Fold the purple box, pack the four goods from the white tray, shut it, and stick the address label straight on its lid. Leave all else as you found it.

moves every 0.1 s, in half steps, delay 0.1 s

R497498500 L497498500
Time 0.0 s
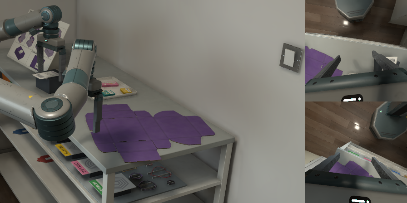C521 R450672627500600500423500564128e440631546 L401668737500600500423500564128e326632762

B502497498
B506491494
B511481488
B516472481
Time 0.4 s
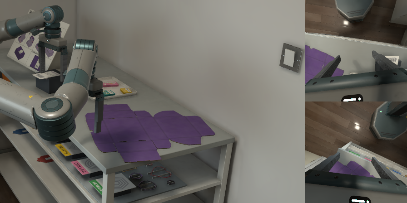C521 R454671623500600500425500566128e443631543 L407668734500600500424500566128e333632760

B521463475
B525456471
B528450467
B530446464
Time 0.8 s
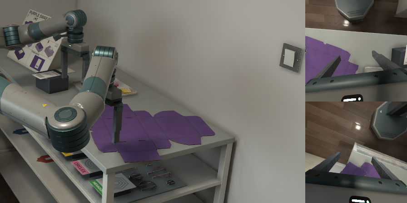C521 R474672605500600500431500572128e456631526 L437668720500600500430500572128e365632752

B532443462
B532441461
B532442461
B531445463
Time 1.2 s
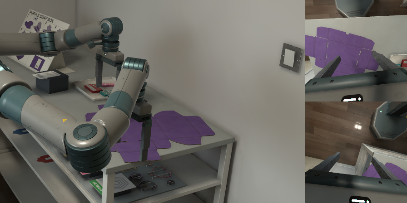C521 R498672578500600500439500580128e471630502 L475668696499600500439500579128e407632737

B529449466
B526454469
B522461473
B518469479
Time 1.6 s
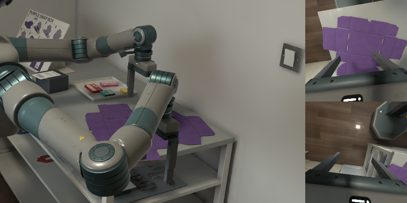C521 R515672554500600500447500585128e481631481 L503668673499600500447499585128e440632721

B513478485
B507487491
hold
hold
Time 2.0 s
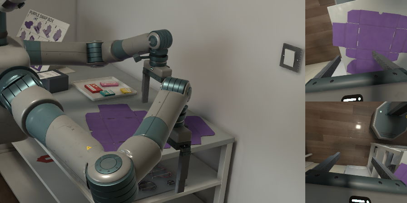C521 R520672546500600500450500586128e483631474 L512668666499600500450499586128e450632715

hold
hold
hold
hold
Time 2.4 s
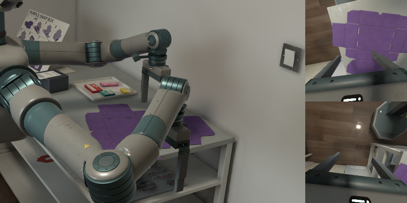C521 R520672546500600500450500586128e483631474 L511668666500600500450500586128e450632715

hold
hold
L475512535500506500460e475486544
L455528567500510500460e449474584
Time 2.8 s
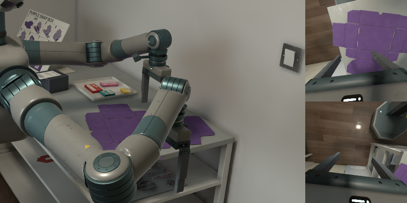C521 R520672546500600500450500586128e483631474 L511668667500600500450500587111e449632716

L438540596500514500460e426460612
Re503506503 L431542605499516499460e416454616
L428544608499518501471e411474607
L429544607499518501500e414496593
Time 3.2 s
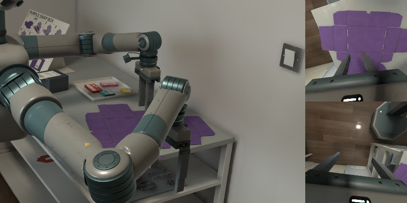C521 R520672546500600500450500586128e483630474 L500675683501600501458500591045e435626735

Re505510506 L431546605499518501500
L434550603500516500500
L438564593500516500500
L446578578500516500500
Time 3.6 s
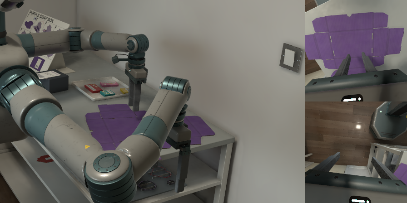C521 R520672546500600500450500586128e483631474 L490684700501600500467500594045e420628748

L465564550
L482536527
hold
hold
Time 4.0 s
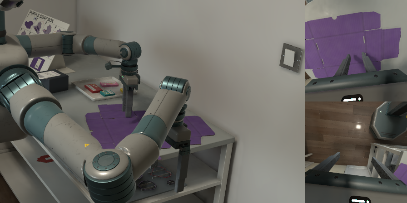C521 R520672546500600500450500586128e483630474 L485692706500600500472500596045e414633752

hold
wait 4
L496496501
hold
hold
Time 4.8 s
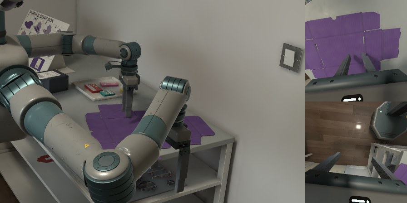C521 R520672546500600500450500586128e483630474 L485692706500600500472500596045e414633752

L499498501
hold
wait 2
R496500504501502501500
R492500512504502502500
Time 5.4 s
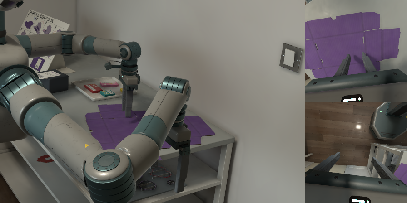C521 R520672546500600500450500586128e483631474 L485692706500600500472500596045e414633752

R489502521508504503500
R484502530511508503500e505506506
R479502540514510506500e505506503
R475502552518514508500e507506505
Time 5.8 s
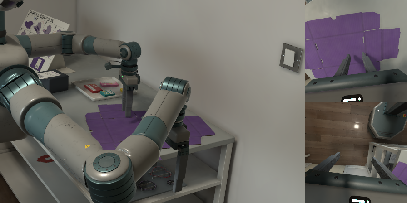C521 R518673549498600505453495588128e484631474 L485692706500600500472500596045e414633752

R468500563522516513500e507508505
R461498573525520515500e507508505
R455496581527524521500e508508506
R450492588530528524500e508508509
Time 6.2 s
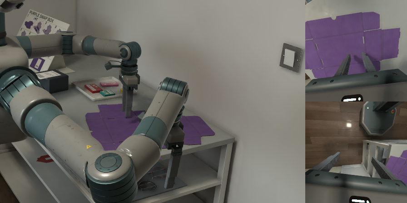C521 R513673560492598517462481591128e484632475 L485692706500600500472500596045e414634752

R444486596532530530500e509508510
R438476601532534536500e508508506
R432468607533538543500e510508508
R429458609533540549500e511508509
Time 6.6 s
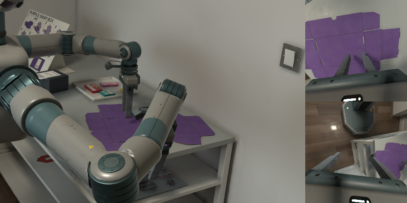C521 R504671575480591536483461591128e486633476 L485692706500600500472500596045e414633752

R426448612532544557500e510508508
R426436612531546564500e511506509
R427424611529548571500e511506509
R430412608525550579500e511506509
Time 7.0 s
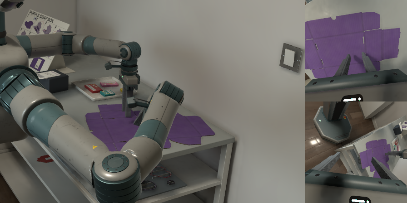C521 R492663593465574557521447582128e488633478 L485692706500600500472500596045e414633752

R438402604522550588500e512506511
R449394599519552596500e513506515
R461390594514550606500e514506512
R475386586510550612500e512506511
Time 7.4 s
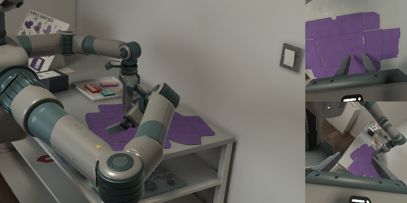C521 R482647610454546576566461564128e490634480 L485692706500600500472500596045e414633752

R491388580506548618500e515504516
R509392576502546625500e515504514
R527402569499544630500e516502515
R546412566495544636500e518500517
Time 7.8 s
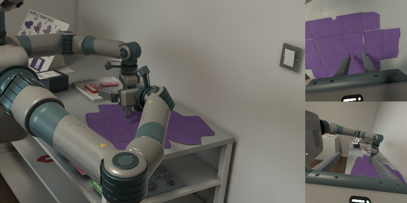C521 R481630623456514589589515542128e492634482 L485692706500600500472500596045e414633752

R565428560493542638500e518504517
R579446555492540644500e520502522
R592466552491540645500e523500522
R604486547489540647500
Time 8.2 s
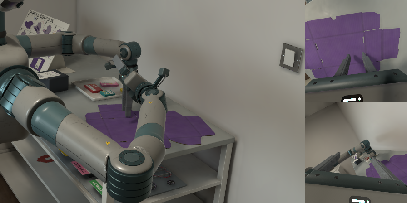C521 R491618633477491597557579521128e495634485 L485692706500600500472500596045e414633752

R608508543488540645500
R607526538488542642500
R600546534488542637500
R589562530485542629500
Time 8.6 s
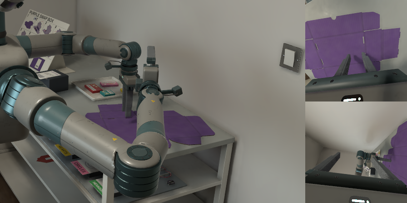C521 R509619640507492599483598509128e499632490 L485692706500600500472500596045e414633752

R574576525482542621500
R556584517478540614500e538482549
R536590510476540605500e538476549
R517592504472538598500e538470552
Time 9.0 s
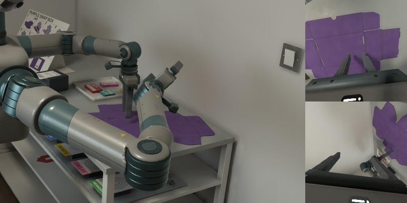C521 R521631645527515595426566511128e505631497 L485692706500600500472500596045e414633752

R497594494468538590500e537470550
R484592485464536583500e535468557
R469588474460536576500e534464553 Le503504497
R458582465458534570500e531462553
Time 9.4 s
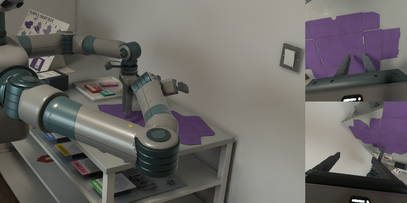C521 R522647644530546583405524521128e510626505 L485692706500600500472500596045e414634752

R449574455455534564500e528462550 Le503502497
R443568446454532557500e524462548 Le501500499
R440556439453530550500e522462545
R438546434454528544500e519462542
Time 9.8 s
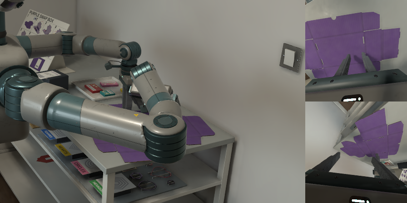C521 R514660636522574563407497537128e514620512 L485692706500600500472500596045e414634752

R440536430454526539500e516462539
R442526429454524533500
R446516428456524529500
R449508431458520525500
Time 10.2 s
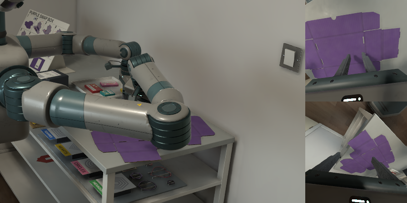C521 R505666625512591539416489553128e516614517 L485692706500600500472500596045e414633752

R454502434461518519500
R459498440464516516500
R465494446468514512500
R470492452472512511500
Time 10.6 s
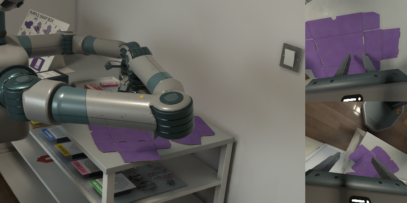C521 R498667614505598517423493563128e517609522 L485692706500600500472500596045e414633752

R475490458475510509500
R479490465480508507500
R483492472484506503500
R488494481490504504500
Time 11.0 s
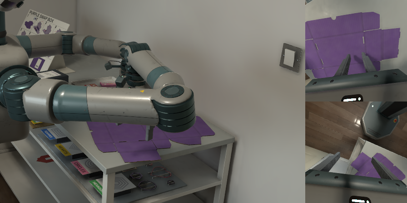C521 R494665607501600504427498568128e518607524 L485692706500600500472500596045e414633752

hold
hold
hold
R497498500
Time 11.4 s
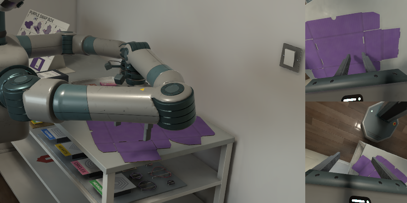C521 R493665605499600500428499569128e518606524 L485692706500600500472500596045e414633752

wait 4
R496496498
hold
hold
R497498500499500499500
hold
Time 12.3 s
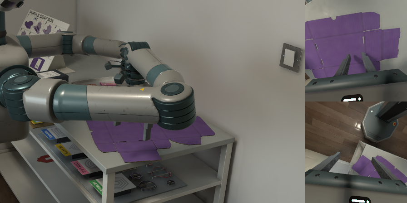C521 R493665605500600500428499569128e518606524 L485692706500600500472500596045e414633752

hold
hold
R481510533500484500462e513496542
R465522566500470500500
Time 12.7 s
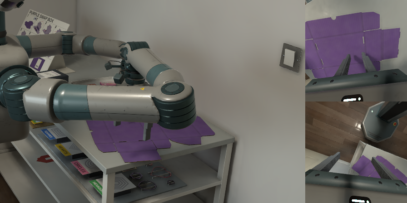C521 R493665605500600500428500569128e518606526 L485692706500600500472500596045e414633752

R454532592500460497500
R449536602500456497500
R448538603500454497500
R446538602500454497500
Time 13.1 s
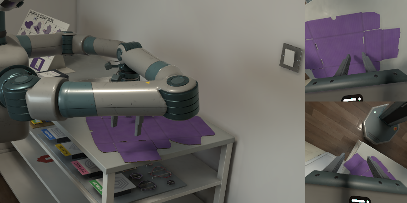C521 R486670619501600499414501552090e523607547 L485692706500600500472500596045e414633752

R448538603501454499500
R448538603501454499500
R449538602501454499500e493522630
R449538602500454497500
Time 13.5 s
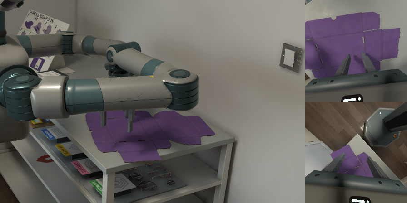C521 R477677636502600499404502527090e523610570 L485692706500600500472500596045e414633752

R451538601500454497500
R451538601501456499500
R455544600501456499500
R459550598501454499500
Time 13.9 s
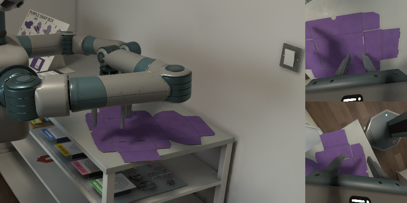C521 R469683653503600499400503502090e520614590 L485692706500600500472500596045e414633752

R465554599503454497500
R470556592503456497500
R481540566501470499500
R488522535501484499500
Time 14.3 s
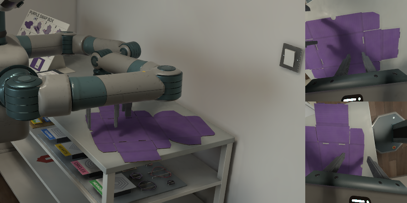C521 R463692669504600500403504476090e514621605 L485692707500600500472500596045e414633752

R497506511
hold
hold
hold
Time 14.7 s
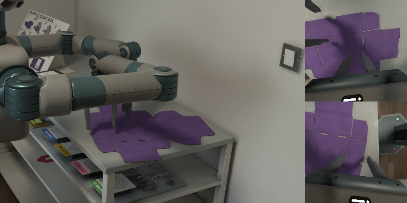C521 R462694672505600501404505472090e513621606 L485692706501600500472500596045e414633752

hold
hold
R502498496
hold
hold
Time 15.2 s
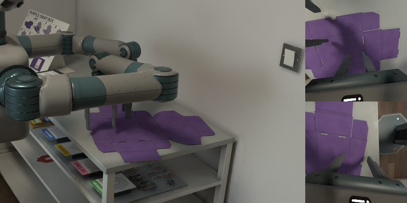C521 R463694672505600501404505472090e513621606 L485692707500600500472500596045e414633752

hold
hold
R500510497500498500500 L500528494
R500522497 L502554493
R503532497 L500562494500502503500
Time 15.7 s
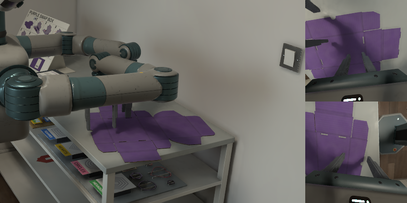C521 R463696672504600501404505472090e514622606 L485696706500600500472500596045e414636752

R507534499 L500550497
R507530499 L500536497
R504522499 L499528496
R504512499 L497520497
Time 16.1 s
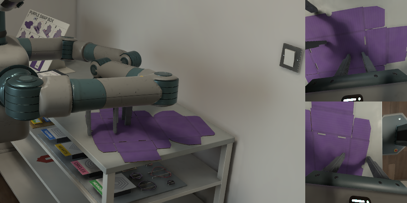C521 R464701672504600501404505471090e514626605 L486702706500600500472500596045e414639751

R510506502 L497522497500500500500
R514502504
R511500503
R508502503
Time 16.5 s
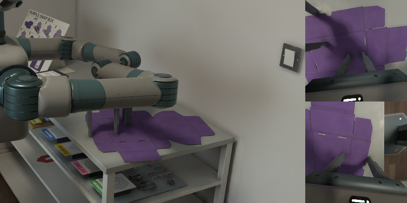C521 R465702672504600501404504471091e514627605 L486702706500600500472500596045e414639751

R507504502501500499500
hold
hold
hold
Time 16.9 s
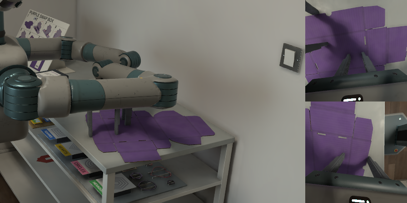C521 R465702672503600501404503471092e514627604 L486702706500600500472500596045e414639751

R506494500e501490499
R503488500e498486504
R499486499e498486504
R492490497e498492504
R492502497e498496504
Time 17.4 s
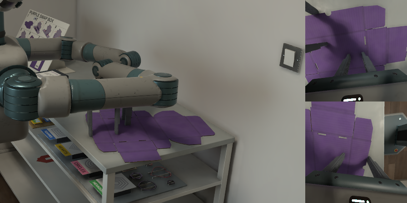C521 R465701672504600501404504471091e514625605 L486702706500600500472500596045e414639751

R493510498e497508505
R500510500e500508500
R506504500e500502500
R510502502e503498495
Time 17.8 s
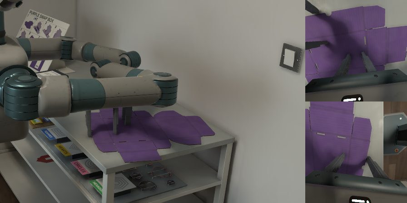C521 R464702672505600502404505471091e514626605 L486702706500600500472500596045e414639751

R513500502e502500496
hold
hold
R508490500
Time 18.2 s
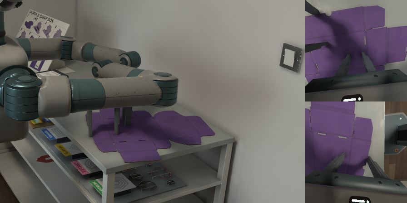C521 R465702672504600501404504471091e514626605 L486702706500600500472500596045e414639751

R508480500
R511470501
R513464502
R517460504 L497520497
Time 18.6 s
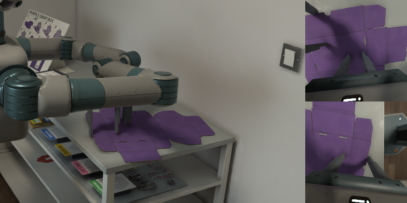C521 R466699672504600501404504471092e514624604 L486702706500600500472500596045e414639751

R520456504
R526454493505500490500
R532456476507500481500
R540456458509500471500
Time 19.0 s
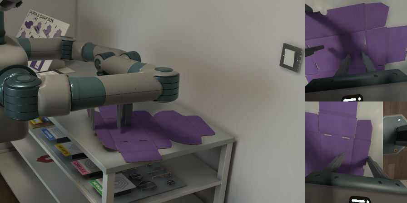C521 R468693672506600502405506471091e515619602 L486702706500600500471500596044e414639751

R544460453510502464500
R549466467512500460500
R550474487511500458500
R540482499507500469500
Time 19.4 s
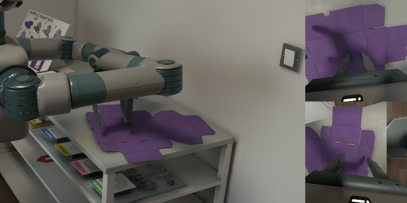C521 R476686666526596509408528472090e516611599 L486702706500600500471500596044e414639751

hold
hold
hold
hold
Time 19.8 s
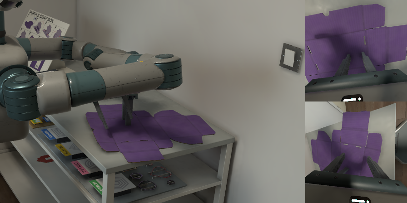C521 R480685666536593511411538473090e515609600 L486702706500600500471500596044e414639751

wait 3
R499500501
hold
hold
R500500500
hold
hold
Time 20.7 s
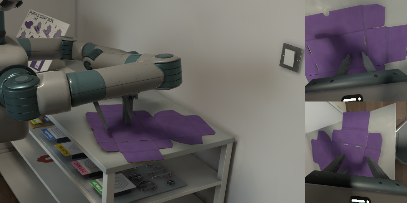C521 R480685666536593511411538473090e515609601 L486702706500600500471500596044e414639751

R478512506498500513500
R455524513493500525500
R439534519490500533500
R434536522490500536500
R431536522491500538500
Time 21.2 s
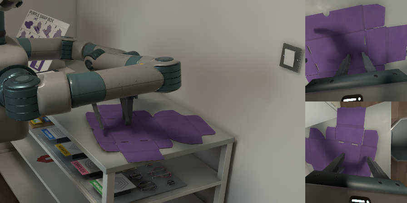C521 R473689669524597507407525472090e514615603 L486702706500600500471500596044e414639751

R435534521491500535500
R453524513494500527500
R474512507e498514504
Re499500501
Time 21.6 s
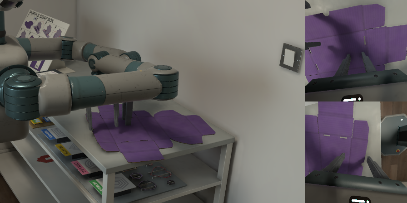C521 R463694671506600502404506471090e514621606 L486702706500600500471500596044e414639751

hold
hold
hold
R507512496500498500500
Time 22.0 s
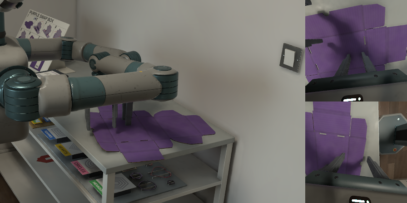C521 R463694672505600502404505471090e514620606 L486702706500600500471500596044e414640751

R513524494500496500500
R516534494
R511536498500496500500
R507530499
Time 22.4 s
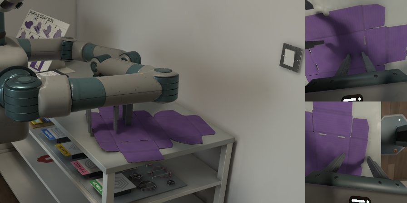C521 R465698671505600502405505470090e514623604 L486702706500600500471500596044e414640751

R506524500
R506514500
R510506502
R511502503
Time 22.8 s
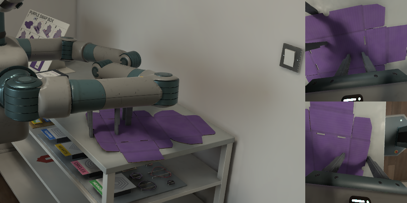C521 R466702671504600502405505469091e514625604 L486702706500600500471500596044e414640751

R514502504
R513504502
R508506500
hold
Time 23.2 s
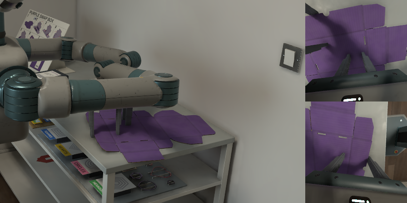C521 R467702672503600501405504468092e515626603 L486702706501600500471500596044e414640751

hold
R506496500
R506490500
R499488499
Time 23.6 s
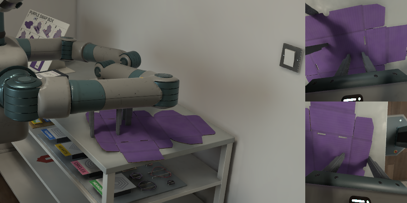C521 R467702672503600501405503469092e515626603 L486702706501600500471500596044e414640751

R495492497
R492502497
R495510497
R499510499
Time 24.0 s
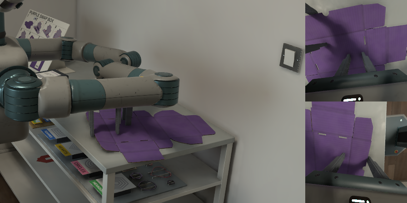C521 R466701671504600502405505469090e515625604 L486702706500600500471500596044e414640751

R506504500
R510502502
R511502503
R510502502
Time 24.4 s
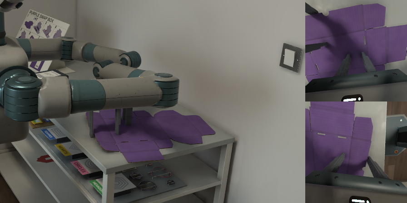C521 R467702671504600501405504469091e515626603 L486702706500600500471500596044e414640751

R507500502
R507490502
R510480502
R511470503
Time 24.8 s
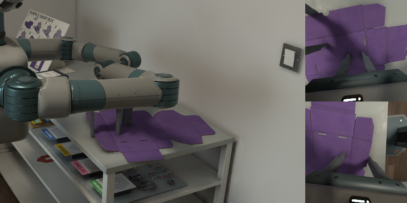C521 R467701672504600501405504469092e515625603 L486702706501600500471500596044e414640751

R513466502
R517462504
R518460502
R525456491503500492500
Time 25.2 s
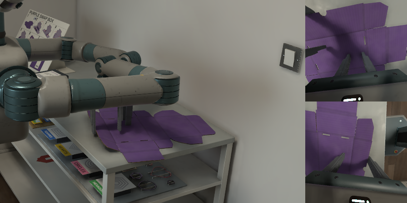C521 R469696672504600501405505469091e515622602 L486702706500600500471500596044e414640751

R531456475505500482500
R539456460509500471500
R544460453510500464500
R553466469512500460500
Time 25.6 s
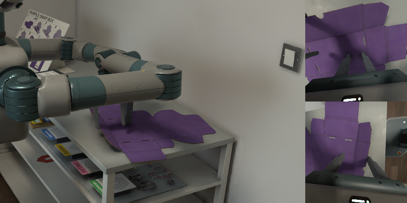C521 R473689668515599505406515469091e516615598 L486702706501600500471500596044e414639751

R553472487512500460500
R538482501509500471500
hold
R507496502502500493500
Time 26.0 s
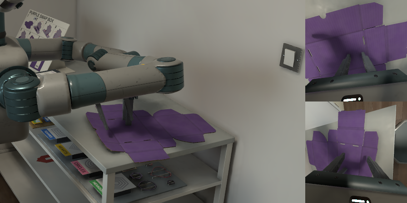C521 R481685666534593511411536471090e516610598 L486702706501600500472500596044e414640751

R500498500
hold
hold
R478512506497500511500
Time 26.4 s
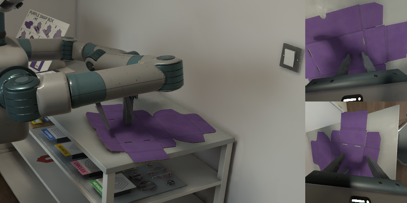C521 R482685666536593512412537471090e516610598 L486702706501600500472500596044e414640751

R455524513492500524500e496522517
R438534518490500533500
R432536520490500536500
R431536519488500538500
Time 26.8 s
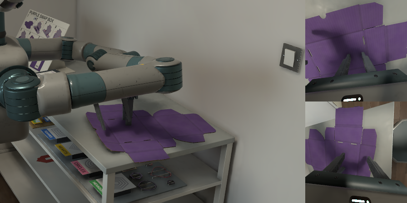C521 R475689668524597508408525470090e515614601 L486702706501600500472500596044e414639751

R434534519490500536500
R453524513493500525500
R473512508498500515500
R489504502500500506500
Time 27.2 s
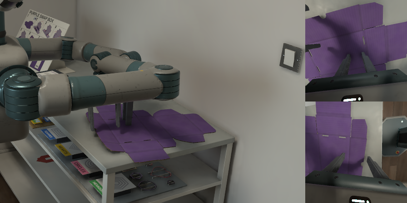C521 R465694671506600502405506469090e514620604 L486702706501600500472500596044e414639751

hold
hold
R510510493500494500500
R520522490500488500500
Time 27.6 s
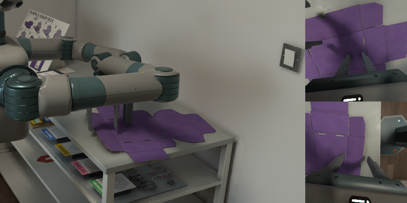C521 R465695671505600502405505468090e514621604 L486702706501600500472500596044e414639751

R523534490
R517536495
R510532499500496500500
R504522502
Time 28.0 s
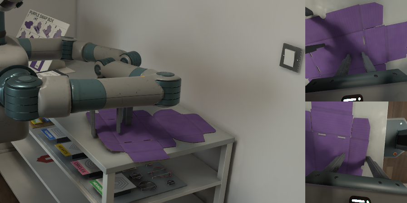C521 R468700670504600502407505464090e516625601 L486702706501600500472500596044e414639751

R507514502
R508506503
R511502503
R512502505
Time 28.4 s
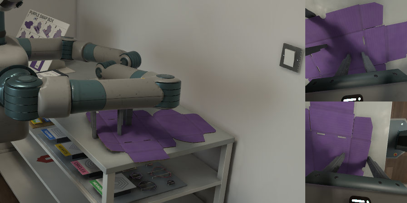C521 R469702670504600502407504463091e516626601 L486702706501600500472500596044e414639751

hold
R507506502
hold
hold
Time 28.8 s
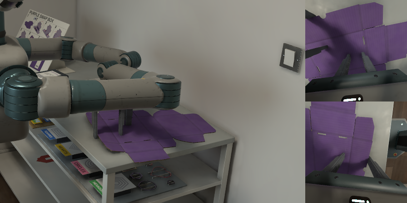C521 R470702670503600501407503463091e516626601 L486702706501600500472500596044e414639751

R504496502
R504490502
R499488499
R495492497
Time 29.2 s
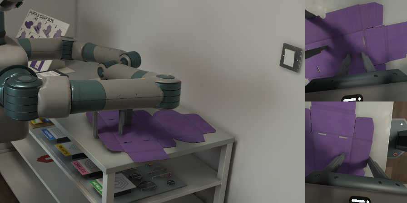C521 R470701670504600501407504463091e516625601 L486702706501600500472500596044e414639751

R492502497
R492510497
R499510499
R504506502
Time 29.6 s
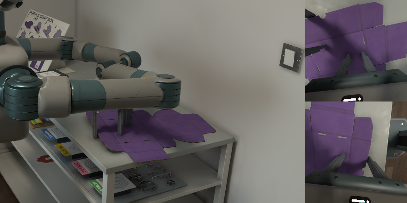C521 R469702670504600502407505463090e516626601 L486702706501600500472500596044e414639751

R508502503
R511502503
hold
R507500502
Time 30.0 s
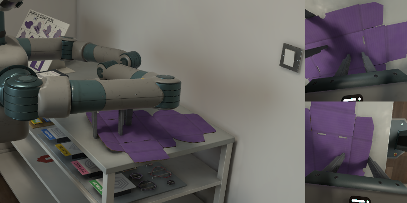C521 R470702670504600502407504463091e516626601 L486702706501600500472500596044e414639751

R507490502
R508480503
R511470503
R511466503
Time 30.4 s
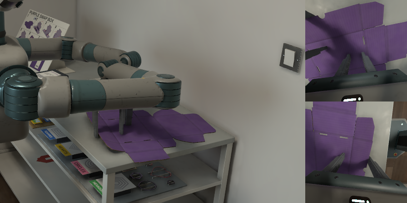C521 R471699671504600502407504463091e516625600 L486702706501600500472500596044e414639751

R512462505
R517458504e502468496 Le499512499
R523456493503500492500
R531456478507500483500
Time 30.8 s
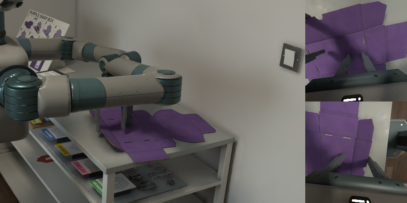C521 R473694671505600502407505463091e516620600 L486702706501600500472500596044e414639751

R540456461510500472500
R546460456512500465500
R554464470515500460500
R553470490515500460500
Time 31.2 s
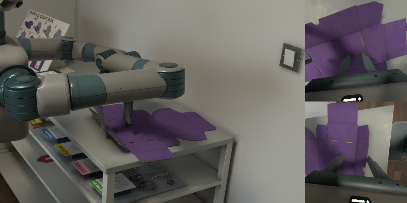C521 R480687665522597509410524464090e518613594 L486702706500600500472500596044e414639751

R538480501510500469500
R520490504
hold
hold
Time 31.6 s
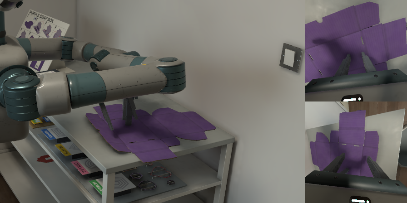C521 R485685666534593514414537466090e518610595 L486702706501600500472500596044e414639751

hold
R478502485503496492500 L496504498500492503500
R455504471506492486500 L500486497500482503500
R436506458510488481500 L504470496499474501500
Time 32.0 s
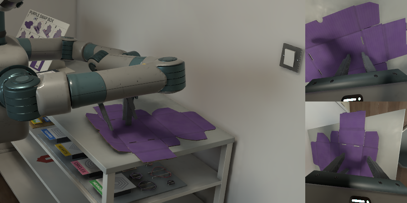C521 R482686664537591515416541465090e517610596 L486702706500600500468500595045e415639751

R433504455508486479500 L509456495500472500500
R450504465 L506460495501480499500
R471502480503494492500 L504476496
hold
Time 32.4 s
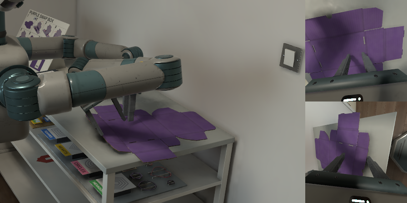C521 R474686658545587522422550462090e515610602 L487696705500600500457500590045e416637750

L501498499500498500500
L499498499
hold
hold
hold
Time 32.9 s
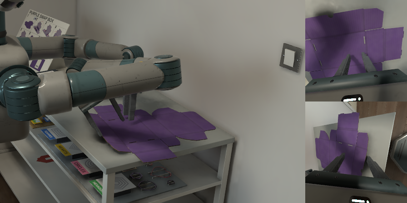C521 R473686658545587522422550462090e514610602 L488696705500600500456500590045e416637750

R497500497 L499500496
hold
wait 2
B500499501
B502491511
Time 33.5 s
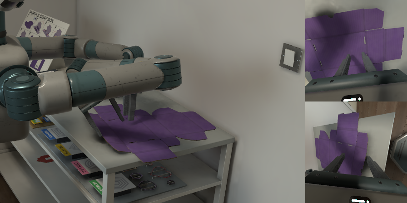C521 R473686658545587522422550462090e514610602 L487696705500600500456500590045e416637750

B505478528
L502498496 B507465544
B508460550
B508464545
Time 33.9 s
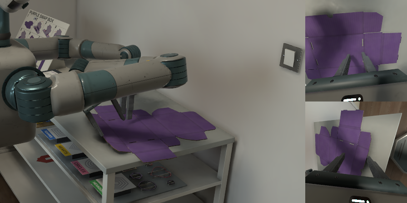C521 R475686659542587527427550453090e523610609 L484696708500600500446500584045e408637744

B505476531
hold
hold
hold
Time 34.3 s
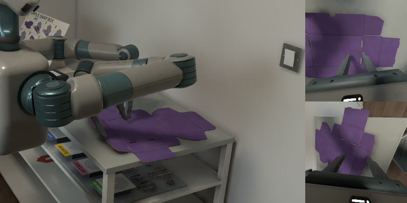C521 R476686660540587529430550449090e526610613 L482696709500600500442500581045e404637741

hold
hold
hold
hold
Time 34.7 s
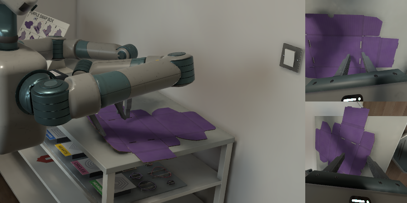C521 R476686660540587529430550449090e526610613 L482696709500600500442500581045e404637742

hold
R492504494500510500500 L509504492500510500500
R488508489500518500500e480494526 L521508484500518500500
R482514486500526500500e468478539 L531514478500526500500
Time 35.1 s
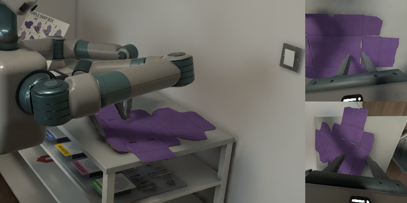C521 R475687660541587527428550452090e525610614 L483697708500600500445500584045e405637741

R482516486501528499500e465464542 L531516478500528500500
R491532490e468474534 L522524483
R499544496500512500500e483496520 L510530491
R506540497 L503536495501504499500
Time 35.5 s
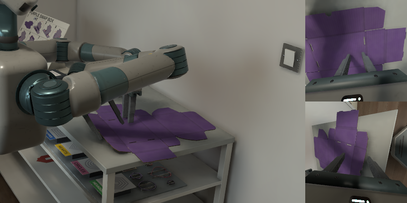C521 R473692658545586523423550462090e519606621 L487700706499600500456500590045e410639738

R508522500 L500538497
R511508503 L500530497
R517504507
R522504510
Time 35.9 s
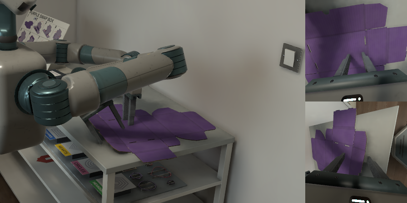C521 R475695659545587522422550462090e520607620 L488702706501600500456500590045e410640738

R522500510
R518490508
R517476507
R517466507
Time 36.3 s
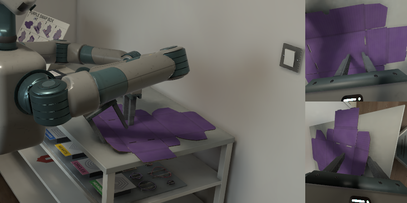C521 R477694660545587522422550462091e522606617 L488702706500600500456500590045e410640738

R521458508
R530458513498500504500
R541462519497500511500
R551468524493500517500e542496433
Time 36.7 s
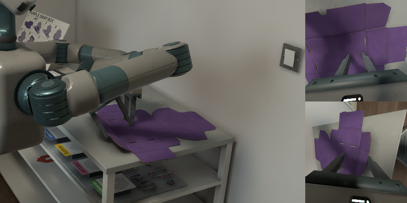C521 R481688662542588520421547461092e525602612 L488702706500600500456500590045e410640738

R558476526492500521500
R544486519
hold
R512498505
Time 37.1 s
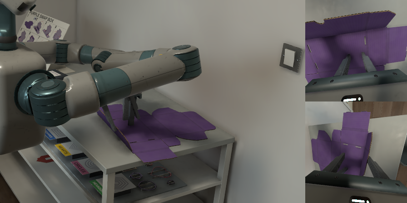C521 R488685665533593517417537459091e530602603 L488702706500600500456500590045e410640738

hold
hold
hold
R525492510
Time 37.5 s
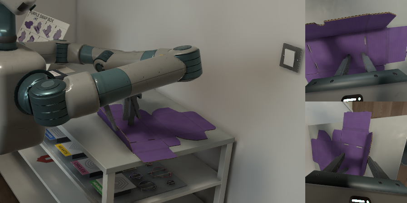C521 R488685665533593517417537459091e530602603 L488702706500600500456500590045e410640738

R544486519
R561488526
R566496529
R564512529
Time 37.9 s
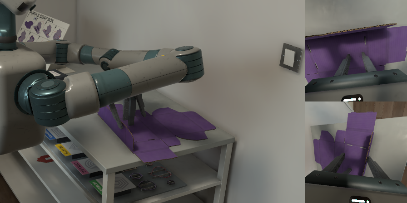C521 R495683669533593517417537459091e532602600 L488702706500600500455500590045e410640738

R557526524
R542532516
R528532510
R517530507
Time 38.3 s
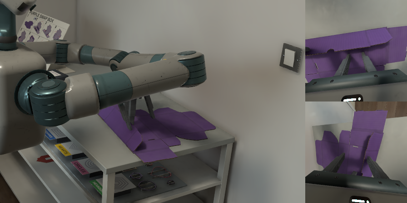C521 R502687672533593517417537459090e533606598 L488702706500600500455500590045e410640738

R512530505
R511534503499500499500
R511540503
R511544503
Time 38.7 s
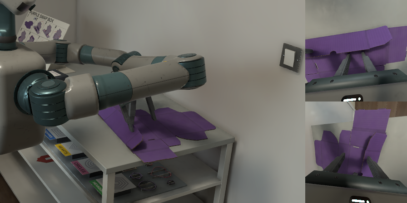C521 R504689673532593516416536459089e534607598 L488702706500600500455500590045e410640738

R510548502
hold
R507542502502500496500
hold
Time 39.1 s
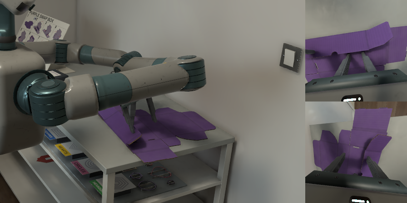C521 R504690673532594516416535459087e534609598 L488702706501600501455500590045e410640738

hold
hold
hold
R500526497
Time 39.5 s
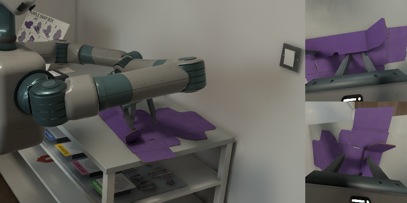C521 R505693674532593516416536459087e534610598 L488702706500600500455500590045e410640738

R497522497
R497524497
R497526497
hold
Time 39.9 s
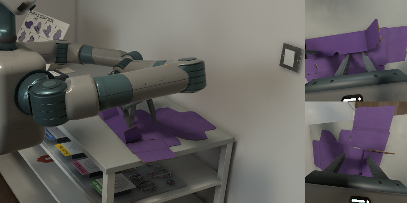C521 R505693674533593517417537459087e534610598 L488702706500600500455500590045e410640738

hold
hold
R501494499
R506466497500502500500e499470493
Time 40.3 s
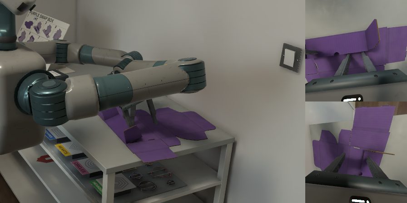C521 R505693674533593517417537459088e534610598 L488702706500600500455500590045e410640738

R517448492503510503500
R531440483504520507500
R541454474505532512500
R543472467505538514500
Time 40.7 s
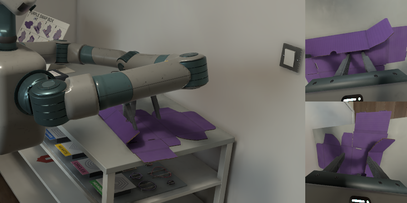C521 R509684672531594515412534467091e535604593 L488702706500600500455500590045e410640738

R545488463505542517500
R545494463505544517500
R543498467505544517500
R538502471505544517500
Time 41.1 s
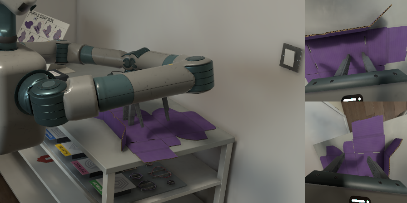C521 R516683666524596511404525491090e539606585 L488702706500600500455500590045e410640738

R535504479505544517500
R532508485505546514500
R527512492504546513500
R524516497504546513500e503514495
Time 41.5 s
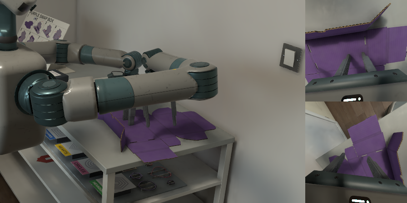C521 R522684663518598508403516516090e541609580 L488702706500600500455500590045e410640738

R522518504504546513500e501514501
R522520507502546511500
R521520508502546511500
R518522508502546511500
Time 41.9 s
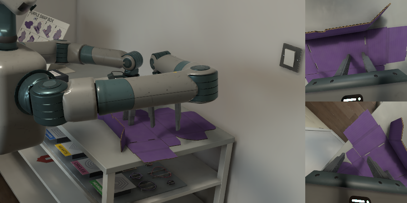C521 R525686664512599505410509542090e541611580 L488702706500600500455500590045e410640738

R518522511502546511500
R518522511502548511500
R518520511502548511500
R518520511502546511500
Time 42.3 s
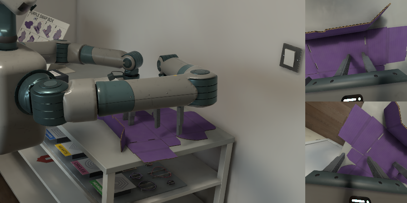C521 R528690666507600503424503565090e541614581 L488702706500600500455500590045e410640738

R518520511502546511500e500516503
R518522511502546511500e500518506
R518522511502546511500e500516503
R516520512502544511500
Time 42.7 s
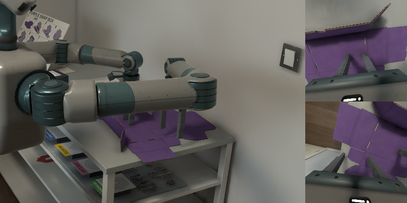C521 R531693668501600503443498582090e541617581 L488702706500600500455500590045e410640738

R512514508502532509500
R507508505
hold
hold
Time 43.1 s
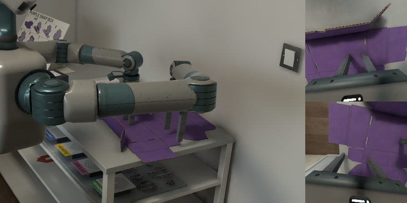C521 R532695669498600504456495589090e541619581 L488702706500600500456500590045e410640738

hold
hold
hold
R503502503
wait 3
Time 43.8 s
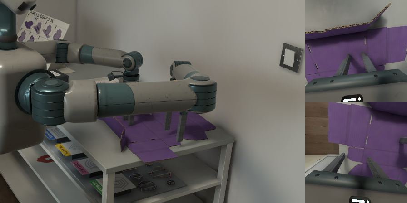C521 R533695669498600505456495589090e541619582 L488702706500600500456500590045e410640738

hold
R499520501
R498538504
R497542505
R498532504
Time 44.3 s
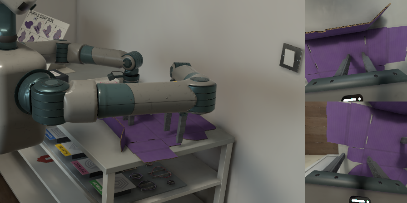C521 R532699669498600505456495589090e541622582 L488702706500600500456500590045e410640738

R497518505
R497508508
R495502510
R495502512500500500500
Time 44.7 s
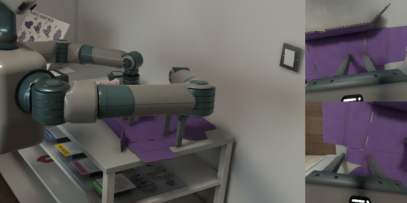C521 R532702670498600504456495589091e540623584 L488702706500600500456500590045e410640738

R495504510
R498506507
R497506505
hold
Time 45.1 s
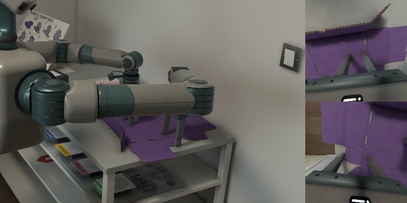C521 R532702671498600503456496590092e540623585 L488702706500600500456500590045e410640738

hold
R497498505
R498490504
R500488500
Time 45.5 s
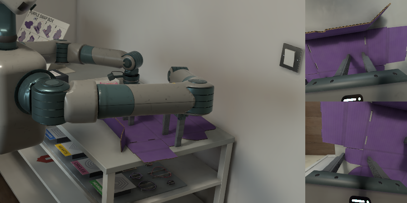C521 R532702671499600503456497590092e540623585 L488702706500600500456500590045e410640738

R503492495
R503502495
R503512495
R500512500
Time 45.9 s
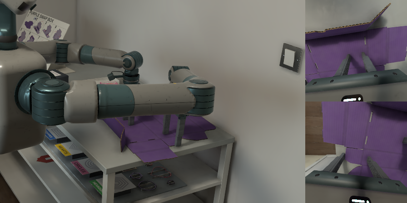C521 R532701670498600504456495589090e540623584 L488702706500600500456500590045e410640738

R498506504
R497504508
R495504510
R495502510
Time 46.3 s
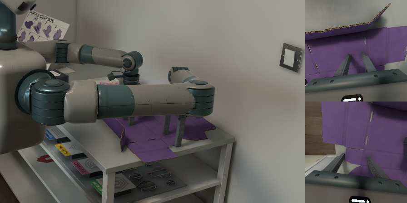C521 R532702671498600504456496590091e540623584 L488702706500600500456500590045e410640738

hold
R497492508
R495480510e500486506
R494468511e498480504
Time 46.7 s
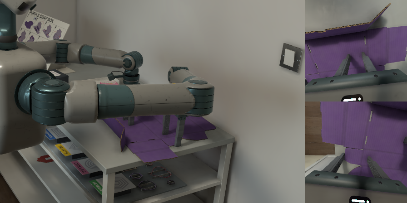C521 R532701671498600503456496590092e540623585 L488702706500600500456500590045e410640738

R494460514504500502500e498476507
R490452519512500505500
R489448526518500511500
R486456532516500521500
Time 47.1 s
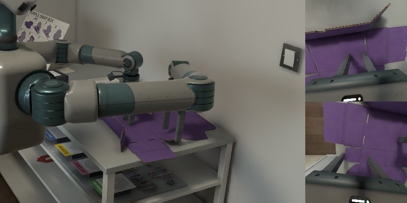C521 R531694672496600507456492590092e540619584 L488702706500600500456500590045e410640738

R486472532505500530500
R489492526491498535500
R493506519480498534500
R498514510471496534500
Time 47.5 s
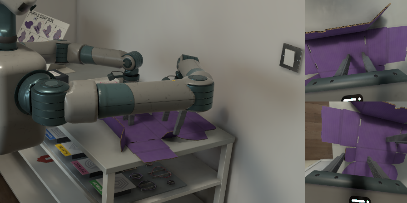C521 R529690676480598503458488590091e538621589 L488702706500600500456500590045e410640738

R500514506470496532500
R500514500467494532500
R500510500467494529500
R500506500476496521500
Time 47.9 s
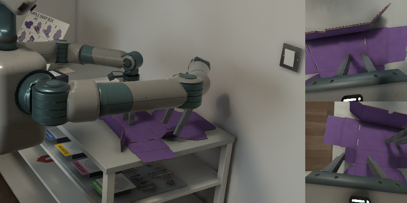C521 R530693676463591484456498590091e531625606 L488702706500600500456500590045e410640738

R497502500
hold
hold
hold
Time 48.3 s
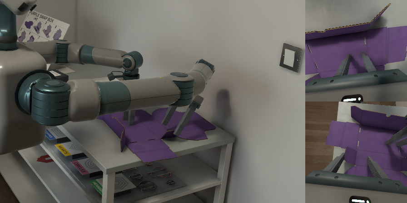C521 R530693676458588479456501590091e527627611 L488702706500600500456500590045e410640738

hold
R500500500500500500460
R500500500500500500460
R499500501501500501460
R499504501501500501460
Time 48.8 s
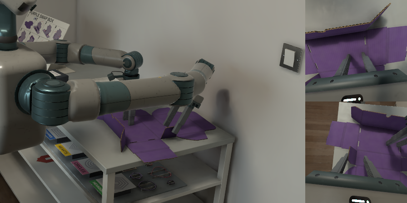C521 R530693676458588479456501590051e527627611 L488702706500600500456500590045e410640738

R500502500500500500460
R500502500500500500482
R500500500
hold
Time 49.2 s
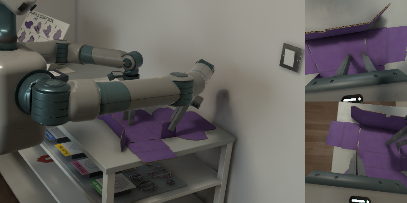C521 R529693676458588479456500590002e527627611 L488702706500600500456500590045e410640738

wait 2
R497496497506500486500
R493490495513500472500e537464440
R488488492519500461500
R485486492521500457500
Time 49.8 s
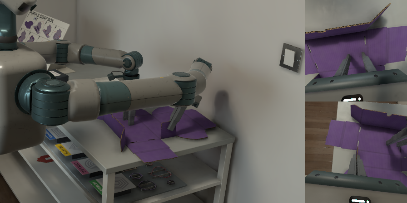C521 R529692676467593483456501590002e532622603 L488702706500600500456500590045e410640738

R484488491521500457500
R481488490521500457500
R481490490519498459500
R479490489519498459500
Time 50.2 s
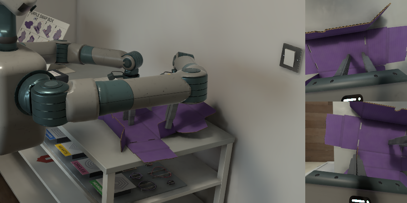C521 R526690675492600496456500590002e537615592 L488702706500600500456500590045e410640738

R479492489519498459500
R477494489521500460500
R477496489519500459500
R477496489519500459500e497474500
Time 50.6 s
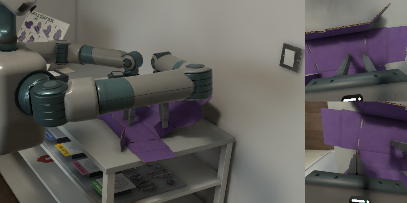C521 R523689673517598508456500590002e538610588 L488702706500600500456500590045e410640738

R477498489519498459500
R477500489518498460500
R477504489518498460500
R478506487518500460500
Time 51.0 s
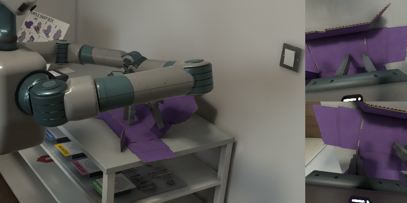C521 R520689671541589521456500590002e537608590 L488702706500600500456500590045e410640738

R478508487518500460500
R479508489518500460500
R479510489518500460500e475528562
R479512489516500458500e471538569
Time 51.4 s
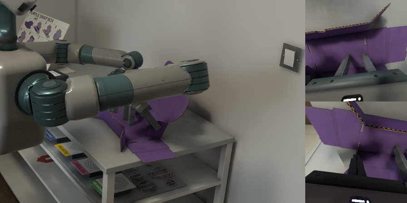C521 R516689670562572531455499590002e534612598 L488702706500600500456500590045e410640738

R481514490516500458500e465546575
R481516490518502460500e463552576
R486514494513500472500
hold
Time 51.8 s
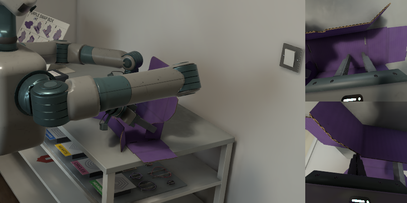C521 R513691668577550539455500590002e528619610 L488702706500600500456500590045e410639738

hold
hold
hold
L487488501489506491500
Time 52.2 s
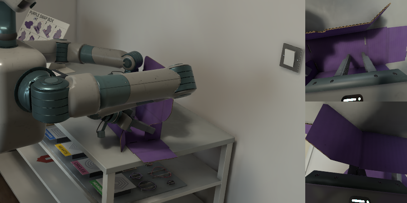C521 R513691668579546540455499589002e527620611 L488702706500600500456500590045e410639738

L478448506480512483500
R497506500497502503500 L470422514474520475500
L469412522476524470500
R497506497 L473432527482530471500
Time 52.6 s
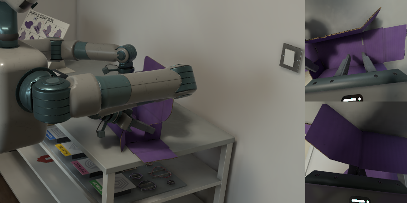C521 R513691668579546539456500590002e527620612 L484693708511599488465515593045e397638744

L478454533487534471500
L481468536490536471500
R500506497 L481474536492536470500
L480476537493536468500
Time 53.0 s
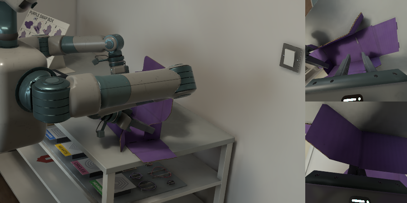C521 R513691668579546539456500590002e527620612 L481686714524595479487525596045e383638748

L480478537493536468500
L480478537495536470500
L481478536493536471500
L480476534493536471500
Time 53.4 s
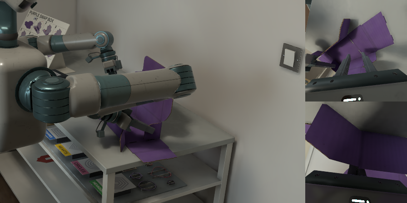C521 R513691668579546539456500590002e527620612 L477683720535589469512528595045e371641749

L481476533493536468500
L483478534493534468500
L487480533493536468500e467510500
L494482532495536470500e482514498
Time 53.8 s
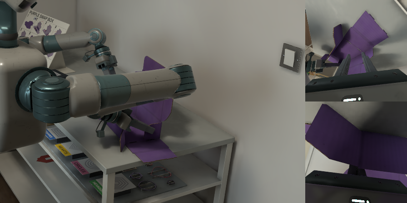C521 R513691668579546539456500590002e527620612 L474679726542580458536528589045e363643749

L500484530495536470500e496520496
L506488527495536470500e510526493
L513492526492536470500e523524493
L520494525492536470500e540526491
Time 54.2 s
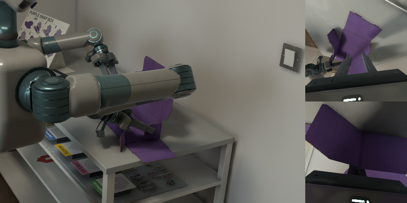C521 R513691668579546539456500590002e527620612 L475677731545571446558523578045e363646749

L527496524493536468500e553524490
L533500522495536470500
L537502520495534470500
L541502519495534470500
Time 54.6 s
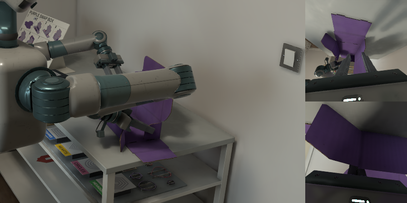C521 R513691668579546539456500590002e527620612 L479677735544561434576514563045e372650747

L543506515495534470500
L545514497494532473500
L547526474496526477500
L545536451498518486500
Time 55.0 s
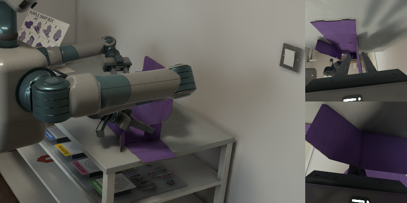C521 R513691668579546539456500590002e527620612 L487679736540551424588503548045e387652743

L542544436
L538546428
L534544427e511534482
L532542428e509530484
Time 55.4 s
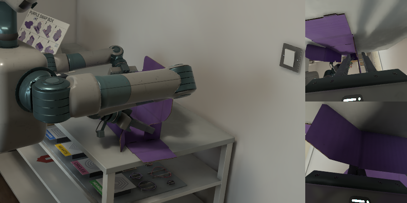C521 R513691668579546539456500590002e527620612 L494687726538550422590500544045e392658740

L529540434
L521528452
L513514472
hold
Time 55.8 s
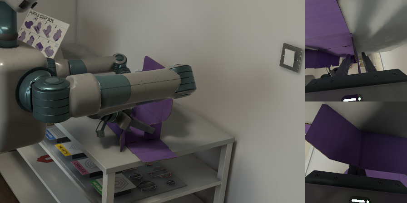C521 R513691668579546539456500590002e527620612 L498692717538550422590500544045e393662738

hold
hold
L499498499500500500460
L499498499500500500460
L499498499500500500466
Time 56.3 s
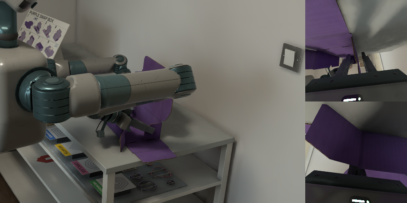C521 R513691668579546539456500590002e527620612 L498692717538550422590500544018e393662738

hold
hold
hold
R485504519494500508540 L501500499e500512500
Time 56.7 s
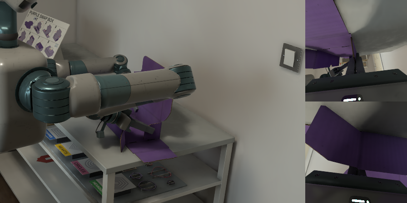C521 R512691668580546540456500590002e527620612 L498692717537550422590502544002e394662738

R471502540491500514540 L501502499
R460498557490500519540
R459494559489500523528e485486522 L499502499e504504499
R468496561487500528500
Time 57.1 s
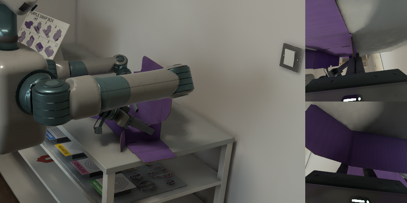C521 R508692675576553537456500590057e525620616 L498692717538550422590501544002e393663738

R481498560486500532500
R499498562485500535500
R512498559487498533500
R516498542492498524500
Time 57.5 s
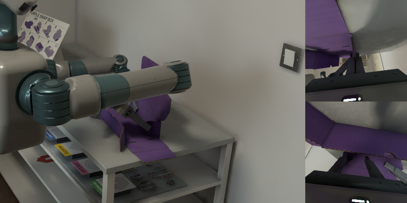C521 R505692685566568531456501590071e525617615 L498692717538550422590501544002e393663738

R509492519495498515500
R491468487496498517500e517470471 L499502496501500499500
R478438461494496527500
R468420437493494534500
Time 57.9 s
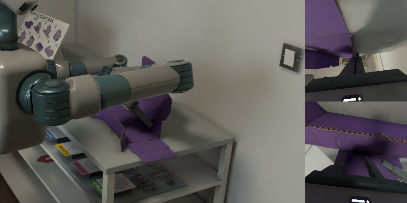C521 R506689688557577529456500590071e527613611 L498692717538550422590501544002e393663738

R465420422491494538500
R464440403491494538500
R468462389491496538500
R470478379491496535500e543498389
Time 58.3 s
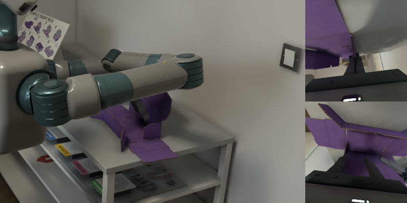C521 R500678675539588527453494588071e535607596 L498692717538550422590500544002e393663738

R466486375490498533500e539498390
R449494374483500532500e526498418
R429500376474502531500e514498450
R414510381467504532500e509504474
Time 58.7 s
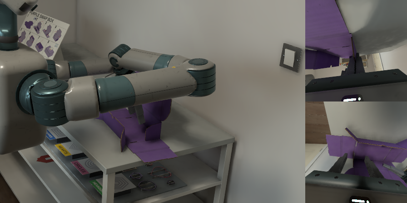C521 R494676655522595521453492588071e540606581 L498692717538550422590500544002e393663738

R415524388467504529500
R438552419475504523500
R466580450
R500588467
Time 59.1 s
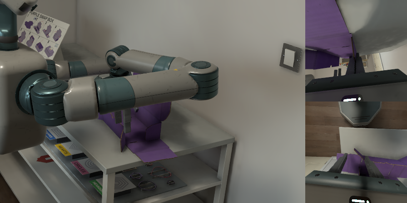C521 R483681639508600505456499590071e541611580 L498692717538550422590500544002e393663738

R526580469497500503500
R558552472504498504500
R582530480510498508500
R595514507514500512500
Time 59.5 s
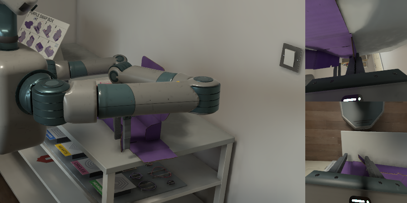C521 R488693635505600504455498590071e544619569 L498692717538550422590500544002e393663738

R593508535515500514500
R573506566512500513500e501514477
R548504589509500510500
R513502601504500507500
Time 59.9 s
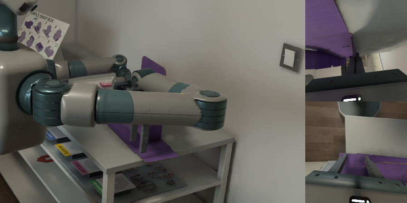C521 R502695641497599511456489589071e545622561 L498692717539550423589500545002e392663738

R479498602
R443498586501500501500
R423498564 L497502497
R434498538
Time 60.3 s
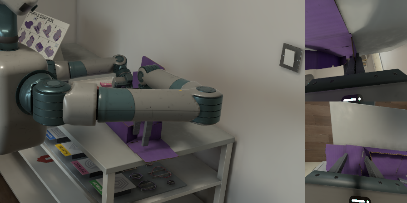C521 R498695657494599512456487589070e542623576 L498692717538550422590500544002e393663738

R464492516
R506460500
R530426489e506452473
R522402480497500500500
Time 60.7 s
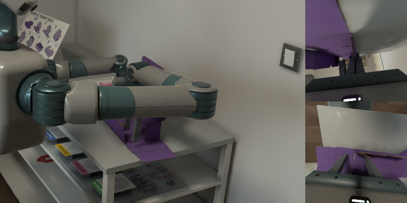C521 R493692660495599512456487589071e542620579 L498692717538550422590500544002e393663738

R496402471493500498500
R448430466489500497500
R411462461486500494500
R390492459483500493500
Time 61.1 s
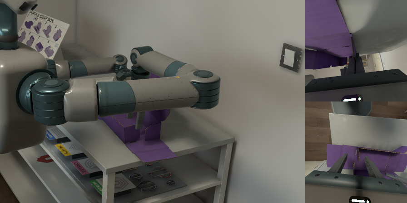C521 R491678655496600509456490589071e541611580 L498692717538550422590500544002e393663738

R392514463484500491500
R425546473
R464570487492500497500e491534538
R508566503
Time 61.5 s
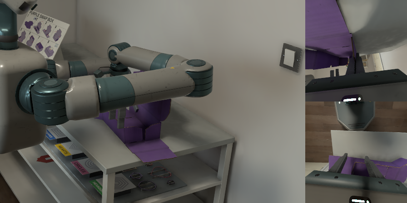C521 R476681650501600501456499590071e537611592 L498692717538550422590500544002e393663738

R537544515
R554516524
R558502526
R543496518
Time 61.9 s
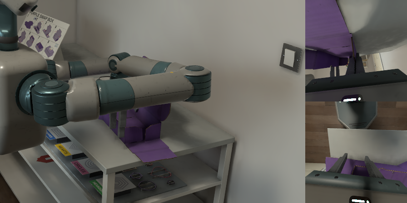C521 R481689653500600499456501590071e538615590 L498692717538550422590500544002e393663738

hold
R508496503
hold
hold
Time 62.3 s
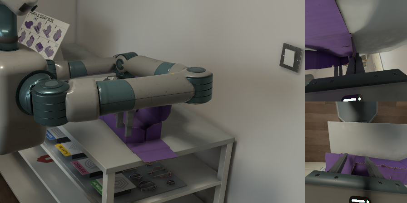C521 R485688655500600499456501590071e538615589 L498692717539550423589500545002e393663738

hold
hold
R481468490
R470440479
R496426466
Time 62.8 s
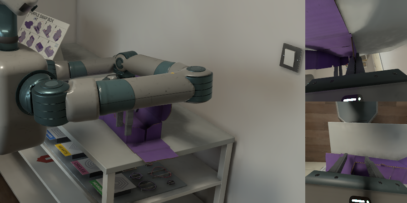C521 R483684654500600500456500590071e538612590 L498692717538550422589500545002e393663738

R542438454
R587462444
R608484435
R618496431e525508372
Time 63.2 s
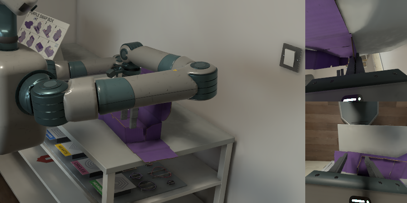C521 R494676646500600500456500590071e541609576 L498692717538550422590500545002e393663738

R623502430
R623504430
R617504433
R583504452
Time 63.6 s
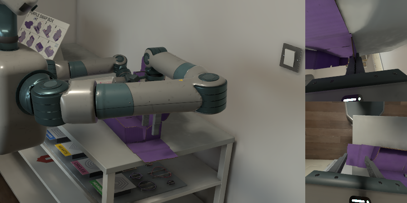C521 R514677635500600500456500590071e544611556 L498692717538550422590500545002e393663738

R545502473
hold
hold
hold
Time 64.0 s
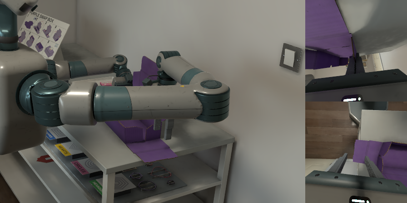C521 R520678632500600500456500590071e544612551 L498692717538550422590500545002e393663738

hold
hold
R497496500
hold
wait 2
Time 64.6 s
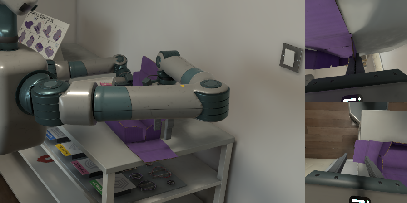C521 R520677632500600500456501590071e544611551 L498692717538550422590500545002e393663738

R505532485514500506460 L496496501493500495500
R511566471525500513460 L496492504485500492500
R518594460533500516460 L494488505478500487500
R518598460536498516465e479576369 L494486505478500487500
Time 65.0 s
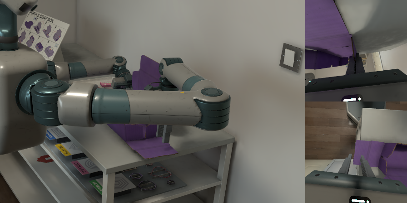C521 R521686629495599510456489589027e544619539 L498691718540544420590500544002e393665738

R511592474532498514500e477564394 L496490504482500489500
R503578492526500511500e481552428
R491552516518500508500e493536477
R483528534512500505500e502520511
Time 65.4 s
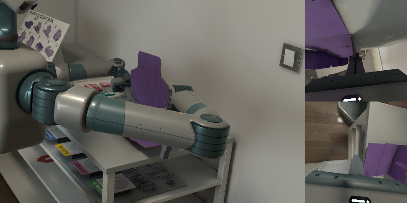C521 R523700626487596525457472586000e541628525 L497690719541538417590500544002e393666737

R483508534508500503500e505512520
hold
R494496508 L499508496504500502500
R497494503504500502500 L500512494512500505500
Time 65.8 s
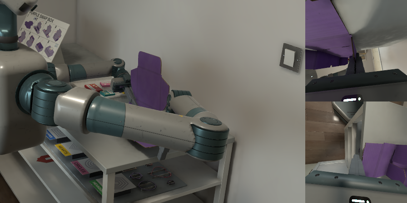C521 R521701630486595528457468585000e542629527 L497690719541538417590500545002e393666737

R494478508508500503500 L502516490518500508500
R491462516514500506500 L502516490521500508500
R486446526515500508500
R484438530515500508500
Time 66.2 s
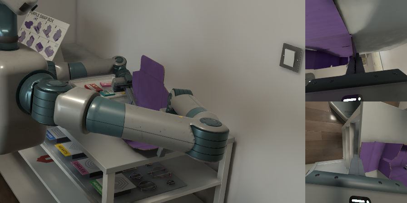C521 R520696633483593534458462583000e541629525 L498692717539549422589500545002e393664738

R480432537511500506500
R476428545510500505500
R470428556512500505500
R468432561517500507500e509480535
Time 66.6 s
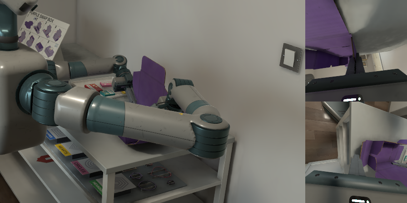C521 R516685639480590540460456580000e542626529 L498692717539549422589501545002e393664738

R475452547514500506500e507488526 Le503498500
R486472526
R494488511
hold
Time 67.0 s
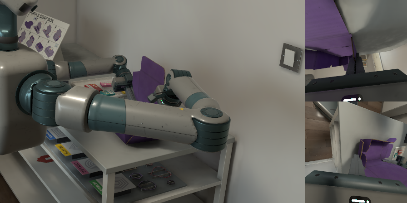C521 R513679645477587545461450577000e543624531 L498692717539549422589500545002e393663738

hold
hold
R486490526500500500540
R473484551500500500540
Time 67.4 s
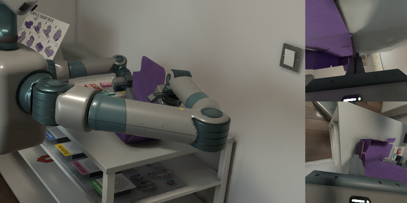C521 R513679646477586545461450577012e543624532 L498692717539550422589500545002e393663738

R465486572500500500538
R462494577
R464510570502500496500
R468524561503500492500
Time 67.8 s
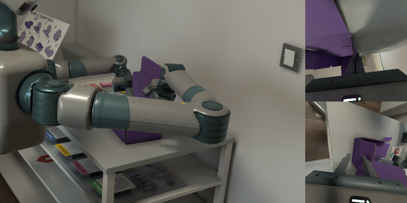C521 R507677658478587545461450577050e545624546 L498692717539550422589500545002e393663738

R475530547498502483500
R481528536492502473500e501484582
R486522526484504464500e497466599
R489514521478504461500e493454609
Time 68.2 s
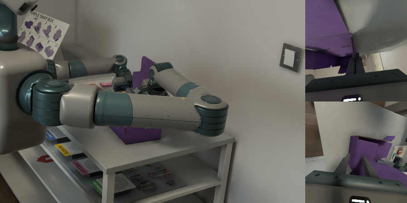C521 R504682665489590542456458579049e545622558 L498692717538550422590500544002e393663738

R491508516477506459500
R492510512475508458500
R494514508477510456500
R496518504480510456500
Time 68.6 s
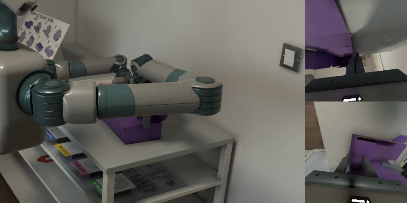C521 R502684667512594530452479585050e542615577 L498692717538550422590500544002e393663738

R499522501484510455500
R499526496491510454500
R502530490498510453500 L499502499500500500500
R505532485507508454500
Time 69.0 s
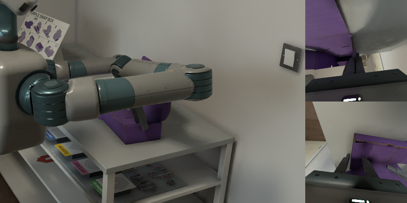C521 R502688667538589524454496589050e536612593 L498692717539550422590500544002e393663738

R508538479512504454500e479528557
R510542475516502458500e482536546
R508532479511500471500
hold
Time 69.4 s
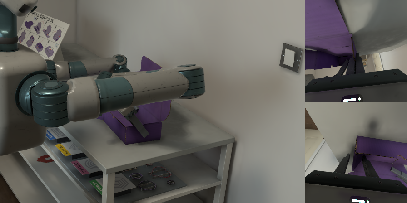C521 R503694665558576530455499589050e533617602 L498692717538550422590500544002e393664738

hold
hold
hold
hold
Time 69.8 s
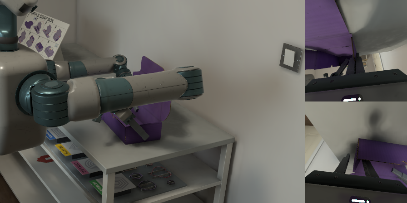C521 R504694664559574530455499589050e533618602 L498692717538550422590500544002e393663738

R500500497500500500460
R500500497500500500460
R500500497500500500462
hold
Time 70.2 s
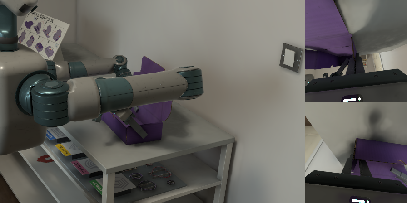C521 R504694665559574532455498589022e533618602 L498692717539549422590500545002e393664738

R500502492496502498500
hold
hold
hold
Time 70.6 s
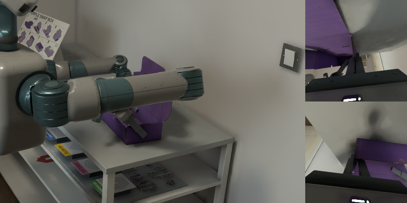C521 R504694664559574532455497589017e533618602 L498692717538550422590501544002e393664738

hold
hold
hold
R511516501496500498515
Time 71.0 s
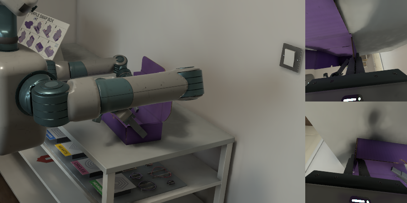C521 R504694664559574532455498589016e533618602 L498692717538550422590501544002e393664738

R521528505496500498509
R521526505
hold
R506506497 L497502500
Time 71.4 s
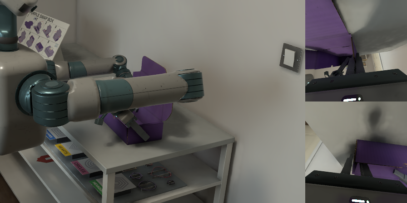C521 R506697665560574531455499589026e533620601 L498692717539549422589500545002e393664738

hold
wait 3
R505502490497502500481
R506502486
R509502484
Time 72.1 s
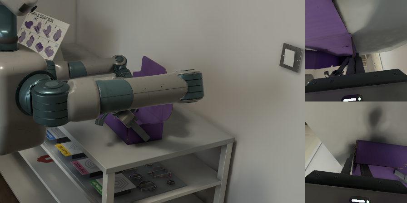C521 R506698665560574531455499589016e534620600 L498692717539549422589500545002e393664738

R506502492497502500500
R503502497
R500502503497502500497
hold
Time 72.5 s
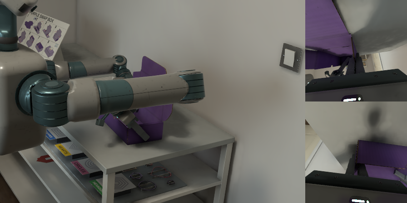C521 R507698664560574531454499589009e534620600 L498692717539549422589500545002e393664738

hold
hold
hold
L480478534503502500522
L464456570
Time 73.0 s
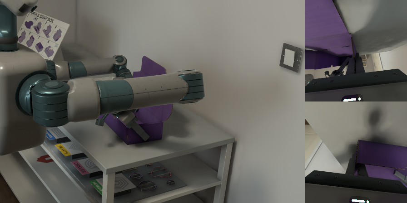C521 R506698665560574531454500589009e533620601 L498692717539549422589500545002e392664738

L446432602
R504504483496506501504 L433418617503498503500e486432529
R506506476496506501490 L423422594504490513500e451438533
R503502489499504499497 L423438534506482524500e427456533
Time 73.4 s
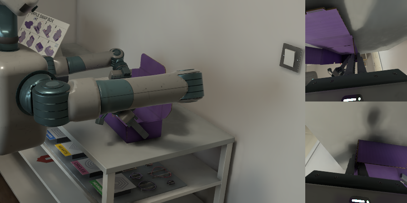C521 R506698666559575531454499589010e533620601 L490683732539551423589501546024e388655743

L426458486505476533500e406470530
L430466464506472537500
L439474453505470539500
R500502497500500500500 L452478446505468539500
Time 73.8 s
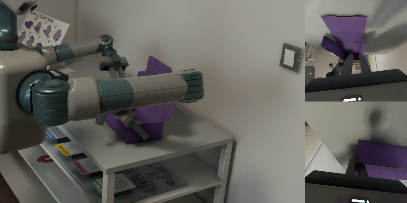C521 R506698665560574530455500589009e533620601 L478676731539560430580515558024e372650747

L469482445504466537500
L483484442504464534500
L496488442502464533500
L508492440502464533500
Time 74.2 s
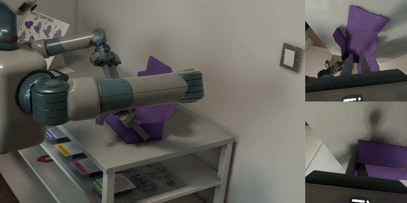C521 R506698665560574530455500589009e533620601 L473674722539570440562528573024e366646749

L516494440502464533500
L522496437502462533500
L525496438502462533500
L525496438504462531500
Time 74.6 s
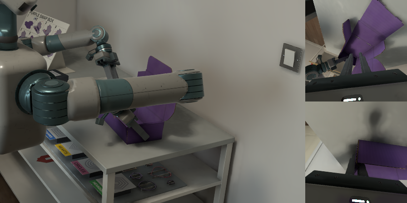C521 R506698665560574530455500589009e533620601 L476673713537578449539537584024e370642750

L523494439504462531500
L522494437504462531500
L523496436504462531500e573464491
L528496432504462531500
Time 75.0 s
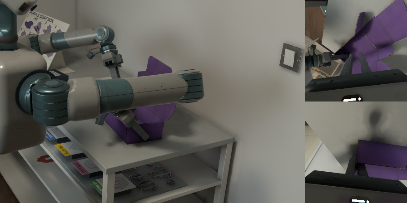C521 R506698665560574530455500589009e533620601 L480673703532585458513540591024e380637749

L538496426505462533500
L547498418507462532500
L562500407511464530500
L573502399514468528500
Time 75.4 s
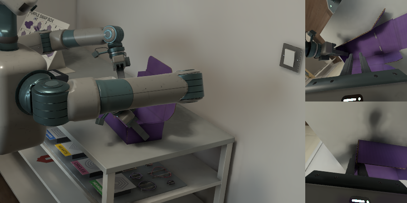C521 R506698665560574530455500589009e533620601 L487673691524591466486538592024e398631745

L582502394514470525500
L584504393514472525500
L576520402512474522500e632474411
L565536417510478518500
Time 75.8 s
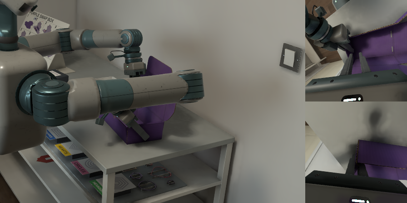C521 R507698665560574530455500589009e533620601 L500673674514596477465527590024e423625732

R500502497 L543534446508486512500
hold
hold
hold
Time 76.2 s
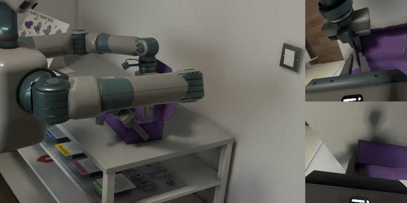C521 R507698665560574530455499589009e533619602 L507678666509598481457520588024e432624725

hold
L499504499500500497475
L499510499
L499516499500500500500
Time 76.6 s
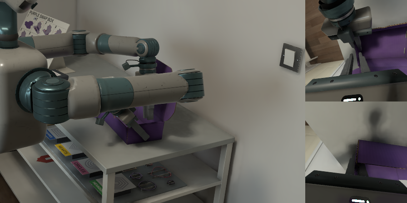C521 R507698665560574530455499589009e533619601 L508679666509598482457521588000e431625725

L499518499
L499520499
L499520499
L499520499
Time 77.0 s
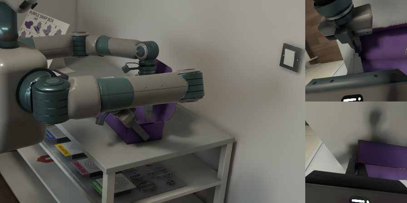C521 R507698665560574530455499589009e533619601 L508682666509598481457521588000e431627725

L499522499
L499526499
L499532499
L499540499
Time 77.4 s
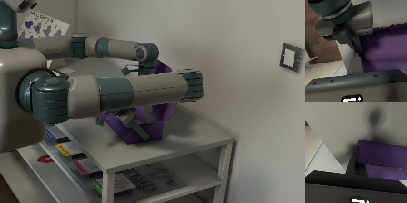C521 R507698665560574530455499589010e533620601 L508683666510598481457521588000e431628725

L499546499
hold
L497542500
R499500499500500500504 L497516500
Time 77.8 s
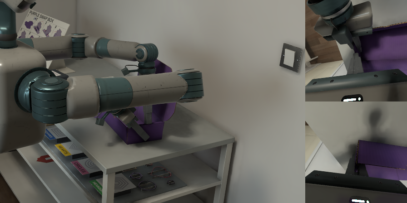C521 R507698665560574530455499589010e533620601 L508683666510598481457522588000e431628725

L497484503
L491458514500500500500
L480438531495500497500
L464444559489500494500
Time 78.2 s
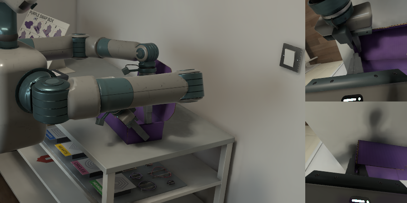C521 R507698665559574530455499589010e533620601 L507681667509598481457522588000e430626727

L450466582484500491500
L442488600479500489500
L440496607478500490500
L439498609478500490500
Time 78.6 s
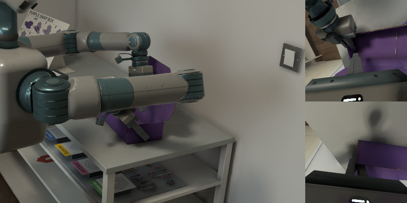C521 R507698665559574530455499589010e533620601 L499675680515595472458532585000e413630738

L440496607478500490500
L439498609478500490500
L439498609478500490500
L443498610478500490500e399522531
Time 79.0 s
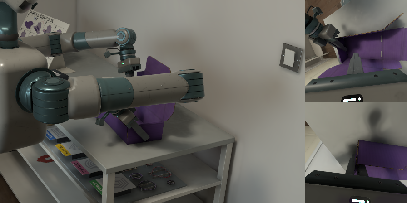C521 R507698665559574530455499589010e533620601 L489675698520589460460545580000e393635746

L449500611478500490500
L458500615479500489500
L467502616479500489500
L472504619479500489500
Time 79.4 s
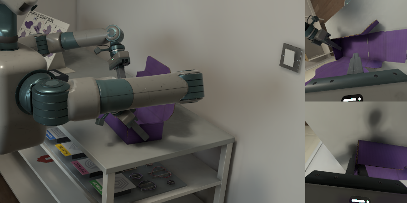C521 R506698665559574530455499589010e533620601 L481675717525582449464557574000e380639749

L475504613481500490500
L483504580485500492500
hold
L497500511
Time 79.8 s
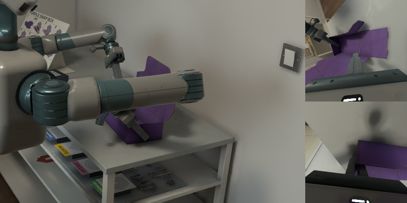C521 R506698665559574530455500589010e533620601 L477676734530574440467567567000e377641749

hold
hold
hold
hold
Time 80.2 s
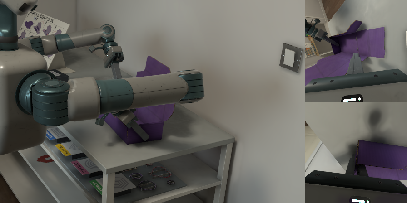C521 R506698665559574530455500589010e533620601 L477676735530574440467567567000e377641749

hold
hold
L502498496
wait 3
R500498497500500500490 L538504522
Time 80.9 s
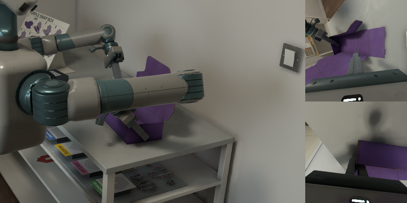C521 R506698665559574530455500589010e533620601 L477676735530574440467567567000e377641749

L577508544
L605516557500498503500
L608520554
L585538526e621484456
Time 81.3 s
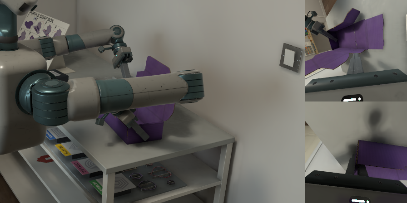C521 R507698665559575530455500589009e533620601 L491678743530574439467568566000e396639744

L558558493
L522572464
L491572451
L457554450503500495500
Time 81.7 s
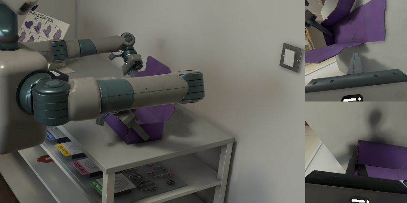C521 R507698665559575530455500589009e533620601 L498689740529574440466567566000e402643741

L429532451506500489500
L422514449511500479500e358538533
L429504442514500468500
L449498431516500461500
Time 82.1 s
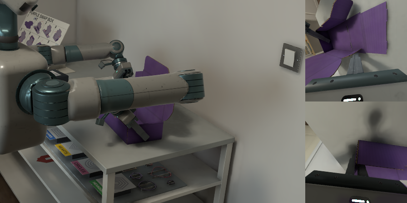C521 R506698665559575531454499589009e534620601 L487693732537575445472566570000e380650746

L469496420518502457500
L493496412518502460500
L518496409515502465500
L548496416510502475500
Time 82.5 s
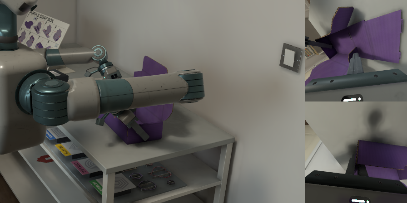C521 R506698665559575531454499589009e534620600 L485693719553570453487562577000e365655747

L576496429
L574496450e571510490
L548496473
L507476493504496504500
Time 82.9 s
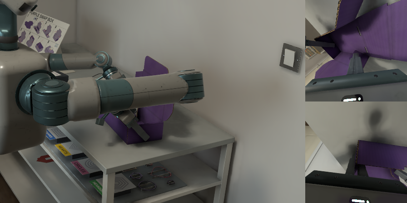C521 R507698665560574530456499590009e533620601 L496693711556568454491561579000e373657745

L471448510511494512500
L447422518516490518500
L434414522520490522500
L422426521521488524500
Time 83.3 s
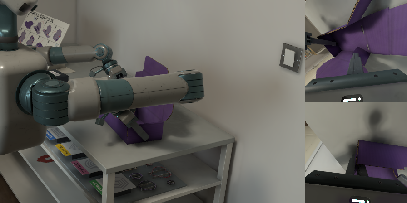C521 R506698665560575530455499590009e533620601 L489683713553576461483554582000e371648748

L411444521524488527500
L400464517524490530500
L393476515525490531500
L398486497527490533500
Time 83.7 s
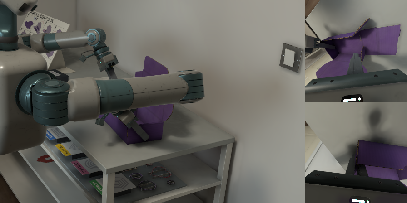C521 R507698665559575530455499589009e533620601 L474676716542587475470539587000e365637751

L407494474526492535500
L416500454526494538500e541454501
L419502446528494540500
L424510445528494540500
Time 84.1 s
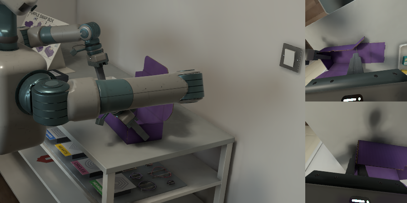C521 R507698665559575530455500589009e533620601 L460676711525596490460519590000e368630751

L425522446526494538500
L443548460520496531500
L466576477
L486586505
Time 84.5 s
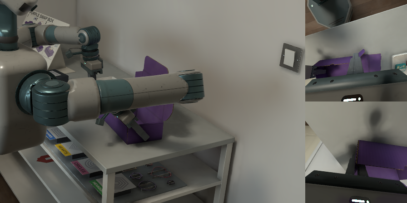C521 R507698665559575530455499589009e533620601 L450682704507600503455501589000e377629750

L494576535
L512550562497500500500
L531526577490500498500
L561508571483500496500
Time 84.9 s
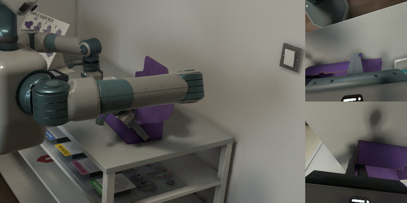C521 R507698665560575530455500589009e533620601 L451692712506600501455502589000e373635750

L583502554480500496500
L598498522482500498500e563504489
L603498489486500499500
L592496453493500501500
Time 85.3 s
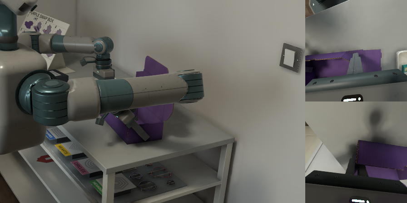C521 R507698665560575529456500590009e533620601 L465693718507599489456512589000e380636749

L575496425496500501500
L541498404
L508498396
L488498414
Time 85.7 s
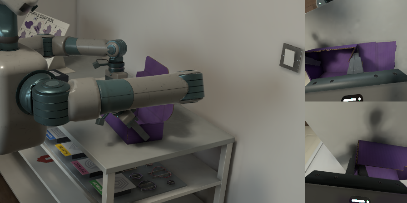C521 R507698665560575530455500589009e533620601 L475693705506599488456514589000e393637746

hold
L500470492
L514432528
L515404556501500501500
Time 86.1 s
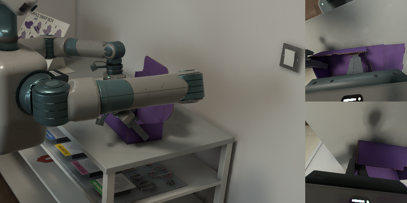C521 R507698665559575530455500589009e533620601 L474689701506599488456514589000e395635745

L504400577503500503500
L486428598507500505500e474448513
L471460617510500505500
L462486631512500505500
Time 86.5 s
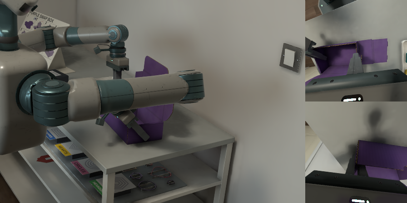C521 R507698665559575530455500589009e533620601 L473676716504599490455511589000e391627747

L457498638512500505500
L457502641514500506500
L457504638514500506500
L464504607512500505500
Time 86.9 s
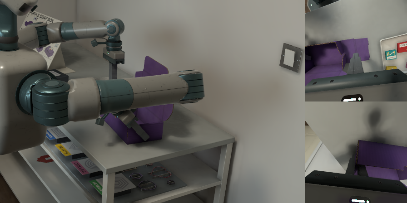C521 R507698665559575530455500589009e533620601 L466677739501600497455503589000e383625750

L478502563
hold
hold
hold
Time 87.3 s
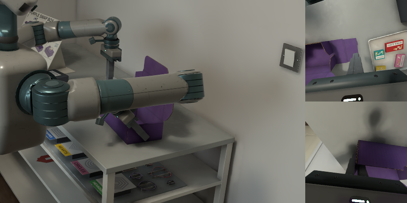C521 R507698665559575530455500589009e533620601 L463677747500600500455500589000e380625750

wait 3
R500498497
hold
hold
R500498494508500503500 L494530511488500495500
R500498494517500507500 L486564523477498489500e461540505
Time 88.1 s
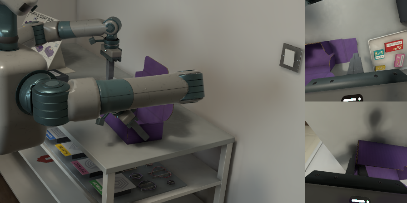C521 R507698665559575531455499589009e534620600 L463678747500600499455501589000e379626750

R500498494522500510500 L480592534467498484500e446554506
R500498494523500511500 L481598533466498483500
L486592520470498484500
R502500496510500505500 L497580503477498486500
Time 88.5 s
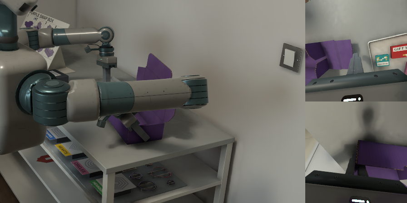C521 R507698664555574539456486589009e537623593 L460694753509598480455522587000e371635751

L508552479484498491500
L516526464489500494500
L517506466493500495500
R499498499500500500500
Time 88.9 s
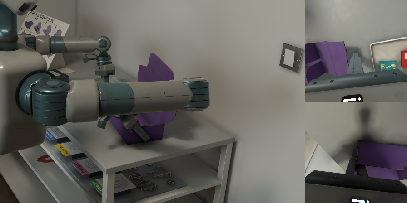C521 R507698664554574540456485588009e537623592 L462701749513595472456531585000e370640750

R499500499493500495500 L505496490497500497500
R499500501485500492500 L500494494
R499500501479500489500 L503480489493500495500
R499498501479500489500e479482548 L507462481488500495500e501500499
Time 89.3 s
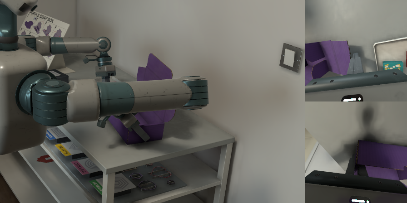C521 R507698665557574535455492589009e536622596 L463700748515594471457533584000e369640750

R497498500485500492500 L513446472485500492500e507488502
L515436465486500494500e508488500
L519430459489500494500e513480502
R500498497 L523426450490500495500
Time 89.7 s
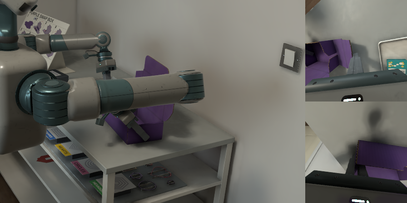C521 R507698665559574530455499590009e534620601 L465691743519591463458541581000e370638750

L527428441486500494500
L530432435483500493500
L523452450486500494500
L511472471
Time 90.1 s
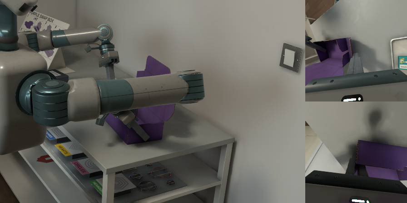C521 R507698665560575530455499590009e534620601 L470680734522588457460548578000e372636750

hold
hold
hold
L513490472500500500540
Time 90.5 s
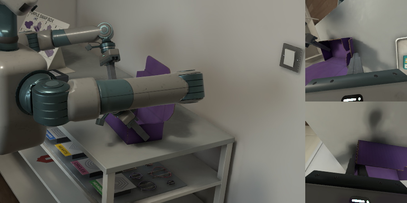C521 R507698665559575530455499589009e534620601 L470679733523587456460550577000e372636750

L525484448500500500540
L535484428500500500538
L538492423
L535506428500500497500
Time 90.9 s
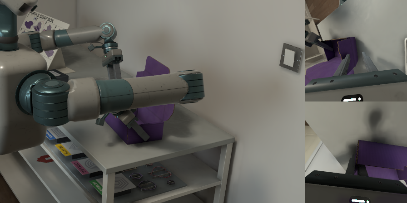C521 R507698665560575530455500589009e534620601 L475677724523587456460550577049e377636750

L529520436503500495500
L523528450513498491500
L518530460525498491500
L513524470536498492500e510490499
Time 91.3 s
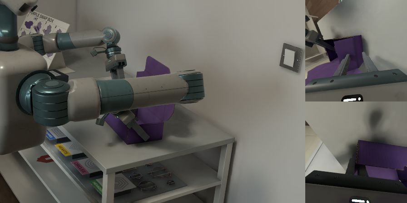C521 R507698665560574530455500589009e534620601 L480681715526588461461547579049e379638749

L511516477541498492500e516478499
L508508482544496492500
L507508483546494494500
L505510488544492492500
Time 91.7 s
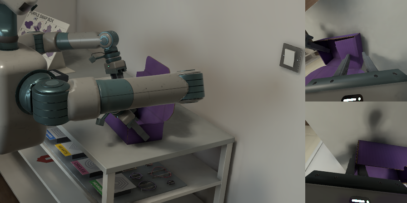C521 R507698665560574530455500589009e533620601 L482683712530594484461528588049e382634749

L502516490544490490500
L502520493543490485500
L499524496541490482500
L497526500537492478500
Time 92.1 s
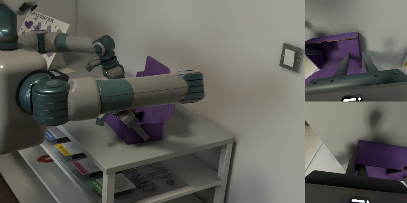C521 R507698665559575530455500589009e533620601 L482686711537593509457508590049e385634748

L494528505534492472500
L491534514529494466500
L489540518525496465500
L499546523519500470500
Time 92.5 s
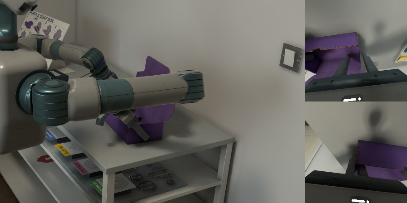C521 R507698665559575530455500589009e533620601 L481691713552582526454501589049e381641748

L507548523513500478500e465546497
L509536516
hold
L501506504
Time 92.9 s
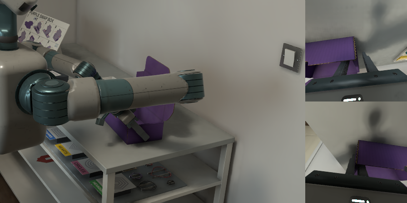C521 R507698665560574530455500589009e533620601 L482697716559575530454500589050e376647748

hold
hold
L500502503501500501460
L500502503501500501460
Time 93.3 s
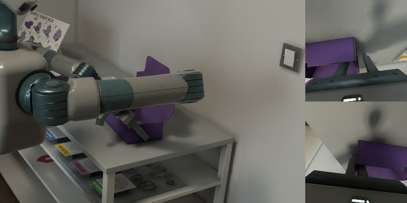C521 R507698665560574530455499589009e533620601 L483698715560575530455501589046e376647748

L498502504501498501460
hold
L495504510
L497504508
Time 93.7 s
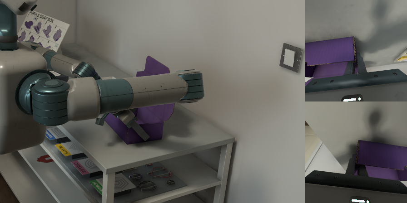C521 R507698665560574530455500590009e533620601 L482697716560574530455501589009e375647748

L495504510
L495504510501498501500
L497504508
L500504503
L500504500
hold
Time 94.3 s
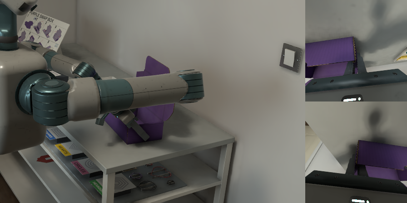C521 R507698665560574530455500589009e533620601 L482697716560574530455500589009e376647748

hold
hold
R490470492495500510516
R478442487490498519500
R468418486489498526500
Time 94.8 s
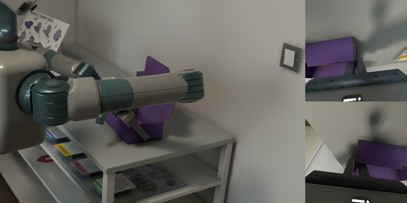C521 R506694664557577528455500590025e534617600 L482697716560574530455500589009e376647748

R465414485486498529500e510430464
R467412490486498532500e505432466
R467416500485498535500e506438465
R473436530489496539500
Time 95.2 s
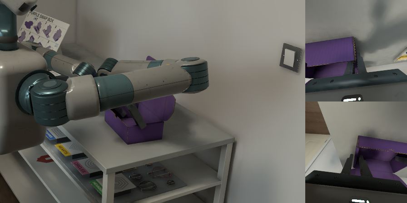C521 R500680663542588522454500589025e535606594 L482697716560574530455500589009e376647748

R477458561492496542500
R481474587495496542500
R481482598496496544500
R479484608498496542500
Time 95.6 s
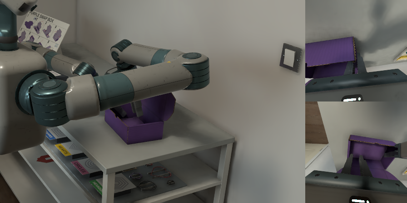C521 R497675674520596518453493588025e535606595 L482697716560574530455500589009e376647748

R474486615501496540500
R467490621502496533500
R462494625503498524500e454522590
R459496625503498519500e447520593
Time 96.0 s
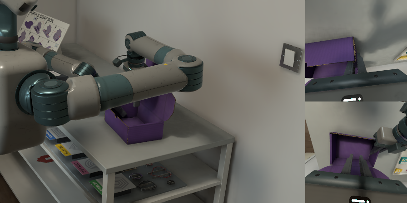C521 R491673694499599517454484587025e530611606 L482697716560574530455500589009e376647748

R458502621502500514500e440518594
R460518608504500513500e441526587
R467534589
R479532557504500504500
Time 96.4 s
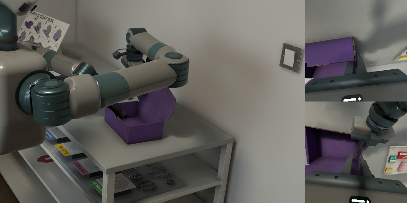C521 R485675712491598517455480587025e520614621 L482697716560574530454500589009e376647748

R490520528
R497508508
hold
hold
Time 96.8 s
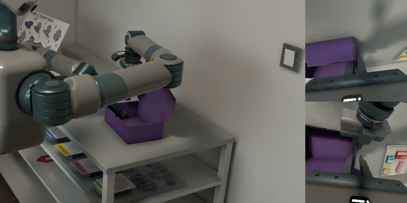C521 R483678716490598518455479587025e518616623 L482697716560574530454500589009e376647748

hold
R500504497500500500475
R500510497
R500514497
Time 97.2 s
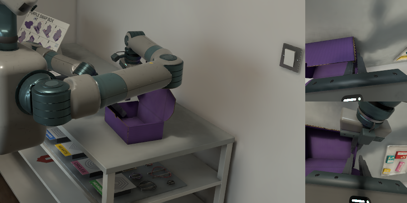C521 R483679716490598519455479587000e518616623 L482697716560574530454500589009e376647748

R499516499
R499518499
R499520499
R500522497
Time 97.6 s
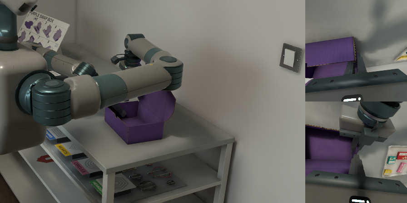C521 R483682716490598518455479587000e518618624 L482697716560574530454500589009e376647748

R500522497
R500524497
R500532497
R500538497 L500502500500500500497
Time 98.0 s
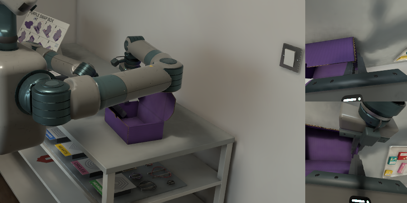C521 R483683716490598519455478587000e518620623 L482698716559574530454500589009e376647748

R500544497
L500500500
R500538497
R500516497
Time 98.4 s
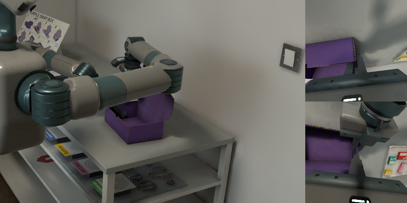C521 R483683716490597520455478587000e519620623 L482698716559575530455500589009e376647748

R500488497
R500460497
R500436497e494462505
R497438497e496460501
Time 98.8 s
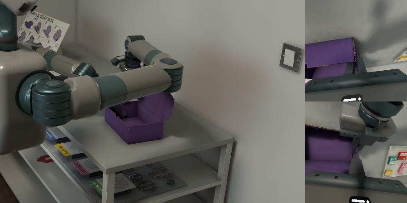C521 R483679717490598518455479587000e518618624 L482698716559575530455500589009e376647748

R497462497
hold
hold
hold
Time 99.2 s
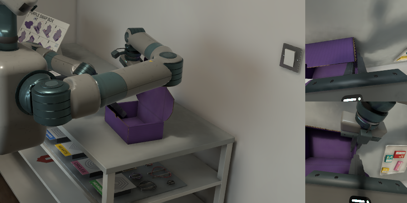C521 R483675717490598518455479587000e518614624 L482698716559575530454500589009e376647748

hold
R511492455496500496500 L499498499500500500521
R523486415493500490500 L497494497
R533480381489500485500 L486470491498500507500
R535478369488500484500 L473440482494500514500
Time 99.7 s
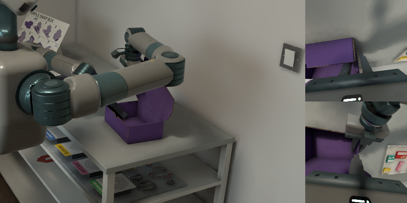C521 R486674709494598516455483587000e523612617 L482698716559575530454500589030e376646748

R536478366488502484500e545466425 L460418477490500519500
R535480369489502485500e546468416 L453410478490500522500
R535480369494502487500e543470413 L451408482489500523500
R534482370495500488500e543476405 L448410493489500523500
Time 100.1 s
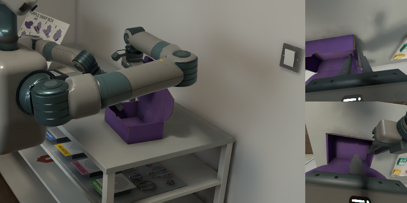C521 R492670688503599512454491588000e531606604 L476685713551582526454500589030e377635750

R533482369498500489500 L449420530490500522500
R533482369499500490500 L448434571492500518500
R531482370499500490500 L448446603493500517500
R532482371499500490500 L448452616492498515500e413462508
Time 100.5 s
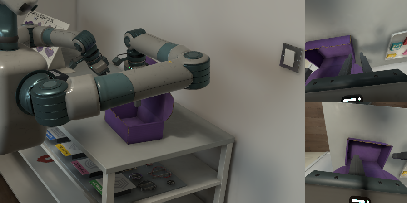C521 R498668667509599512454494588000e538603586 L468673719542588522454500589030e368626751

R532484371499502490500 L447454620492498515500
R534484370499502490500 L451456614494500514500
R534484370499502490500 L465468580
R534482370501500489500 L481482544498500504500
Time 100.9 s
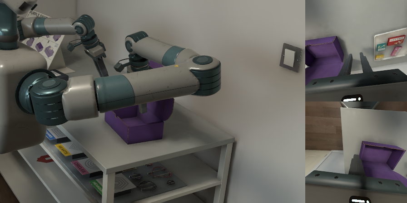C521 R503665647515598512454496589000e542601567 L459666738534592517454500589030e356621752

R533482369499500487500
R531484376499500490500e495494378 L497496503
R522488411499502493500
hold
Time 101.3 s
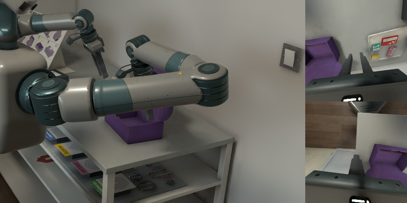C521 R509662627522597513454499589000e543600546 L458665742533593517454500589030e355621752

R502496482
hold
hold
hold
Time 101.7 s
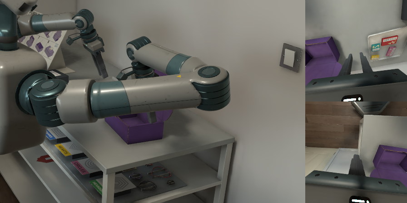C521 R510662623523597512454499589000e542600544 L458665742533593517454500589030e355621752

L497502511501514504540
L493506528502530509540
L491510541505542512540
L488512543504546513513
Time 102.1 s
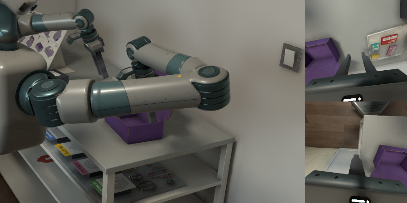C521 R510662623523597512454499589000e542600544 L457665745532594514463498593070e354621752

L488512543504546513500
L488512543504546513500
Re500502503 L488510543505546512500e506496500
L488510543505546512500
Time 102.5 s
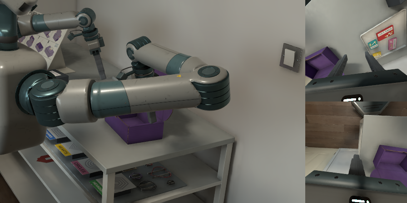C521 R510662623523597512454499589000e542600544 L455668752528596508489495599072e354622752

L489510545505546512500
L488512546505546512500
L489512545505548512500
L486512545504548513500
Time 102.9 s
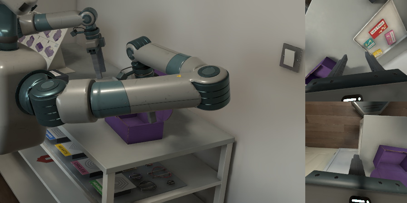C521 R510662623523597512454499589000e542600544 L453670760523597503516493598072e355621752

L486510545505546514500
L486510545506546513500
L486510545506546513500
L488510546505546512500
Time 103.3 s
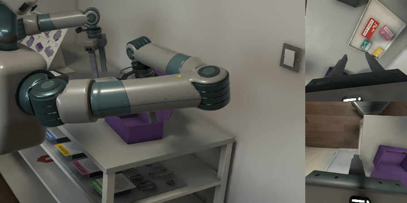C521 R510662623523597512454499589000e542600544 L451672767516599500542493590072e359622752

L488510546504546513500
L486510547504546513500
L485512549506548513500
L483516553506546513500e533494498
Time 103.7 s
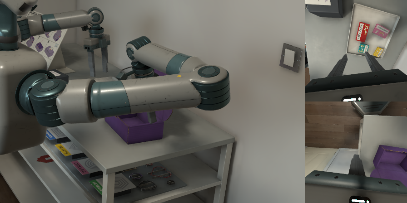C521 R510662623523597512454499589000e542600544 L449674775508600498565496576072e364621752

L478528563505546512500e531498496
L475542574505542512500
L469564585504530507500
L466574585504518504500
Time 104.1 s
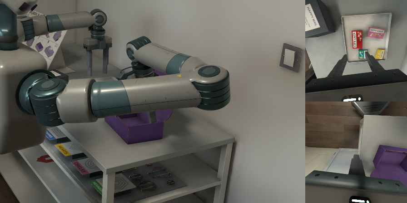C521 R510662623523597512454499589000e542600544 L445679786501600499582500557072e368622752

L471560561
L483534532
hold
hold
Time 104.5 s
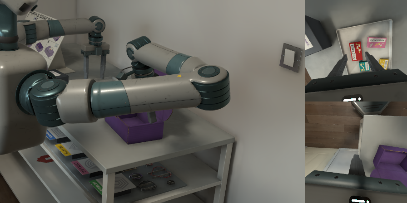C521 R510662623523597512454500589000e542600544 L441689796500600500585500552072e368625751

L499498499
hold
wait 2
L499496499
hold
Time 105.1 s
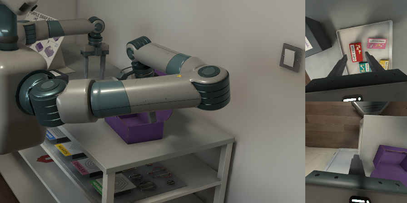C521 R510662623523597512454499589000e542600544 L441689796500600500585500552072e368625751

hold
L500520497
L502542496
L500554494
L499550496
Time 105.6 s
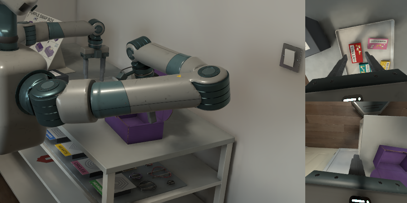C521 R510662623523597512454499589000e542600544 L441694796500600500585500552072e368628751

L499542496
L497536497
L500524497
hold
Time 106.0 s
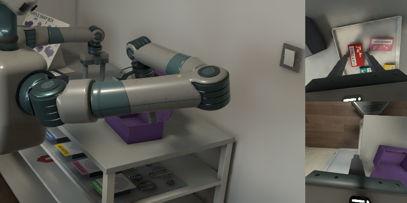C521 R510662623523597512454499589000e542600544 L441701796500600500585500552072e368631751

hold
hold
hold
L497496497500502500474
hold
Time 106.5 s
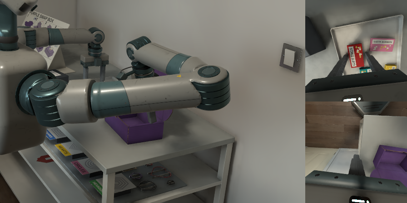C521 R510662623523597512454499589000e542600544 L441701796500600500585500552061e368631751

hold
L499498499
hold
L499498499500500500492
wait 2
L497452497e504474502
L497408494500498500500
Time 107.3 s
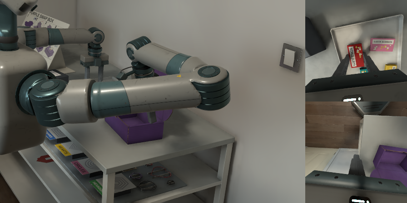C521 R510662623523597512454499589000e542600544 L441701796500600500586500552053e368631751

L501372483500492500500
L505370466500486500500
L516396443500474500500
L526426421499464501500
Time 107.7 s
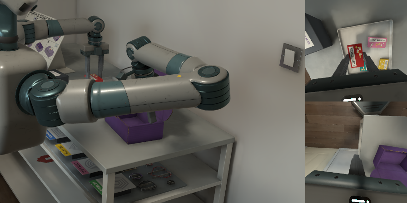C521 R510662623523597512454500589000e542600544 L442683793500600501583500556053e367622752

L533458408499456501500e509484498
L538476401499454501500
L538488399499452501500
L538492399499452499500
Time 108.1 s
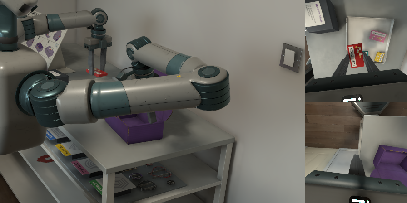C521 R510662623523597512454500589000e542600544 L447676778499600501567500574053e368620752

L539492400499452499500
L539494400499452499500
L539494400497452500500
L539496400499450501500e539500495
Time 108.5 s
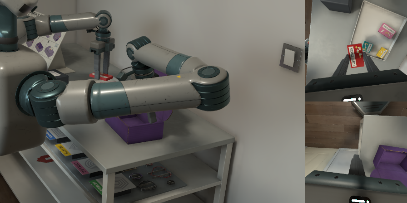C521 R510662623523597512454499589000e542600544 L454675762500600501544499590053e372621751

Re501498501 L539496400499450501500e543496494
L539496400500452500500e544496492
L538498399499452499500e549500491
L539498400499452499500e550500490
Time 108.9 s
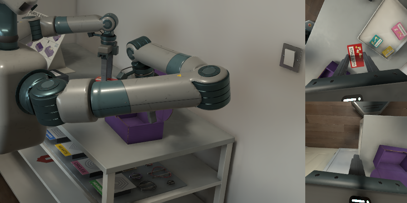C521 R510662623523597512454500589000e542600544 L461674746500600501518499598053e378620750

L539498400499452499500
L541500399500452500500
L545500392499452501500
L550502385499454501500
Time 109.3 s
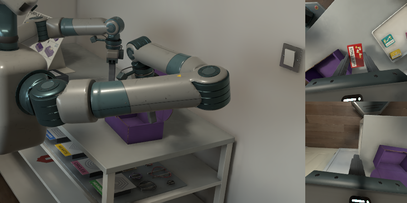C521 R510662623523597512454499589000e542600544 L469675730500600501490499600053e388620748

L556502380500460500500
L561504376499468499500
R499498499 L562504374499476499500e599500457
L565506375499480499500e603500450
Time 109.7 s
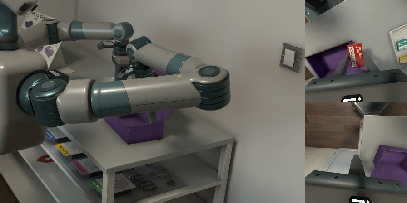C521 R510662623523597512454499589000e542600544 L478675711500600501468499595053e404620743

L565506375500484500500e604496442
L565506375500484500500
L566506376499486499500
L562502383499486499500
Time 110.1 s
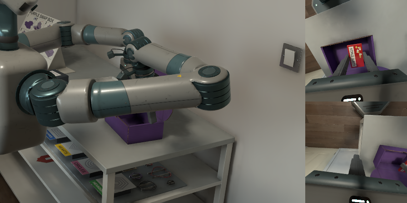C521 R510662623523597512454499589000e542600544 L490677691499600501459499591053e421620733

L543502416
L522500453
hold
hold
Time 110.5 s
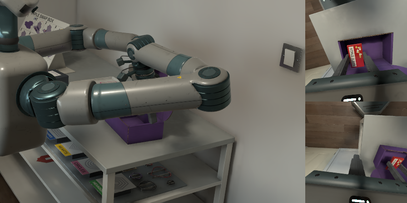C521 R511662622523597512454499589000e542600544 L497677678499600500455499589053e429620727

L497498500
hold
hold
hold
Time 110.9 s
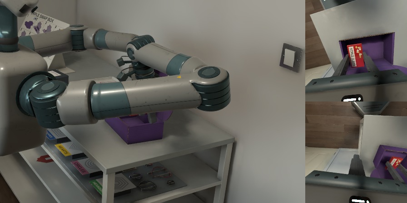C521 R510662623523597512454499589000e542600544 L497677677500600500455500589053e429620727

L496498501
hold
hold
hold
L497540500
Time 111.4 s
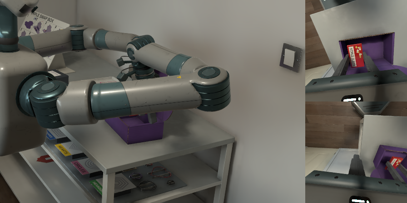C521 R510662623523597512454499589000e542600544 L497677677500600500455500589053e429620727

L497580500
L496614501
L496616501e494568500
L497594500e496552498
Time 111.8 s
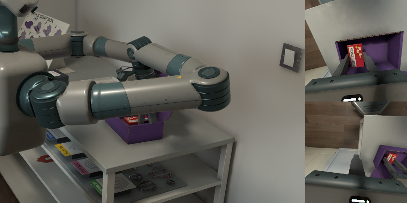C521 R511662623523597512454499589000e542600544 L497693678499600500455500589053e429629727

L497566500
L497536500
hold
hold
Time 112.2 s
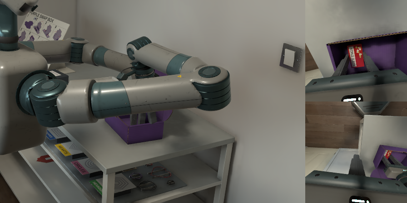C521 R510662623523597512454499589000e542600544 L497701677500600500455500589053e428634727

hold
hold
L497478500500498500514
L497452500500498500512
L497414500
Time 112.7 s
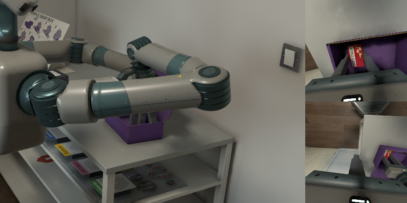C521 R511662623523597512454499589000e542600544 L497699678500600500454500589065e428633727

L496386504
L485378522501500499500
L470390548
L453424580502502496500e436458549
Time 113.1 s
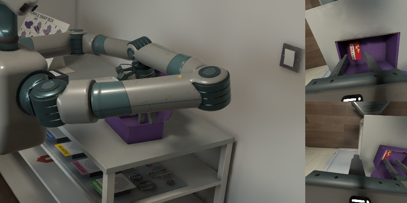C521 R511662622523597512454499589000e542600544 L496681680500600501454500589065e426622729

L439458606503502495500e410476562
L430482619503502495500e396490567
L427494625503500495500
L428492626503500495500
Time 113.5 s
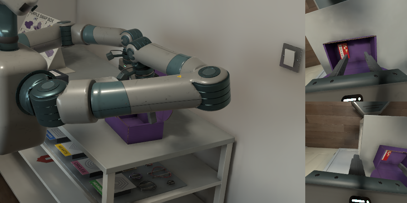C521 R510662623523597512454499589000e542600544 L485676698504600502455500589065e410619740

L428494626503502495500
L431494627503502492500
L432496628505502490500
L436496630506502489500e382506533
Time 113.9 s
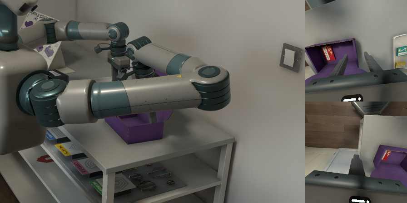C521 R510662623523597512454499589000e542600544 L474675719508600504456501590065e390621748

L438496631508502488500e384502526
L442496633508504485500
L446496634508504485500
L456496636508504485500
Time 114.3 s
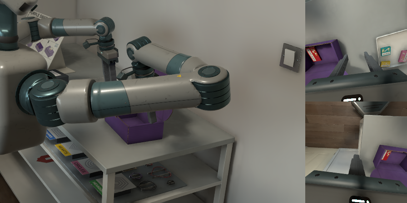C521 R510662623523597512454499589000e542600544 L464675741516598507458501591065e370622751

L467498640508502485500
L480500642508502485500
L489500644508504485500
L496498646509504484500e470506500
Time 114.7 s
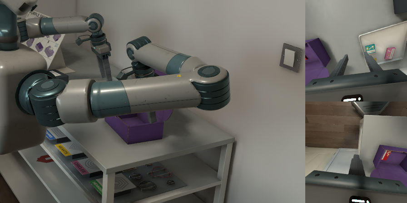C521 R510662623523597512454499589000e542600544 L459675764525596510459501591065e359624752

L499500646509504484500e483508499
L501502644509502484500e494506500
L502508643508502485500
L501522639508502488500
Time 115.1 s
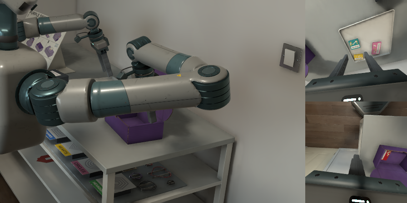C521 R510662623523597512454499589000e542600544 L459675789533593513461501592065e357625752

L501538633506502489500
L500558626
L498568615
L497554578
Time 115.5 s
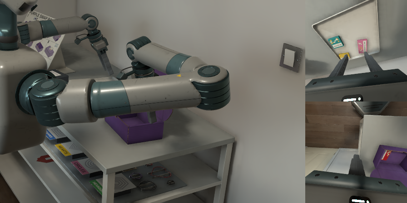C521 R510662623523597512454500589000e542600544 L459684810538592514463501593065e364629752

L498530540
hold
hold
hold
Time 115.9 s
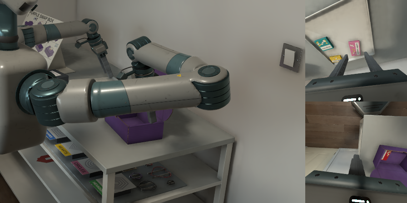C521 R510662623523597512454500589000e542600544 L458687816538591515462500593065e367631751

hold
hold
hold
L503496495
L504496496
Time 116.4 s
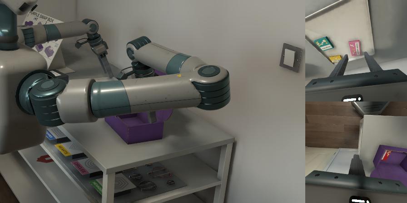C521 R510662623523597512454500589000e542600544 L458688816538591515462500593065e367631751

hold
hold
hold
hold
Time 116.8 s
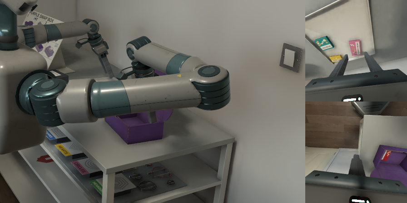C521 R510662623523597512454500589000e542600544 L459688815538591515462500593065e367631751

L499520496
L499542496500502500500
L499554496
L500550497
L499542496
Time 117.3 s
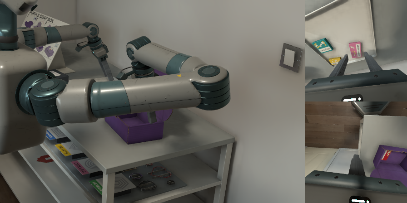C521 R510662623523597512454500589000e542600544 L459694815538591515463500593065e367634751

L497534497e506512497
L499522499
hold
hold
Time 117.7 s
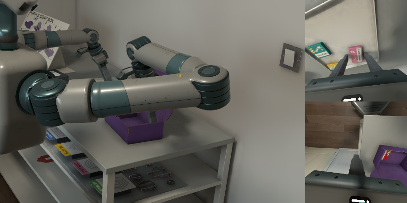C521 R510662623523597512454499589000e542600544 L459700815538591515463500593065e367636751

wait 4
L497496497
hold
hold
hold
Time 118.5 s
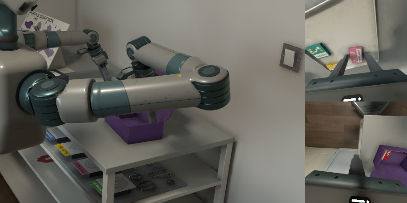C521 R510662623523597512454500589000e542600544 L459700815538591515463500593065e367636751

L499498499501500499475
hold
hold
hold
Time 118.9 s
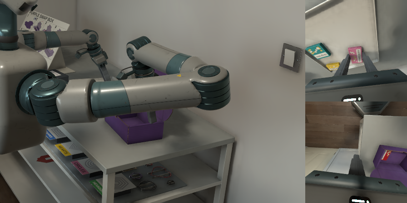C521 R510662623523597512454499589000e542600544 L459700815538591515463500593047e367636751

hold
L499498496501500501492
hold
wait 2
L497452497
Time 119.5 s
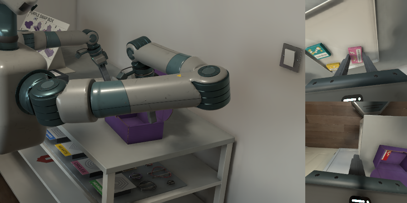C521 R510662623523597512454499589000e542600544 L459700815538591516463499593047e367636751

L495408494
L494372481499500501500
L492370461
L495396429497500505500e480450505
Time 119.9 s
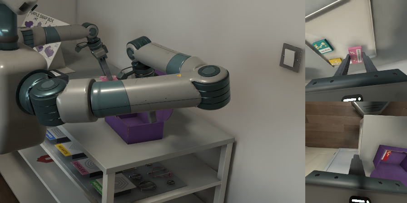C521 R510662623523597512454500589000e542600544 L458687814537591515463499593047e364629752

L497428398495498510500
L498460372494498511500
L498480360492496512500
L498492354492498512500
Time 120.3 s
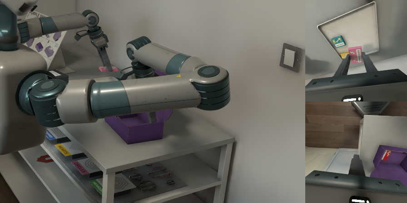C521 R510662623523597512454500589000e542600544 L458675798533593514462499592047e359624752

L498498354492498515500
L499498353492498515500
L501498351492496515500
L504498351494496514500e530492500
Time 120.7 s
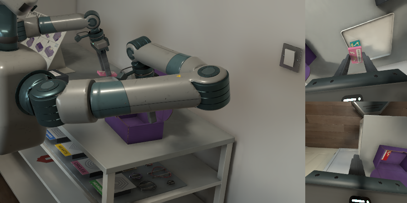C521 R510662623523597512454500589000e542600544 L458674774526596512460499592047e358623752

L509498352492496512500e541490501
L518498355492498512500e561486496
L528500357491498514500
L539502360492498515500
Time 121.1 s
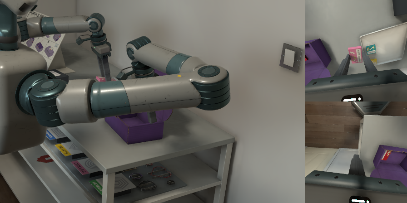C521 R510662623523597512454500589000e542600544 L461674751519598509458500591047e366621752

L547500361494496514500
L553500364495496512500
L555502367494496511500
L558504370495498510500e619496468
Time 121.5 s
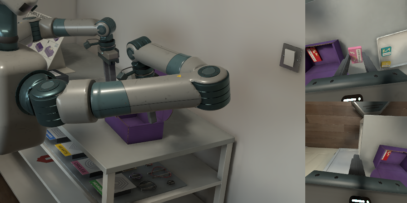C521 R510662623523597512454500589000e542600544 L469675729511599506456499590047e384621749

L562504372495498507500e615494464
L564504373497498505500
L562506380
L544504415497498503500
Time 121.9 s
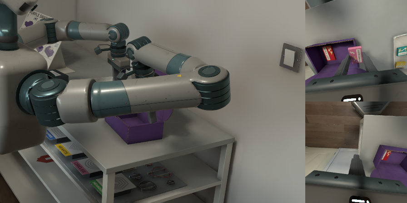C521 R510662623523597512454500589000e542600544 L480676708506600504455499589047e403620743

L525500453
hold
hold
hold
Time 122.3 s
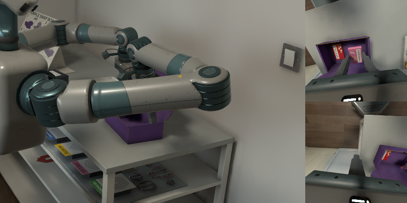C521 R510662623523597512454499589000e542600544 L484676700505600503454500589047e408620741

hold
hold
L497500500
L496500501
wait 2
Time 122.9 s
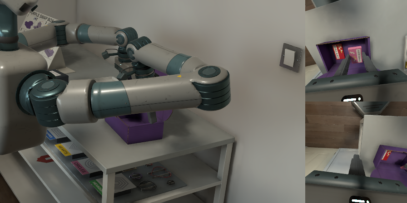C521 R510662623523597512454499589000e542600544 L484676700505600503454500589047e408620741

hold
L499526501508500488500
L499554501513500475500
L496578501517500466500
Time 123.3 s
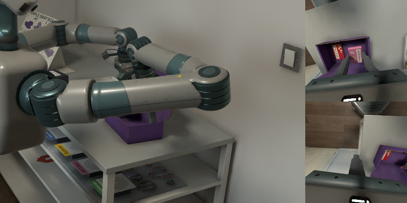C521 R511662623523597512454499589000e542600544 L484678700508600505454499589047e406622742

L496582501518500463500
L496582498518500463500
L497578497516500464500
L497564497
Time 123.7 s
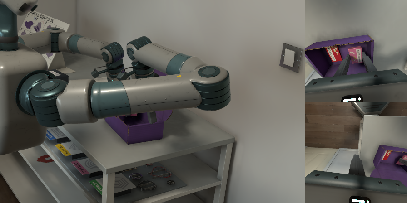C521 R510662623523597512454499589000e542600544 L484692701528595516454499589047e399633744

L497548497506502486500e481536503
L499528499e493516501
hold
hold
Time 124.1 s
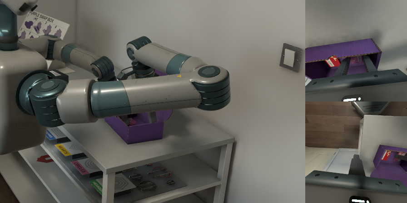C521 R510662623523597512454499589000e542600544 L484700700536591519454500589047e397637744

hold
L497482500497500505523
L497462500492500512500
L500430500489500523500
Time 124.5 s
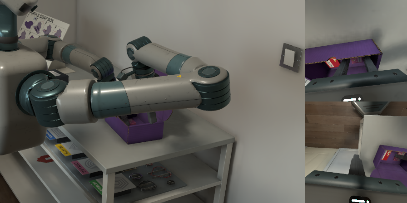C521 R510662623523597512454499589000e542600544 L484699700535592518454500589070e397636744

L499406501484500533500
L496390504482500540500
L488388514479504543500
L469412544482512537500
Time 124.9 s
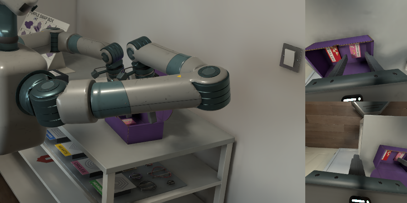C521 R510662623523597512454499589000e542600544 L484685701517598510454499589070e404624743

L452440575487524528500
L439470600492534518500
L438484607497540511500e428488527
L444494602498544507500
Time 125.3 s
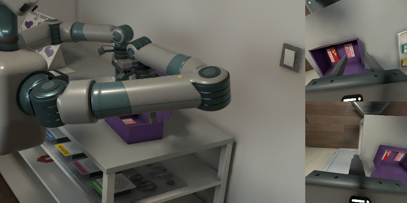C521 R510662623523597512454499589000e542600544 L477675713503600501467500594070e396620746

L453496591500546506500
L459496580500548503500
L463496573501548501500
L466498570503548500500
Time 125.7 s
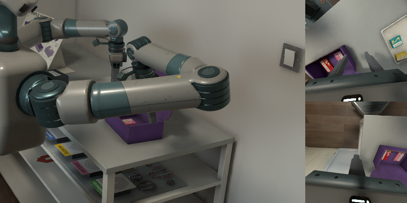C521 R510662623523597512454499589000e542600544 L469675728500600499493501600070e386620749

L469498568501548499500
L471498566500550500500
L471498566500550500500
L474498567501550501500
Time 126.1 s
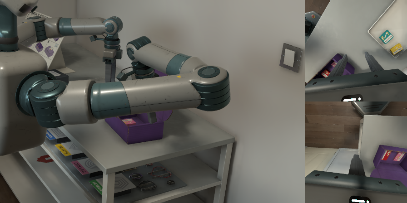C521 R510662623523597512454499589000e542600544 L464675739500600500521500598070e379620750

L477498567503548500500
L481498568501548499500
L486500569501548499500e489498502
L491502570500548500500e496498501
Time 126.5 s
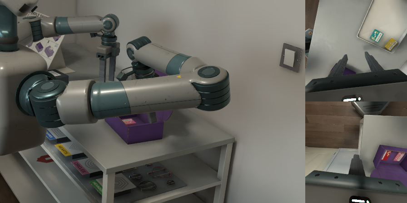C521 R510662623523597512454499589000e542600544 L460675750500600500547500588070e375621751

L495504569501548501500e504496499
L499504571501548501500
L503506572501548499500
L504516580501548499500
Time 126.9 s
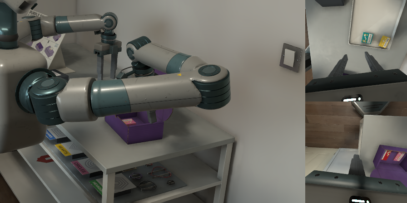C521 R510662623523597512454499589000e542599544 L459676762499600499569501572070e376620751

L503530584501546499500
L501558585501534499500
L500578578503522500500
L497568554
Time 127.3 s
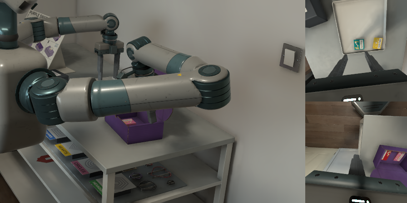C521 R510662623523597512454499589000e542599544 L460682776500600499584501554070e380623750

L497540530
hold
hold
hold
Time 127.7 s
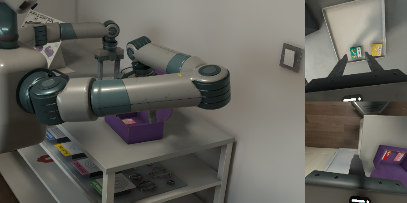C521 R510662623523597512454499589000e542599544 L459689782499600500586500551070e380626750

L500498497
hold
hold
L500496494
hold
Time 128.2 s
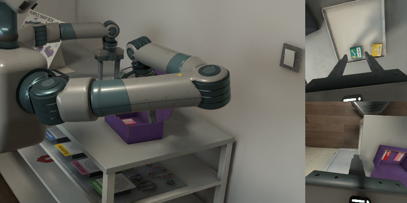C521 R510662623523597512454499589000e542599544 L460689781500600500586500551070e380626750

hold
hold
hold
L499520499499498499500
L499542499
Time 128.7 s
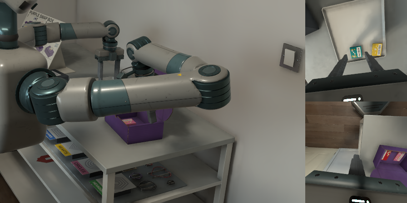C521 R510662623523597512454499589000e542599544 L460689781500600500586500551070e380626750

L497554500
L497552500
L499542499
L499536499
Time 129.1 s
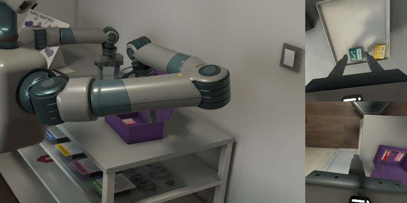C521 R510662623523597512454499589000e542599544 L460698781500600500585500552070e380630750

L499524499
hold
hold
hold
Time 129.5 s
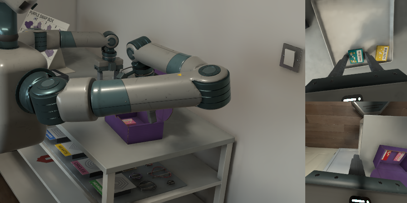C521 R510662623523597512454499589000e542599544 L460701781500600500585500552070e380632749

hold
L497498497500500500477
hold
hold
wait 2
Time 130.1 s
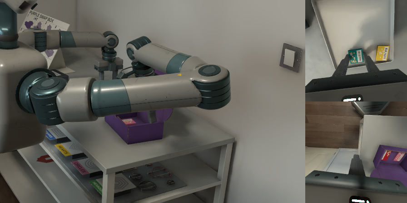C521 R510662623523597512454499589000e542599544 L459701781500600500586500552053e380632749

L499498499500500500492
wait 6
L496454498
L493412495
L492376485501492499500e491442505
L492372470500484500500
L493394450500472500500
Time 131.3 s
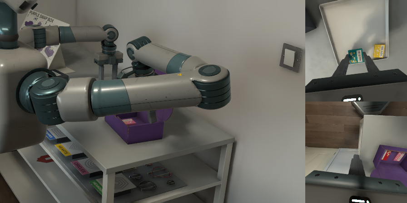C521 R510662623523597512454499589000e542599544 L459688780501600500584499554053e378625750

L497424433499464501500
L496456423499458501500
L497474419499454501500
L499486418499452501500
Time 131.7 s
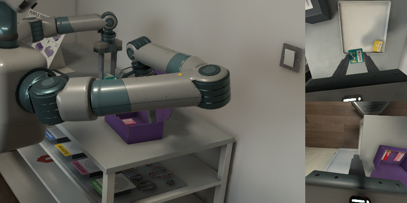C521 R510662623523597512454499589000e542599544 L458676770500600501572499570053e375621751

L502492418497452500500
L504494418497454500500e506498500
L507494418499454499500
L511494420500452500500
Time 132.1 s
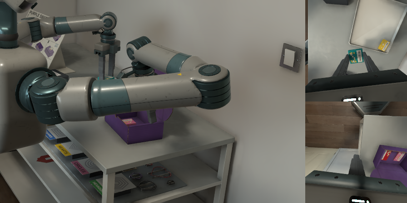C521 R510662623523597512454499589000e542599544 L459675757500600500550500586053e375621751

L516496419499452501500
L520498420499452501500
L523498423499452501500
L525498423500454500500
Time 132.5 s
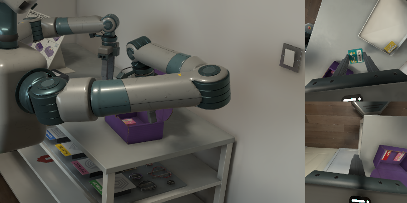C521 R510662623523597512454499589000e542599544 L462675744500600500525500597053e379621750

L528498424499454499500
L530498422499454499500
L531500421499452499500
L534500418500452500500e556498485
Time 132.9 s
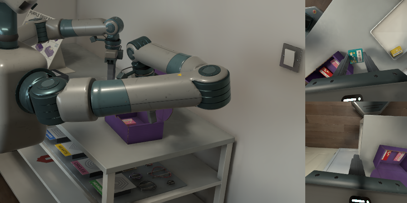C521 R510662623523597512454499589000e542599544 L467675732500600500499500600053e386622749

L537502413499452501500e562494482
L546502402499454501500e572498476
L554506392499456499500
L561510386499460499500
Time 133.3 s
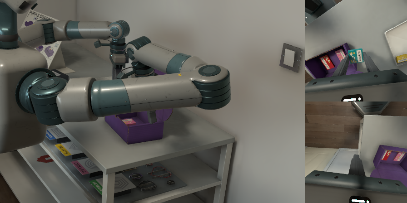C521 R510662623523597512454499589000e542599544 L474675717500600500472500596053e398621745

L561512389499466499500
L544508417500476500500
hold
hold
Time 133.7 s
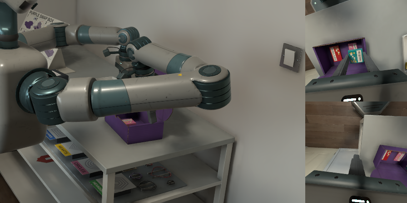C521 R511662623523597512454499589000e542599544 L484677701500600500455500589053e410622740

L499498496499500499500
hold
hold
L499536501
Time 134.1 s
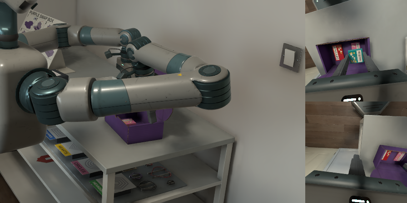C521 R510662623523597512454499589000e542599544 L484677700500600500454500589053e410623740

L499572501
L499600501
L497600500e497554497
L499580499
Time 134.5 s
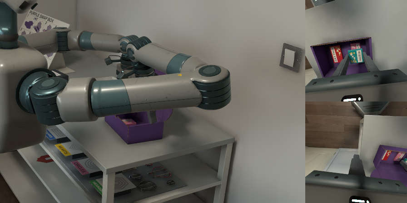C521 R510662623523597512454499589000e542599544 L485688700500600500454500589053e410630740

L499554499
L497530500
hold
hold
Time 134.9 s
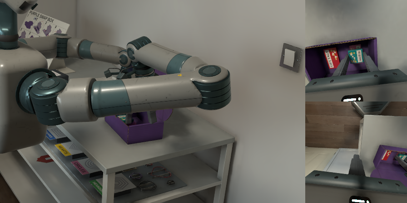C521 R510662623523597512454499589000e542599544 L485698700500600500454500589053e409634739

hold
hold
L499480499500500500517
L499458499
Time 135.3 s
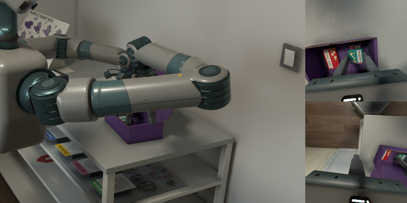C521 R510662623523597512454499589000e542599544 L485698700500600500454500589069e409634739

L499422499
L496396504
L482392525501500499500
L468404551
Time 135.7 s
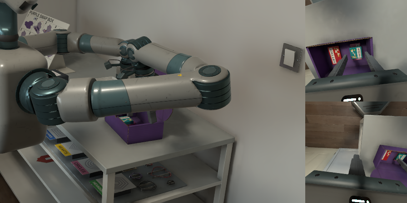C521 R510662623523597512454499589000e542599544 L484683701501600500454500589070e409626740

L450434579502500496500e429464534
L439462600503502495500e407478540
L437482613503502492500
L436492617505502493500
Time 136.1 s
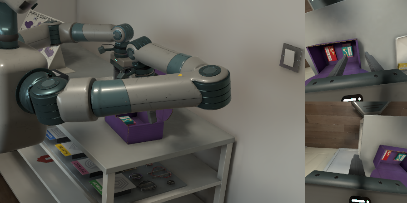C521 R510662623523597512454499589000e542599544 L475675716504600502455500589070e395622746

L438494620505502493500
L442496622505504493500
L449496623503504492500
L461496627503504492500
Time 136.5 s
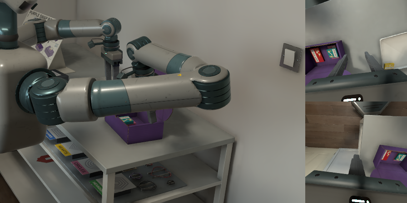C521 R510662623523597512454499589000e542599544 L466675736508600503457501590070e378622750

L477498630505504490500e446500508
L499500630506504492500e471496504
L524502626506504492500
L546502623506504492500
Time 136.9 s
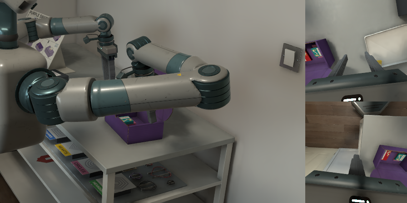C521 R510662623523597512454499589000e542599544 L464675757513599505459501591070e372622751

L563502618506504492500
L569506616505502490500
L566520610506502492500
L559536608506502492500
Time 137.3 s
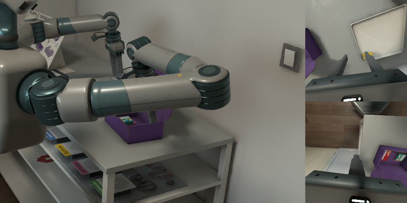C521 R510662623523597512454499589000e542599544 L474676777517598506461501592070e381623750

L548560602
L536572591
L521560562
hold
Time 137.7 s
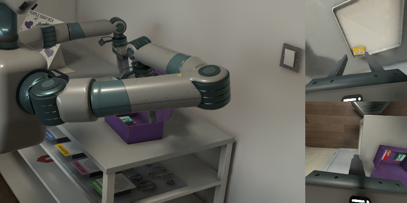C521 R510662623523597512454500589000e542599544 L481687793519598507462501592070e393627747

hold
L501500499
hold
hold
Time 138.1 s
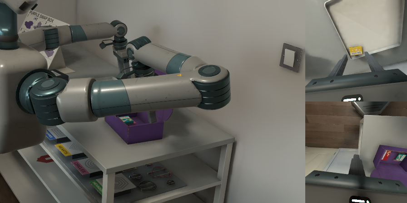C521 R510662623523597512454499589000e542599544 L481688794520598508461500592070e394628746

L501516499500500500460e509502495
L501534499500500500460
L503548497500500500460
L503550497501500501477
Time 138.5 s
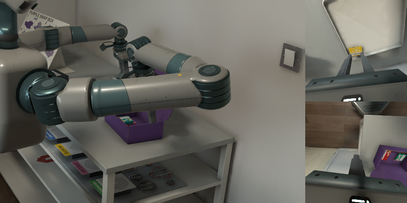C521 R510662623523597512454499589000e542599544 L481693794519598508461500592026e394629746

L501534499
L499518499
hold
hold
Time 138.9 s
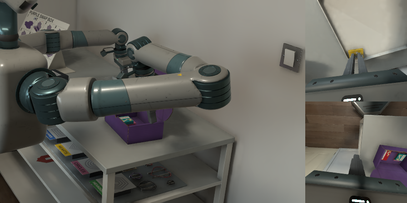C521 R510662623523597512454499589000e542599544 L482698794519598508461500592012e395631746

L499498499
hold
hold
hold
L499500499
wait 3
L496500498
L490500501
L483500505
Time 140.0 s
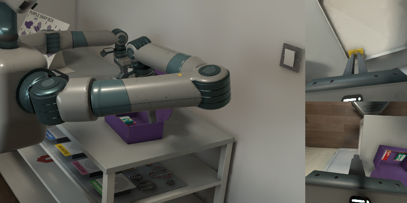C521 R510662623523597512454499589000e542599544 L482698794519598508461500592012e395632746

L480502507
L480502507
L480504507
L478504506
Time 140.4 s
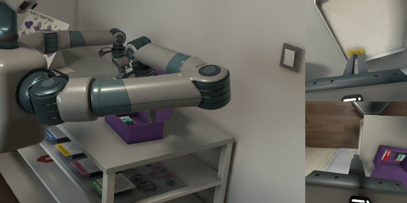C521 R510662623523597512454499589000e542599544 L479698795519598508461500592012e392632746

L477504507
L481504506
L487504504
hold
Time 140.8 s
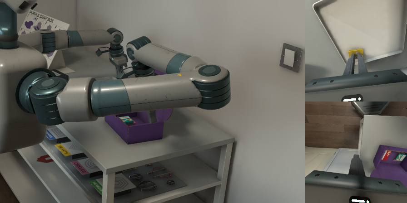C521 R510662623523597512454499589000e542599544 L476698797519598508461500592012e390632747

hold
hold
L496488498500500500540
L493476498500500500540
L493464498500500500540
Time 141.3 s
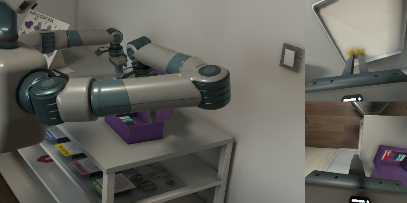C521 R510662623523597512454499589000e542599544 L476698797519598508461500592047e389632747

L492458497500500500525
L495468497
L497480497
hold
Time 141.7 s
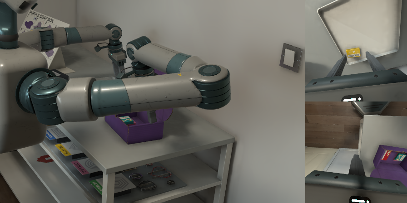C521 R510662623523597512454499589000e542599544 L475692797519598508461500592077e388629748

hold
hold
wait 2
L498518486500498500490
L497538476499496499500
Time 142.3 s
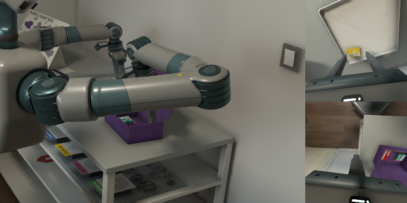C521 R510662623523597512454499589000e542599544 L475692797519598508461500592075e388630748

L497552476
L498548486
L499532493500500500500
hold
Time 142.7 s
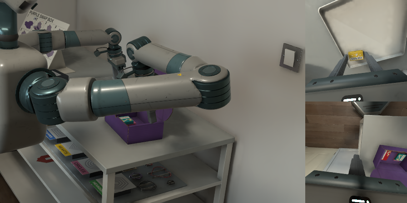C521 R510662623523597512454499589000e542599544 L475700794519598508460501592067e386634748

hold
hold
hold
L499498499500500500485
hold
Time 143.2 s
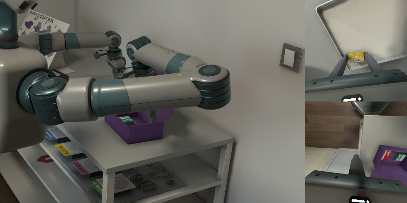C521 R510662623523597512454499589000e542599544 L475701793519598508460500592066e386635748

hold
hold
L499498499500500500492
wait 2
L497456497
L495412494e498456504
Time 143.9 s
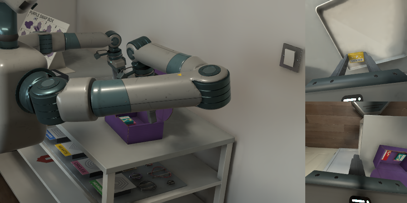C521 R510662623523597512454499589000e542599544 L475700794519598508460500592059e386634748

L489376485e491440508
L482372471e484442509
L471394440498498504500e471454510
L464424412497498505500e461470511
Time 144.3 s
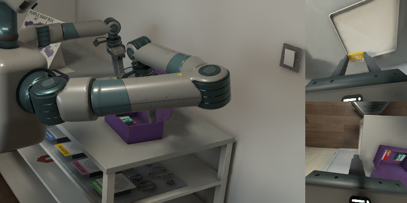C521 R510662623523597512454499589000e542599544 L473681789519598508460500591059e382625750

L455456387495498507500e450488510
L452476374494498508500e451494509
L452488369494498508500
L455494366494498508500
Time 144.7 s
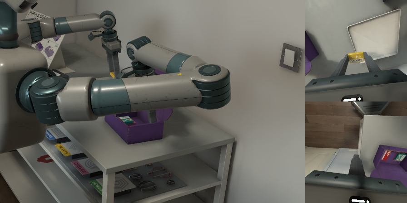C521 R510662623523597512454499589000e542599544 L466675771515599507458500591059e373623751

L466496364494498511500
L481496362494498511500
L502498361494498511500
L519500362494496508500
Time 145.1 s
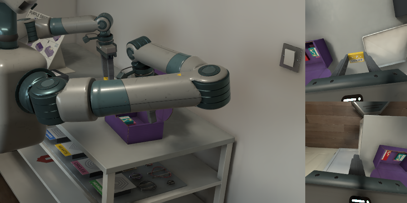C521 R510662623523597512454499589000e542599544 L462674749510599505457500590059e372623751

L536500366494496508500e581498486
L545500368495498507500e589496482
L552500370495498507500e598494477
L555500373497498505500
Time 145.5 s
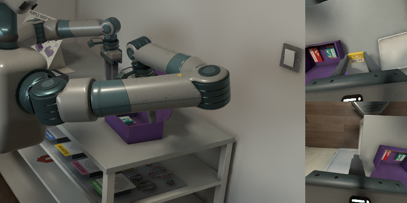C521 R510662623523597512454500589000e542599544 L470675727506600503455500589059e385622749

L556502374
L561502376497500503500
L562502377499500501500
L562502377
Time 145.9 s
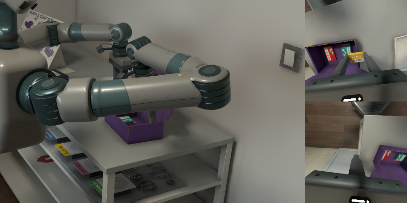C521 R510662623523597512454499589000e542599544 L480675707503600502455500589059e403622743

L562504377
L563504379
L562504380499500501500e600500435
L559502386e591498434
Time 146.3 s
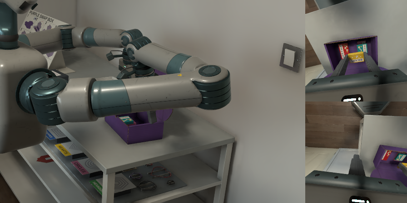C521 R510662623523597512454499589000e542599544 L491676687503600502454500589059e420623734

L541500417e566494451
Le536500471
hold
hold
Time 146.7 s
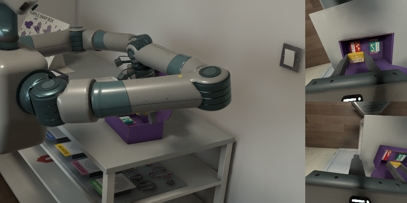C521 R511662622523597512454499589000e542600544 L497676677502600501454500589059e429622728

L497498500
hold
hold
L499536499505500490500
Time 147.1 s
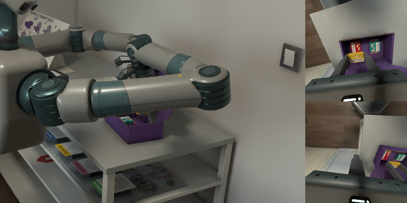C521 R511662623523597512454499589000e542599544 L497676677502600501454500589059e429622728

L497572500510500481500
L496598498511500474500
L496598498511500474500
L497578497508500479500
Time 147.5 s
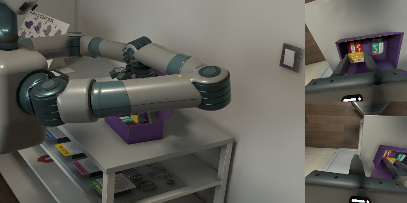C521 R510662623523597512454499589000e542600544 L497690677514599507454500589059e425631730

L497556497
L497530500
hold
L499502501500500500500
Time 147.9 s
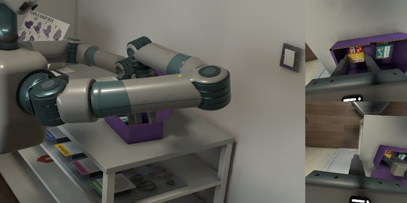C521 R511662623523597512454499589000e542600544 L497697677519598509454500589059e424636730

hold
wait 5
L496498501
hold
hold
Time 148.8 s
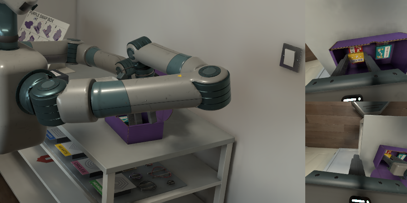C521 R510662623523597512454499589000e542600544 L497697677519598509454500589059e424636730

hold
hold
R501496507497484500540 L497478500498500504514
R505494514496468501500 L497456500497500508512
R510492520496458501500 L500418500492500515500e519448491
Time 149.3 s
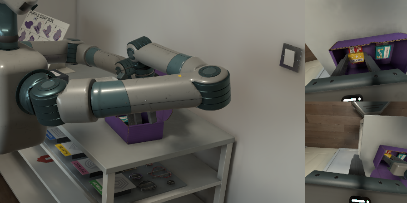C521 R511662623522597513451500587024e542600544 L496696677518598509454500589073e424634730

R512490522496454501500 L498394504489502521500e517432492
R512490522496454501500 L493386519489514518500e501430504
R510490523496452501500 L485398537488526511500
R510492523494452503500 L480426553492536500500
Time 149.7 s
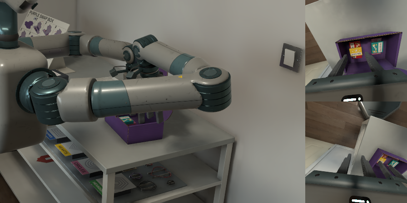C521 R513661627517597515430502571040e543601543 L496680679508600503458501591071e425623730

R510490523493452501500 L477450564492540491500
R510490523494452500500 L477468567494544487500
R510490523496452501500 L477476567494544484500
R510490520496454501500 L475478565494544484500
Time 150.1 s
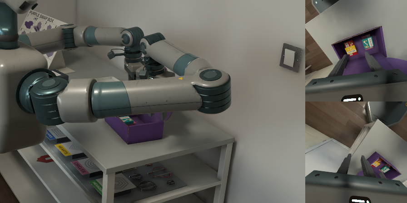C521 R515660631512598515413503549040e543602544 L493672689512599496480507598071e414622738

R510490520496454501500 L475478565495544483500
R510490520496454501500e501500516 L477478567495544483500
R512490522496452501500 L477478567495544483500
R512490522494452503500 L475478565497544484500
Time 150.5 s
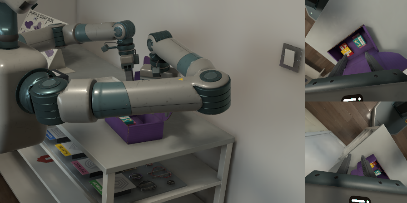C521 R517658634507599515403503525040e543602546 L489668699520597489506510599071e401624744

R510492520494452503500 L475478565495544483500
R512492519494452500500 L475478565495544483500
R512490519494454500500 L474478564494544484500
R513488521494454500500 L474478564495546486500
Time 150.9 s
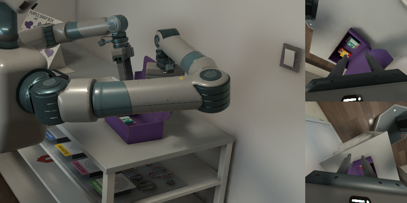C521 R519657638502599513400502497040e543603549 L485665710525595480532511594071e390626748

R514486525496454501500 L474476564497546484500
R515484532494452503500 L474476564495544483500
R519478542494454503500 L474476564495544483500
R523466565496460501500e495484575 L474478564495544483500e473502506
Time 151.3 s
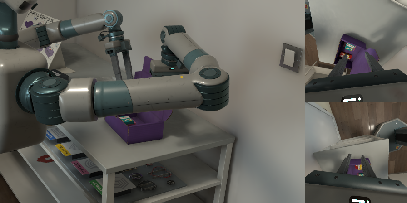C521 R522655642498600510404501470040e543603556 L481661721527592471556510583071e382628749

R528454585497470503500e489476593 L474478564495544483500
R530444602499482501500e483470610 L474476564495544483500
R528440604499490501500e477468612 L475476562495544483500
R520454576 L490474563495544486500
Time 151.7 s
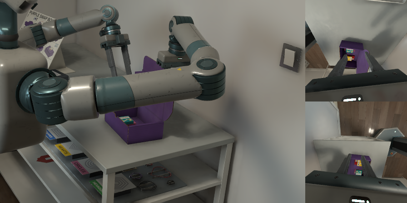C521 R526648656494600507411498455040e541599572 L477658732527588461575506565071e379628750

L512472559495542486500
L556470541496532490500
R503496500 L587474519497518497500
L578482503500508500500
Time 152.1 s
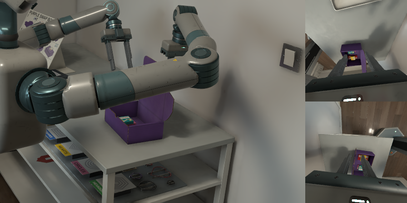C521 R528643664494600506411498454040e539597577 L480654741524584452588501547071e391625747

L548490497
hold
hold
hold
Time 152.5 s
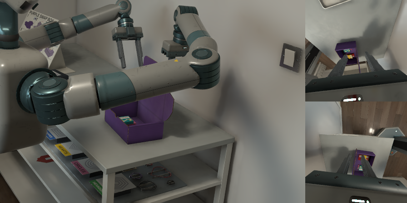C521 R528643664494600506411498454040e539597577 L488652742523585452589502545071e397623745

hold
hold
hold
L502498496
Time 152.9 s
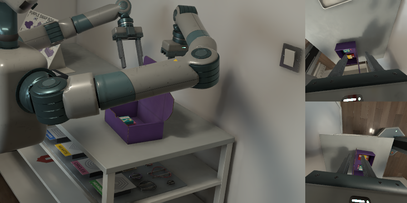C521 R528643664494600507411498454040e539597577 L489652742523585452589502546071e398623745

hold
hold
hold
hold
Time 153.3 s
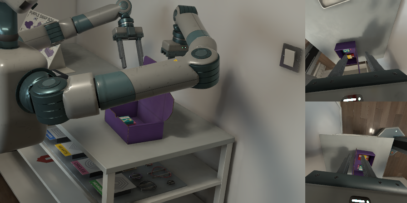C521 R528643664494600507411498454040e539597577 L489652741523585452589502546071e398623745

hold
L497500497
Re501498504 Le504494499
hold
R499500499e503494503 Le504490499
Re503494503
Re504490502 Le504488499
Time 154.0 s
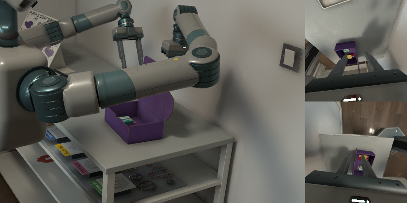C521 R528644664494600507411498454040e540595577 L489653741523585452589502546071e397622745

hold
Re504488502 Le503484497
Re504486502 Le503482497
Re506480500 Le501478499
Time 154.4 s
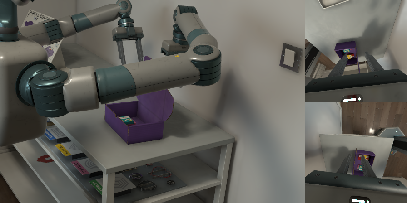C521 R528644664494600506411498454040e540593576 L489653741523585452589502546071e396619745

Re504482499 Le501478499
Re504484499 Le503480497
Re504482499 L499500499e503478497
Re506480500 Le502476496
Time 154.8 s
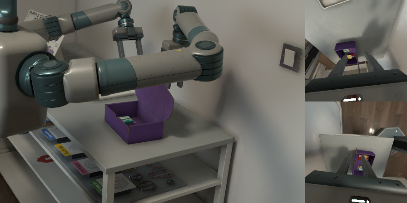C521 R528644664495600507411498454040e541590576 L489652741523585452589502546071e395616746

R499500496e506478500 Le502474496
Re503476500 Le503472495
Re503474500 Le503470495
Re503476503 Le503470495
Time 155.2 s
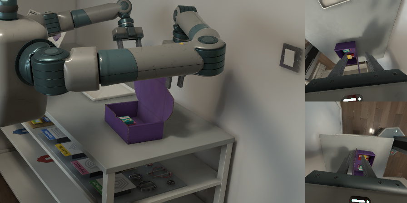C521 R528644664494600506411498454040e542585575 L489653741523585452589502546071e394611745

R499498499e503476503 Le505470493
Re503476503 Le505470493
Re501474504 Le506470492
Re501474504 Le506470492
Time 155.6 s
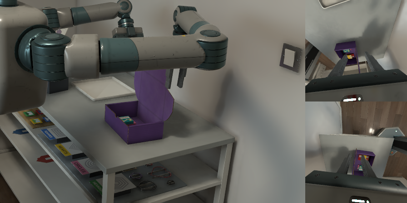C521 R528644664494600506411498454040e542581575 L489653741523585452589502546071e394606745

Re500476503 Le508470490
Re500476503 Le508468490
Re498476504 Le509468489
Re498474504 Le510468491
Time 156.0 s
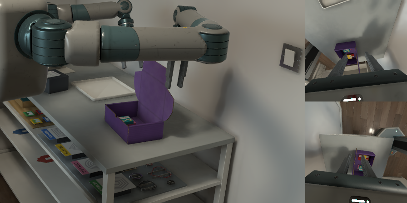C521 R528644664494600506411498454040e543576575 L489653741523585452589502545071e393601744

Re498476504 Le512470489
Re498478504 Le512472489
Re497480505 L500496497e512474489
Re497482505 Le512476489
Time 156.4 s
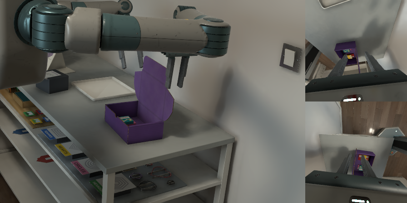C521 R528644664494600506411498454040e542572575 L489653741523585452589502546071e394596742

R499496499e497484505 Le513478491
Re497486505 Le512480492
Re497488505 L497496497e512482492
Re497488505 Le512484492
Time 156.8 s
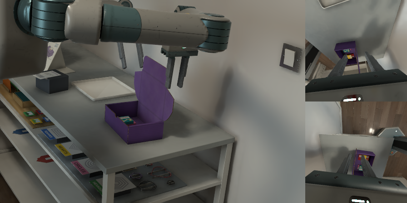C521 R528644664494600506411498454040e542569575 L489653741523585452589502546071e394593742

R499496499
Re497494505 Le512490492
hold
hold
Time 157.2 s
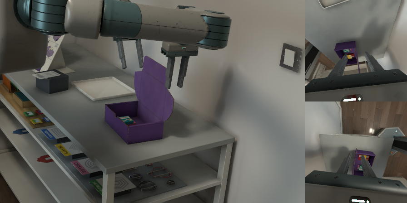C521 R528644664494600506411498454040e542567575 L489653741523585452589502546071e394591741

hold
hold
R494516500501500499490 L499514487500500500460
R491536502 L501532477501500499460
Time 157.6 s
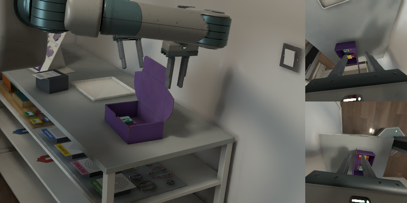C521 R528644664495600507411498454040e542568575 L489653741523585452589502546067e394591741

R490554504501502499500 L505546469501500499463
R493560504 L509550468
R494562503 L510552467
R496558501 L512550468
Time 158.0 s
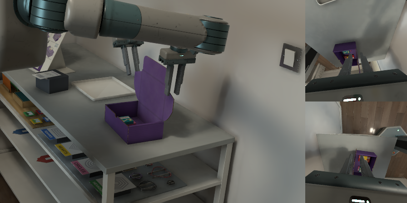C521 R527654665495600507411499455030e541573576 L490661736523585452589501546030e394596739

R496542501 L508534476
Re497506508
hold
hold
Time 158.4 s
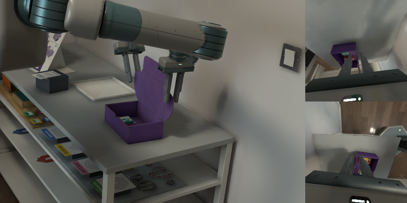C521 R527659665495600507411499455030e540576577 L492666734523585452589501546030e395599737

hold
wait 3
L496496498
hold
hold
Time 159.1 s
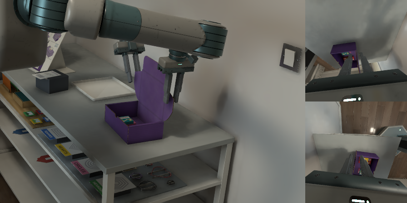C521 R527659665495600507411499455030e540575577 L492666734523585453589501546030e395599737

hold
hold
R499498499500500500470 L499498499500500500470
hold
hold
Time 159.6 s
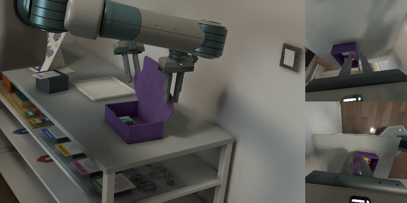C521 R527659665495600507411499455005e540575577 L491666734523585452589501546010e395599737

hold
hold
hold
R493498495500514500500 L492498494500484500500
R488498492500530500500 L486498491500470500500e451506514
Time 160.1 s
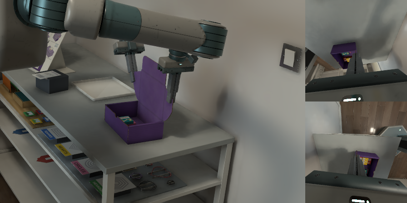C521 R527659665495600507411499455002e540575577 L491666734524585453589501546001e394599738

R482498492501542499500 L482498486501458499500
R479498492501546499500 L480498483501454499500
R479498495500548500500 L480498483500452500500
R479498495500548500500 L481498482500452500500
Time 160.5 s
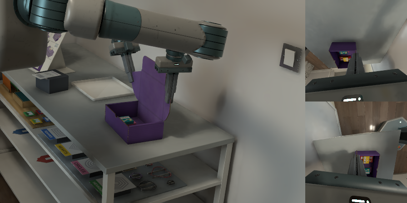C521 R524659664498600509403500476002e541576576 L489666732534585460576500565001e381600741

R480498496500548500500 L484498482500452500500
R479498497500548500500 L485498481500452500500
R480498499500548500500 L487498479500452500500
R479498500500548500500 L486498478499454501500
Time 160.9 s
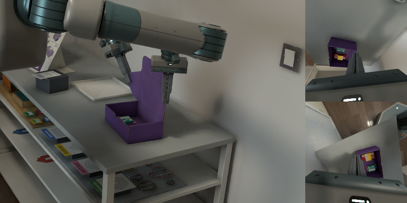C521 R521659664501600509400500503002e540578576 L487666730544585471555500583001e371602742

R480498502500548500500 L487498477500454500500
R480498502500548500500 L490498477500454500500
R480498505500548500500e495506518 L491498475500452500500e486510496
R480498505500548500500e495504518 L493498474500452500500
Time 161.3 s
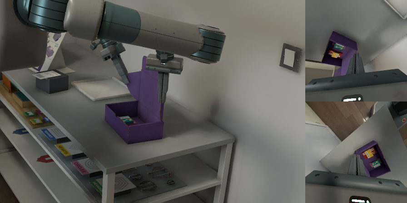C521 R518659665503600509405500530002e539580578 L485666726551585484531500595001e365603741

R478500506503548497500 L493500474500454497500
R477502504503546495500 L493502474502454493500
R474502504506546492500 L492504473503454492500
R474502504508546490500 L492504473502454490500
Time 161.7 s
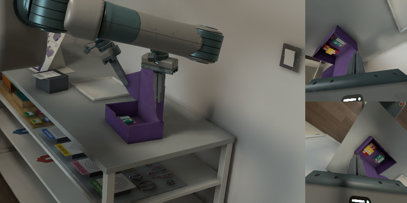C521 R515660666508599509416502555002e538581581 L484666723555583499504498600001e363608739

R476504506509546492500 L494504473503456489500
R478504506509546492500 L497504473502456487500
R480504507510546491500 L499506474502456487500
R480504507510546491500 L499506474501456486500
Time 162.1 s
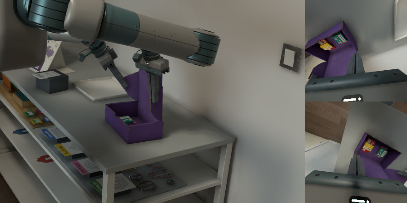C521 R511660667515598510434503575002e537584584 L483667718559580515478497597001e363617733

R480506507513544491500e486520523 L500506476501456486500
R478508506513540488500 L498508477501460483500
R475514499517528480500 L494514481507470475500
R474522491519516470500 L487520485513484467500
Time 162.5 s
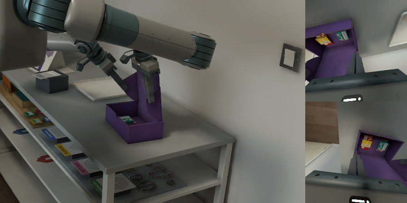C521 R508662668524596512454500589002e534588588 L483669715560574530455500589001e363628725

R471528486520504463500 L482524489519496461500e430546458
R470530481519498459500 L479526492522502462500
R473532482516494458500 L480528496525506462500
R477532483515492460500 L482528495525508465500
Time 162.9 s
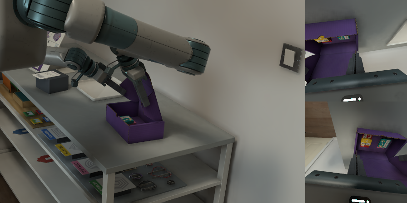C521 R503666667544587522456499590002e530595591 L481673713574556539453501588001e351635718

R484524488511494471500 L486520496518506475500
L490510495
hold
hold
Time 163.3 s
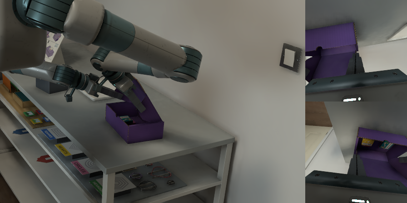C521 R501669665556578529454501589002e527600593 L479676713582541541456499590001e344639712

hold
R499500496
Re501494501
hold
hold
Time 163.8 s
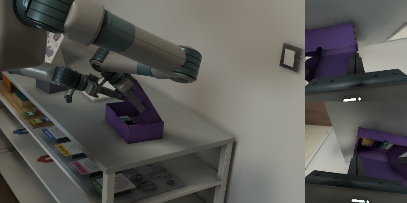C521 R501670665556578529453501588002e527599593 L479676713582541541456499590001e344639712

R481468482497496500540
R466440468494490503540
R474430462488480505540e526452487
R494444460481470509518e539434468
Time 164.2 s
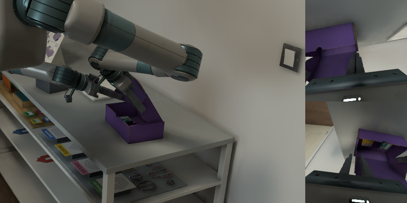C521 R498664662554579529450502587055e529596593 L479676713581542541456499590001e344638713

R513460461477464510500e544428453
R520468463475462511500e544424444
R524470467475462511500
R524470473475460511500
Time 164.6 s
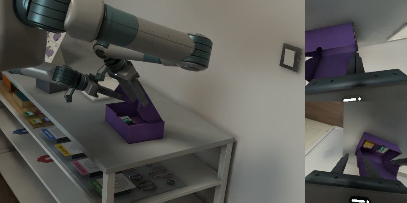C521 R500658656545585529434510574061e536584585 L479676713581542541456499590001e344639713

R524470479475460511500
R525470486475460511500
R527470494475462511500
R528470502475462511500
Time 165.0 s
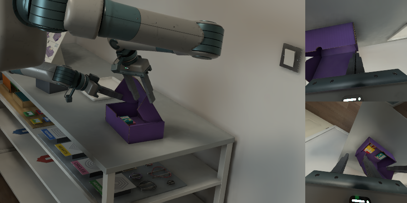C521 R504653653533591525418515555061e541573578 L479676713581542541456499590001e344639713

R529470509475462511500e511436488
R532470514477460510500e506440497
R531470520477460510500e504442504
R530470521477460510500
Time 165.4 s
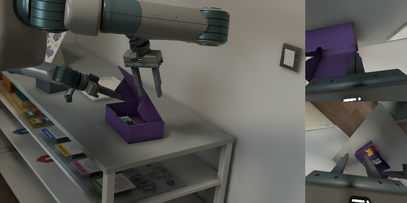C521 R509649655523596518407516534061e542563576 L479676713581542541456499590001e344639713

R524470530477460510500
R516472539478460512500
R498478555481458512500
R483484571485456511500
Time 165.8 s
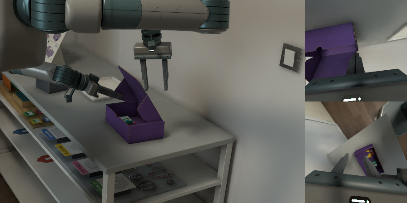C521 R513644661514599509401513509061e541557582 L479676713581542541456499590001e344639713

R465490590488456508500
R452494605491454508500
R444496612491454508500e450506618
R441498614492454510500e441508620
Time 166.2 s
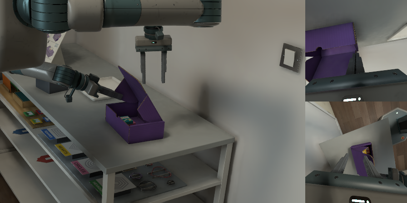C521 R507643676507600504402507483061e534558599 L479676713581542541456499590001e344639713

R440496616494454508500
R440500607494458508500
R443510568497470505500
R446522524
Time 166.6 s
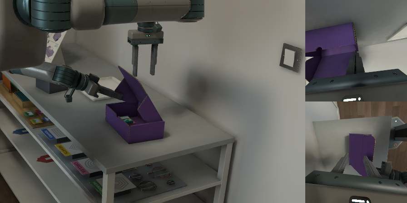C521 R498643694501600500409501459061e524560617 L479676713581542541456499590001e344638713

R454534493503494500500
R461542481504498496500
R471554483506498489500 L502496496500500500500
R484564488510500481500e491520511
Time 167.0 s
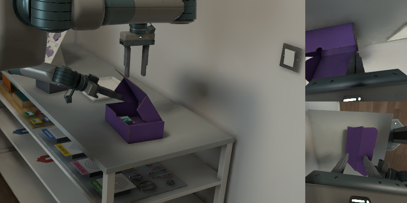C521 R490648695501600501411502455060e522563618 L478677713582540541455499589001e343639712

R504566499513500475500e489520512
R521558508514500474500
R522542507
R517524504506500489500
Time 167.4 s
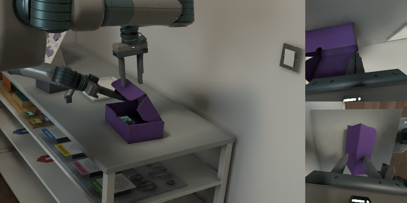C521 R491657695514599507412515455061e521565620 L478676713581541541455499590001e344639712

R507512499
hold
hold
hold
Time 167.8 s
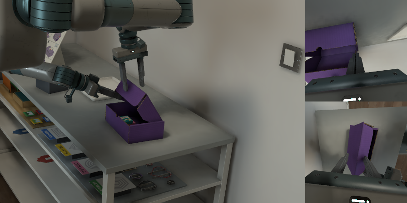C521 R492659696516598508413518455061e521566620 L479676713581541541455499589001e344639712

R500508494501502499473
R497512494
R497514494
R495514494500500500500
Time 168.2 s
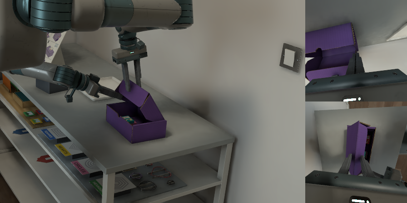C521 R491660695517598508413519455035e521566620 L479676713581541542455498589001e345639712

hold
hold
hold
hold
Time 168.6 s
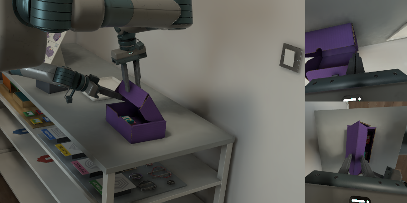C521 R491661695517598508413519455035e520567620 L479677713581541542455498589001e344639712

L473482482497502500520
L444468470
R499508496 L414462475504504504500e431466519
L400470493514506509500e423452528
L394480523523508517500e420434542
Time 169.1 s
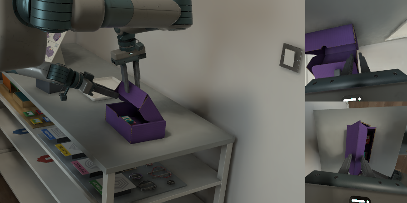C521 R490661695517598508413518455036e520567620 L469672710581541541456497590021e335635714

R502506496501502499500 L390488545530510521500e418420547
R496514493506502489500 L388492560535510525500e418410547
R488524489514502477500 L387494566537512526500e420402545
R481534485519502470500 L387494566540512526500e423402540
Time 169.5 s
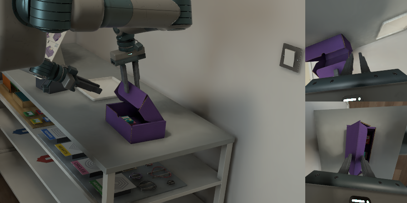C521 R490662694520598509413522455035e519568621 L451670717578544544462477590021e321621721

R480538483520500466500 L389494568538512528500
R481540485522500464500 L387496566538512528500
R482540486520500463500 L389496568538512528500
R482540486520500463500 L386498567538512528500
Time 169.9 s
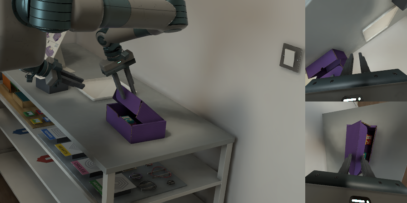C521 R486668693538590520420543459036e515572626 L432670728574546548474453584021e308604726

R485540486520502463500 L386500567540512526500
R486540488522500464500e444554539 L386500567540512526500
R488540489520500466500 L387502566537512526500
R493528493515500475500 L387506569538510528500
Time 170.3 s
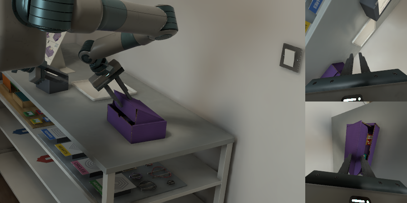C521 R484675691556577530431564465036e506580632 L413670739571546553489433573021e300588727

L387508569538510528500
R499504496 L387510569538512528500
L387512566538512528500
L387514566538512528500
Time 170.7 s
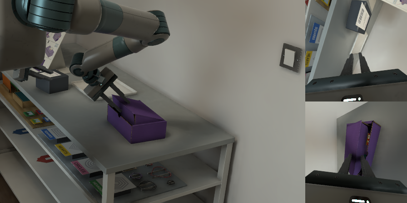C521 R483678691562570534437571469036e503583633 L395672751567545558505418557021e295576728

L387514566540512526500
L387514566540512526500
L393512564535510525500
L421508544525506518500
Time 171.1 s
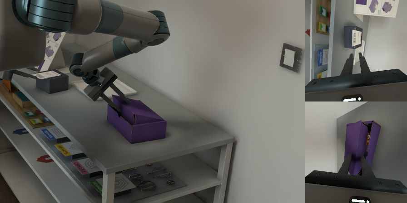C521 R483678691562571534437571469036e504583633 L376674762565542563522410537021e294570727

hold
L484498506507500505500
L497498500
hold
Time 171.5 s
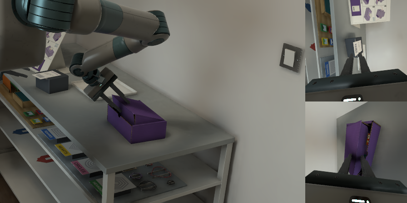C521 R483678691562571534437571469036e504583633 L368675766564541565529409529021e293569727

hold
R500500497494498511506
R500502497485496522500
R501502499478494533500
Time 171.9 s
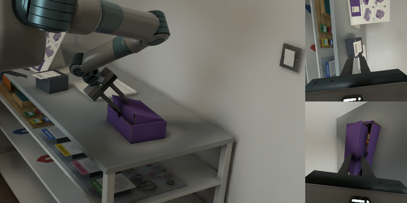C521 R483678691560573533435568467043e505582632 L368676766564541565529409529021e293569727

R501502499477496537500
R497500497478498538500e540470470
R496498496479498540500
R493498495479500540500 L499498499
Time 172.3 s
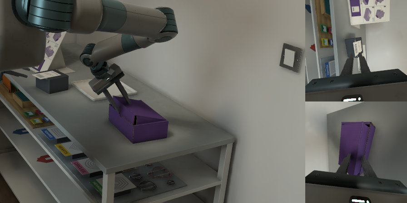C521 R483678690544587523424549458042e512577627 L369676766564541566529409529021e293569727

R493498495479500540500
R495500497479500540500
R496502496479500540500
R496506496479500540500
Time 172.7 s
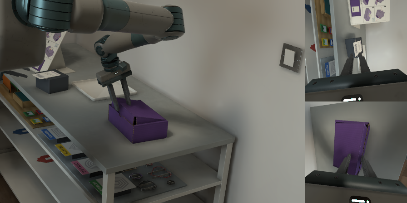C521 R482678690523597512416526453042e517576623 L368676766564541566529409529021e293569727

R496512496479500540500e506520486
R495520497481500539500e501530489
R495526497484500536500e495538494
R496526496489500526500
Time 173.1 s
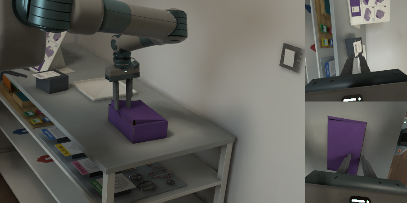C521 R482680690501600500413501451042e518580620 L368676766564541566529409529021e293569727

R497522497494500514500
R499516496
R503506497
R514470501500500497500
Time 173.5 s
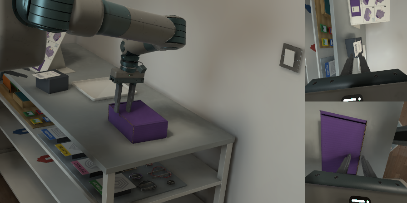C521 R481683690492600496413491451042e517583620 L368676766564541566529409529021e293569727

R532430506502500496500
R562404515505500493500
R585398520506500492500e525432489
R602404524505500490500e519436491
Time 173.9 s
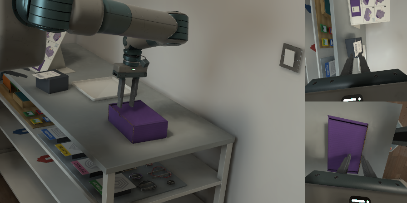C521 R488673692495600497413494451042e521575618 L368676766564541565529409529021e293569727

R602410527505500490500e513440496
R574436520
R541464509
hold
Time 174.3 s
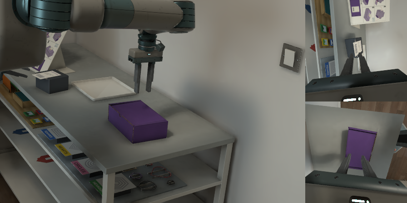C521 R502660696499600500413499451042e523567617 L368676766564541566529409529021e293569727

hold
hold
R500498497501500499500
hold
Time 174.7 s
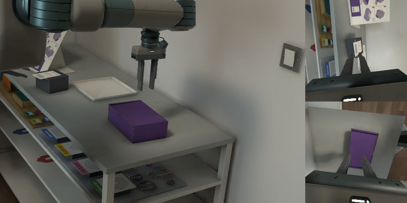C521 R503660696500600500413500451042e523567617 L368676766564541566529409529021e293569727

hold
hold
L509508513509502489500
L517520528518504481500
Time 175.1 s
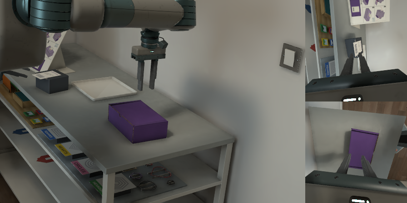C521 R503660696500600500413500451042e523567617 L369676767564540566528408528021e293570727

L523530538524504473500
L528532540526504472500e524616484
L532528539524504476500e526604484
L538522539518504481500
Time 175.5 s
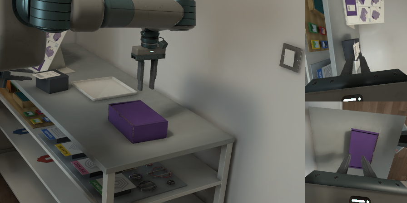C521 R503660696500600500413500451042e523567617 L373681774570520568514402514021e296588725

L538514536
L535506533
L524502521
hold
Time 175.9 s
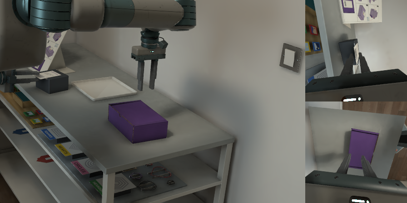C521 R503660696500600500413500451042e523567617 L379683780572514568510401510021e299595724

hold
hold
hold
L499496499500500500478
hold
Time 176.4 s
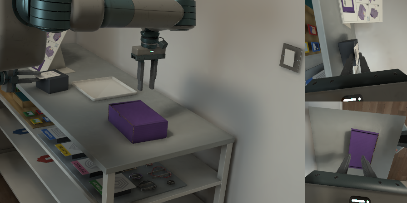C521 R503660696500600500413500451042e523567617 L379684780572514568510401510011e299595724

hold
hold
hold
hold
L495474494
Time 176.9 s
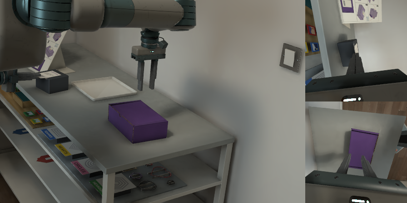C521 R503660696500600500413500451042e523567617 L379683780572513568509401509000e299595724

L494446487
L499414472
L514404455500502500500
L547424439501504499500
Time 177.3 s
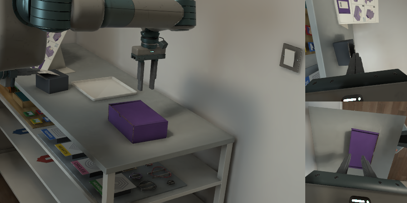C521 R503660696500600500413500451042e523567617 L379673777572514568510401510000e296585726

L578456425501508499500
L601482415501508499500
L610494412501510499500
L613496410500508500500
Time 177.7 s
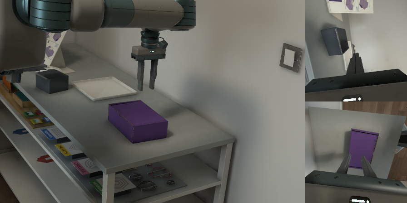C521 R503660696500600500413500451042e523567617 L394668765574514565510401509000e297587726

L613496410500510500500
L613498410500510500500e536570495
L613498410501510499500e543576494
L613498410500510500500
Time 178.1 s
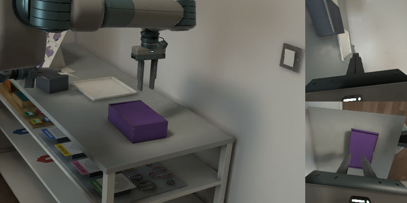C521 R503660696500600500413500451042e523567617 L412668751577514562511401509000e302598725

L613498410500508500500
L613498410500508500500
L613498410500508500500
L613498410500510500500e569582481
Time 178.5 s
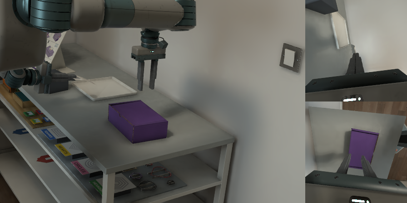C521 R503660696500600500413500451042e523567617 L431668737580514559511401508000e311612722

L613496410500510500500e576580480
L613498410500510500500e582578478
L613498410500508500500e585578472
L613498410500508500500e591576470
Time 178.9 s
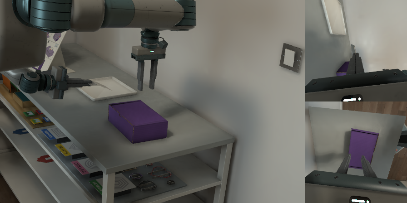C521 R503660696500600500413500451042e523567617 L450668723583514555511401508000e323626718

L611498408500508500500e594572467
L611498408500510500500e598568466
L611498408500510500500e601562463
L611500408500510500500e603558459
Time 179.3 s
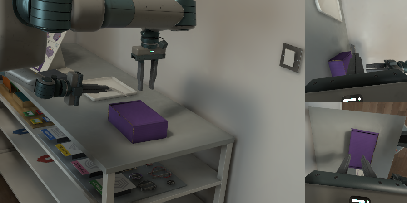C521 R503660696500600500413500451042e523567617 L469668709585514551512401507000e339638712

L608504408500508500500e606554453
L599514401500506500500e601554442
L583522398e590550435
L555520424
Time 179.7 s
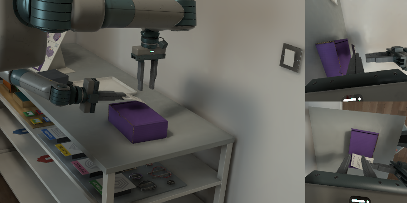C521 R503660696500600500413500451042e523567617 L486670693587513548512401507000e355647703

L528510456
hold
hold
hold
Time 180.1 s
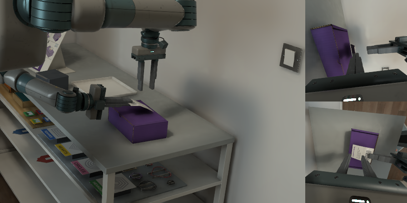C521 R503660696500600500413500451042e523567617 L490672688587514548512401507000e359649700

L499498499500502500500
hold
hold
hold
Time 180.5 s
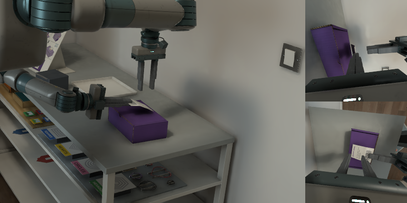C521 R503660696500600500413500451042e523567617 L490672688587514547512401507000e359649700

R504540499500502500460 L503518500
R508580500500502500460 L507538502
R513612502500504500460 L506544500
R513614502e472574517 L501534499
R510590499 L497520497
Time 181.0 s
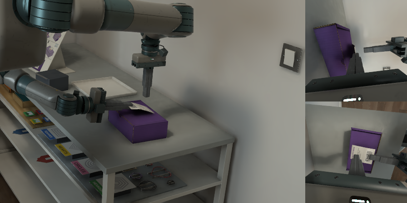C521 R505672697499600500412499452000e520577619 L490677689587513547512401506000e360650698

R504560499
R501536499 L497502497
R500526497
R500516497
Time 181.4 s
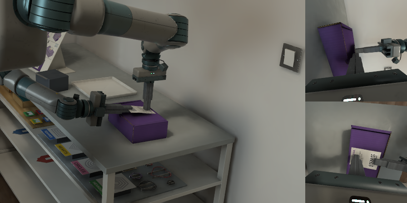C521 R506683697500600500412500453000e518582620 L490679689587513547512401506000e360650698

hold
hold
L475496487500500500514
L453490483500500500509
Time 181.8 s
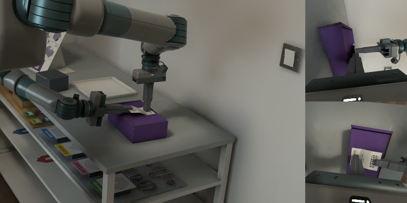C521 R506683697500600500412500453000e518582620 L490679689587514547512401507000e359650698

L427478506e440482527
R497506497 L421468544e431464551
R492488494 L424460577e425446570
R482470489 L426458591e422438572
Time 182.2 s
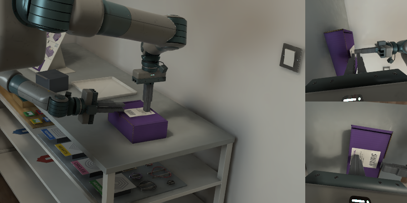C521 R506683697500600500412500453000e518582620 L479676691587514547512401507008e348646704

R466468480500500500500 L427456595e422430572
R453476472 L426454594
R455500473 L424454595
R466518480 L430456590
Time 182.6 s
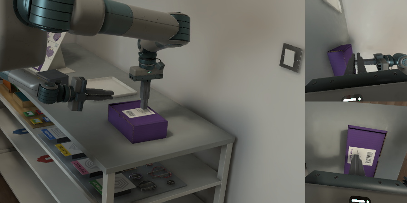C521 R500680694500600500412501453000e520579618 L467669707587514547512401507008e335634715

R482530489 L451468565
R490532492 L474482534
R497524494
R499508496
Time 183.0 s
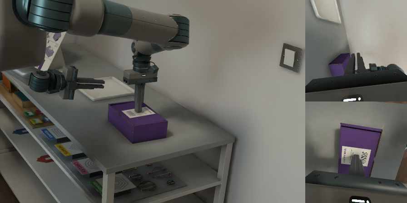C521 R497684693500600500412500453000e519582618 L459664717587514547512401507008e328627719

R493490493
R484470488
R467466478e508474500
R453472472
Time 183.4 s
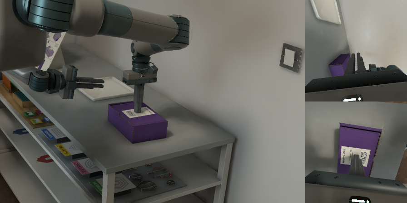C521 R496682692500600500412500453000e520580617 L459665717587514547512401507008e328627719

R453498472
R466518480
R482530489
R492534494
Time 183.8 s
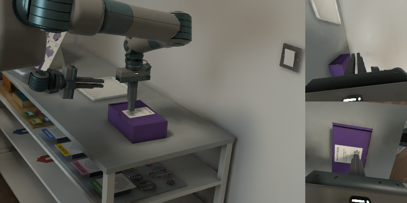C521 R489682688500600500412501453000e520580617 L459664717587514547512401507008e328627719

R496526496 L501498499
R499506496
R499470496
R499434496
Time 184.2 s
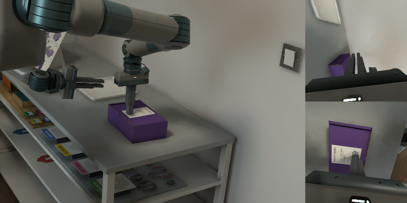C521 R489684688500600500412501453000e520581617 L459664717587514547512401507008e328627719

R500428497e513454499
hold
hold
hold
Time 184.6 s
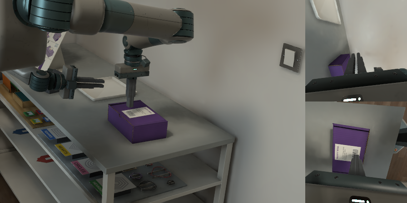C521 R489675688500600500412500453000e522575616 L459664717587514547512401507008e328627719

hold
hold
hold
R519464483500504500540 L500498497500500500540
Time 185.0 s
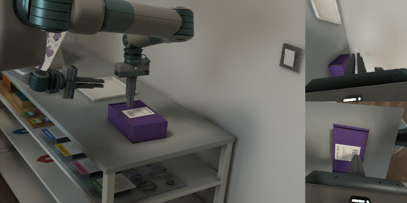C521 R489675688500600500412500453000e522575616 L459664717587514547512401507008e328627719

R541432468500506500540 L499498496500500500540
R559406458500510500540 L500498497500500500540
R564400451500510500540 L499498496500500500532
R566398451500510500540e542432439 L500498497
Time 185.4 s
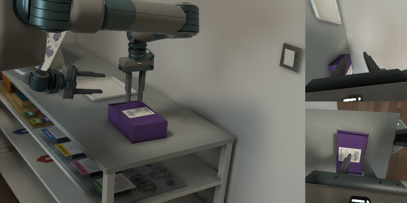C521 R495665684500600500410500456054e529567609 L459664717587514547512401507073e328627719

R562402452500510500500e537432440
R543430467 Le505498506
R522460480
hold
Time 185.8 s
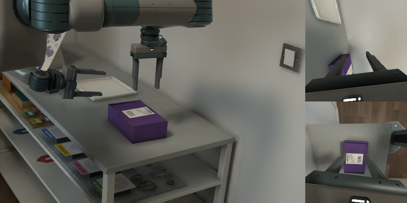C521 R504651677500600501408501460080e534558600 L459664717587514547512401507080e328627720

hold
hold
hold
hold
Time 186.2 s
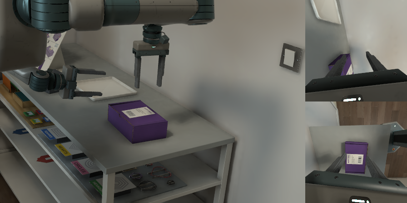C521 R505650677500600500408500461080e534557600 L459665717587514547512401507080e328627720

hold
hold
hold
hold
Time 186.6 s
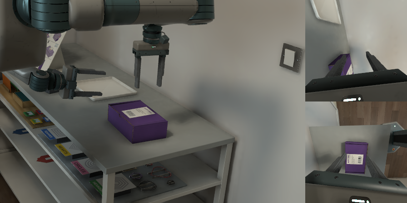C521 R505650677500600500408500461080e534557600 L459664717587514547512401507080e328627720

hold
hold
hold
hold
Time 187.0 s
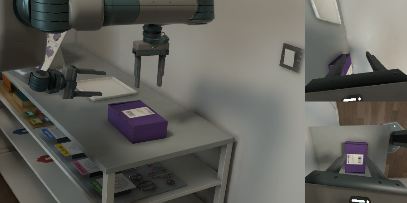C521 R505650677500600500408500461080e534557600 L459664717587514547512401507080e328627720

done
